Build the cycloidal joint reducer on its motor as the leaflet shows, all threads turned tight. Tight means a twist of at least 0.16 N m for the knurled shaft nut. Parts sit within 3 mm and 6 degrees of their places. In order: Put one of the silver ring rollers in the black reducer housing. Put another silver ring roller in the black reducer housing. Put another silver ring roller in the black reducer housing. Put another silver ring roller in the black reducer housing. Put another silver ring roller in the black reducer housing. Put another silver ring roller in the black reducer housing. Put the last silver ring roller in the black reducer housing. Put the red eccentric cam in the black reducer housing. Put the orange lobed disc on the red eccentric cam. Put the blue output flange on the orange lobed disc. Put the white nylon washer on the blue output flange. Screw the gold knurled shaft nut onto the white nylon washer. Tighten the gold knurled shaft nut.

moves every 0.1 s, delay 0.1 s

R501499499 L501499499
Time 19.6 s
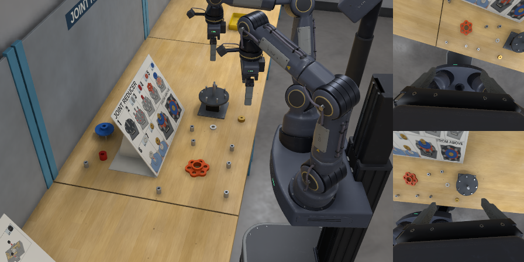C541 R518724627500600500503500600110e595675630 L541707536500600500503500600110e590669478

R501496499 L501497499
R501490499e500491500 L502490499e500491500
R502481499e500482500 L502482500e500482500
R502474499e500477500 L502475500e500477500
R501473500e499478500 L501474499e499478501
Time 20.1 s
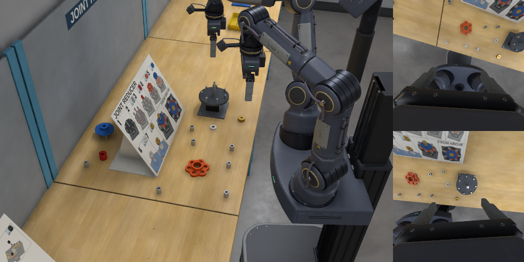C541 R518717627500600500503500600110e595669630 L541700536500600500503500600110e590663478

R501476500e499479500 L501475499e499479501
R501478499e500479500 L501478499e500479500
R501484499e501479500 L501484499e501479499
R501491499e501485500 L501492499e501485498
hold
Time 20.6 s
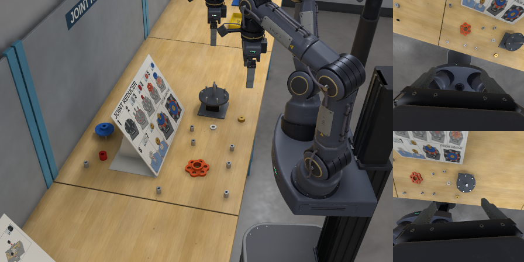C541 R518708627500600500503500600110e595659630 L541691536500600500503500600110e590653478

hold
hold
hold
R504508490 L499499486
R506518480 L495499470500499500500
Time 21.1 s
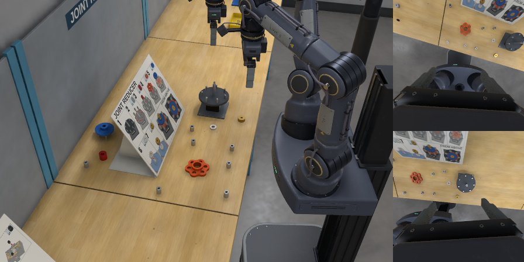C541 R518709626500600500503500600110e596659630 L540691534500600500503500600110e590653477

R507527469 L491499454500497500500
R508532463 L489499446500497500500
R508535462 L489500444500497500500
R509536462500500500460 L489500443500497500500
R509536462500500500460 L492499443500497501500
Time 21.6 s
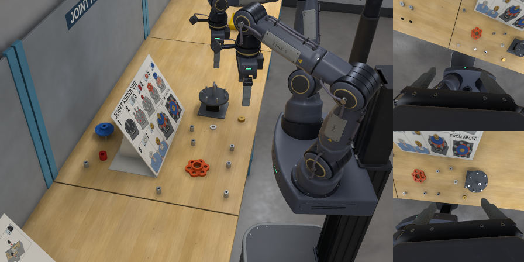C541 R521726608500600500503500600110e596658628 L534691508501600500498500600110e597655467

R509536462500500500460 L496499443500497501500
R509537461 L504500443499497500500
R509536462499500501500 L511500444499497500500
R509537461499500501460e472510506 L519499445499497500500
R509535462499500500460 L525499449500497500500
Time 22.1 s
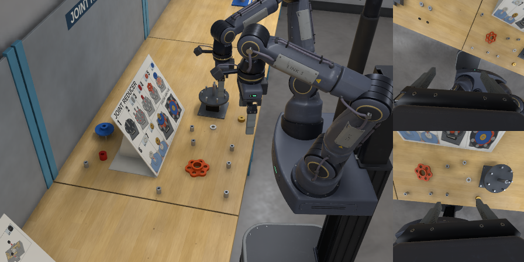C541 R525744590500600500504500600077e588660630 L535691481500600500493500600110e605657461

R508536463500500500468 L531499453500497500500
R508536463 L535499455499497500500e531515482
R509537461 L539499456499497500500e533517483
R508536463 L538500459500498500500e533512496
R508537464 L536500463500498500500e531505510
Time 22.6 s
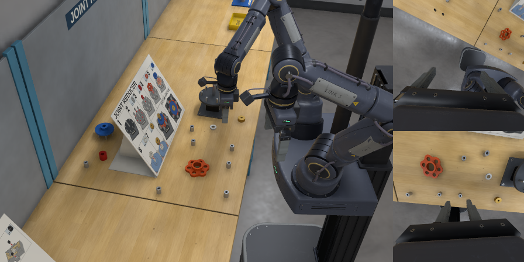C541 R529766568500600501504499600039e563669626 L554691454500600501488499599110e625665452

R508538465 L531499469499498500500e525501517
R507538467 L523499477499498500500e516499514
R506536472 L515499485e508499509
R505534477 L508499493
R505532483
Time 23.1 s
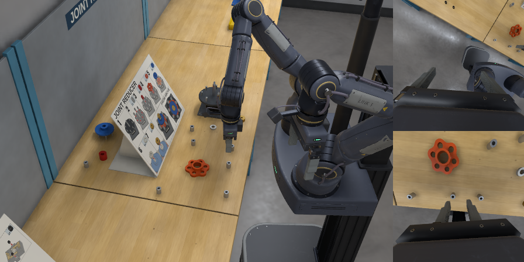C541 R531784553500600501504499600039e547677614 L564691442499600500486500599110e633666458

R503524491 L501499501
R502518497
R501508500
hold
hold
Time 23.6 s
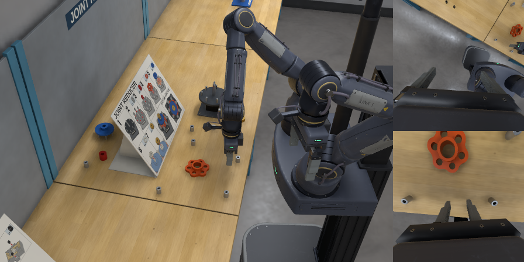C541 R532794549500600501503499600039e539682606 L564691442500600500486500599110e633666458

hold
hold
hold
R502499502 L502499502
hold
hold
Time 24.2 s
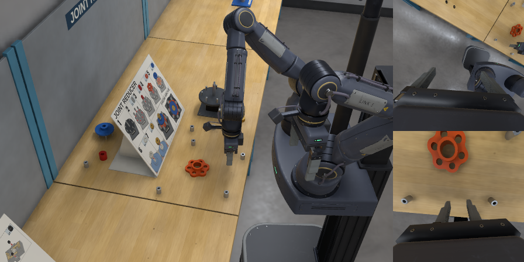C541 R533793549500600501503499600039e540682606 L564691443500600500486500599110e634666458

hold
R503499502500495500500
R505498504500490500500
R508497507499486500500
R509496508499483500500
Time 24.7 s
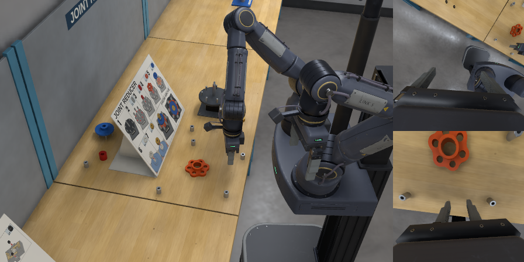C541 R534793550500600500494500600039e540682608 L564691443500600500486500599110e634666458

R510496509500481500500e502500511
R510497508500481501500e502500510
R510497509500481500500
R510496508500481500500
R510496508500481500500
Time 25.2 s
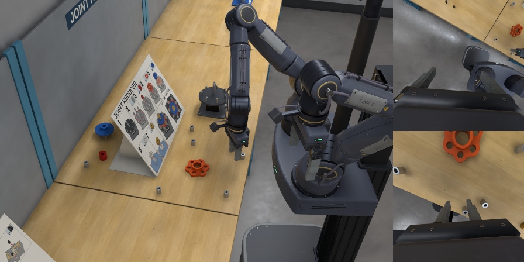C541 R538792554500600500464500593039e542681613 L564691443500600500486500599110e634666458

R510497508500481500500
R509497508500481500500
R509498508500481500500
R508499507500482500500
R508499506500482500500e500503508
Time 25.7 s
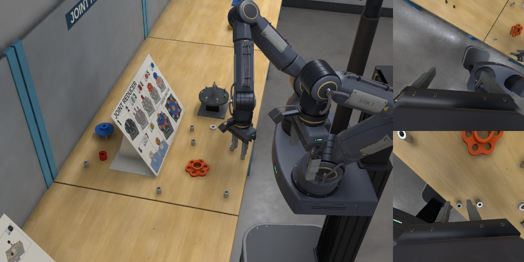C541 R543790558500600500432500573039e544680618 L564691443500600500486500599110e634666458

R507500506500484500500e500504507
R507502506500487500500
R506507505500493500500
R505510504
R504508502
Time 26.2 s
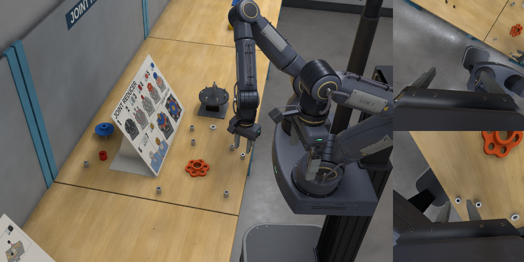C541 R546792561500600500418500557039e543682620 L564691443500600500486500599110e634666458

hold
hold
hold
R500510501
R500520501
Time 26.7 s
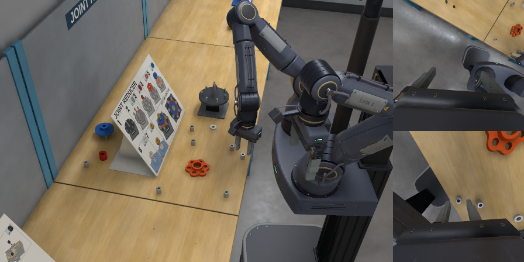C541 R547795561500600500418500557039e542683619 L564691443500600500486500599110e634666458

R500521500
R501517500
R501509500
R501503501
hold
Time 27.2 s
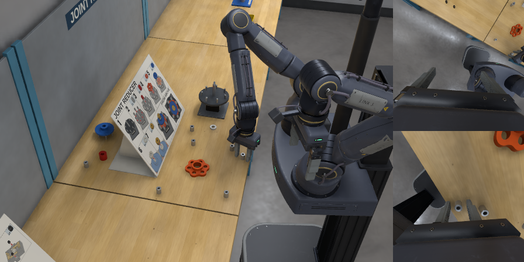C541 R546802561500600500418500557039e537688615 L564691443500600500486500599110e634666458

R501499501500500500462
hold
hold
hold
hold
hold
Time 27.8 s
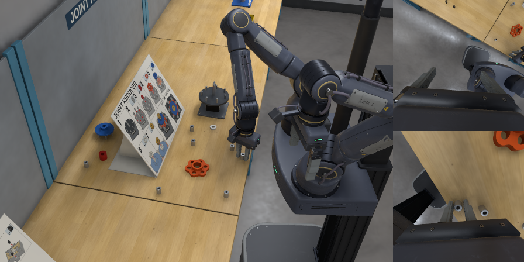C541 R546802561500600500418500557018e537688615 L564691443500600500486500599110e634666458

hold
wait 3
R500486503e509492509
R498472507e521482518
R494463519500502500500e534474530
R490462530500504500500e544473537
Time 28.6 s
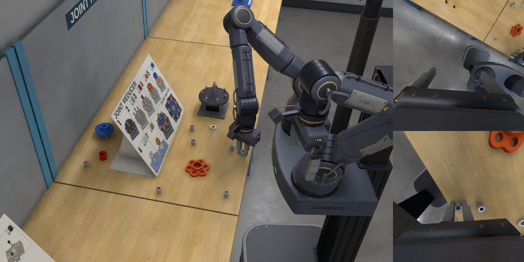C541 R546795563500600500418500557017e545681623 L564691443500600500486500599110e634666458

R487467537500510500500e547476535
R485471541500517500500e549479530
R483475544500519500500
R482477548500519500500
R481479550501518500500
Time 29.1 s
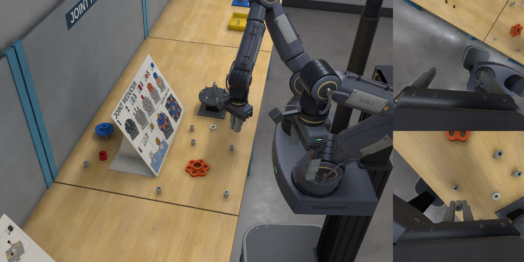C541 R538779584500600499434500575017e571670637 L564691443500600500486500599110e634666458

R481479550501517500500 L501499500
R480479552500517500500
R481479551500517500500
R481480550501516500500
R480480551501517500500e513499503
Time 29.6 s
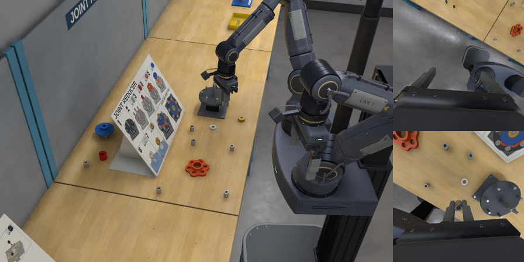C541 R529769607500600499458501591017e585665638 L564691443500600500486500599110e634665458

R480481552500518500500e508502505
R481483552500519500500e503504507
R482490547501519501500
R484497544501519500500
R486507538501515500500
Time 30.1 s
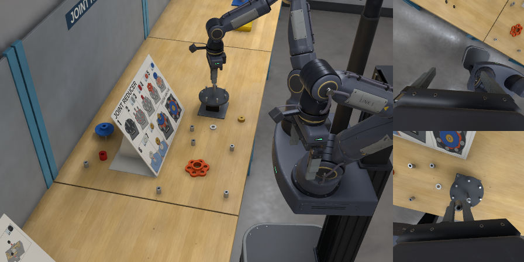C541 R519760634500600500489500599017e588666641 L564691443500600500486500599110e634666458

R487516534500509500500
R491527524500504501500
R494534516
R498530507
R500520502
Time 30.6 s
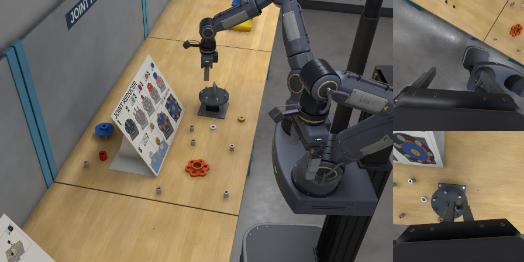C541 R513772650500600500505500600017e580675649 L564691443500600500486500599110e634666458

R501509499
R501503499
hold
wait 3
R500499499
hold
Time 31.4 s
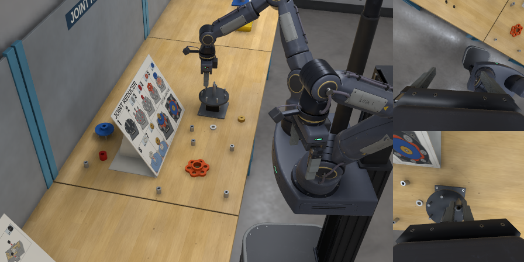C541 R513776650499600500505500600017e579676650 L564691443500600500486500599110e634666458

R501499499
hold
hold
R502502500
R503504500
R503506500
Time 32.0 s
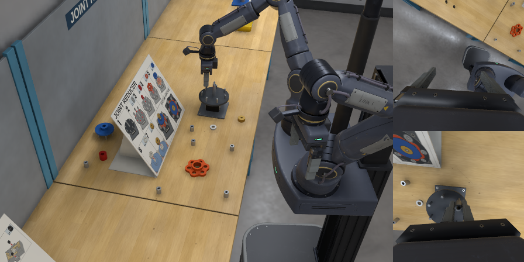C541 R513777649499600500505500600017e579677650 L564691443500600500486500599110e634666458

R501507500
R500509500e497507505
R501510499e497507506
R501508499
R501506500
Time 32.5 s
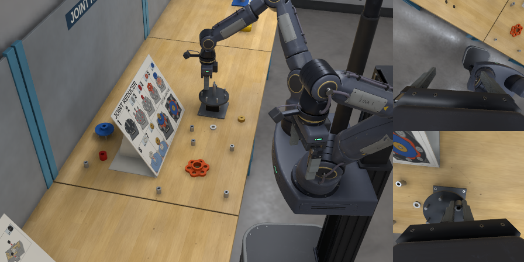C541 R513781649499600500505500600017e578679651 L564691443500600500486500599110e634666458

R501504500
hold
hold
R501499499500500500513
hold
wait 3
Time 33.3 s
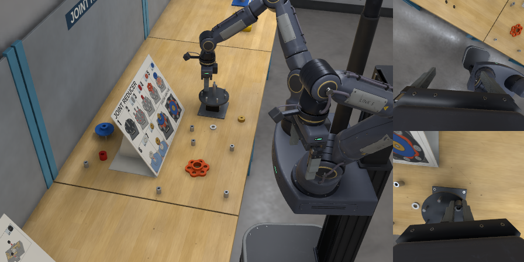C541 R513783649500600500505500600030e578680652 L564691443500600500486500599110e634666458

hold
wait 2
R501485500
R500472496
R499467479
R499473461
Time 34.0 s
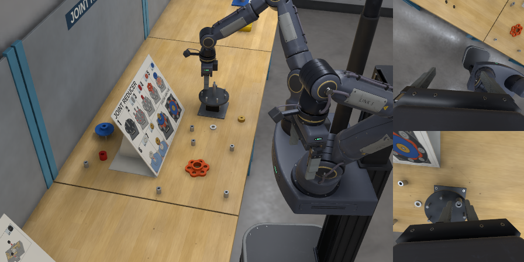C541 R513777649499600500505500600030e580677650 L564691443500600500486500599110e634665458

R498482448500499500500
R498494444500498499508
R497503444e482502493
R497506443500499500500e478505493
R497508443500499500500
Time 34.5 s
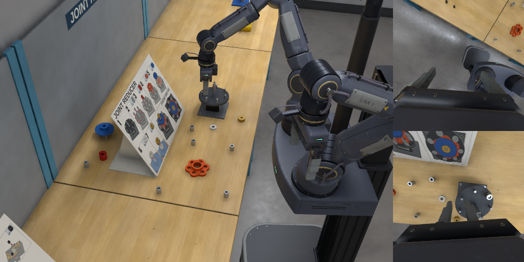C541 R511771621500600500503500600038e574673643 L564691443500600500486500599110e634666458

R497509442500498500500
R498509442
R500508443
R502508444499499500500e471509481
R504509444499498500500e471510479
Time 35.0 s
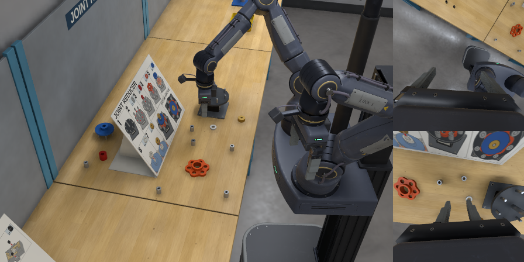C541 R510776591500600501501499600038e558676633 L564691443500600500486500599110e634666458

R507509444e472509474
R509508445500498501500e474507471
R512508445
R514509444
R516509446499499500500
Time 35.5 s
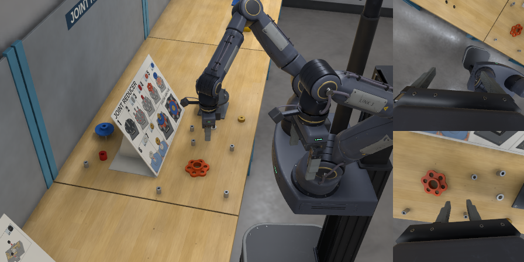C541 R513781561500600501498499600038e544680617 L564691443500600500486500599110e634666458

R517508446499498500500
R517508447e483511459
R518509446500498500500e484513457
R517510448e488513456
R517511448499498500500e491513454
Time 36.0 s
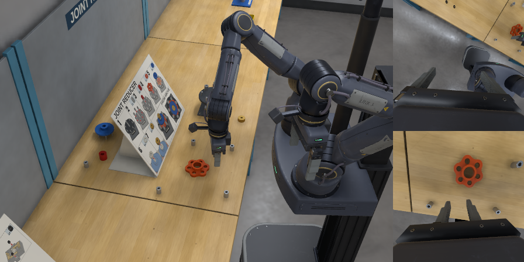C541 R522786533500600501495499600038e535686595 L564691442500600500486500599110e634666458

R515512454e494514458
R512512463e496513465
R509512475e497512475
R505511488
R503507496
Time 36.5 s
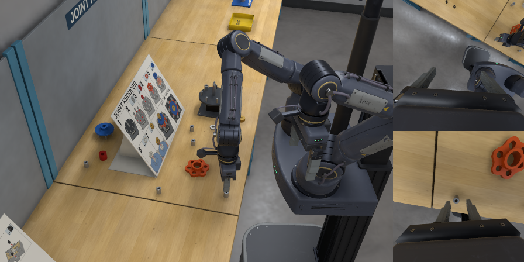C541 R527792513500600500494500600038e533692578 L564691442500600500486500599110e634666458

hold
hold
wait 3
R501500502
hold
hold
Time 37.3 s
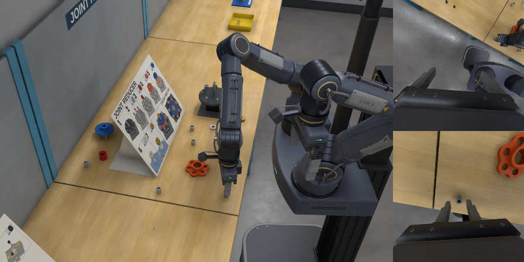C541 R528794512500600500494500600038e533693578 L564691442500600500486500599110e634666458

hold
R501509502
R501519502
R501521502
R501515501
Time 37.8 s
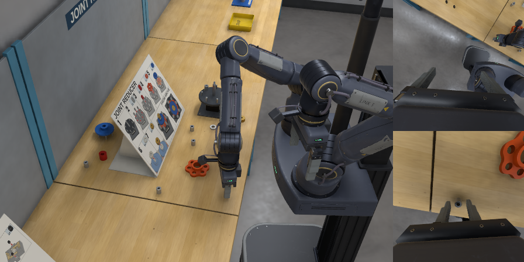C541 R528800513500600500494500600038e532695576 L564691442500600500486500599110e634666458

R502508501
hold
hold
R500499501500499500462
hold
hold
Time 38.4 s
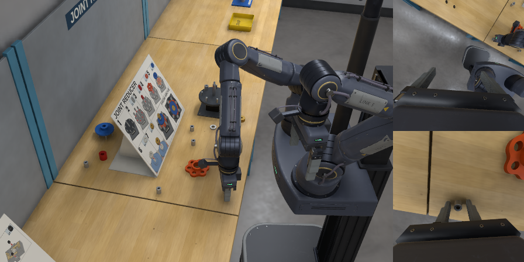C541 R528802513500600500493500600038e531697576 L564691442500600500486500599110e634666458

hold
hold
hold
hold
hold
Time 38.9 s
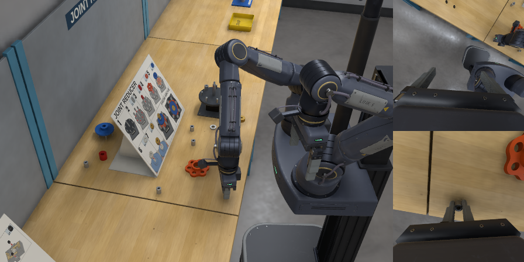C541 R528802513500600500493500600017e531697576 L564691442500600500486500599110e634666458

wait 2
R500488506
R499477515
R496474531500502500500e505481532
R494478545500503500500e506481543
R492482552500503500500e508482547
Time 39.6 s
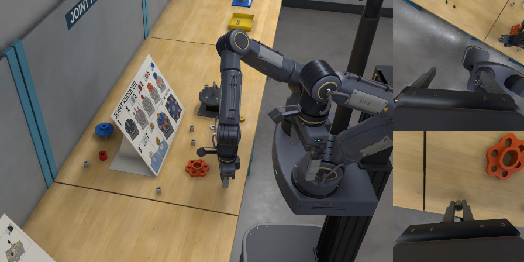C541 R526793524500600500495500600017e534689588 L564691442500600500486500599110e634666458

R492485554500504500500e511483546
R492488554501504500500e514485544
R492489555501504500500e517487544
R492489556500503500500
R492489555500503500500
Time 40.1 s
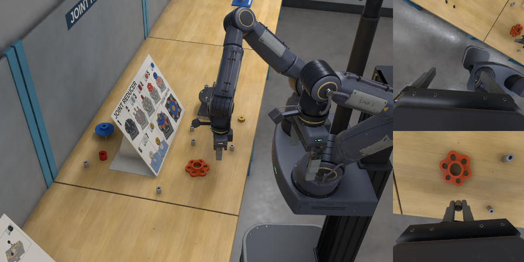C541 R522787550500600500501500600017e540682608 L564691442500600500486500599110e634666458

R492490555500503500500
R492490554501504500500
R492490556501504500500e527492534
R492489556500503500500
R492490554500503500500
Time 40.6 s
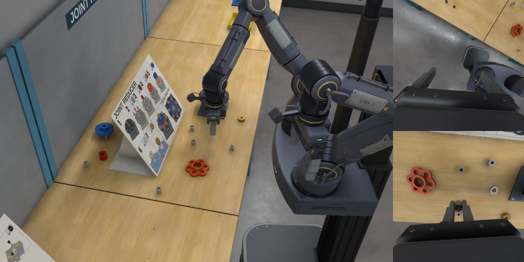C541 R517781581500600500508500600017e556676631 L564691443500600500486500599110e634666458

R492490555501504500500
R492489556501504500500
R492489555500503500500
R491490555500503500500e521499517
R491491555500504500500e518501515
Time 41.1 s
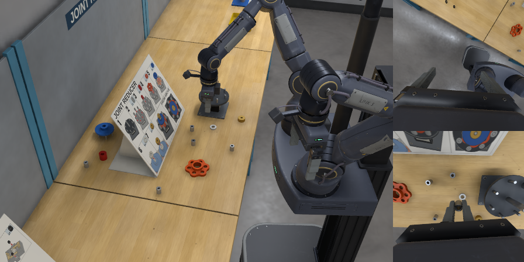C541 R513776608500600500513500599017e568673638 L564691443500600500486500599110e634666458

R492491554501504500500e515502512
R492492554501504500500
R493495547500503500500
R494499541500502500500
R497505526
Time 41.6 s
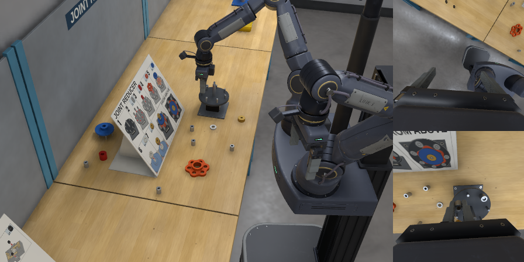C541 R509773634500600499519500598017e575674645 L564691443500600500486500599110e634666458

R498509513
R500507504
hold
hold
hold
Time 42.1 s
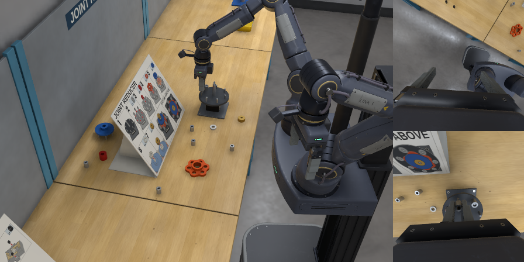C541 R508776640500600500520500598017e574677647 L564691443500600500486500599110e633666458

hold
hold
R500499499
hold
R501499499
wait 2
R501503500
R501506500
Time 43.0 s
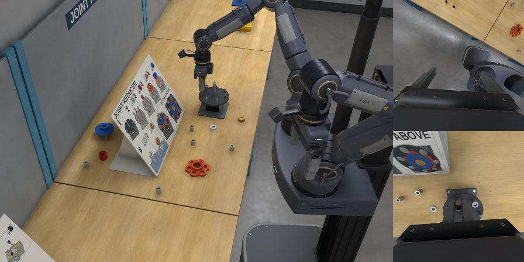C541 R508776639500600500520500598017e574677647 L564691443500600500486500599110e634666458

R501507500
R501507499
R501509499
R501510499
R502509500
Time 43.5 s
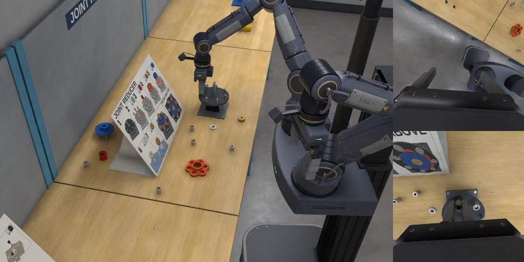C541 R508780639500600500520500598017e573678648 L564691443500600500486500599110e634666458

R502506500
R502503500
R501501499
hold
hold
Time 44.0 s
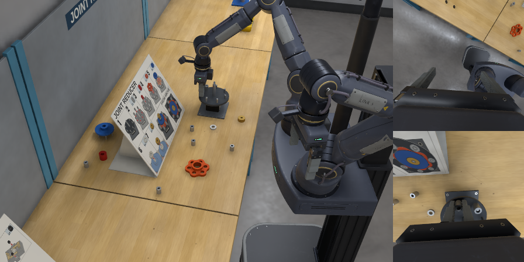C541 R508783639500600500520500598017e571679648 L564691443500600500486500599110e633666458

R501499500500500500513
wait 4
R501500500
hold
hold
hold
R501487499 L495508510500501500500
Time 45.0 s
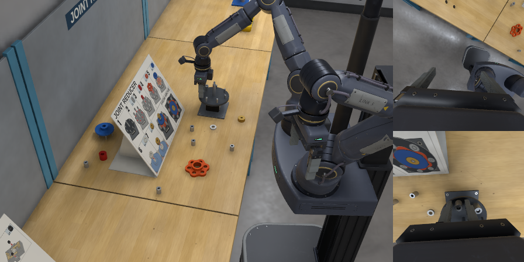C541 R508783639500600500520500598030e571679648 L564691443500600500486500599110e634666458

R502473500 L488516521500503500500
R503461503e518485494 L482524530500506500500
R506454507 L478529536500507500500
R509450511500498500500 L476531539500507500500
R511450514500495500500 L476532540501507500460
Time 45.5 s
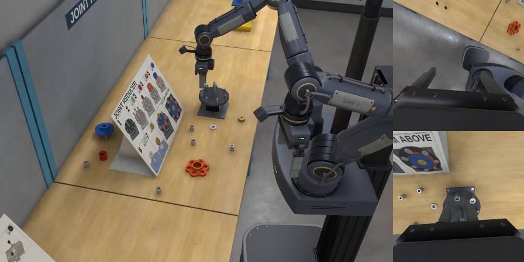C541 R509769641500600500520500598030e578673646 L557700454500600500493500600110e632665457

R513453516500494500500 L476531539501507501460
R515454518500494500500 L475532540500507501460
R516455520500494500500 L475532540500507501500
R516456520500494500500 L475532540501507500500
R514462517500495500500 L476531540501507501460
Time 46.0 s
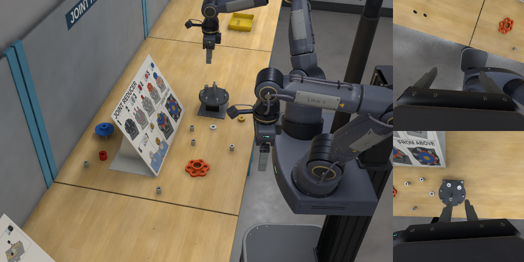C541 R516742650499600500509500600030e593663637 L543719477500600499506501600089e617659459

R512467514500496499500 L476532541501507501460
R509477511500497499500 L478532542501508501471
R506484507500498500500 L480533543500508501500
R504492504500499500500 L485533544500507501500
L490532544501507501500
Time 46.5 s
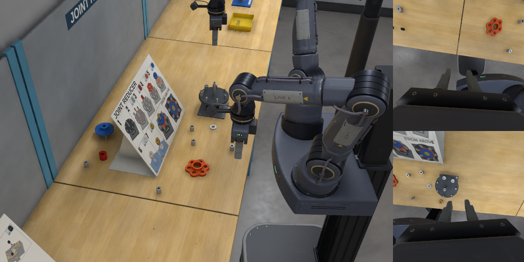C541 R521729656500600500503500600030e596661634 L531736499500600499519501598038e596655466

L494533545501508500500
R501499499 L497533547501508500500
L501532547501507501500
L505532547501507501500
L507531546500507501500
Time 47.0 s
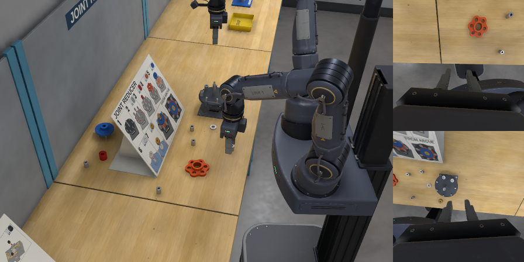C541 R521728657500600500503500600030e596661634 L530754523500600500532500595038e577655479

L507531546500507501500
L507532547501507500500
L507532546501508500500
L508532546501508501500
L508531546501508501500
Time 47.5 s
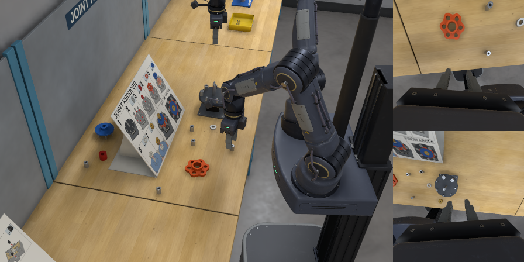C541 R521728657500600500503500600030e596661634 L533769545500600500543500590038e564659495

L507531545501508500500
L507532542501509500500
L506530536
L505527530500503501500
L503522519
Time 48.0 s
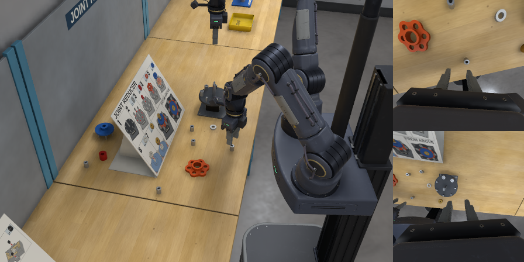C541 R521729657500600500503500600030e596661634 L537786568500600500555500583038e554669518

L502516509
L501508503501500500500
hold
hold
hold
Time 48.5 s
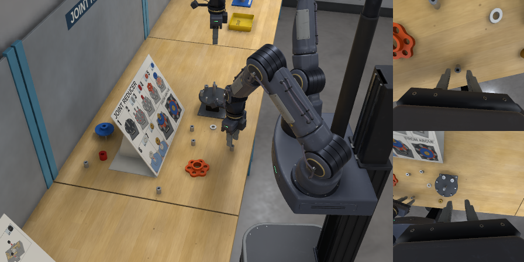C541 R521728657500600500503500600030e596661634 L537793574500600500556500583038e552674526

hold
L501500498
L501500497
hold
L501499498
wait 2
L501510499
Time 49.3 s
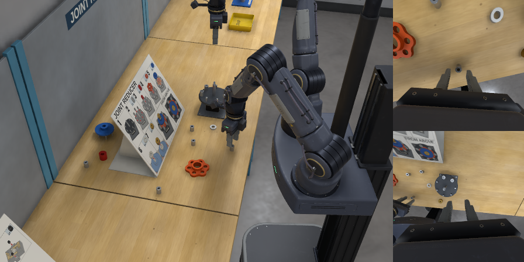C541 R521729657500600500503500600030e596661634 L537793573500600500556500583038e552674525

L500520499
L500522499
L500516499
L501509499
hold
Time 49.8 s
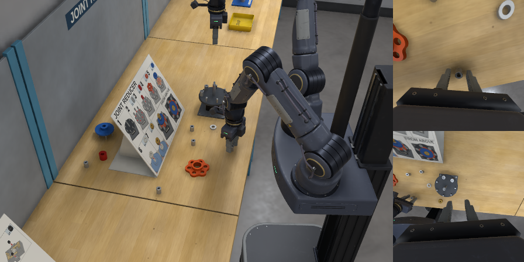C541 R521729657500600500503500600030e596661634 L537801573500600500556500583038e550678530

hold
L501499499500500500462
hold
hold
hold
hold
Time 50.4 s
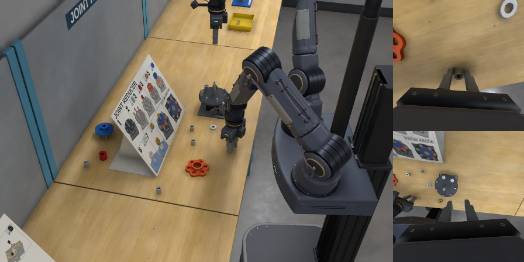C541 R521728657500600500503500600030e596661634 L537802573500600500556500583017e550679530

hold
hold
hold
L499488500
L496476500
L487465502
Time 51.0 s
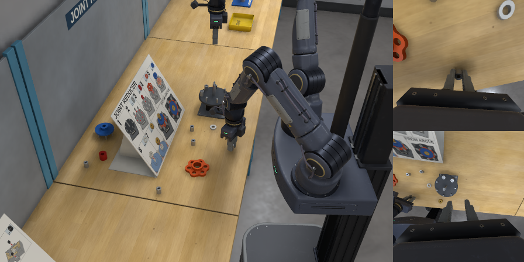C541 R521729657500600500503500600030e596661634 L536798573500600500556500583016e550677527

L477462504500501500500
L470462505
L467465505500501500500
L470471504
L475476504500501500500
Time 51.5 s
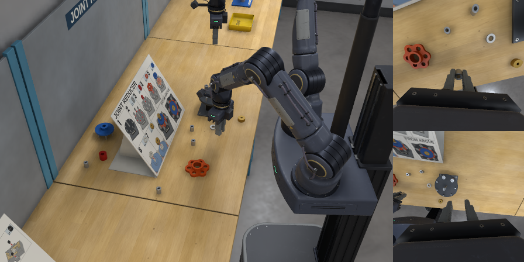C541 R521729657500600500503500600030e596661634 L521779576500600500557500582016e549674519

L482482503
L488488502
L494493500
hold
hold
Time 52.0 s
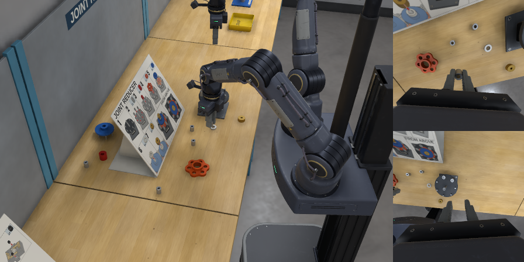C541 R521728657500600500503500600030e596661634 L515774577500600500558500582016e548674519

hold
B501500497
B502499488
B505499474
B507498460
B509498448
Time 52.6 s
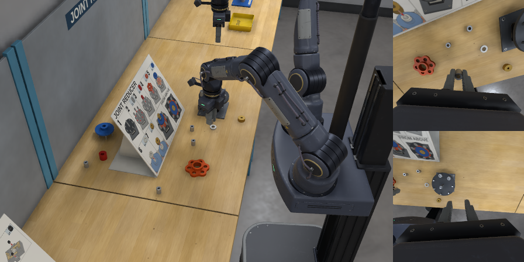C541 R527728664500600500510500600030e601661636 L516774585500600500563500578016e545674524

B511497439
B513496430
B514496425
B514496422
B514496421
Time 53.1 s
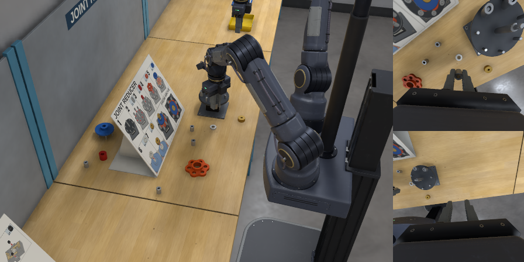C541 R551729683500600500531500595030e614661639 L522774608500600500579500562016e537674540

B513496426
B512496430
B511496438
B509497450
B508498460
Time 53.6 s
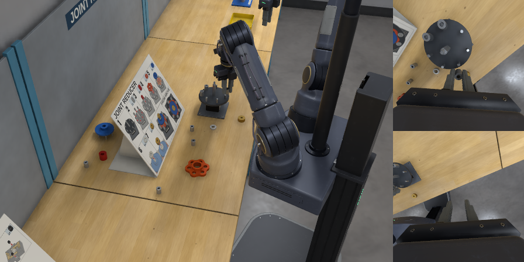C541 R584729698500600500555500583030e635661639 L537774634500600500592500539016e533674567

B505499474
B502500488
hold
hold
hold
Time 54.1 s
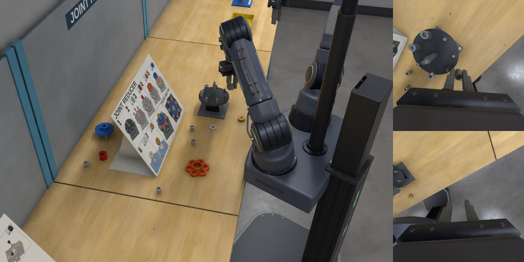C541 R590728700500600500559500580030e638661638 L540774638500600500594500534016e533674571

hold
L492498505
L483496513
L474495520500501500500
L471495524
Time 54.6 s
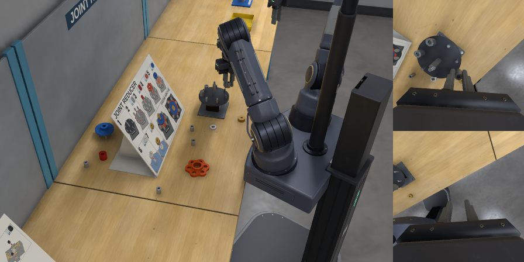C541 R590728700500600500559500580030e638661639 L533773643500600499594500534016e531678574

L473499523
L478504518500501500500
L487509510
L495510503
L500506499501500501500
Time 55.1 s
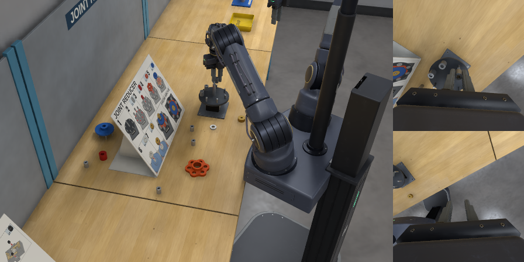C541 R590729700500600500559500580030e638661639 L524775652501600499595500532016e528685579

hold
hold
hold
L500502499
L501505499
L500507499
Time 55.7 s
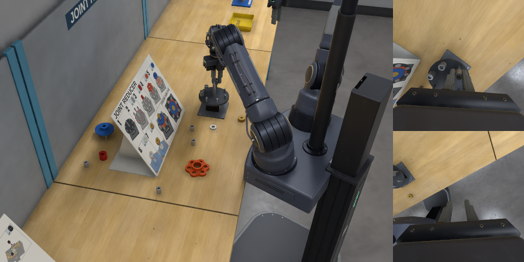C541 R590728700500600500559500580030e638661639 L524776652500600500595500532016e528686580

L500507499
L500508499
L501509498
L501508498
L500507498
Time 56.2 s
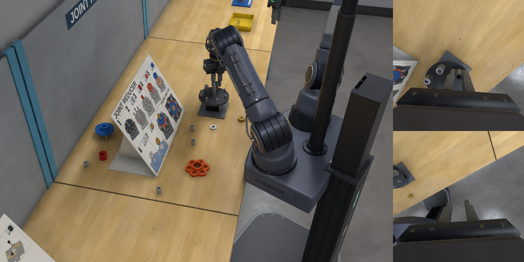C541 R590729700500600500559500580030e638661639 L524781652500600500595500532016e527688581

hold
hold
hold
L500499498500500500513
hold
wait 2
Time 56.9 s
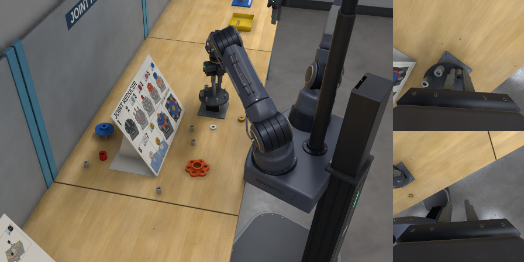C541 R590729700500600500559500580030e638661639 L524783652500600500595500532017e527688582

hold
L501499499
hold
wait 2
L500485499
L500469498
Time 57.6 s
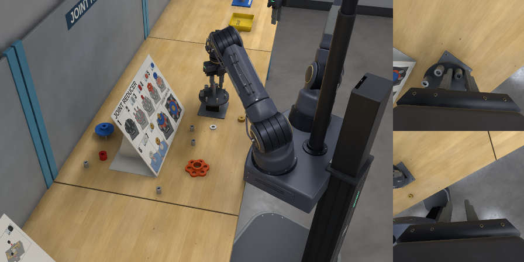C541 R590729700500600500559500580030e638661639 L524783652500600499595500532029e527688582

L498455494
L494450487
L487455475
L480469462500500500508
L475490454
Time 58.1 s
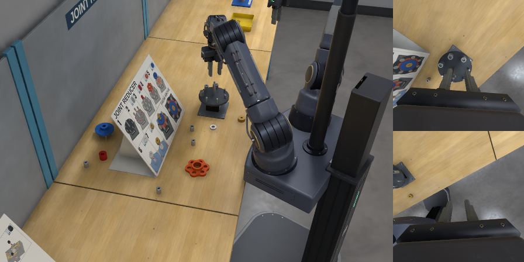C541 R590729700500600500559500580030e638661639 L520761645500600500595500532029e527678572

L475508452
L475519451
L476524453
L477528454
L478530457
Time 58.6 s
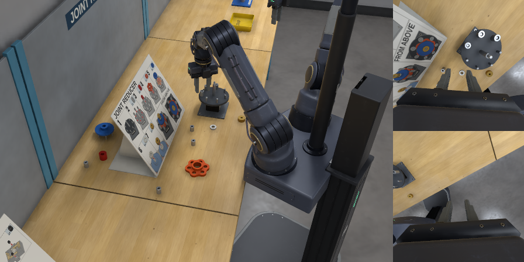C541 R590728700500600500559500580030e638661639 L506769618500600500595500532037e519670552

L480533461
L483535467
L488536475
L492535483
L496528491
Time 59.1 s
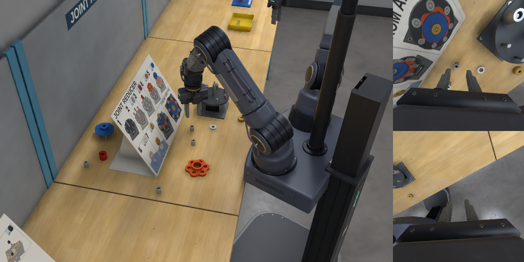C541 R590728700500600500559500580030e638661639 L498788604500600500595500532037e512674550

L499520496
L500509498
hold
L500500499
hold
L500501499
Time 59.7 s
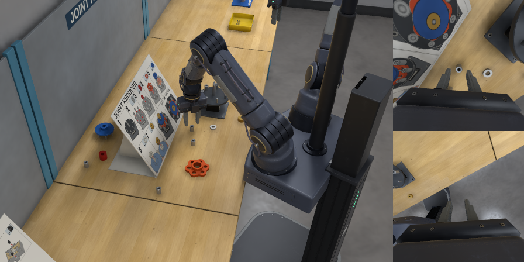C541 R590728700500600500559500580030e638661639 L497794603500600500595500532037e511676552

L500509499
L501519499
L501521500
L500516500
L500508500
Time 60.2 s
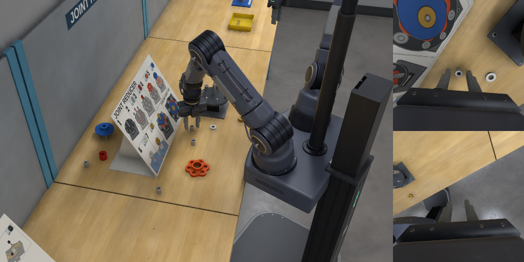C541 R589729700500600500559500580030e638661639 L497801603500600500595500532037e509680557

hold
hold
L501499499500500500462
hold
L500500499
hold
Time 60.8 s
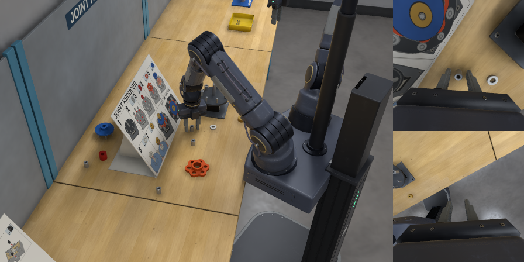C541 R590728700500600500559500580030e638661639 L498802603500600500595500532037e509681557

hold
hold
hold
hold
L505487499e501494492
L512475500e508485488
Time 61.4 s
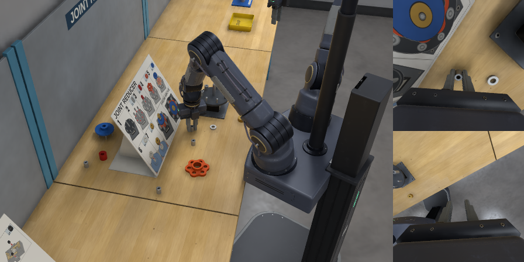C541 R589729700500600500559500580030e638661639 L498801603500600500595500532017e509680556

L528469503
L543472505
L552475507
L553479510
L549480517
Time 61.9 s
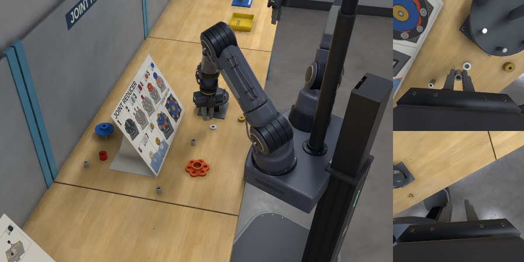C541 R590728700500600500559500580030e638661639 L519787607499600500595501532017e521669555

L542480526
L532479537
L520480545
L508482550
L501484552
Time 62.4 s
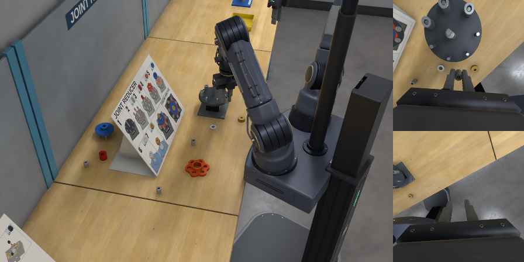C541 R590728700500600500559500580030e638661639 L533777627500600499595500532017e529671565

L498489547
L498494541
L499502526
L499508512
L500507503
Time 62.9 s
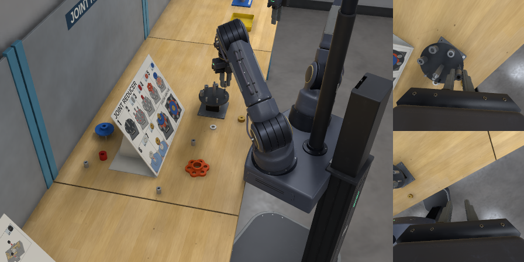C541 R590729700500600500559500580030e638661639 L533776645500600499595500532017e531679576

L500502500
L500499499
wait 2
L500501498
L500503498
L500506498
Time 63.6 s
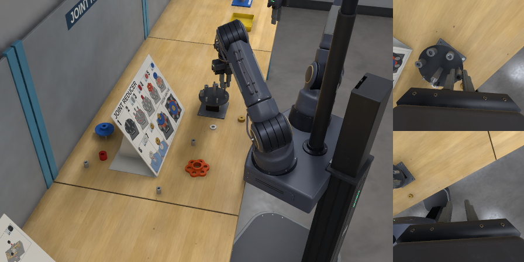C541 R590728700500600500559500580030e638661639 L533777645500600500595500532017e531680576

L500507499
L500509499
L500509499
L500509498
L500506498
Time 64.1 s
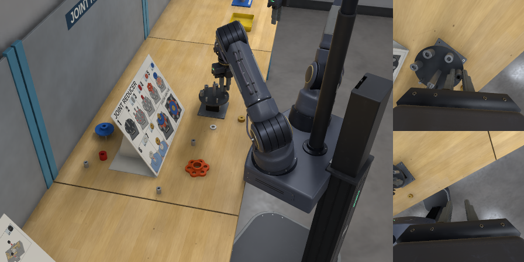C541 R590729700500600500559500580030e638661639 L533782645500600500595500532017e531682578

L500503498
hold
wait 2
L500500499500500500513
hold
hold
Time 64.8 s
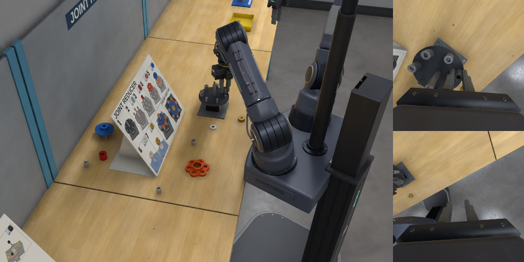C541 R590728700500600500559500580030e638661639 L533783645500600500595500532017e530683579

hold
hold
hold
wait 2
L500486498
L500472497
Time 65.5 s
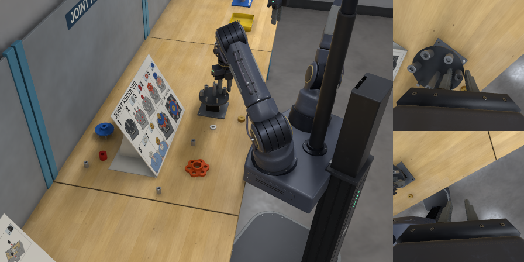C541 R590729700500600500559500580030e638661639 L533783645500600499595500532030e531682578

L499458495
L496453489
L490456479
L484465468500500500508
L480480459
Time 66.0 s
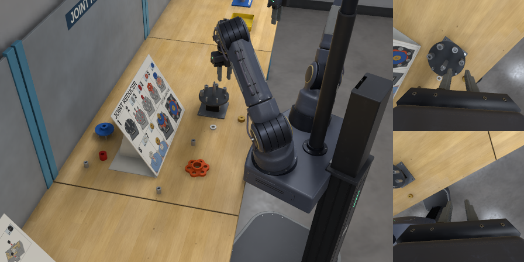C541 R590729700500600500559500580030e638661639 L531764641500600500595500532030e531673568

L477494454
L476506452
L477513453
L477516454
L477518454
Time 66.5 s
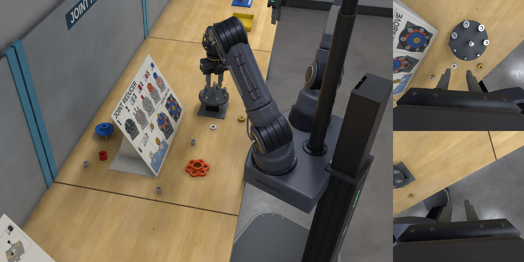C541 R590728700500600500559500580030e638661639 L519761618500600500595500532038e526665550

L477519454
L478520455
L478523456
L479527458
L482529464
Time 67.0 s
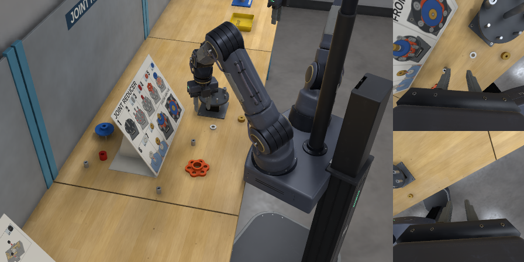C541 R590728700500600500559500580030e638661639 L505774593500600500595500532038e520663536

L485531469
L490531478
L493531484
L496525491
L499517496
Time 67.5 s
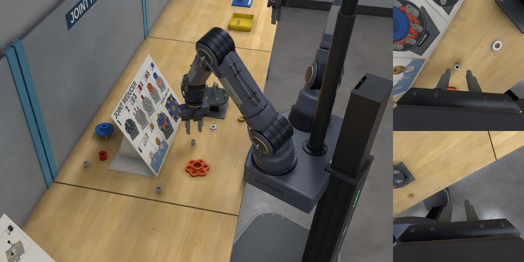C541 R589728700500600500559500580030e638661639 L499790581500600500595500532038e513668538

L500508498
hold
hold
L501499500
L501501500
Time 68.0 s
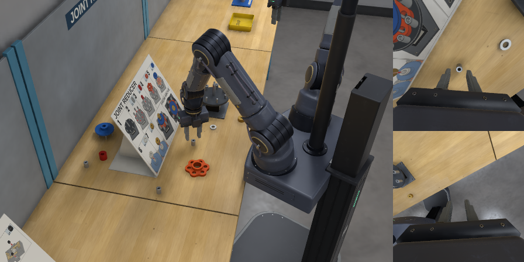C541 R590728700500600500559500580030e638661639 L499793580500600500595500532038e512669539

L501510500
L501519500
L501520501
L500516501
L500509500
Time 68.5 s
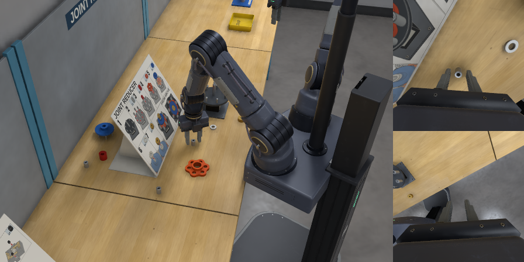C541 R589728700500600500559500580030e638661639 L499801581500600500595500532038e509674545

hold
hold
L501499499501500500462
hold
L500500499500500500500
hold
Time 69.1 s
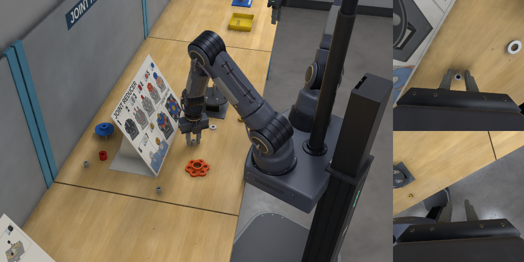C541 R590728700500600500559500580030e638661639 L499802581500600500595500532022e509674546

hold
hold
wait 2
L501488503e502495492
L503476508
L507469521
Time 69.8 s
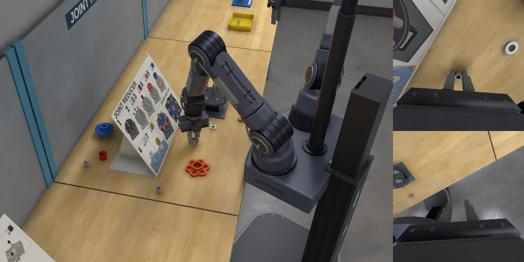C541 R589729700500600500559500580030e638661639 L499799582500600500595500532016e509674545

L511469533
L513470542
L513474544
L513476546
L514478546
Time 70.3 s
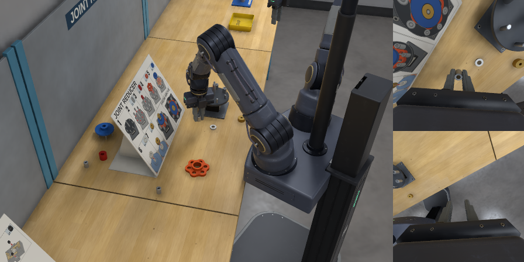C541 R589728700500600500559500580030e638661639 L506783604500600500595500532016e517670549

L514479545
L513480544
L512484541
L510490535
L507500521
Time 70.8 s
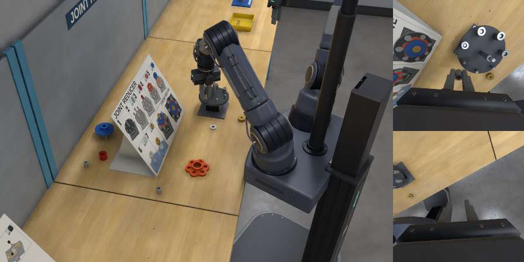C541 R590729700500600500559500580030e638661639 L512774627500600500595500533016e521673561

L503506510
L500506502
L500502499
hold
hold
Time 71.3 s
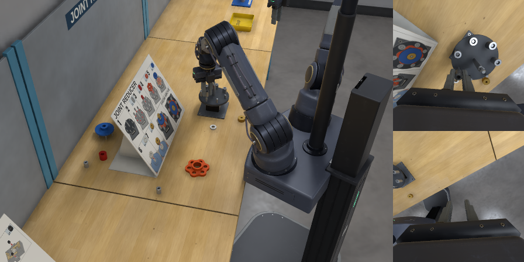C541 R590728700500600500559500580030e638661639 L513776629500600500595500532016e521675564

L500502498
L500505498
L500507498
L500507498
L500508498
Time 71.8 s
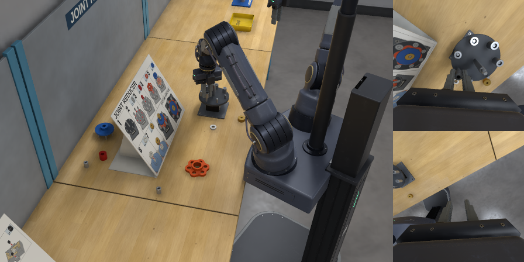C541 R590728700500600500559500580030e638661639 L513779629500600500595500532016e521676565

L500509498
L500509498
L500507498
hold
L501501498
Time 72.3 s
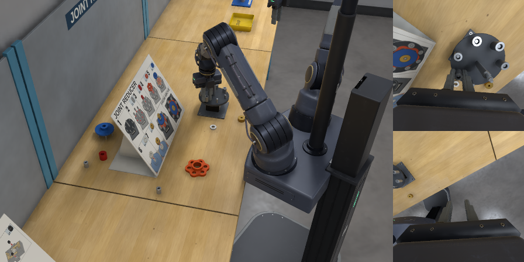C541 R590729700500600500559500580030e638661639 L513783629500600500595500532016e520678566

hold
hold
L500499498500500500514
hold
hold
hold
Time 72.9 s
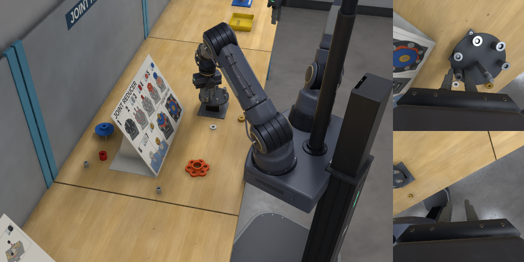C541 R590728700500600500559500580030e638661639 L513783629500600500595500533030e520678566

hold
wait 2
L500486498
L499473495
L494468481500499500500
L488472465500498500500
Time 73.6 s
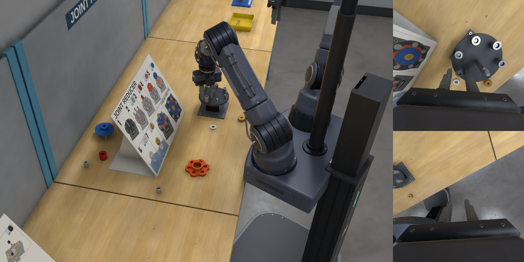C541 R590729700500600500559500580030e638661639 L512776628500600500595500533030e521673561

L483484454500495500500
L481495450500492499508
L480503447499491499500
L480506448499492500500
L480508447500492500500
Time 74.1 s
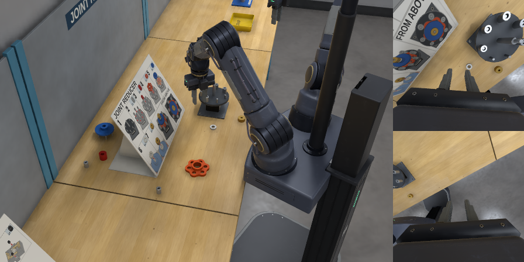C541 R590728700500600500559500580030e638661639 L504771607501600500591499542030e520666545

L481509449500493500500
L481510448500493500500
L481509449500493500500
L481509449500493500500
L481510448499493500500
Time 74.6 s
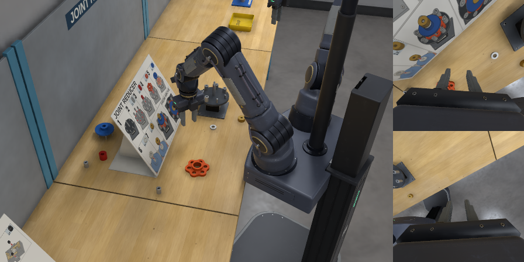C541 R590728700500600500559500580030e638661639 L493776580501600500584499554038e519663529

L481510448499493500500
L481509449500493501500
L481509449500493501500
L481510448500493500500
L481510448500493500500
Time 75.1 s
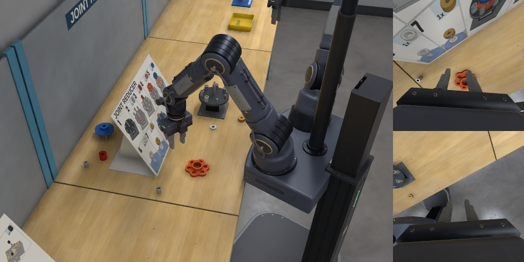C541 R589728700500600500559500580030e638661639 L483781553500600500577500564038e518663517

L481510449500493500500
L481511450499492500500
L482512451499491500500
L484513457500493501500
L487513465
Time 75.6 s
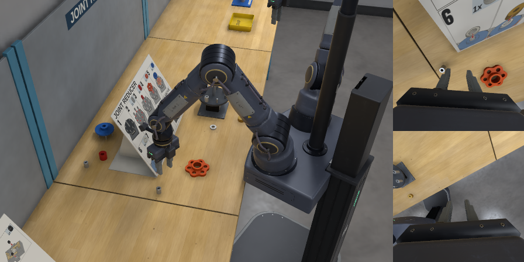C541 R589728700500600500559500580030e638661639 L471788525501600500566500575038e514667508

L492512477
L496511488
L499507495
hold
hold
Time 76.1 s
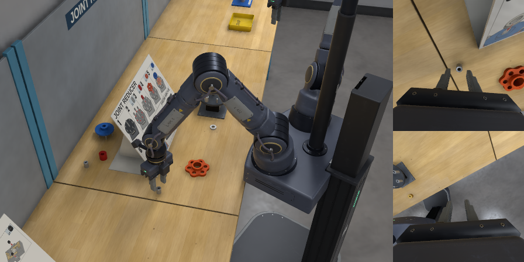C541 R589728700500600500559500580030e638661639 L468794516500600500565500576038e510670506

hold
hold
L501500500
L501500501
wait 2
L501499500
hold
L501501500
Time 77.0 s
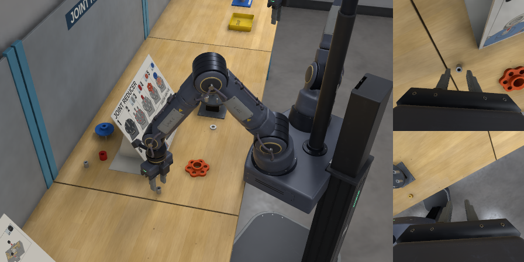C541 R589728700500600500559500580030e638661639 L468794517500600500565500576038e510670506

L501510500
L501519501
L501520501
L500516500
L500508499
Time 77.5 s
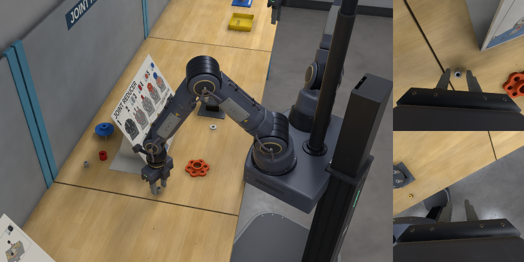C541 R589728700500600500559500580030e638661639 L468801517500600500565500576038e505674508

hold
hold
L501500500500499500462
L501500500
L501499500500500500500
L501499499
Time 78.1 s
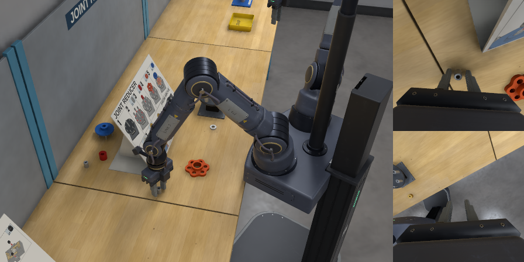C541 R589728700500600500559500580030e638661639 L468802517500600500564500576020e504674508

hold
hold
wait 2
L504488505
L508477513
L516473528500501500500
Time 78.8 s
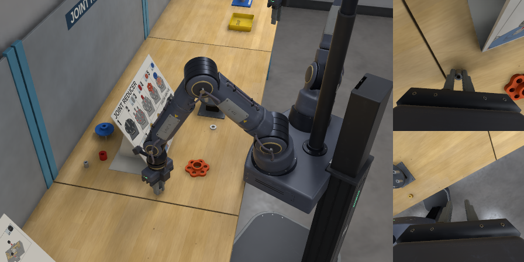C541 R589728700500600500559500580030e638661639 L469799519500600500565500576016e508671508

L523477541500502500500
L527483548500503500500
L528486549500504500500
L527488549500504499500
L528489550500503499500
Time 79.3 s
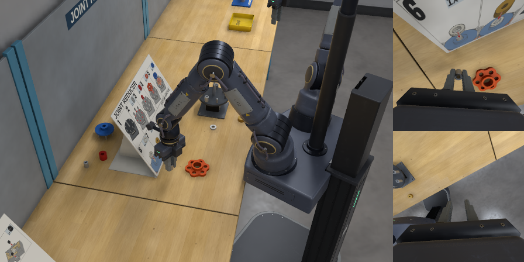C541 R589728700500600500559500580030e638661639 L481789541500600500568501573016e516664518

L528490549500503499500
L529490550501503500500
L528489550501503500500e506497520
L528490550501503500500e505499522
L528490550500503500500e505500524
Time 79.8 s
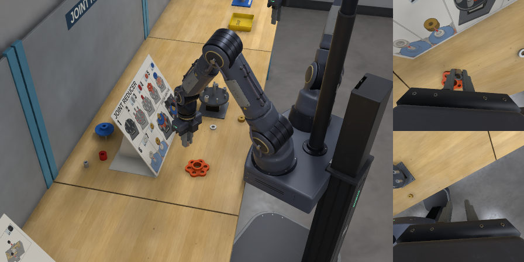C541 R589728700500600500559500580030e638661639 L494784565500600500572500570016e520662527

L528490550500503500500e507501527
L528489549501503500500
L527490548501503499500
L528490550501503499500
L528490549500503500500
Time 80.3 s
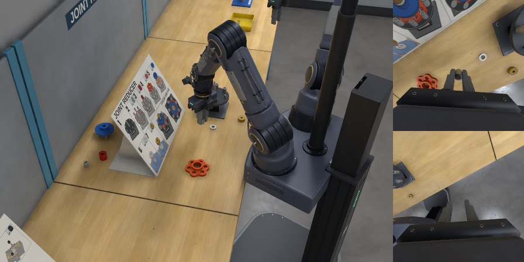C541 R590728700500600500559500580030e638661639 L509779591500600500575500566016e524662540

L528490549500503500500
L527490549501503500500
L527491548501504500500
L527492548500504500500
L525495543500503500500
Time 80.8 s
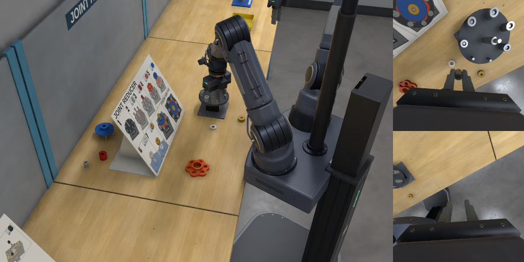C541 R590728700500600500559500580030e638661639 L525774620500600499580500561016e531667560

L521499537
L514505524
L506509511
L502507503
hold
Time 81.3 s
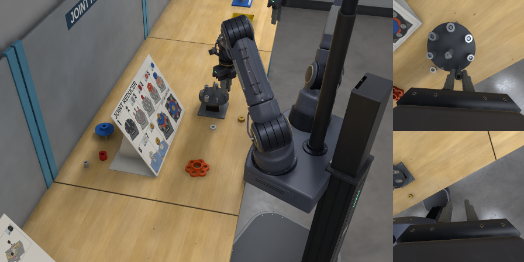C541 R590729700500600500559500580030e638661639 L533776634500600499581500559016e534672569

hold
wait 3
L500499498
L500499497
hold
hold
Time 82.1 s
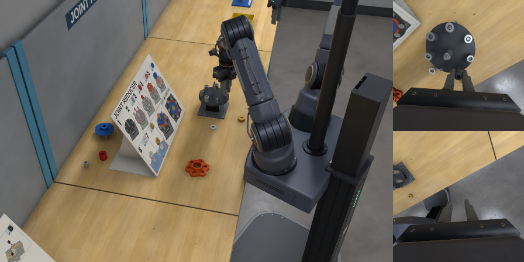C541 R590728700500600500559500580030e638661639 L533776634500600500581500559016e534672569

hold
L500501498
L500504498
L500507498
L500508499
L500508499
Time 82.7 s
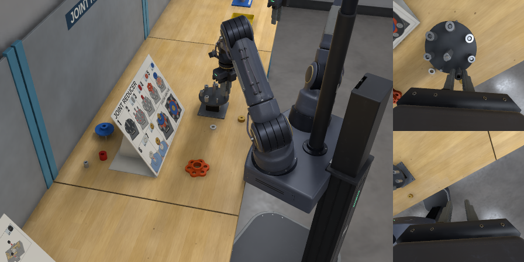C541 R590728700500600500559500580030e638661639 L533779634500600500581500559016e534673570

L500509498
L500508498
L500507498
hold
hold
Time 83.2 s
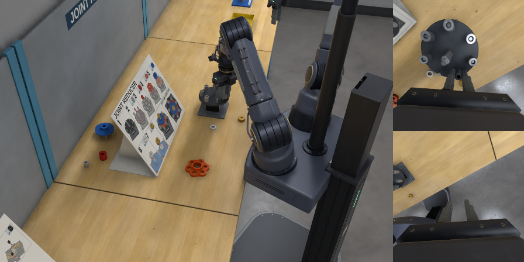C541 R590729700500600500559500580030e638661639 L533783634500600500581500559016e533675572

hold
L501499498500500500514
hold
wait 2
L500499499
hold
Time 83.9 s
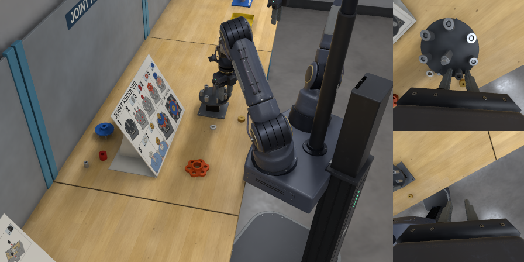C541 R590728700500600500559500580030e638661639 L533783633500600500581500559030e533675572

L500500499
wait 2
L500485499
L499470498
L493456494
L485452489
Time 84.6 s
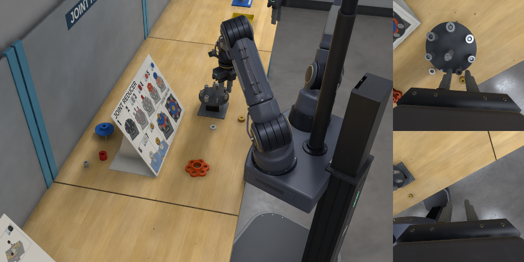C541 R590729700500600500559500580030e638661639 L532772633500600500581500559030e534671567

L474454484501501501500
L466460479502501501507
L460467475503501502500
L457473474503501502500
L455478473503501503500
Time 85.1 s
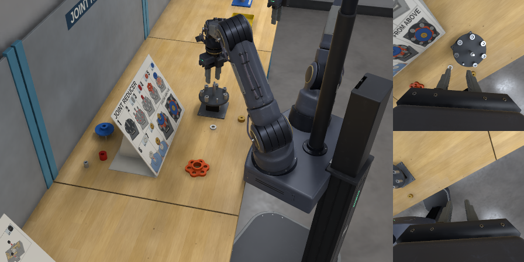C541 R590728700500600500559500581030e638661639 L514753623498600504582499558037e529663550

L452481472503501503500
L453483472503502502500
L454484472503502502500
L453484472503501502500
L453484472502501502500
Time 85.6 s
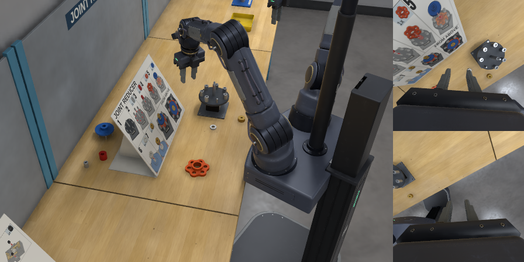C541 R590728700500600500559500580030e638661639 L489744609494599510583499555037e524661536

L452483471503501502500
L452483471503501503500
L452483471503501503500
L452484472503501502500
L453484472503501502500
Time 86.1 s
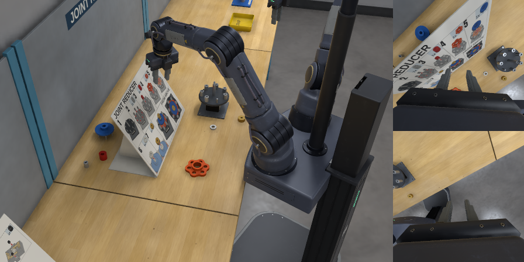C541 R590728700500600500559500580030e638661639 L464736595491598515584499554037e520662528

L453484472503501502500
L453484472503501503500
L453486471503501503500
L453489470503501502500
L453493470503501502500
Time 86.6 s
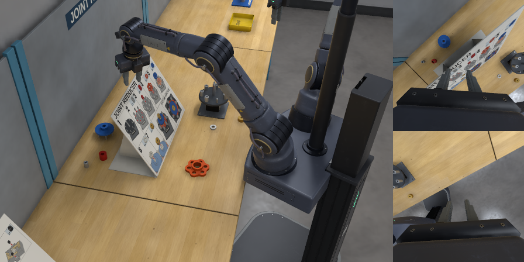C541 R589728700500600500559500580030e638661639 L439728581488597521585499552037e511668525

L453500469504501503500
L454506467504501503500
L457514466503501502500
L460520468503501502500
L463529470503501503500
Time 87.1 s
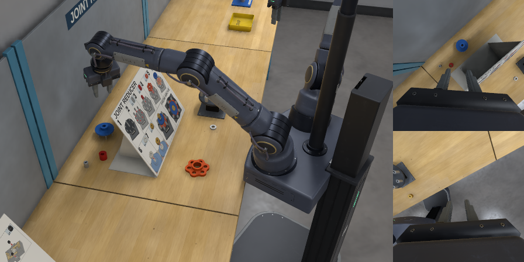C541 R589728700500600500559500580030e638661639 L415733564485595527587499550037e498680523

L468535472504501503500
L474541476503501502500
L478544481503501502500
L483546486502501502500
L487545488
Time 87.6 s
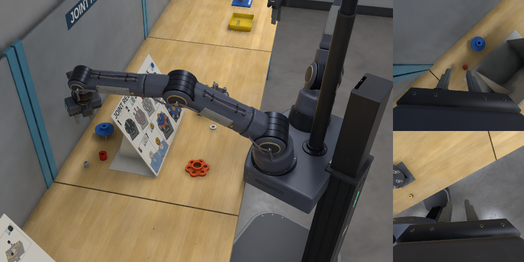C541 R589728700500600500559500580030e638661639 L402752554483593532588499548037e489692519

L491544491
L493545493
L496546495
L497545496
L499541497
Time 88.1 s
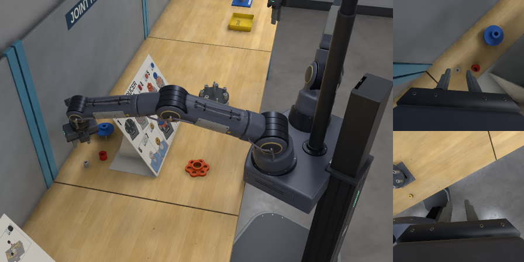C541 R589728700500600500559500580030e638661639 L397776550483593532588500548037e483704517

L500539498
L500529499
L501520499
L501509499
hold
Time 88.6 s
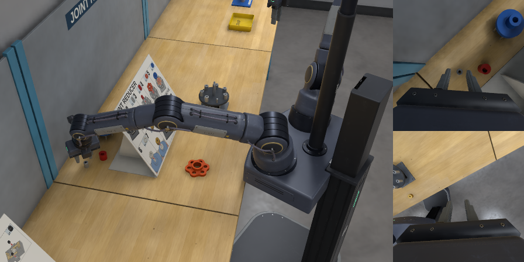C541 R589728700500600500559500580030e638661639 L397793549483593532588500548037e480713517

hold
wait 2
L501499501
L501498502
hold
hold
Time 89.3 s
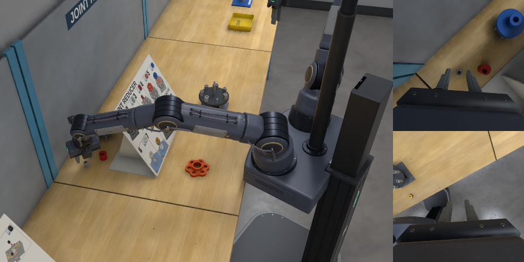C541 R589728700500600500559500580030e638661639 L397793550483593532588500548037e480713517

hold
L502509500
L502519501
L502521502
L501516502
L501508500
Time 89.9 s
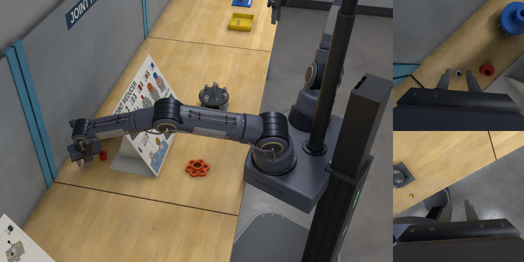C541 R589728700500600500559500580030e638661639 L397799551483593532588500548037e479716518

hold
hold
L501498500500500500462
hold
hold
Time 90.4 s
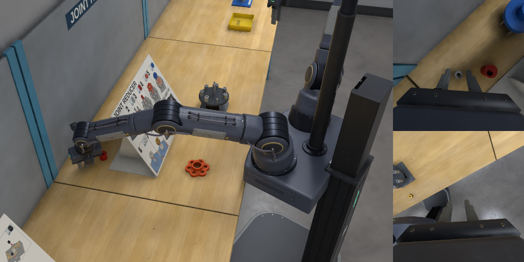C541 R589728700500600500559500580030e638661639 L397801551483593532588500548037e479718518

hold
hold
hold
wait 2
L501485500
L502470500
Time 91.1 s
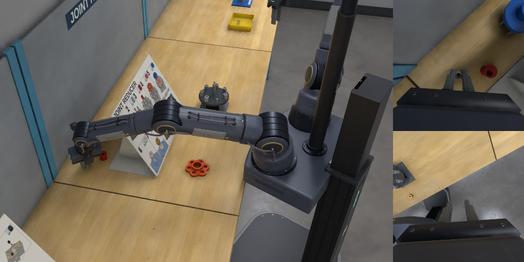C541 R589728700500600500559500580030e638661639 L397801551483593532588500548016e479717518

L503454501
L505448502
L506443504
L509443506
L512445508
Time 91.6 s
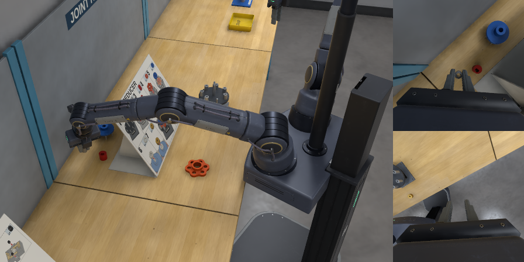C541 R589728700500600500559500580030e638661639 L399776552482593532588500548016e485701518

L514445510
L516447512
L518448514
L521449516
L524451518
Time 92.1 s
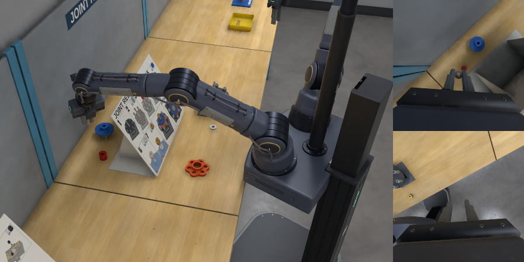C541 R589728700500600500559500580030e638661639 L407748558482593532588500548016e494685519

L526453520
L529456521
L532461523
L536465526501501500500
L541476527
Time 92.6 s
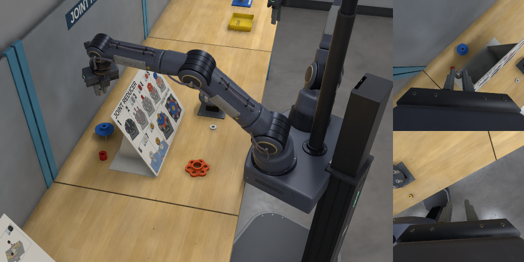C541 R589728700500600500559500580030e638661639 L421725570482593532588500548016e506672520

L546486528
L547499528
L548508528
L547516526
L547521525
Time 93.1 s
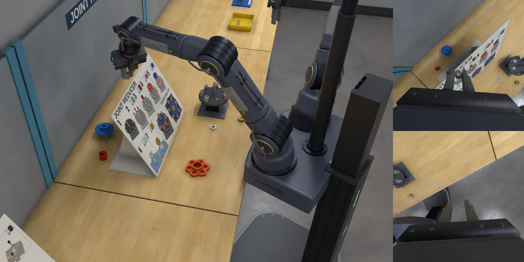C541 R590728700500600500559500580030e638661639 L442722583482593533588500548016e517664519

L545523523
L546523524
L547524524500501499500
L545523524
L545523523
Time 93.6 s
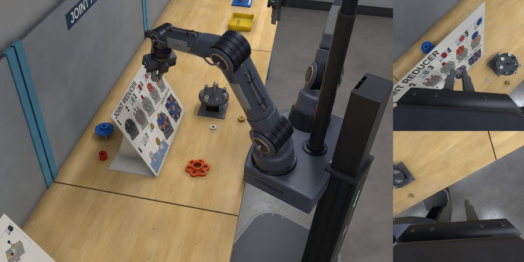C541 R589728700500600500559500580030e638661639 L467734596483593533588500547016e525659518

L546523524
L546523524
L547524524
L546524523500501500500
L544523523
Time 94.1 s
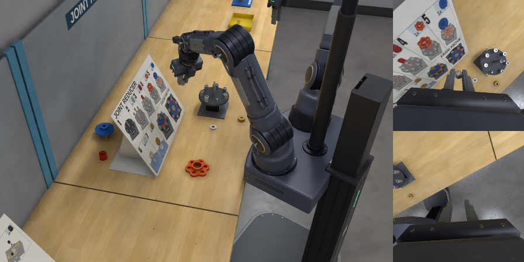C541 R590728700500600500559500580030e638661639 L493748610483593533588500547016e528658527

L545525524
L543525523
L542528521
L538528519
L531529515
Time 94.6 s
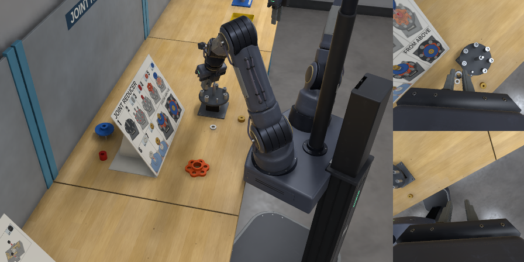C541 R590728700500600500559500580030e638661639 L513761622483593533589500546016e532659541

L523528511
L514524506
L506517501
L501509499
hold
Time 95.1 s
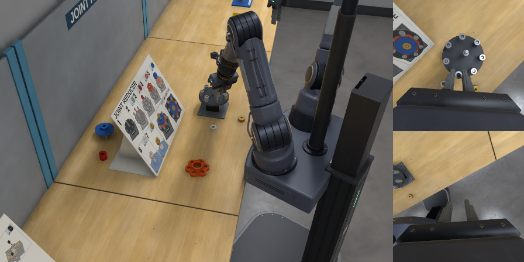C541 R590729700500600500559500580030e638661639 L524775627483593533589500546016e538662556

hold
hold
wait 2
L500500498
L500500497
hold
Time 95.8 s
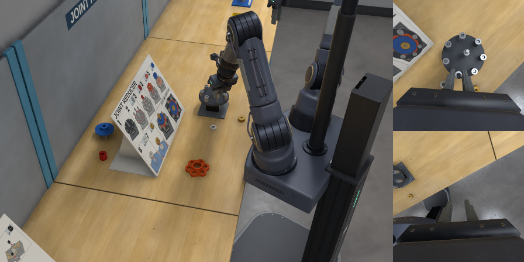C541 R590728700500600500559500580030e638661639 L524775627483593533589500546016e538662556

hold
hold
L500501500
L499504500
L499506500
L500507499500500500500
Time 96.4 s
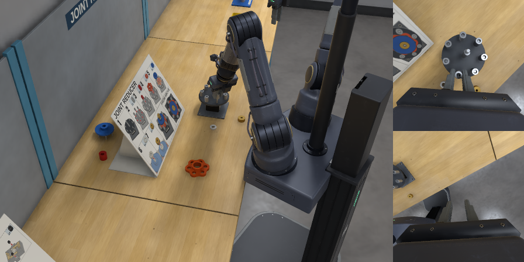C541 R590729700500600500559500580030e638661639 L524777627483593533589500546016e538663556

L501509499
L500511499
L500509499
L500506498
hold
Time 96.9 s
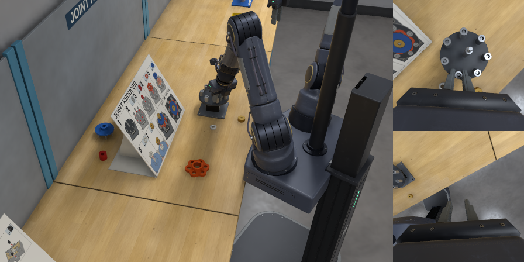C541 R590729700500600500559500580030e638661639 L523782627483593533589500546016e538665561

hold
hold
L500499499500500500514
hold
hold
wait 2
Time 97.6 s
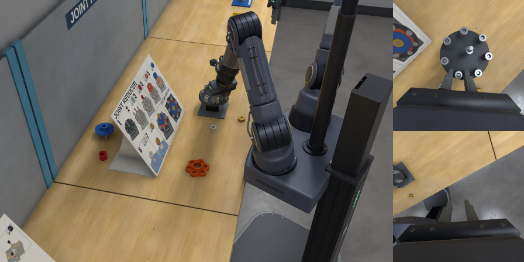C541 R590728700500600500559500580030e638661639 L523782627483593532589500546030e538665561

hold
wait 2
L499486498
L495473495
L483466488500501500500
L471466480501503500500
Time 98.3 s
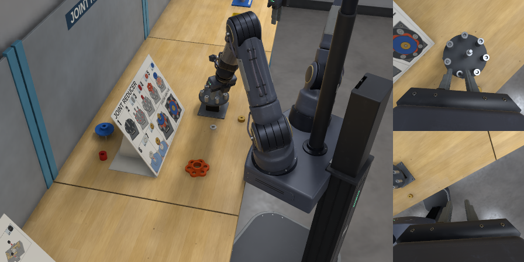C541 R590728700500600500559500580030e638661639 L520773625483593533589500546030e535662552

L462468475501505501500
L459471473502507501520
L458473473502507501500
L457475472502506501500
L458477473502506501500
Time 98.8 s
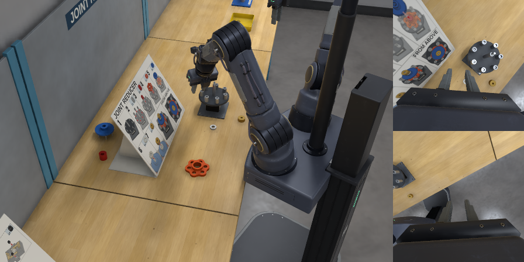C541 R589728700500600500559500580030e638661639 L501759614486592537593500537039e526660533

L457476473502506501500
L458477473501506501500
L456476472501506501500
L458477473502506500500
L457476473502506500500
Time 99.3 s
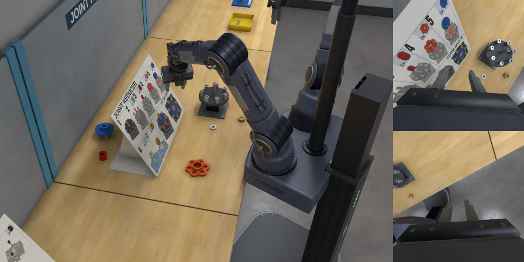C541 R590728700500600500559500580030e638661639 L476746599489590541597500526050e522661514

L457476473502506501500
L458477473501506501500
L458477472502506501500
L458477473502506501500
L457476473502506500500
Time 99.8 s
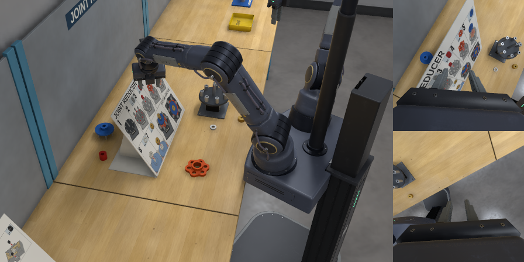C541 R589728700500600500559500580030e638661639 L456735586493589545599500516050e518663510

L459477474501506500500
L458477473501506501500
L457477472502506501500
L458480473502506500500
L457484473502506500500
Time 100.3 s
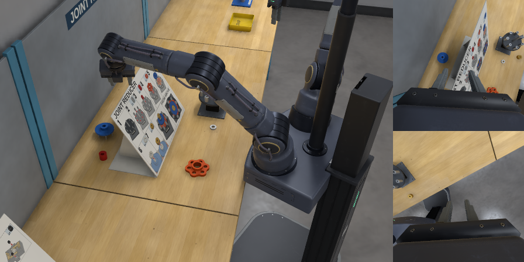C541 R589728700500600500559500580030e638661639 L431722571499588548600500503050e504675512

L460499476502505500500
L462513477502505500500
L472530483
L482544490500501501500
L491552496500500501500
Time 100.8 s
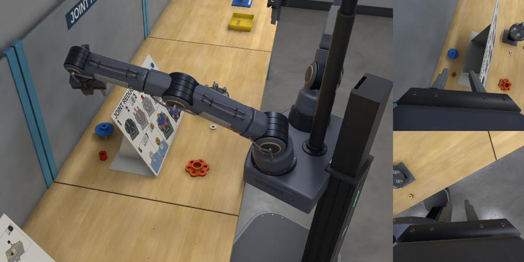C541 R589728700500600500559500580030e638661639 L414729562503586550600499496050e489692517

L496554499
L498555500
L498556500
L499553500
L499551499
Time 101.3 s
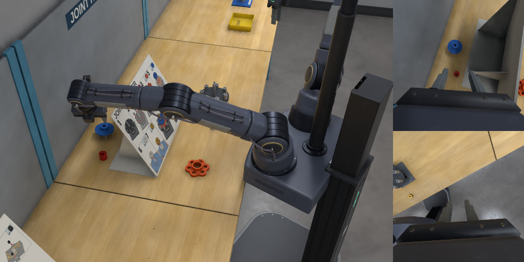C541 R589728700500600500559500580030e638661639 L412761562503586551600500496050e486700512

L500547499
L500546499
L500543500
L500540500
L501533499
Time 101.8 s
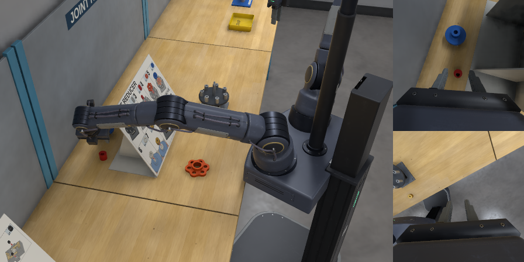C541 R589728700500600500559500580030e638661639 L411785562502586551600500496050e482710511

L501522499
L501511500
L501504500
hold
hold
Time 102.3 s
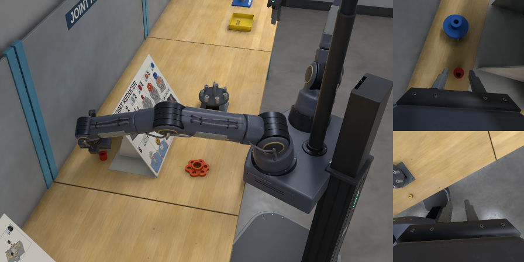C541 R589728700500600500559500580030e638661639 L411792562502586550600500496050e481713511

hold
hold
hold
L502498501
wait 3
L501510501
L501519502
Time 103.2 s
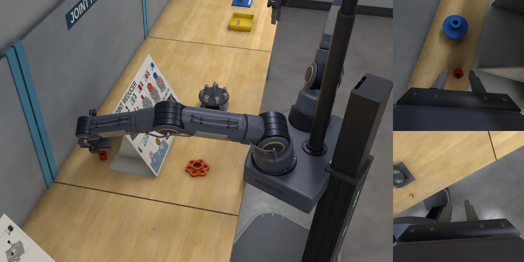C541 R589728700500600500559500580030e638661639 L411792562502586550600500496050e481714511

L502522501
L501515501
L501509500
L501502500
hold
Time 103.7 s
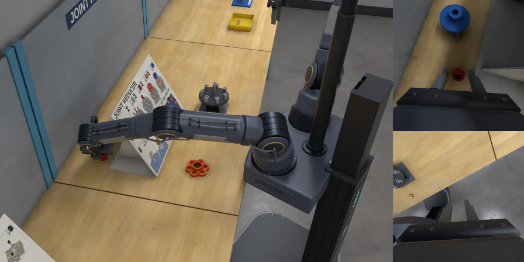C541 R589728700500600500559500580030e638661639 L412800563502586550600500496050e479718512

L501499500500500500460
L501499499500500500460
L501499499500500500460
hold
hold
L501499500500500500460
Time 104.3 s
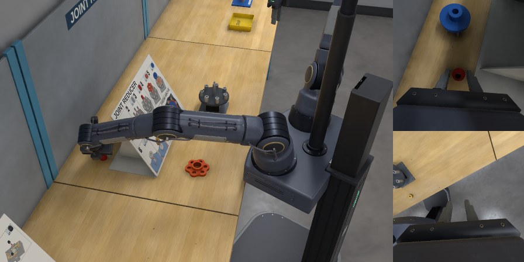C541 R589728700500600500559500580030e638661639 L412800563502586550600500496030e479718512

hold
hold
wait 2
L501485500
L501470500
L501454500
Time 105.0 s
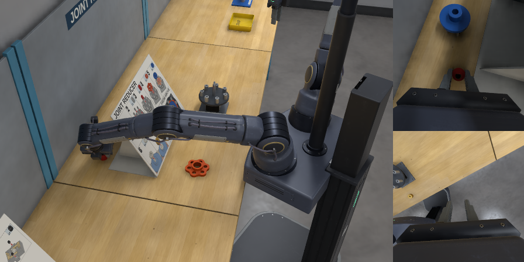C541 R589728700500600500559500580030e638661639 L412799563502586550600499496029e480717512

L503448499
L503444499
L503443499
L503444500500501500500
L503444500
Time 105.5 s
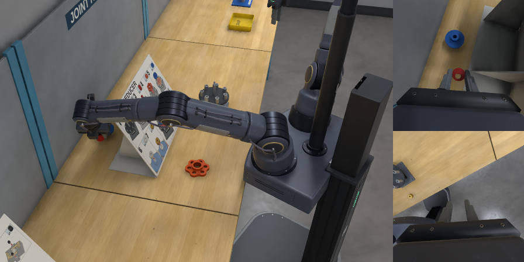C541 R589728700500600500559500580030e638661639 L412769562502586550600500496029e485700512

L503442499500501500500
L504444499500501500500
L507443502501502500500
L513447506
L522451512500501500500
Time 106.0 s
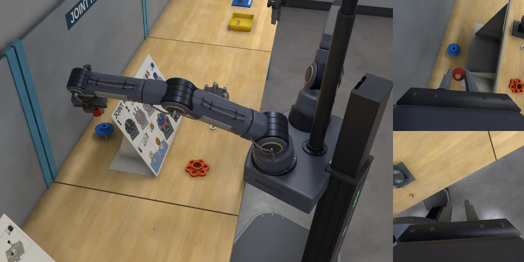C541 R589728700500600500559500580030e638661639 L414743563503586550600500494029e488694514

L531459520500501500500
L539473526500502500500
L543486530
L546497533500502499500
L546503533
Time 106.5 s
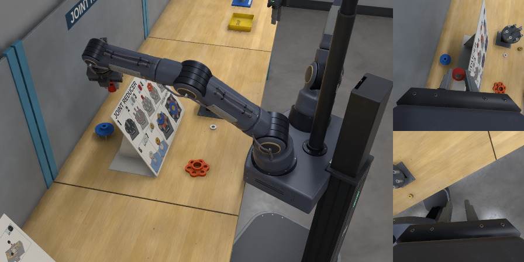C541 R589728700500600500559500580030e638661639 L432725575504586550600500492029e502675513

L546505533500502500500
L546505533
L546506533500501500500
L545506532500501500500
L546506532
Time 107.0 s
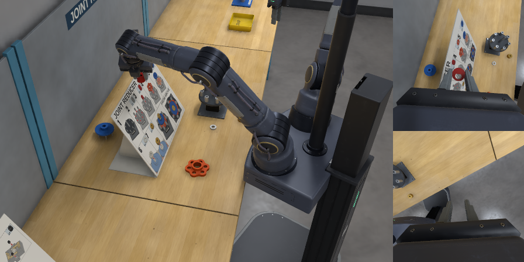C541 R589728700500600500559500580030e638661639 L454728591505587550599500490029e511668513

L545505532500502500500
L546506533
L546506533
L545505532501501500500
L545505533501502500500
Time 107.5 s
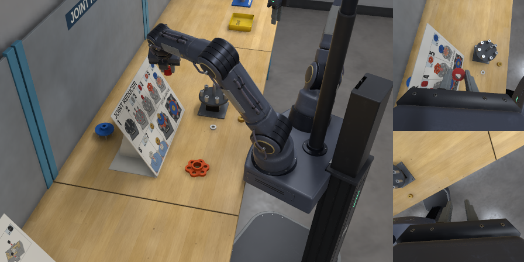C541 R589728700500600500559500580030e638661639 L480732610506587549599500487029e518663517

L544506532
L545507532500501499500
L546509532500501499500e499501521
L545512532500502500500
L541517529
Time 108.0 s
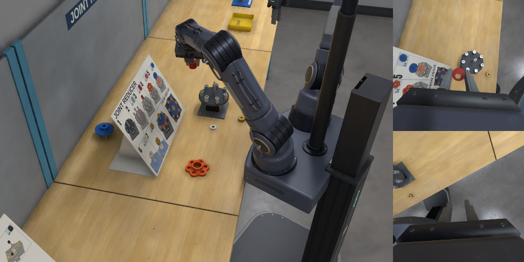C541 R590728700500600500559500580030e638661639 L503737628508587549599499485029e519663528

L538523527501502500500
L531529522
L524533516
L517535510
L510536506
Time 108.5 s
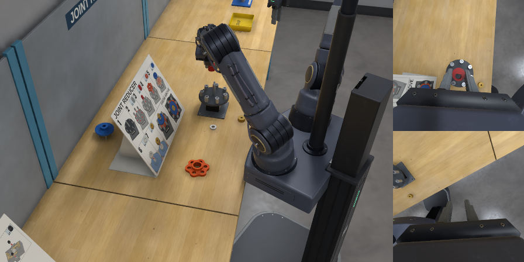C541 R590729700500600500559500580030e638661639 L519749639509586549599500483029e519665539

L504527502
L501518499
L501509498
L500503498
hold
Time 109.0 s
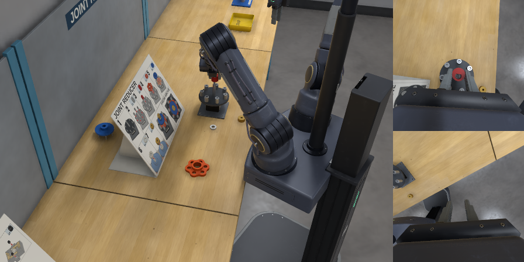C541 R590728700500600500559500580030e638661639 L522762641509586550599500483029e517668547

hold
hold
hold
L500499497
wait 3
L500500499
L500502499
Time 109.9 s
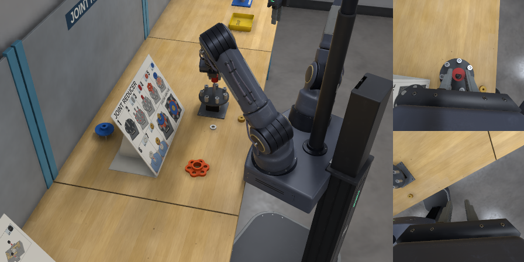C541 R590728700500600500559500580030e638661639 L522763641509586550599500483029e517668546

L500506499
L500509499
L500509499
L500507498
L500505498
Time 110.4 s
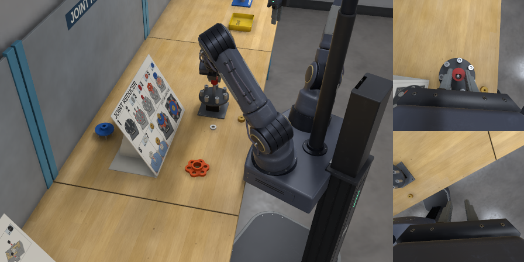C541 R590729700500600500559500580030e638661639 L521766641509586550599500483029e516669548

L500504498
L501503498
hold
hold
hold
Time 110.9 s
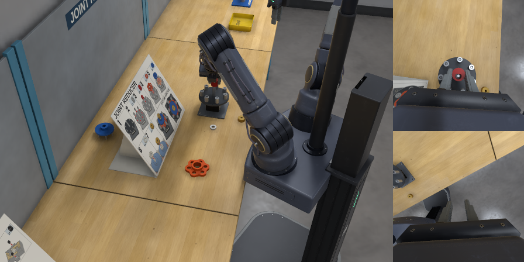C541 R590729700500600500559500580030e638661639 L522768641509586550599500483029e516670549

L500506498
L500513498
L500520498
L500521498
L500520498
L500515498
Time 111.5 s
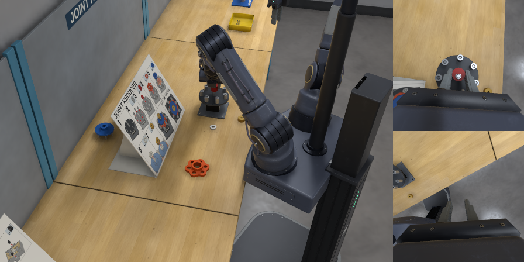C541 R590729700500600500559500580030e638661639 L522776641509586550599499483029e515673553

L500511498
L500507498
hold
hold
hold
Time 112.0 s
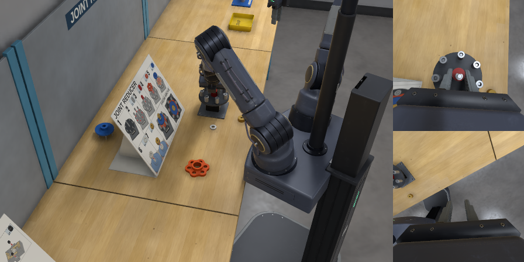C541 R590729700500600500559500580030e638661639 L522781641509586550599500483029e514675556

L500499498499500500513
hold
hold
hold
hold
hold
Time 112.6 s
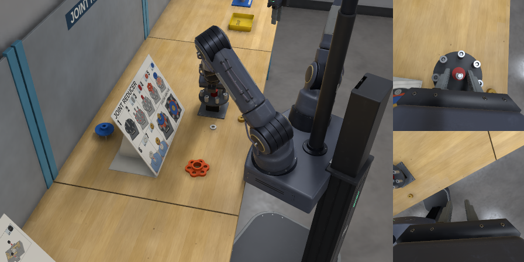C541 R590728700500600500559500580030e638661639 L521781641509587549599499483042e514675556

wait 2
L500485499
L500470498
L499458493
L498458485500499500500
L494473468497497501500
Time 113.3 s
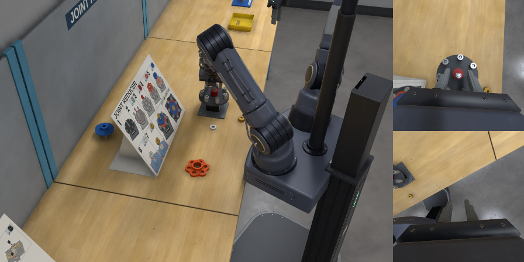C541 R590729700500600500559500580030e638661639 L521768640509587549599500483042e517669546

L491493452493494501521
L489507444490492501500
L489512442489491501500
L489515441489492500500
L489515443491493500500
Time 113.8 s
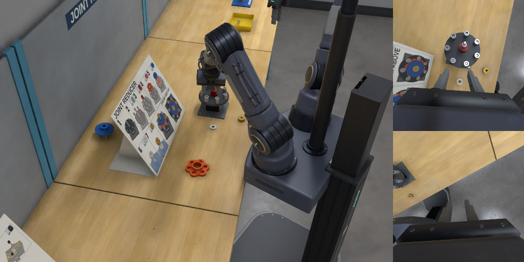C541 R590729700500600500559500580030e638661639 L516767617502592538600500494052e522662534

L488516442491492500500
L489516441490492500500
L490515443490493500500
L490516442490493499500
L490516443491492499500
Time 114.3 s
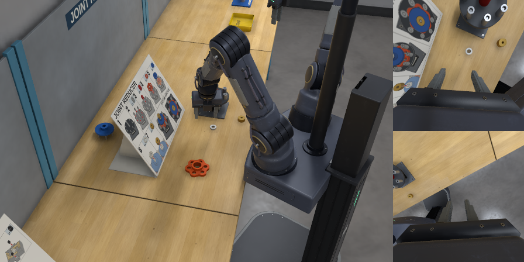C541 R590728700500600500559500580030e638661639 L510776585498598521600500509063e525659522

L490516442490491499500
L491517442489491498500
L491517444488491498500
L492517452491493498500
L494516462
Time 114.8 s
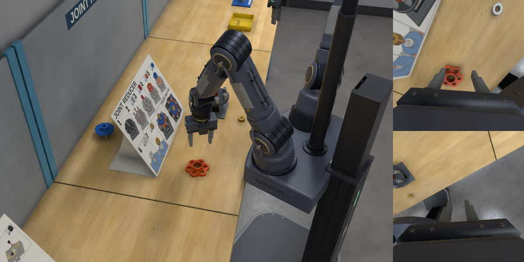C541 R590728700500600500559500580030e638661639 L505784558499600504597500523063e525659518

L496515474498499500500
L498513486
L499508494
hold
hold
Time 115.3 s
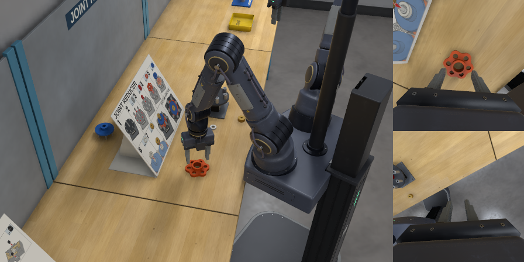C541 R589728700500600500559500580030e638661639 L503791546500600500597500526063e520661518

hold
L501500500
L501502500
L501510500
L501519501
L500521501
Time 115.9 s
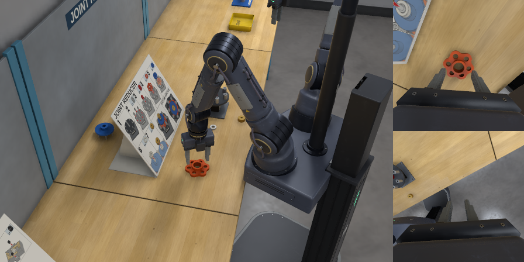C541 R590728700500600500559500580030e638661639 L503793546500600500597500526063e519662520

L500517501
L501509500
L501503499
hold
L500500499500500500460
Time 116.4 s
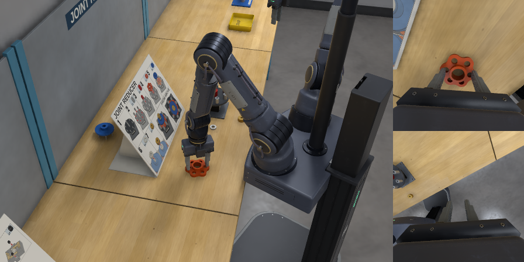C541 R589728700500600500559500580030e638661639 L503800547500600500597500526063e513666528

L500499500500500500460
L500499500500500500460
L501499499500500500460
L501500499500500500460
L501500499500500500490
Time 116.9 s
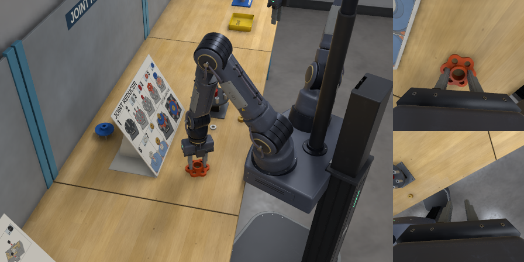C541 R589728700500600500559500580030e638661639 L503800547500600500597500526042e513666528

L500500499500500500490
L500500499500500500490
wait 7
L501501499
hold
hold
L502489504
L503477511
L505470525501502500500
L508470538500503500500
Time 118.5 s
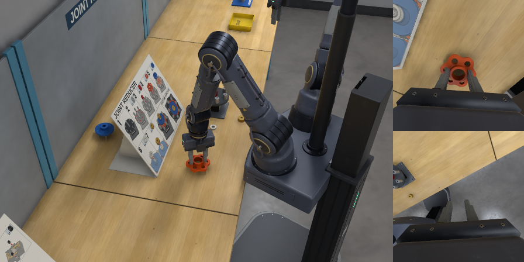C541 R590728700500600500559500580030e638661639 L504793552500600500597500525042e519662524

L509471546500505500500
L510473549500507500500
L510476548500507500500
L510478548500506500500
L510477550501505500500
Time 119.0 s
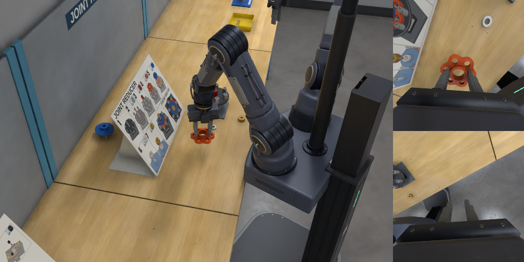C541 R589728700500600500559500580030e638661639 L509779577500600499599501515042e524660530

L510478550501505500500
L510478549500505500500
L510478550500506500500
L510478549500506500500
L510478550501505500500
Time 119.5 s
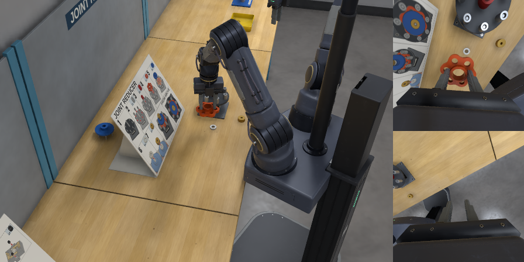C541 R590728700500600500559500580030e638661639 L514769601500600499600500506042e525662539

L510478550501505500500
L510479549500506500500
L509482548500507500500
L509485546501507500500
L508491540501505500500
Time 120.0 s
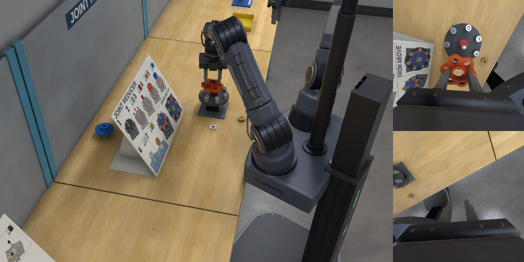C541 R590729700500600500559500580030e638661639 L519758630500600499600500494042e527668558

L507499533
L505512522500501500500
L503523513
L501530504
L500531500
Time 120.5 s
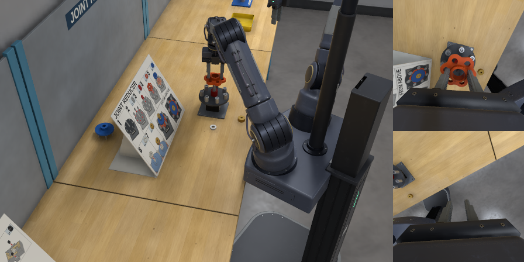C541 R590729700500600500559500580030e638661639 L522764641500600498600500492042e527675568

L500526498
L500519498
L500509498
hold
hold
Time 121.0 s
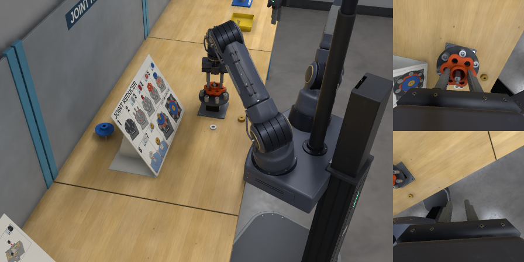C541 R590728700500600500559500580030e638661639 L522774641500600499600500492042e526679572

hold
hold
L500498498
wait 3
L500499497
L500500496
L500501497
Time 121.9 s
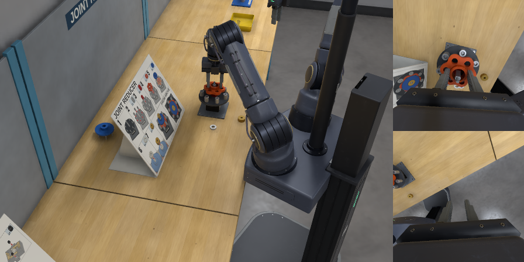C541 R590729700500600500559500580030e638661639 L522774640500600499600500492042e526678572

L500502498
L500503499
L500503499
hold
hold
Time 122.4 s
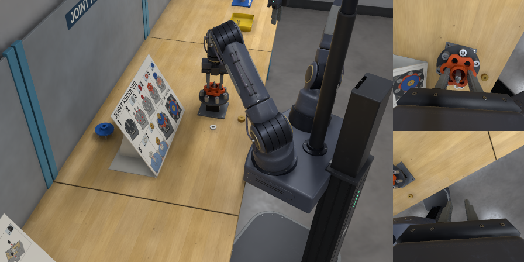C541 R590728700500600500559500580030e638661639 L521775640500600499600500492042e526679572

L500502498
L500501498
L500500498
L499500498
hold
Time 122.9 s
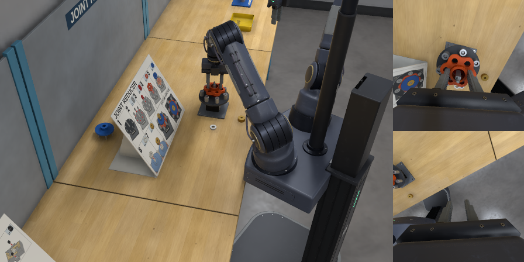C541 R590729700500600500559500580030e638661639 L521775640500600499600500492042e526678572

hold
hold
hold
L501500498
hold
hold
L501500499
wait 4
L501500499
hold
hold
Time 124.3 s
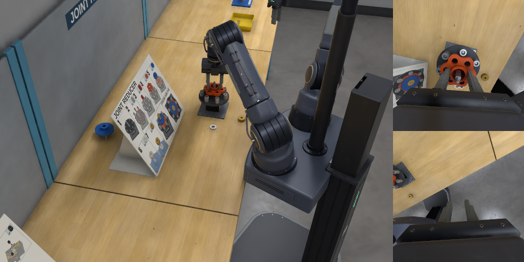C541 R590728700500600500559500580030e638661639 L521775640500600499600500492042e526678572

L501500499
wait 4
L499500498
hold
hold
L500500498
hold
hold
L501500499
hold
hold
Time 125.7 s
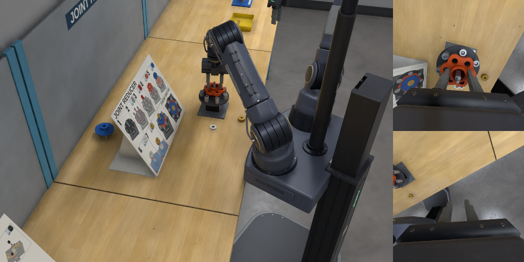C541 R590728700500600500559500580030e638661639 L521775640500600499600500492042e526678572

L500500499
hold
L499500499
L499500498
hold
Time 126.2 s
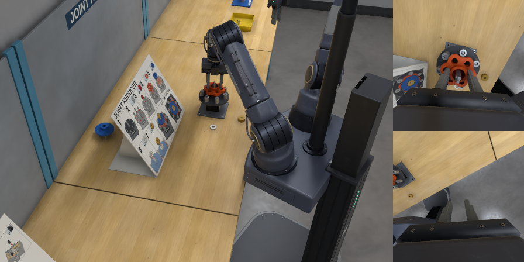C541 R590728700500600500559500580030e638661639 L521775640500600499600500492042e526679572

L500500497
hold
L501500498
L502500499
hold
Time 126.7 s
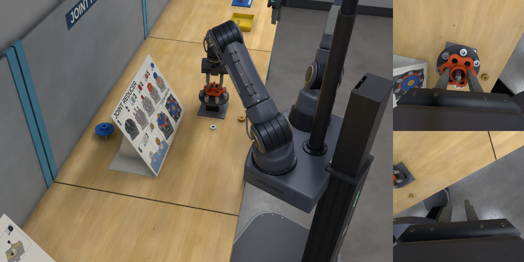C541 R590728700500600500559500580030e638661639 L521775640500600499600500492042e526678572

L501500500
hold
L500500500
L499500499501500500500
hold
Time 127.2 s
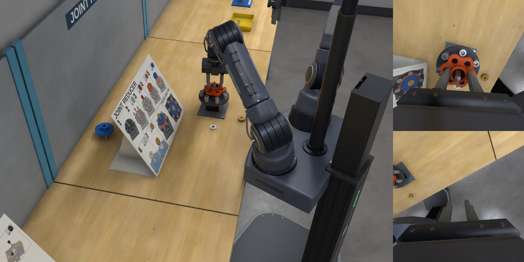C541 R590728700500600500559500580030e638661639 L522775640500600499600500492042e526679572

L500500498
hold
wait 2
L500500498
L500501498
L500501498
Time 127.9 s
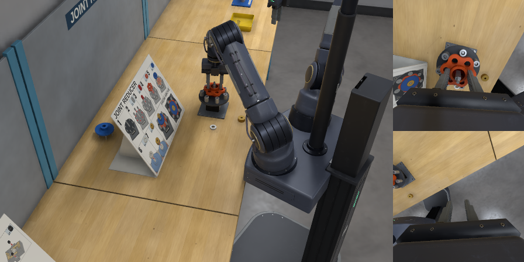C541 R590728700500600500559500580030e638661639 L521775640500600499600500492042e526678572

hold
hold
L500503498
L500507498
L500510498
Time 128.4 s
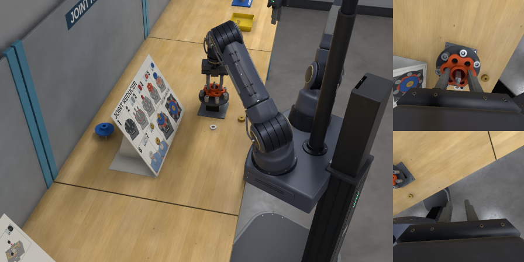C541 R590728700500600500559500580030e638661639 L521777640500600500600500492042e526679572

L500510498
L500507498
L500505498
hold
hold
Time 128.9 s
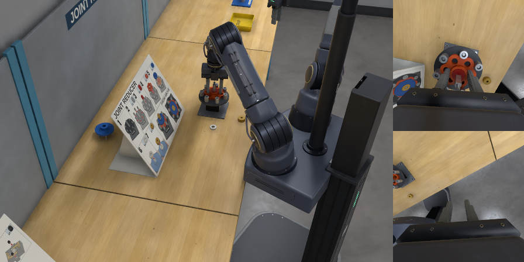C541 R590729700500600500559500580030e638661639 L521781640500600500600500492042e525681573

hold
L500500498500500500510
hold
hold
hold
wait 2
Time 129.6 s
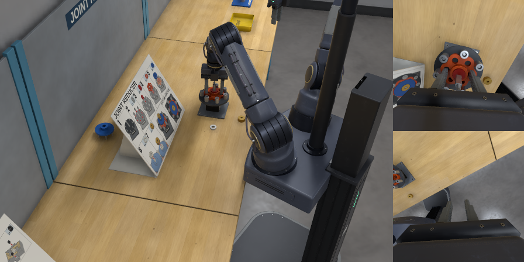C541 R590728700500600500559500580030e638661639 L521781640500600499600500492052e525681574

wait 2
L501485498
L500469497
L496457493
L491456486500499500500
L481472472500495500500
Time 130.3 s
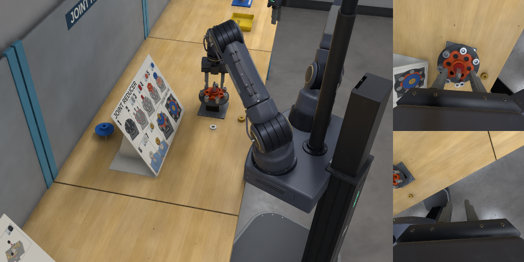C541 R590729700500600500559500580030e638661639 L521770639500600500600500492052e526676569

L472490458500492500500
L466502451500490500500
L467507452500491500500
L471508456499492500500
L476506463499493500500
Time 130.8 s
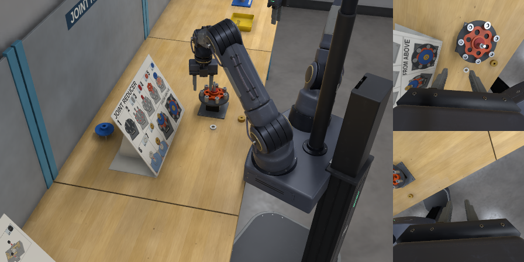C541 R589728700500600500559500581030e638661639 L507765620500600500600500505052e522668552

L481504472500495500500
L488503481500497500500
L494501490
hold
hold
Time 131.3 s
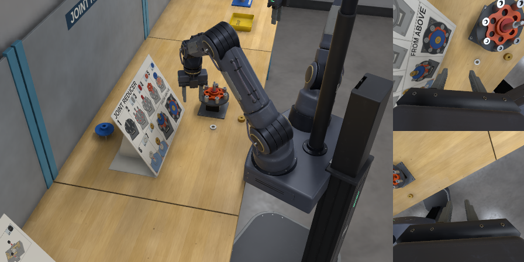C541 R590728700500600500559500580030e638661639 L498767607500600499599500512052e519666545

hold
B504499495
B514494482
B528488465
B540482450
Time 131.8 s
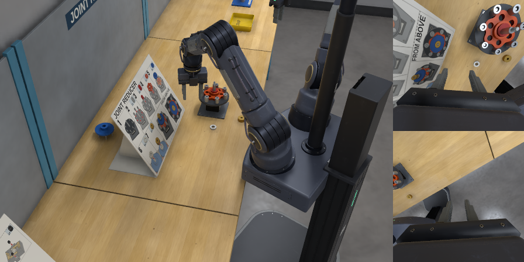C541 R594728705500600501563500577030e640661642 L498767617500600500600500507052e516666555

B548479440
B552477435
B549478438
B541481448
B530487461
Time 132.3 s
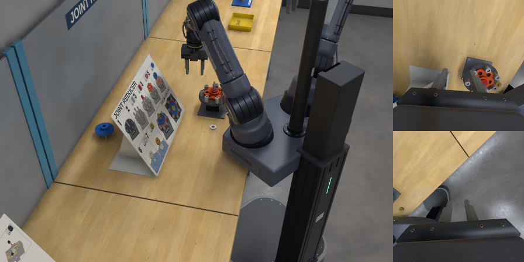C541 R615729729500600500578500562030e646661656 L502767664500600499599500486052e507666597

B516493479
hold
hold
hold
hold
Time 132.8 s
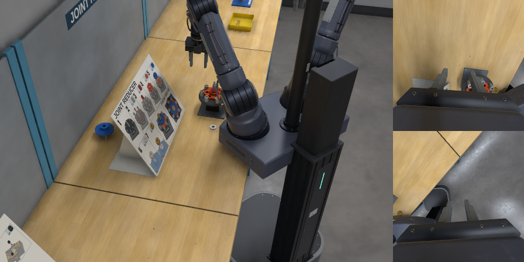C541 R620728731500600500581500559030e648661658 L504767670500600500598500482052e506666604

hold
L500500499
hold
hold
hold
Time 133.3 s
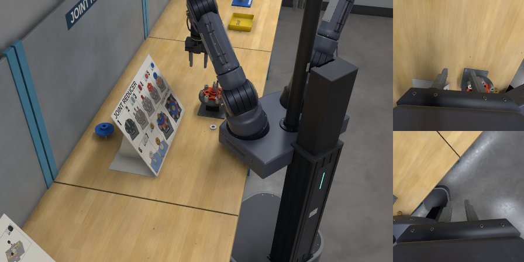C541 R619728732500600500581500559030e648661659 L504767670500600499598500482052e506666605

L497487496
L493473492
L484464485500499500500
L474462478500497500500
L468465472500493500500
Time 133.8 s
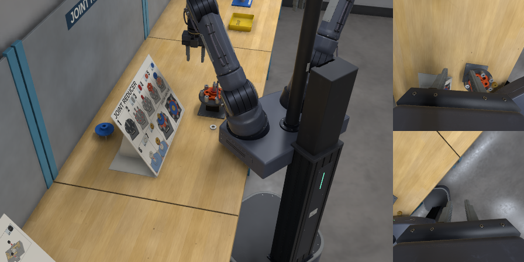C541 R620728732500600500581500559030e648661659 L498754665500600499599500484052e506662595

L466469470500491500500
L464473468500491500500
L462475467500491500500
L462476466500492500500
L462477466500492500500
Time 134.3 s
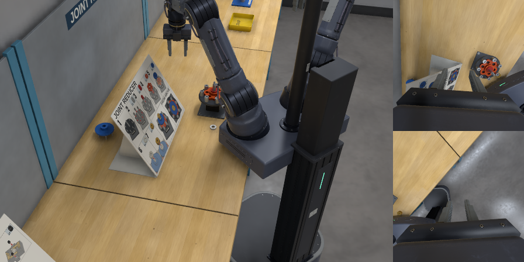C541 R619728732500600500581500559030e648661659 L481741651500600500600500499052e505659581

L462477467500492500500
L461478467500492500500
L461481466500492500500
L459484464499491500500
L458489465499491500500
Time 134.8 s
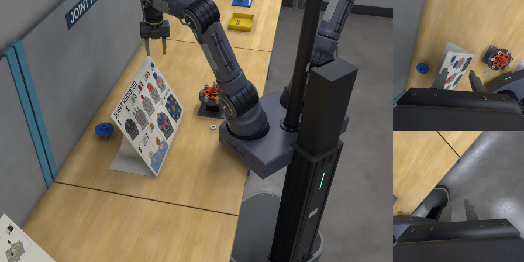C541 R619728732500600500581500559030e648661659 L458729632500600500599500515052e505658570

L457494465500492501500
L457500466500492501500
L457504465500492500500
L458510467500492500500
L458515467500492501500
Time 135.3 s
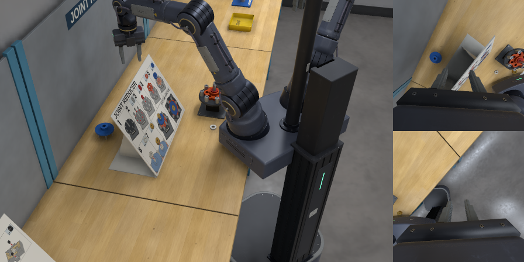C541 R619728732500600500581500559030e648661659 L435730615501600500596499530052e499661571

L460521469500492501500
L463526471500492501500
L467533474500491500500
L472539478500492500500
L478541483500495501500
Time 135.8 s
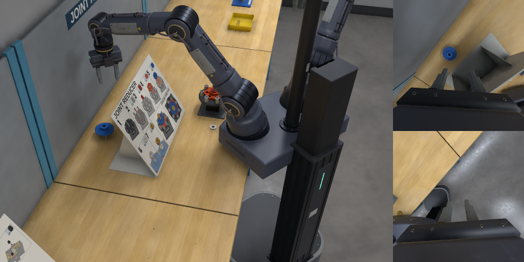C541 R619728732500600500581500559030e648661659 L417743602501600500591499542052e490667574

L483541486500497501500
L488540489
L490542492
L493543494
L495544495
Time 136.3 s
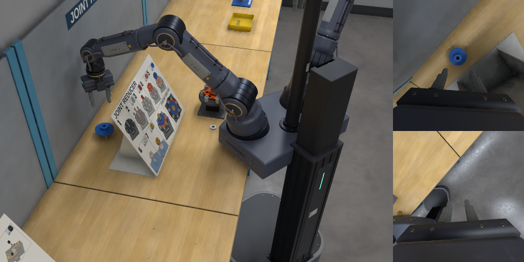C541 R619728732500600500581500559030e648661659 L409768596501600500589500546052e478678576

L497540497
L499536498
L500528499
L501520499
L501508500
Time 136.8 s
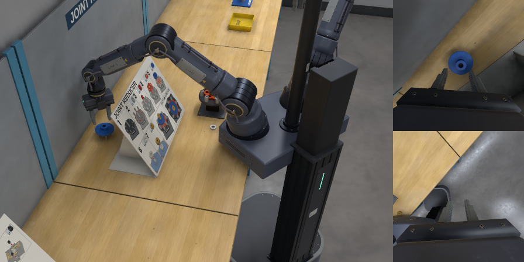C541 R619728732500600500581500559030e648661659 L408785595500600500589500546052e472685578

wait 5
L501499500
hold
hold
hold
L502509503
L503519507
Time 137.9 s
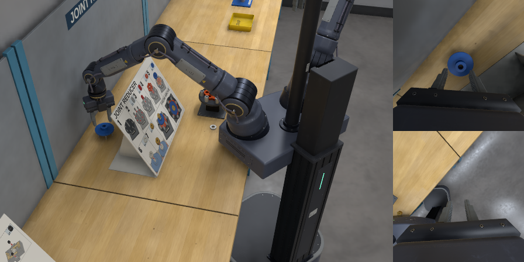C541 R619728732500600500581500559030e648661659 L408786595500600500589500546052e471686579

L503522506
L501517502
L500509499
L501503499
hold
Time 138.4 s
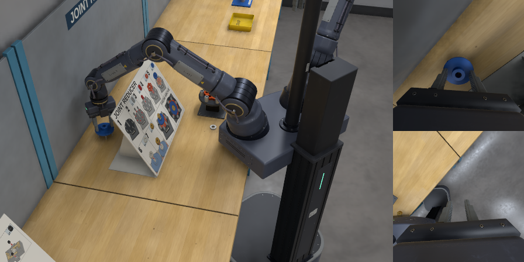C541 R619728732500600500581500559030e648661659 L408795597500600500589500546052e469690580

L501499499500500500460
L501499499500500500460
L501499499500500500460
hold
L500499500500500500460
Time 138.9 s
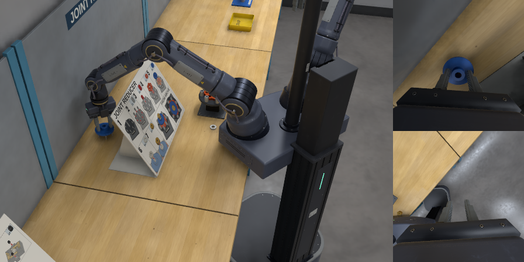C541 R619728732500600500581500559030e648661659 L408795597500600500589500546031e469690580

hold
hold
hold
L501485500
L502470501
L504456503
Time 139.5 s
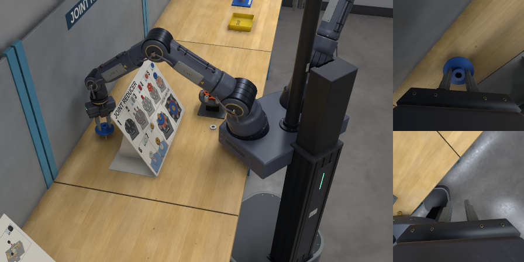C541 R619728732500600500581500559030e648661659 L408791597500600500589500546030e471687580

L507448507
L509445510500501500500
L511444514
L514446516500502500500
L515449518500503500500
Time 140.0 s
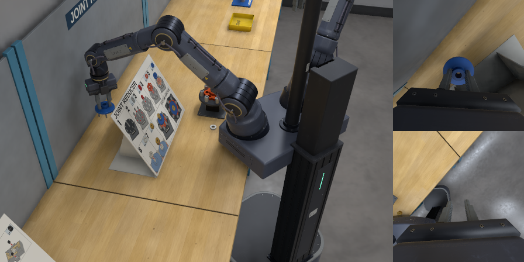C541 R619728732500600500581500559030e648661659 L412765602500600500589500545030e482674578

L516450520
L517449522500502500500
L517451522500502500500
L518451523500502499500
L521453524500503499500
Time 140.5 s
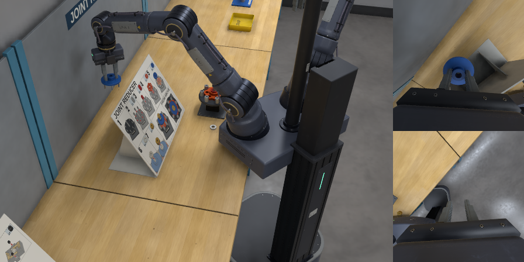C541 R619728732500600500581500559030e648661659 L420741612499600500591501542030e489668578

L525456525
L531463525500502500500
L537467526500503500500
L543476526500504500500
L547485526501503500500
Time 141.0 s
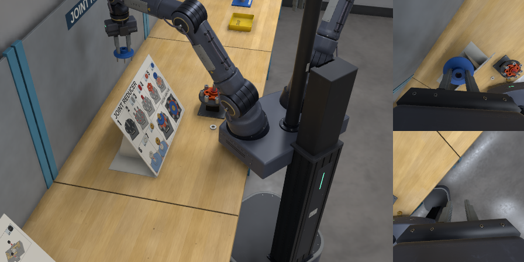C541 R619728732500600500581500559030e648661659 L436719627500600500593500537030e499662578

L549495524500503499500
L551501522500503499500
L552505522500503500500
L551506521500502500500
L552509521500503499500
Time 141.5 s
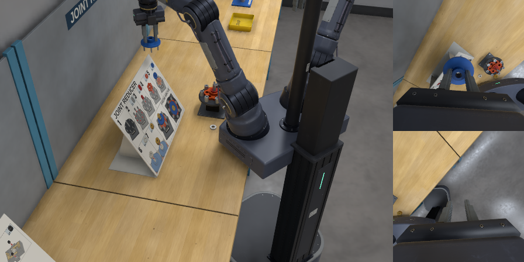C541 R619728732500600500581500559030e648661659 L462718639499600500595501532030e507657574

L551512521501503499500
L547517519501503500500
L545523518500503500500
L538530515
L531534512500502499500
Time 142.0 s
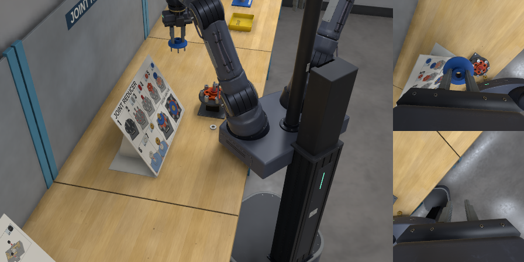C541 R619728732500600500581500559030e648661659 L488728650500600499596501527030e510656577

L523538508
L517540506
L511540504
L506537502
L503529500
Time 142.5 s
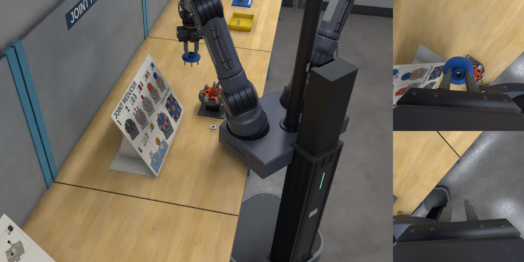C541 R619728732500600500581500559030e648661659 L497746654500600499597500525030e509658583

L501518499
L500508498
L500503498
hold
hold
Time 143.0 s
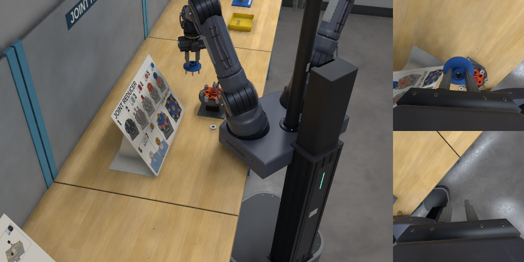C541 R619728732500600500581500559030e648661659 L498756654500600500597500526030e508659587

hold
hold
hold
L500499498
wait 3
B498499504
B493497517
B485495535
B478492551
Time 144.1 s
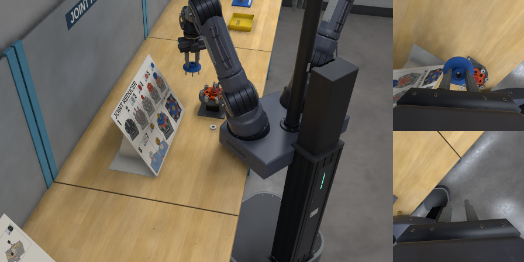C541 R616729732500600500579500562030e647661660 L497756651501600499596500529030e511659581

B474491560
L500499499 B472490565
B473490564
B477491554
B482493542
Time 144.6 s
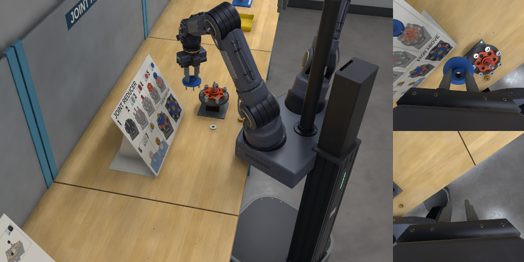C541 R599728727500600500565500576030e643661663 L498756624500600500588500547030e523659561

B491497522
hold
hold
hold
hold
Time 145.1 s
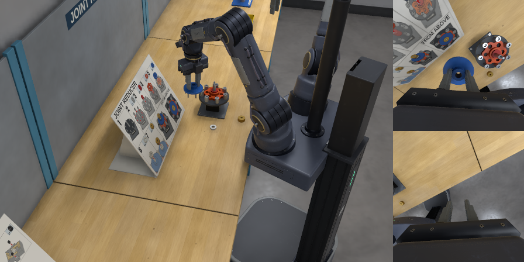C541 R591729725500600500559500581030e640661664 L499756614501600500584500554030e529659553

hold
hold
hold
L509498509500501500500
L519496520500502500500
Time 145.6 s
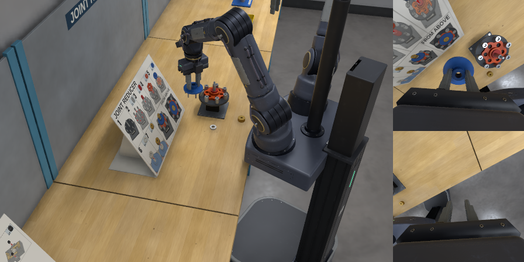C541 R591728725500600500559500581030e641661664 L499756614501600500584500554030e529659554

L529494531500502500500
L534494537500503500500
L536496539501504500500
L534499537501504500500
L526509528
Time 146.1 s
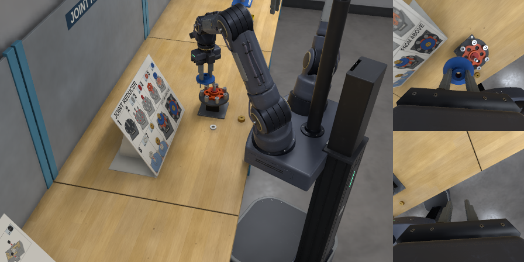C541 R591728725500600500559500581030e641661664 L515754632500600500587500549030e532660566

L516519518500501500500
L508521507
L503516501
L500508498
hold
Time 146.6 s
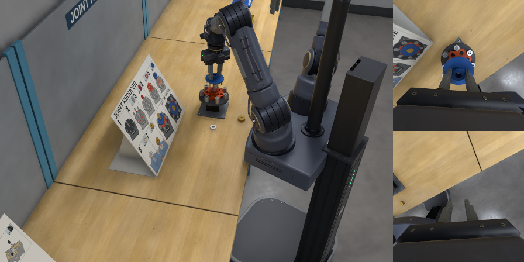C541 R591729725500600500559500581030e641661664 L521762640500600499588500547030e532663573

L500499499
hold
hold
L500501498
L500503498500499500500
L500507498
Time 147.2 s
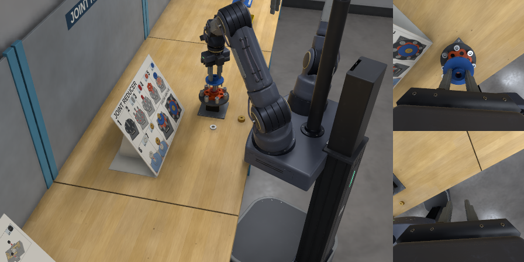C541 R592728725500600500559500581030e641661664 L521764639500600499588500548030e531663574

L500509499
L500509498
L500507498
L500505498
L500504499
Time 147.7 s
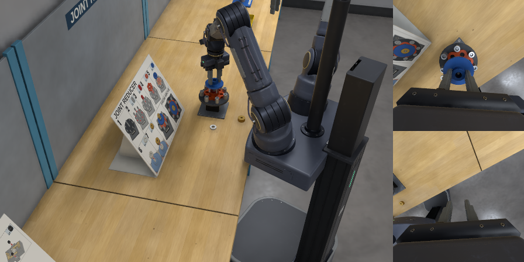C541 R591729725500600500559500581030e641661664 L521768639500600499588500548030e531664576

hold
hold
hold
L500503499
L500508499
L500510499
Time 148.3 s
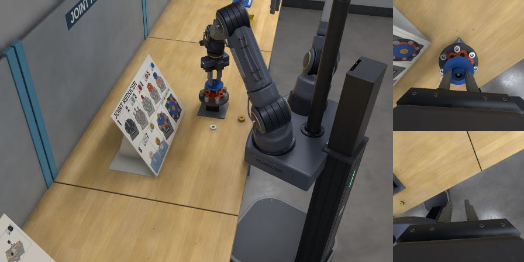C541 R592728725500600500559500581030e641661664 L521769639500600499588500548030e530665577

L500508499
L500506499
L500506499501500500500
L500505499
L500504499
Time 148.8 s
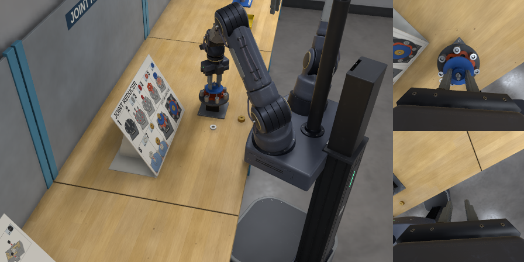C541 R592728725500600500559500581030e641661664 L521774639500600500588500548030e529666579

L500502499
hold
hold
L500500499500500500515
hold
hold
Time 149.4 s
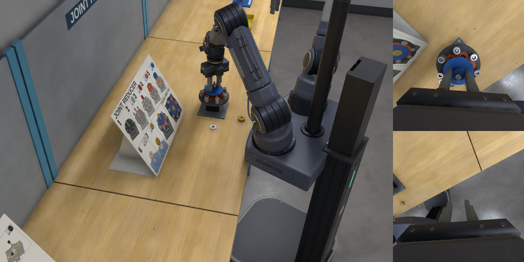C541 R592728725500600500559500581030e640661664 L521775639501600500588500548030e529667579

hold
L501499498
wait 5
L500500498
hold
hold
L500499498
hold
L500497498500500500503
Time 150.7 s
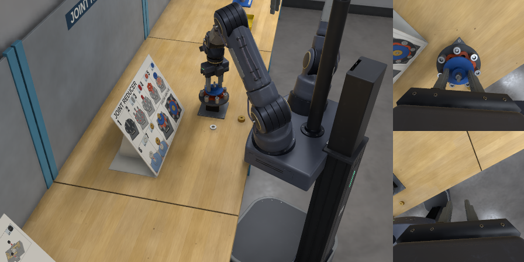C541 R592728725500600500559500581030e641661664 L521775639501600500588500548045e529667579

L500488499
L501477497
L500474485
L499480472
L499498461
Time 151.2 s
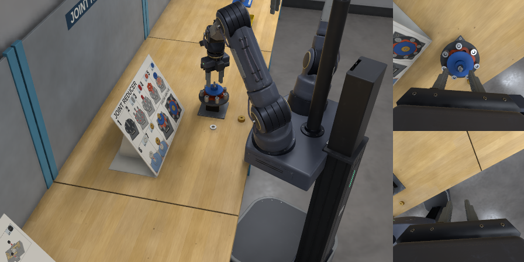C541 R592729725500600500559500581030e641661664 L521767635501600500588500548048e530663574

L498514455
L498525454
L499529457
L500533464500500501500
L499534473
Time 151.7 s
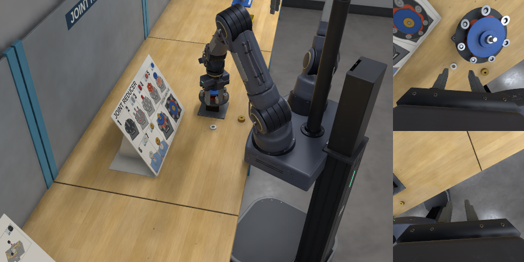C541 R591728725500600500559500581030e641661664 L520777614500600500588500548048e530660562

L500535481
L500532488
L500525494
L500517498
L501508499
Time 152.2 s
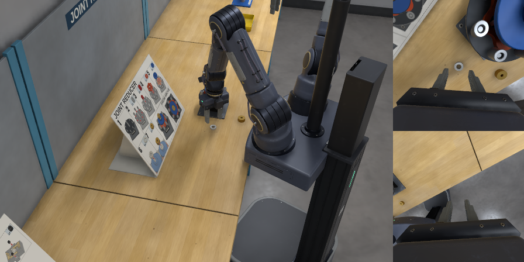C541 R591728725500600500559500581030e640661664 L520794607500600500588500548048e525665572

hold
hold
hold
L500510499
L500519499
L500521500
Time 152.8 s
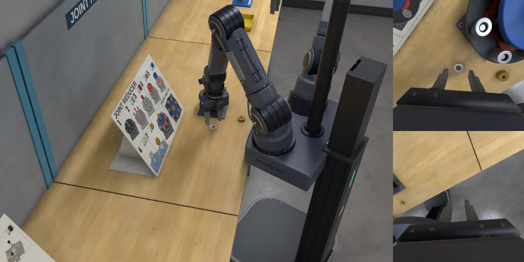C541 R592728725500600500559500581030e641661664 L520796607500600500588500548048e525666573

L500516500501500500500
L500508499
hold
L500499499
L500500499500500500460
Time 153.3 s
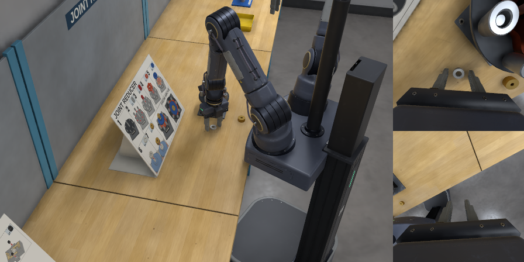C541 R592728725500600500559500581030e641661664 L520803607500600500588500548048e523671580

L500500499500500500460
L500500499500500500460
hold
L501499499500500500460
L501499499500500500469
hold
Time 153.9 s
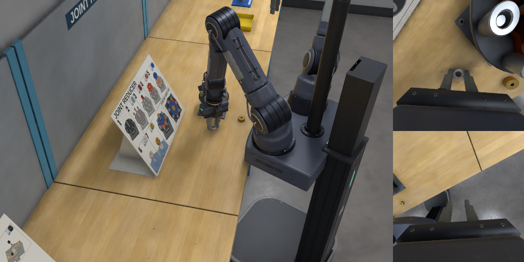C541 R591728725500600500559500581030e641661664 L520803607500600500588500548026e523671580

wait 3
L500487499
L500473499
L500459501
L501452504
L501448510
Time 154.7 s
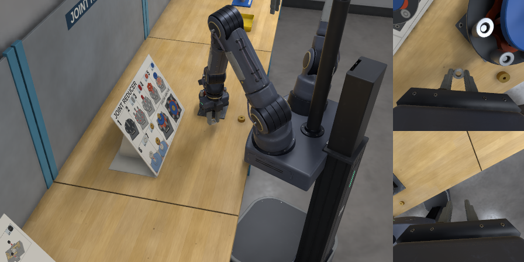C541 R591728725500600500559500581030e641661664 L520793607500600500588500548026e525665571

L501450516500501500500
L501456525500502500500
L501462534500503500500
L502471542500503499500
L502479546500503499500
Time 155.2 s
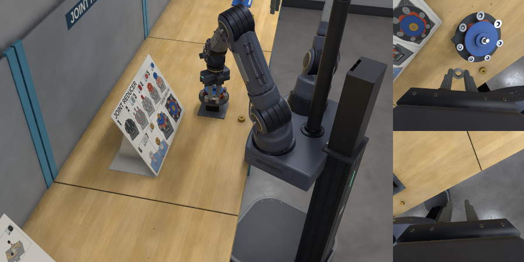C541 R591728725500600500559500581030e640661664 L520769618499600500589500546026e532659560

L502487543500503500500
L502493536
L501502522
L500508510
L500507502
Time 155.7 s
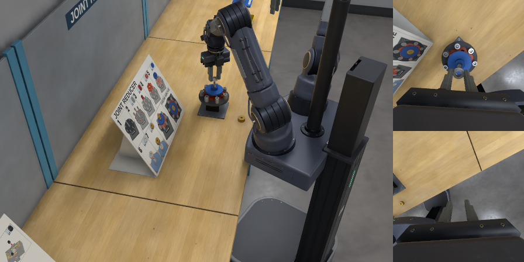C541 R592729725500600500559500581030e641661664 L521763638500600500590500543026e531663572

hold
L500500498500501500500
hold
hold
L501501499
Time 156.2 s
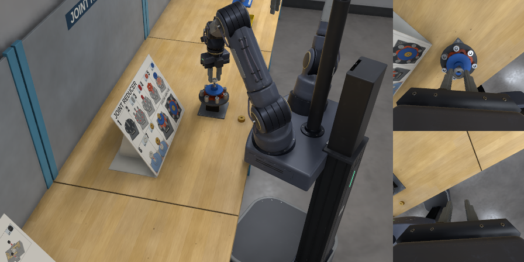C541 R592728725500600500559500581030e641661664 L521765639500600500591500542026e530664574

L501503499
L501507499
L501509498
L500509498
L500507498
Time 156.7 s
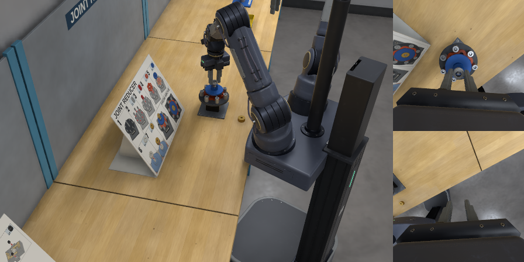C541 R592729725500600500559500581030e641661664 L521769639500600500591500542026e530665576

L500506499
L500506499
L500505499
L500504498
hold
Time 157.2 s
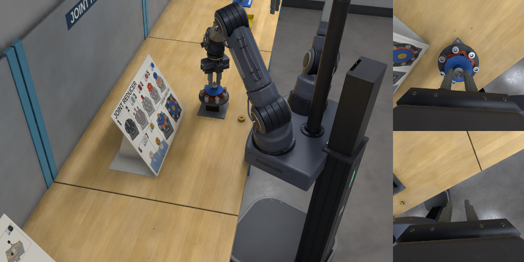C541 R592729725500600500559500581030e641661664 L521772639500600500591500542026e529665577

hold
hold
L501499499500500500516
hold
hold
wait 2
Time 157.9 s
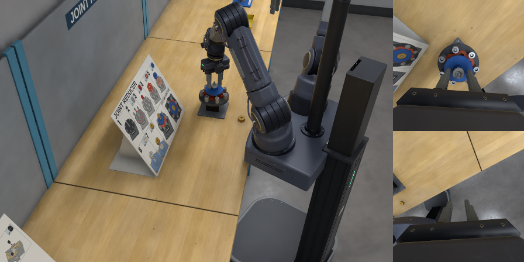C541 R592728725500600500559500581030e641661664 L521772639500600500591500542042e529666577

hold
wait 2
L501487498
L503475497500499500500
L509478493501494500500
L514490490500489500500
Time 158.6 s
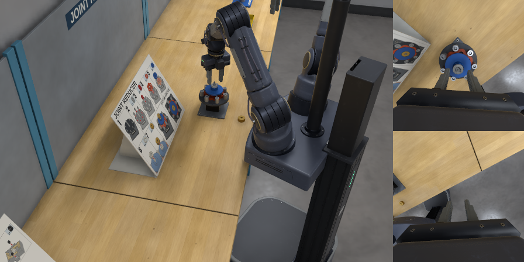C541 R591728725500600500559500581030e641661664 L523765638500600500589500545042e531663573

L513498490500485500500
L510501492500483500510
L509502493500481500500
L509502493500481500500
L510503493500481500500
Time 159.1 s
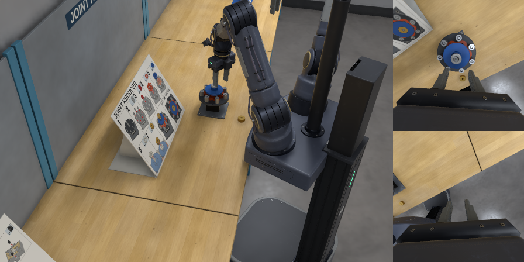C541 R591729725500600500559500581030e640661664 L528765635500600500574500568052e535661572

L510504492500482500500
L511505492500482500500
L512506491500481500500
L512506491500481500500
L512506491500481500500
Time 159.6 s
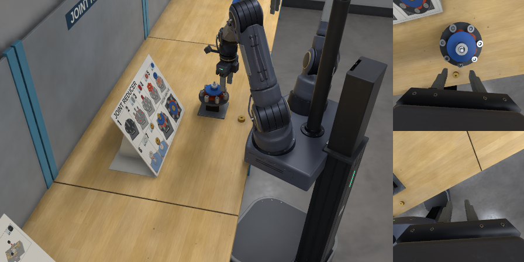C541 R592728725500600500559500581030e640661664 L534768631500600500544500590052e541659572

L513507491501481500500
L513507491500481500500
L511506492500482500500
L511507492500482500500
L511508491500481500500
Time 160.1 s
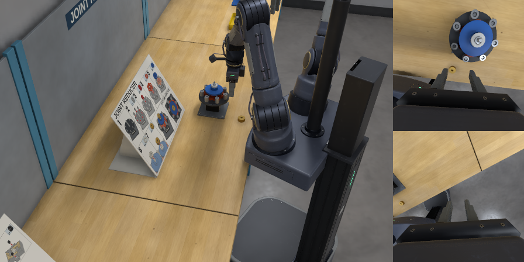C541 R592728725500600500559500581030e641661664 L540772628500600500514500599052e545658572

L511508492500481500500
L510508492500481500500
L509508494501482500500
L508509494501482500500
L508510494500482500500
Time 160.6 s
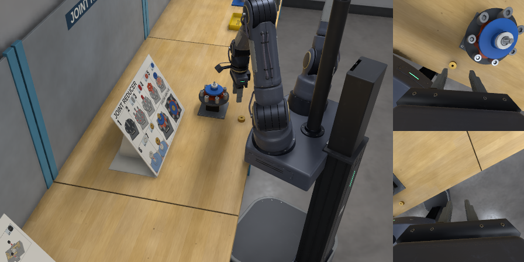C541 R592728725500600500559500581030e640661664 L545777624500600500477500597052e552657575

L509514493500484500500
L511519492500488500500
L510527492500493500500
L508531493
L505527496
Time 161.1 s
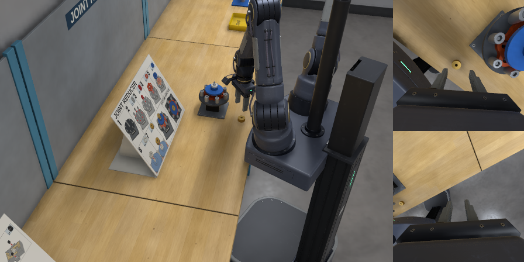C541 R592728725500600500559500581030e640661664 L550789621500600500459500591052e556661585

L503519497
L501509499
hold
hold
hold
L500509498
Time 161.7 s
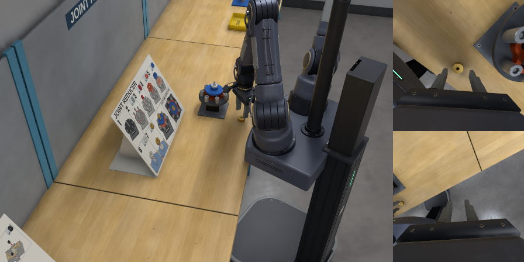C541 R592728725500600500559500581030e640661664 L550794621500600500459500591052e556664589

L500519497
L500521497
L500516498
L500509498
hold
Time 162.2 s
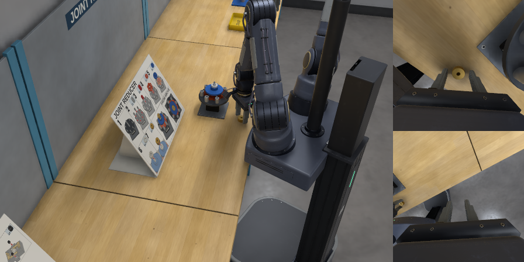C541 R591729725500600500559500581030e640661664 L550802620500600500459500591052e555669597

hold
L500499499501500500460
L500499499500500500460
L501499499500500500460
hold
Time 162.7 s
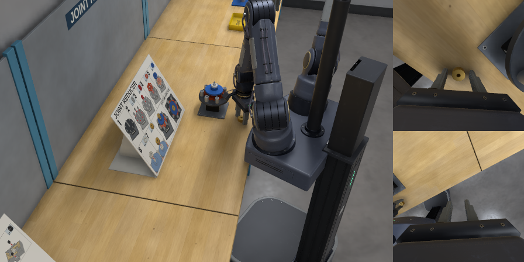C541 R592728725500600500559500581030e640661664 L550802620500600500459500591052e554669597

L500500499500500500460
L500500499500500500468
hold
hold
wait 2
L500486499
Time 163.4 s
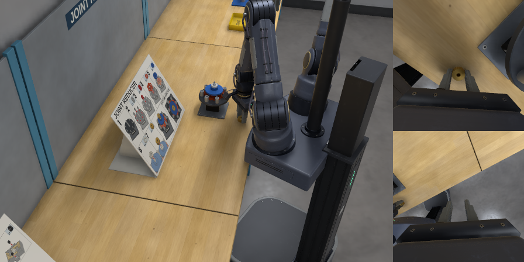C541 R592729725500600500559500581030e640661664 L551802620500600500459500591031e555669597

L499470499
L497455500
L494449502e498475454
L491450505500496500500e497480458
L487457507500492500500
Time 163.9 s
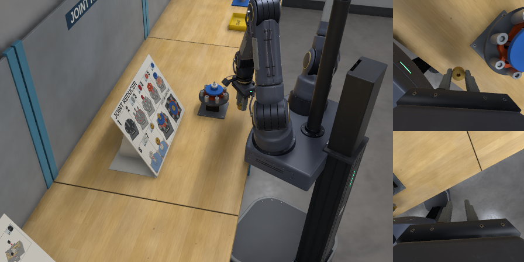C541 R592728725500600500559500581030e640661664 L549783621500600500459500591031e555660582

L487467508500487500500
L487475508500483500500
L486481508500480500500
L484484509500480500500
L482487510500481500500
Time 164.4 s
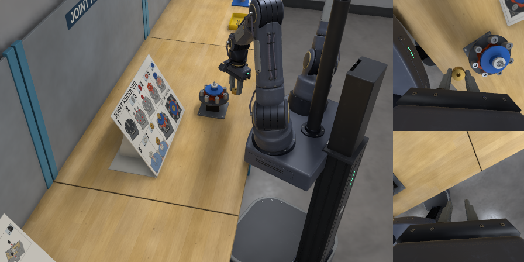C541 R592729725500600500559500581030e640661664 L541769626500600500435500576031e555655571

L481489511500481500500
L481490511500480500500
L481491510500480500500
L482492510500481500500
L484494509500481500500
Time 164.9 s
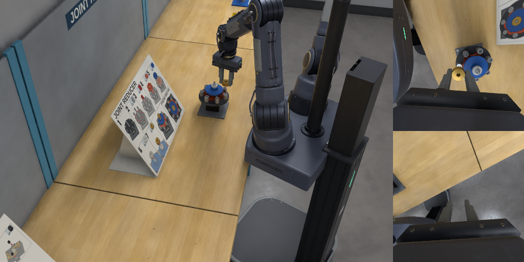C541 R592729725500600500559500581030e640661664 L532763632501600500412500548031e556656574

L485495508500481501500
L486495508501481501500
L486497508500485500500
L486499508500489500500
L488504506500494500500
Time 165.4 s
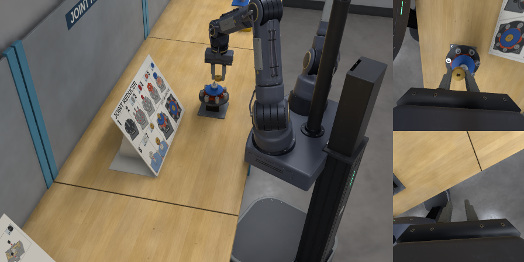C541 R592728725500600500559500581030e641661664 L524761637500600500402500519031e556659580

L493508503
L497507501
hold
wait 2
L501501499
L501504499
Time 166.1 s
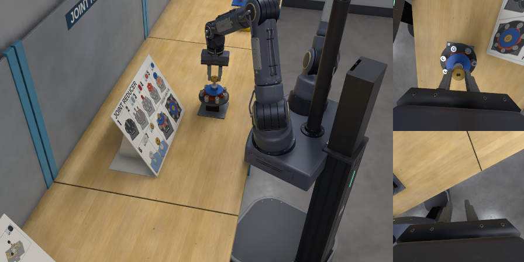C541 R592728725500600500559500581030e641661664 L521764639500600500401500515031e554661584

L501505499
L501505499
L500505498
L500506498
L500504498
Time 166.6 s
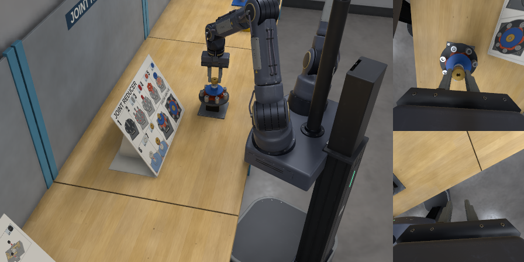C541 R592728725500600500559500581030e640661664 L521767639500600500401500515031e554662586

L501502499
hold
hold
L501500499500514500500
L501501499500530500500
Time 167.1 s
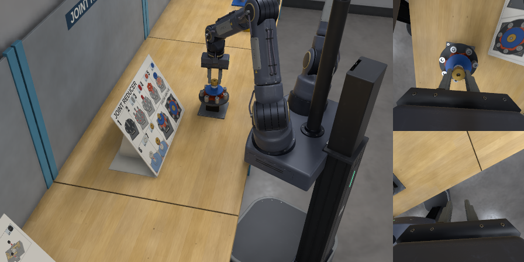C541 R591728725500600500559500581030e640661664 L521768639500600500401500517031e554662586

L501501499501544500500
L501501499501553500500
L501501499500556500500
L501501499500559500500
L501501499500559499500
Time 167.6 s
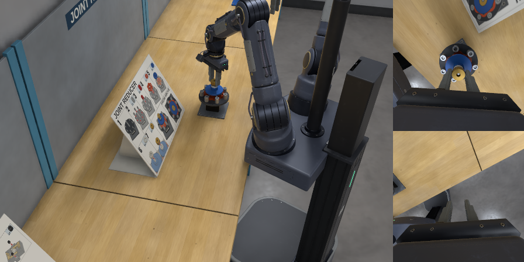C541 R591728725500600500559500581030e640661664 L521768639500600500458500591031e544662581

L501501499500558499500
L501501499500559500500
L501501499500558500500
L501501499500559499500
L501501499500558499500
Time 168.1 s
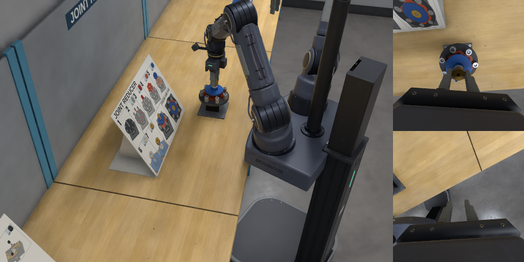C541 R591728725500600500559500581030e641661664 L521768639500600500557500582031e535663577

L501501499500558500500
L501501499500558500500
L501501499500558499500
L501501499500558500500
L501501499500559500500
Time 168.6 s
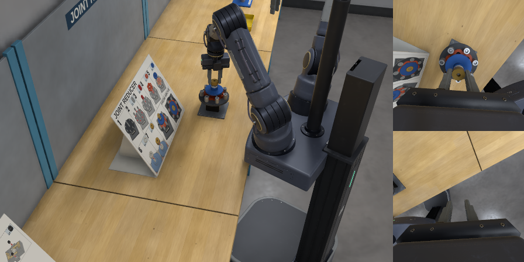C541 R591728725500600500559500581030e641661664 L521768639500600500600500504031e528665575

L501501499500559499500
L501501499500558500500
L501501499500558500500
L501501499500558500500
L501501499500559500500
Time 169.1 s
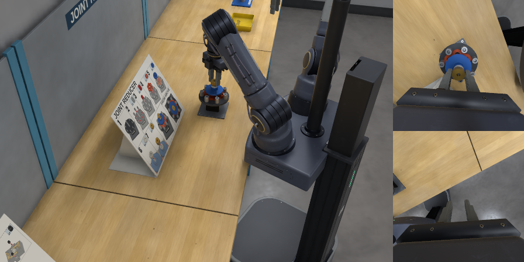C541 R591728725500600500559500581030e641661664 L521768639500600500554500416031e519669572

L501501499500558499500
L501501499500558499500
L501501499500557500500
L501501499500558500500
L501501499500559500500
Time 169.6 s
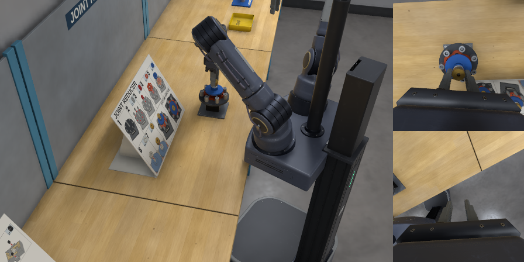C541 R591728725500600500559500581030e641661664 L521768639500600500455500411031e512674570

L501501499500556500500
L501501499500549500500
L501501499500540500500
L501501499500523500500
L501501499500509500500
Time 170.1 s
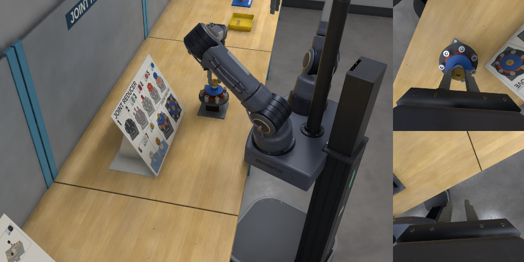C541 R591728725500600500559500581030e641661664 L521768639500600500403500477031e505680568

hold
hold
L501501499500500500512
hold
hold
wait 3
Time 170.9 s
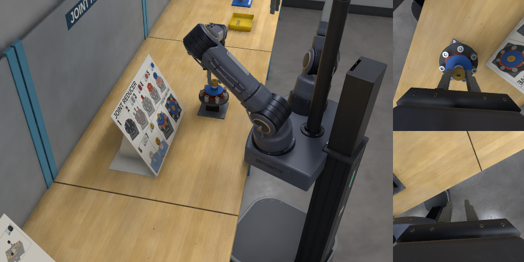C541 R591729725500600500559500581030e641661664 L521769639500600500402500478043e505680569

L500499498500498500500
L500499498500488500500
L500499499500476500500
L500499499500461500500
L500499499500449500500e509492502
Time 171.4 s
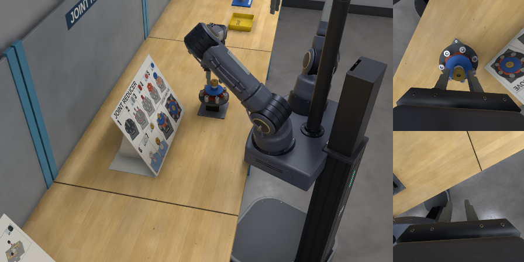C541 R591728725500600500559500581030e641661664 L521769639500600500410500455043e507678569

L501499499500444500500
L500500499500442500500
L500499498500442500500
L501499498500443500500
L501499499500442501500
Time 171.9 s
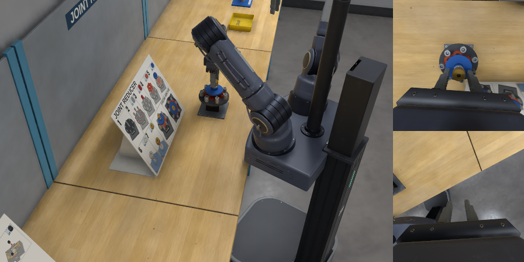C541 R591728725500600500559500581030e641661664 L521769639501600500491500400043e514673570

L500500499500443501500
L500500499500442500500
L500499498500443500500
L500499499500442500500
L501499499500443500500
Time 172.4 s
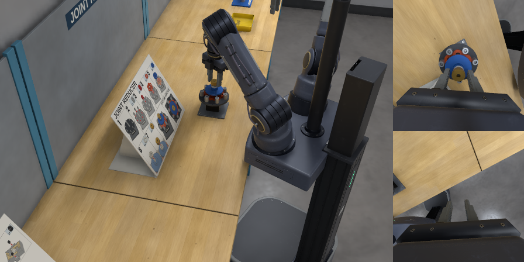C541 R591728725500600500559500581030e641661664 L521769639500600500581500441043e522668573

L501499499500443500500
L500499498500442500500
L500500498500443500500
L500500498500442500500
L501499499500443500500
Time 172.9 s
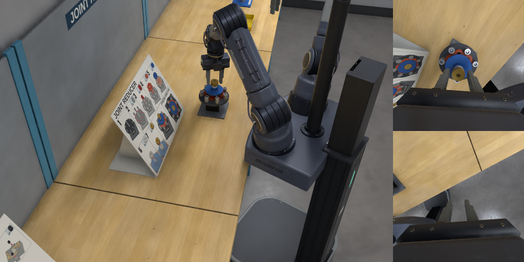C541 R592728725500600500559500581030e641661664 L521769639500600500592500539043e530664576

L500499499500442500500
L500499499500443500500
L500500498500443500500
L501500498500443500500
L501500499500444500500
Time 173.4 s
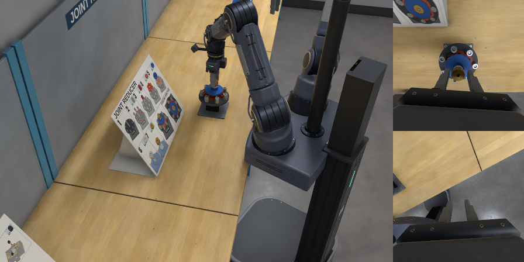C541 R592728725500600500559500581030e641661664 L521769639500600500522500598043e538663579

L500499499500443501500
L500499499500443501500
L500499498500444500500
L500500498500443500500
L500499499500442500500
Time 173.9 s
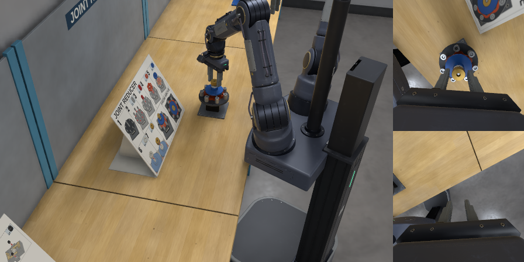C541 R592728725500600500559500581030e641661664 L521769639500600500428500569043e548662583

L501499499500444500500
L501499498500442500500
L500500498500445500500
L500500498500455501500e529508517
L500500499500466501500e534511520
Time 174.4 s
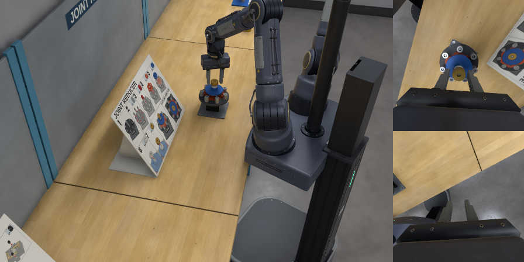C541 R592728725500600500559500581030e641661664 L521769639501600500406501465043e562664591

L501499499500482500500
hold
L499499498500499500500
L500500499500500500460
L500500499500500500460
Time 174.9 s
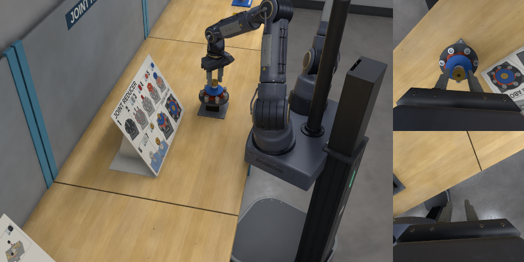C541 R591728725500600500559500581030e640661664 L521768639500600500417500444043e567666594

L500499499500501500460
L500499498
L501499499501500500469
hold
hold
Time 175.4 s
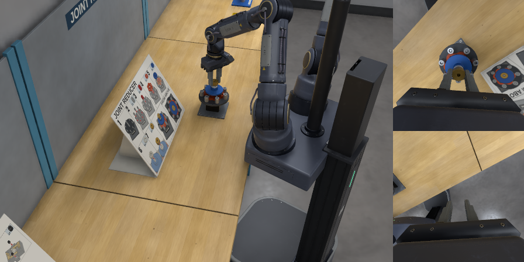C541 R591729725500600500559500581030e640661664 L521769639500600500417500444029e567666594

hold
L501499499501523500500e503502501
L501499499501546500500
L501499499501556500500
L501500499501558500500
L501500499501558500500
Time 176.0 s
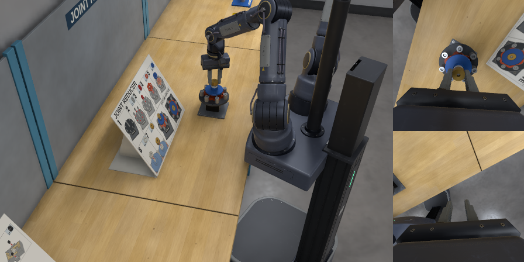C541 R592728725500600500559500581030e640661664 L521769639500600500400500504029e562664591

L501500499501557500500
L501500499500557499500
L501500499500558499500
L501500499501558499500
L501500499500557499500
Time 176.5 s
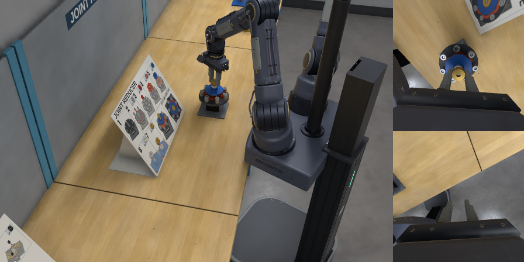C541 R592728725500600500559500581030e641661664 L521769639500600500453500588029e551662585

L501500499500556499500
L501500499500557499500
L501500499500557500500
L501500499500557499500
L501500499500557499500
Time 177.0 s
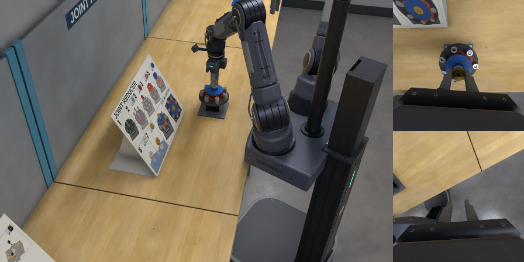C541 R591728725500600500559500581030e640661664 L521769639499600500542500591029e542662581

L501500499500558500500
L501500499500557500500
L501500499500558500500
L501500499500557500500
L501500499500556500500
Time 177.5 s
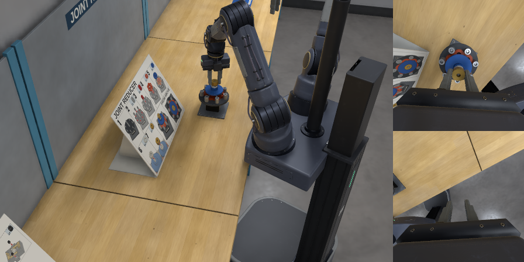C541 R591728725500600500559500581030e641661664 L521769639500600500600500509029e533664577

L501500499500557500500
L501500499500558500500
L501500499500557500500
L501500499500557500500
L501500499500558500500
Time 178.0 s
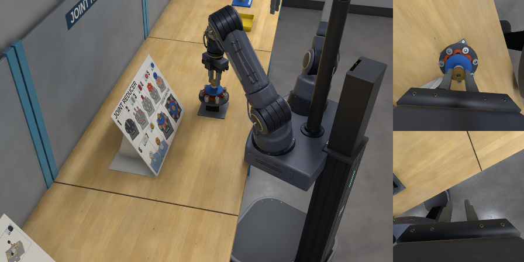C541 R591728725500600500559500581030e641661664 L521769639500600500550500414029e522668573

L501500499500558500500e487507497
L501500499500558500500
L501500499500557500500
L501500499500557500500
L501500499500557500500
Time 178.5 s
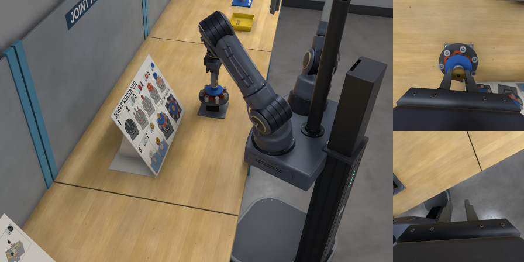C541 R591728725500600500559500581030e641661664 L521769639500600500451500413029e515672571

L501500499500557500500e481514496
L501500499500553500500
L501500499500535500500
hold
hold
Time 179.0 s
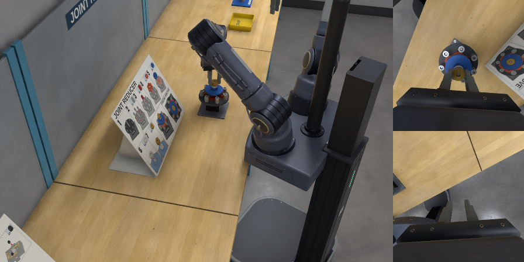C541 R591728725500600500559500581030e641661664 L521769639500600500403500476029e509677570

hold
L501500499500500500514
hold
hold
hold
hold
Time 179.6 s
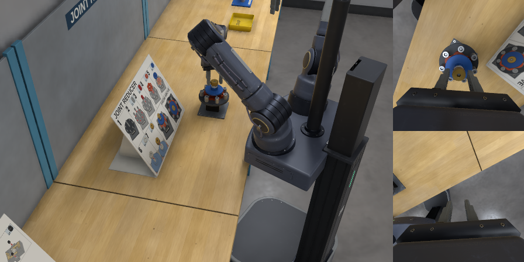C541 R592729725500600500559500581030e641661664 L521769640500600500403500477043e509677570

L500499498
L500499498500488500500
L500499498500467500500
L500499499501450500500
L500499499501444500500
L501500498500443500500
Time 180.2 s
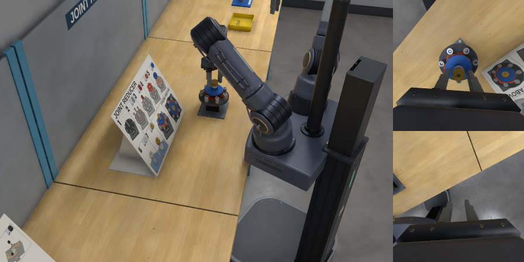C541 R592728725500600500559500581030e641661664 L521769639500600500427500431043e513673570

L500499499500444500500
L500499499500442500500
L500499499500443500500
L501499498500442500500
L501499499500442500500
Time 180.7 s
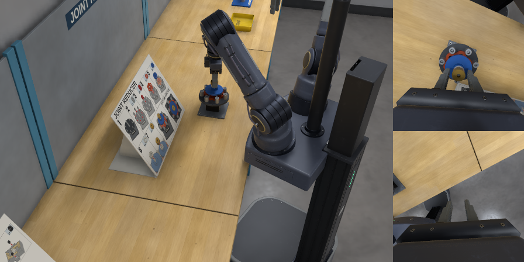C541 R591728725500600500559500581030e641661664 L521769639500600500521500402043e521668573

L500500499500443500500
L500500499500443500500
L500499498500442500500
L501499498500442500500
L500499499500444500500
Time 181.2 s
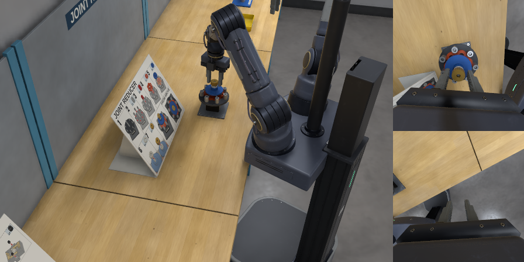C541 R592729725500600500559500581030e641661664 L521769639500600500595500469043e529665576

L500499499500442500500
L500499498500443500500
L501500498500443500500
L500500499500443500500
L500500499500442500500
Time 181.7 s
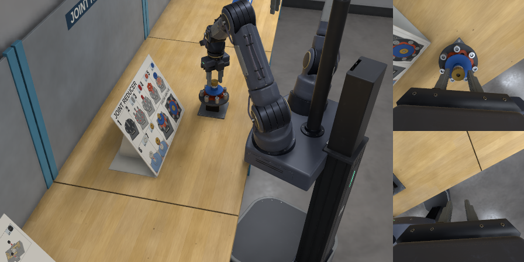C541 R592728725500600500559500581030e641661664 L521769639500600500582500557043e536663578

L500499499500442500500
L501499498500442500500
L501499498500444500500
L500500498500444500500
L500500499500442500500
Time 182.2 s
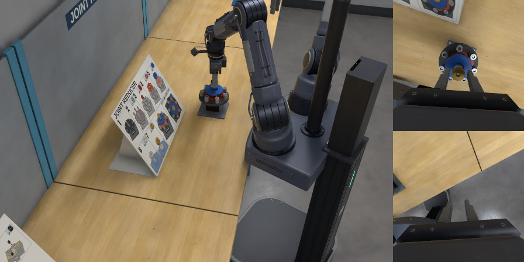C541 R592728725500600500559500581030e641661664 L521769639500600500492500600043e545662582

L500499499500443500500
L500499499500442501500
L500499498500443501500
L501500498500443500500
L501500498500442500500
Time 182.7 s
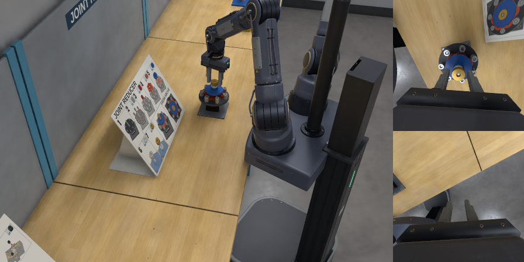C541 R592729725500600500559500581030e640661664 L521769639500600500406500534043e559663589

L500500499500443500500
L500499499500444500500e528511517
L500499499500456500500e528513517
L500499499500478500500
hold
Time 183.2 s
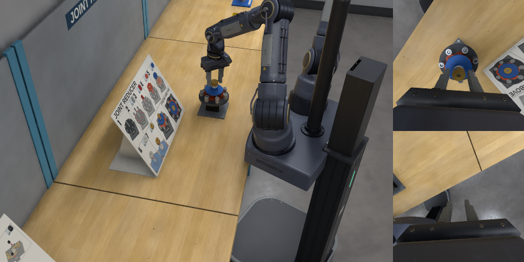C541 R592729725500600500559500581030e640661664 L521769639500600500413500451043e569667595

hold
L501500498500501501460
L501500499500500501460
L501499499500500500460
hold
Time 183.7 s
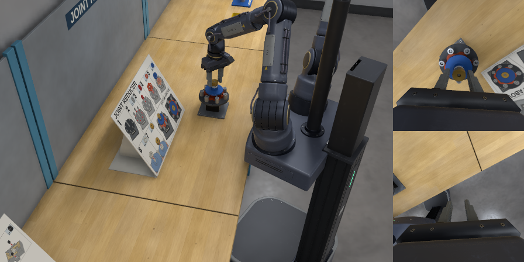C541 R592728725500600500559500581030e641661664 L521769640500600500416500446043e571668596

hold
L501500499501500500468
hold
hold
hold
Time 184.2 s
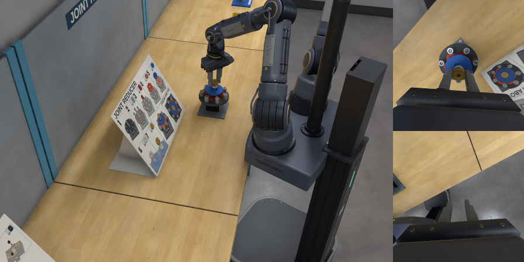C541 R591729725500600500559500581030e640661664 L521769639500600500416500446031e571668596

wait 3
L501500499500521500500
L501500499500543500500
L501500499500554500500
L501500499500556500500
L501500499500558499500
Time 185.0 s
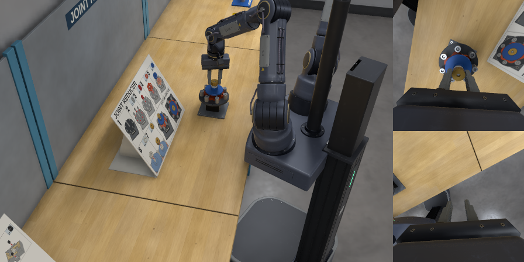C541 R591728725500600500559500581030e640661664 L521769639500600500400500501031e565665592

L501500499500558499500
L501500499500557500500
L501500499500558500500
L501500499500558499500
L501500499500559499500
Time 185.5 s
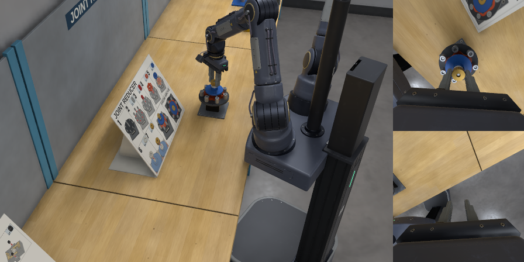C541 R592728725500600500559500581030e640661664 L521769639500600500461500592031e551662585

L501500499500557499500
L501500499500557499500
L501500499500558500500
L501500499500557500500
L501500499500557499500
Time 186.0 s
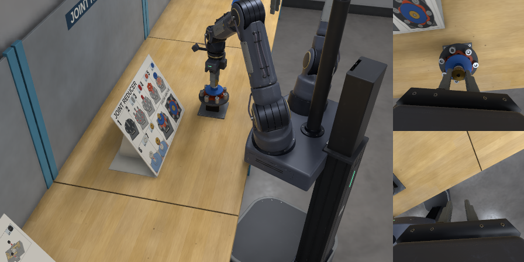C541 R591728725500600500559500581030e640661664 L521769639500600500559500581031e541662580

L501500499500558500500
L501500499500557500500
L501500499500557500500
L501500499500556500500
L501500499500558500500e485505496
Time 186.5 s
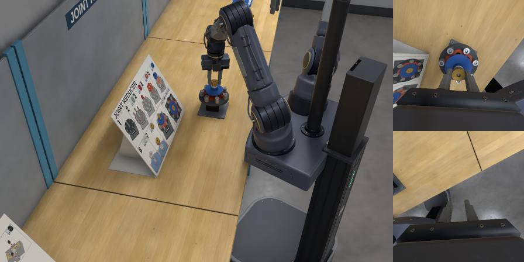C541 R591728725500600500559500581030e641661664 L521769639500600500600500501031e533664577

L501500499500557500500
L501500499500558500500
L501500499500557500500
L501500499500557500500
L501500499500558500500
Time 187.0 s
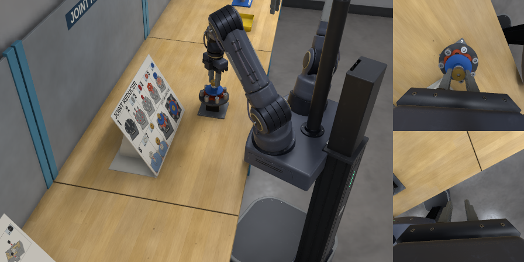C541 R591728725500600500559500581030e641661664 L521769639500600500543500410031e523667574

L501500499500559500500
L501500499500557500500
L501500499500558500500
L501500499500557500500
L501500499500557500500
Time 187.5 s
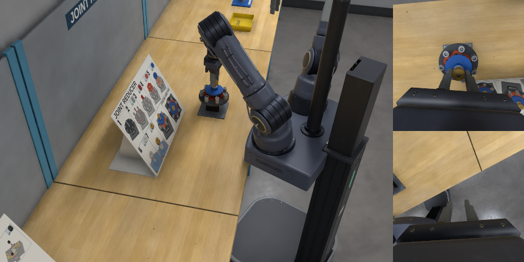C541 R591728725500600500559500581030e641661664 L521769639500600500452500413031e516671572

L501500499500554500500
L501500499500550500500
L501500499500532500500
L501500499500512500500
hold
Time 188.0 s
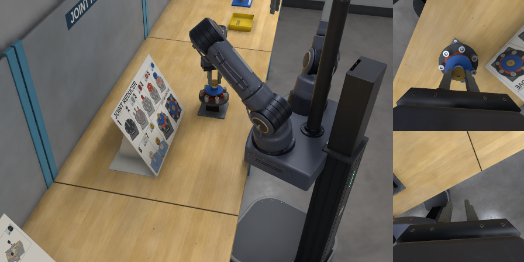C541 R591728725500600500559500581030e641661664 L521769639500600500404500472031e510676570

hold
L501500499500499500512
hold
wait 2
L501500499500500500500
hold
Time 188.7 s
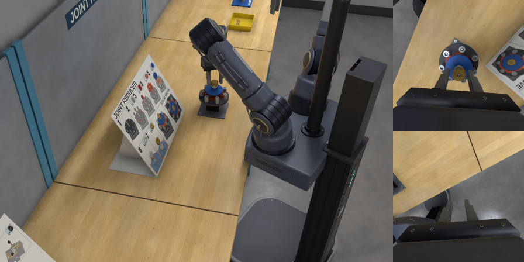C541 R592729725500600500559500581030e641661664 L521769639500600500404500472043e510676570

L500499498500497500500
L500499498500485500500
L500499499500470500500
L500500499500456500500
L500500499500447500500
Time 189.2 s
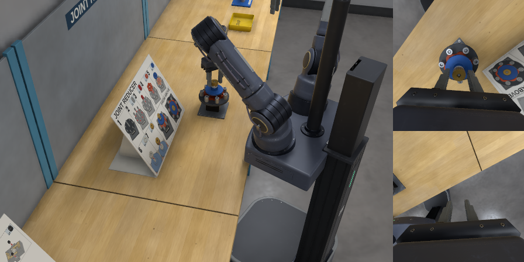C541 R592728725500600500559500581030e641661664 L521769639500600500422500437043e513674571

L500499498500444500500
L500499498500443500500
L500499499500443500500
L500499499500443500500
L500499499500442500500
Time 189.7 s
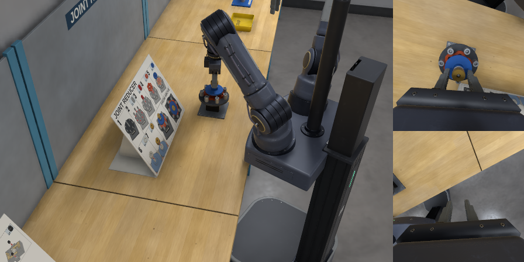C541 R592728725500600500559500581030e641661664 L521769639500600500513500401043e520669573

L501500498500442500500
L501500498500442500500
L500499499500443500500
L500499499500443500500
L500499499500443500500
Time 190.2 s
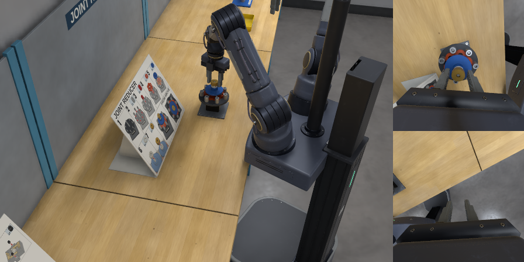C541 R592728725500600500559500581030e641661664 L521769639500600500592500462043e528665576

L501499498500443500500
L500499498500443500500e520495509
L500499499500443500500
L500500499500443500500
L500500498500442500500
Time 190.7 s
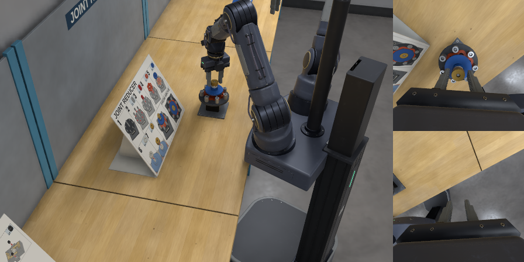C541 R592729725500600500559500581030e641661664 L521769640500600500580500560043e538662579

L500500498500443500500
L501499499500443500500
L501499499500443500500
L500499499500443500500
L500500498500443500500
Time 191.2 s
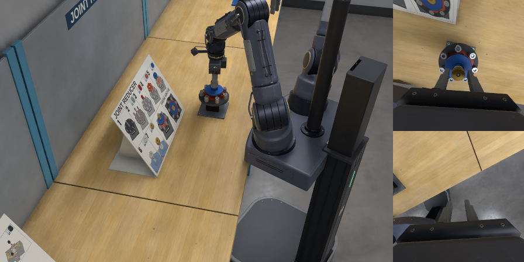C541 R592729725500600500559500581030e641661664 L521769639500600500500500600043e546662583

L500499499500443500500
L501499499500443500500
L500499499500442500500
L500500498500442500500
L500500498500444500500
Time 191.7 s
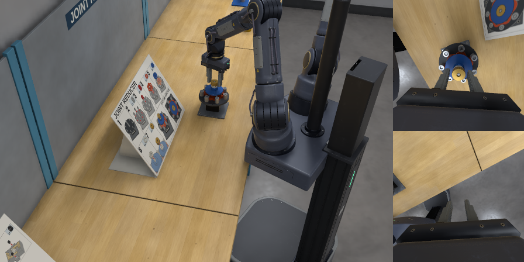C541 R592729725500600500559500581030e640661664 L521769640500600500409500540043e559663590

L500500498500445500500
L500499499500450500500
L500499499500461500500
L501500499500477501500
L501500498
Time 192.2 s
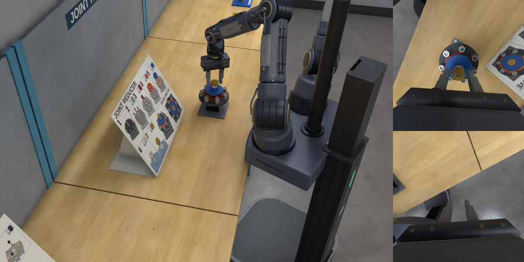C541 R592729725500600500559500581030e640661664 L521769640500600500406500466043e568666594

L500499498500499500500
L500499498500500500460
L500500499500500500460
L500500499500500500460
hold
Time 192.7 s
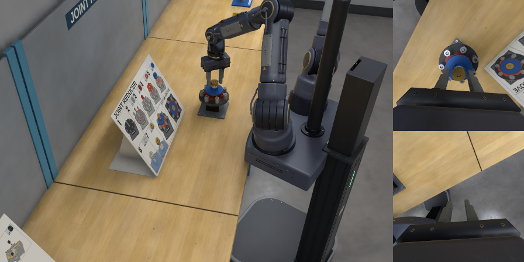C541 R592728725500600500559500581030e640661664 L521769639500600500407500464040e568667595

L500499498501500500460
hold
hold
hold
L501499498500523500500
L501499498500546500500
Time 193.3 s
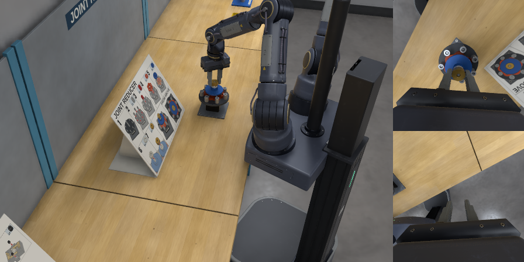C541 R591729725500600500559500581030e641661664 L521769639500600500406500467031e567666594

L501499498500556500500
L501499498500556500500
L501499498500557500500
L501499498500557500500
L501499498500557500500
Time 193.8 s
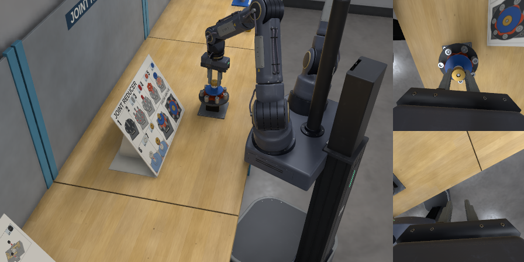C541 R591729725500600500559500581030e641661664 L521769639500600500415500552031e558663589

L501499499500557500500
L500499499500557500500
L500499499500557500500
L500499499500556500500
L500499499500555500500
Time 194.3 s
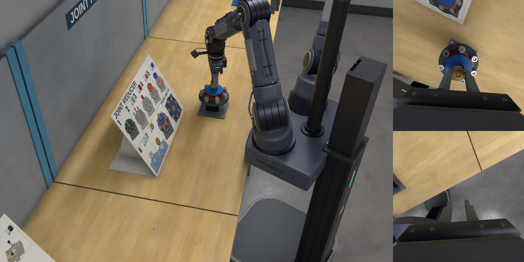C541 R592728725500600500559500581030e641661664 L521770639500600500511500599031e544662582

L500499499500556500500
L500499499500556500500
L500499499500556500500
L501499499500555500500e486504495
L501499499500556500500
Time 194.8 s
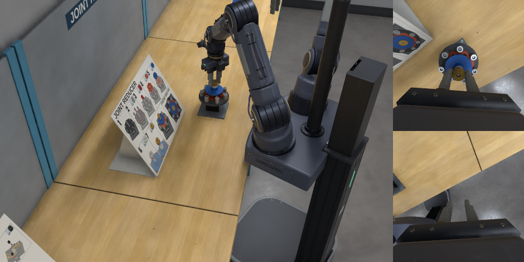C541 R591728725500600500559500581030e641661664 L521770639500600500590500543031e535663578

L501499499500556500500
L501499499500556500500
L501499499500556500500
L501499499500555500500
L501499499500555500500
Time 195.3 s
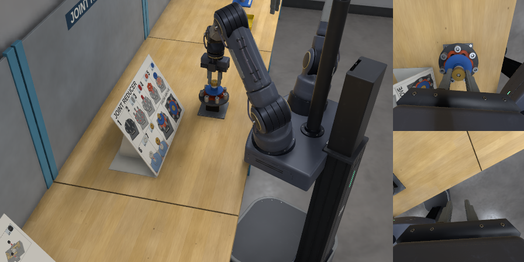C541 R591728725500600500559500581030e641661664 L521770639500600500589500455031e528665576

L501500499500556500500
L501500499500557500500
L501500499500556500500
L502500499500556499500
L502500499500556499500
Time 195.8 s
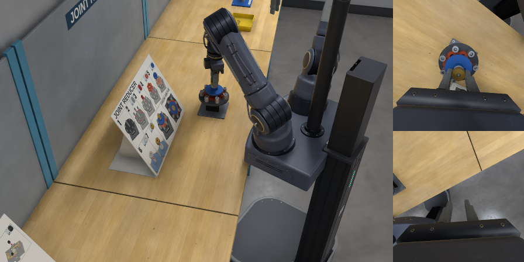C541 R591728725500600500559500581030e641661664 L521770639500600500499500400031e518670572

L502500499500556500500
L502500499500556500500
L501500499500554499500
L501500499500540500500
L501499498500526500500
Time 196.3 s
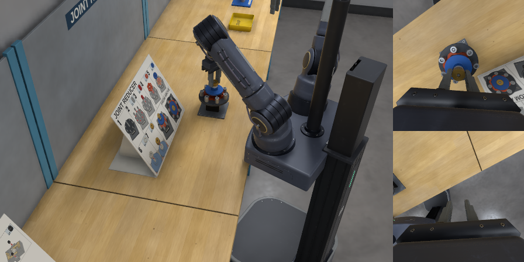C541 R591728725500600500559500581030e641661664 L521770639500600500417500444031e511675570

L501500498500513499500
L501500499
L501500499500501500500
hold
L501500499500503500500
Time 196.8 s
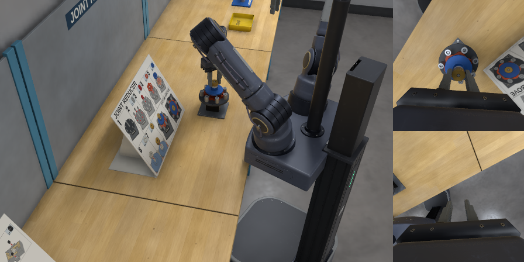C541 R591728725500600500559500581030e641661664 L521770639500600500409500458030e510675570

L501500499500514500500
L501500499500525500500
L501500499501520500500
hold
hold
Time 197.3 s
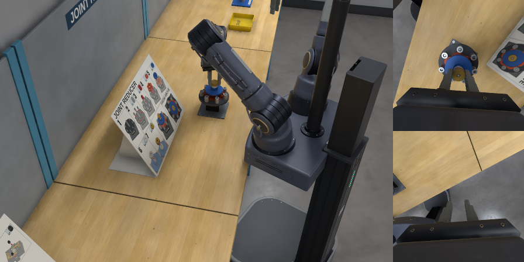C541 R591728725500600500559500581030e641661664 L521770639500600500402500481029e509677570

L501499499500515500500
L501499499500527500500
L501499500500523500500
hold
L501500499
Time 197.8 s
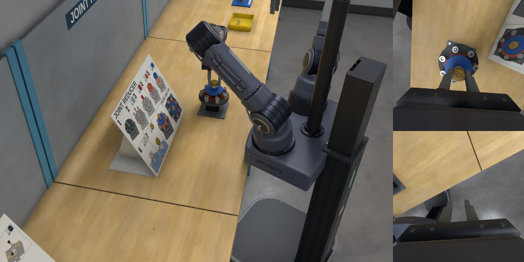C541 R591728725500600500559500581030e641661664 L521770639500600500400500505030e507678569

hold
L501500499500502500520
hold
hold
hold
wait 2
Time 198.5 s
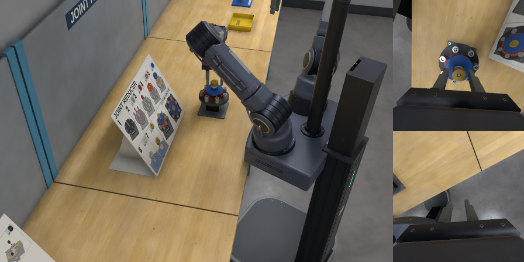C541 R592729725500600500559500581030e641661664 L521770639500600500400500506050e507678570

L500497498
L500489498
L500479499e499498492
L500468499e497499489
L500462498e496499488
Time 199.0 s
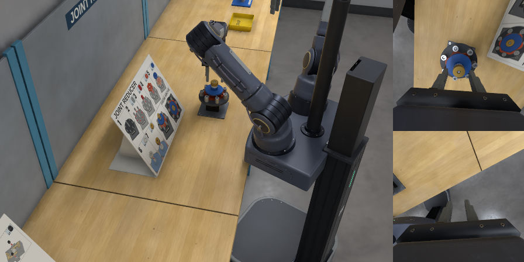C541 R592729725500600500559500581030e641661664 L521762639500600500400500507050e507678567

L500463498e497499490
L500469498e498500493
L500478499e499500496
L501485499e499500498
L501492499
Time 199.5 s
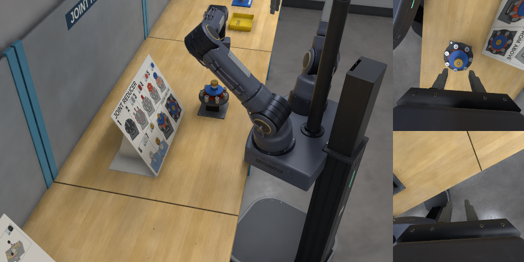C541 R591728725500600500559500581030e641661664 L521748639500600500400500507050e506677563

hold
hold
hold
hold
hold
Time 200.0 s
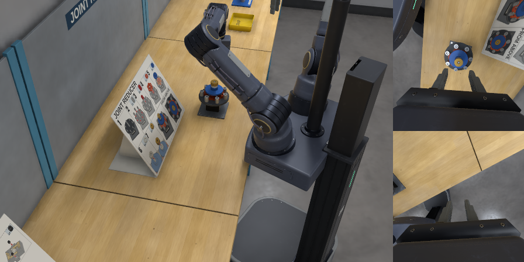C541 R591729725500600500559500581030e641661664 L521747639500600500400500507050e506677563

hold
hold
hold
hold
hold
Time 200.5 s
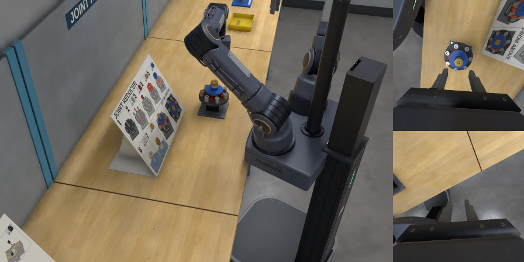C541 R591728725500600500559500581030e641661664 L521747639500600500400500507050e506677563

done
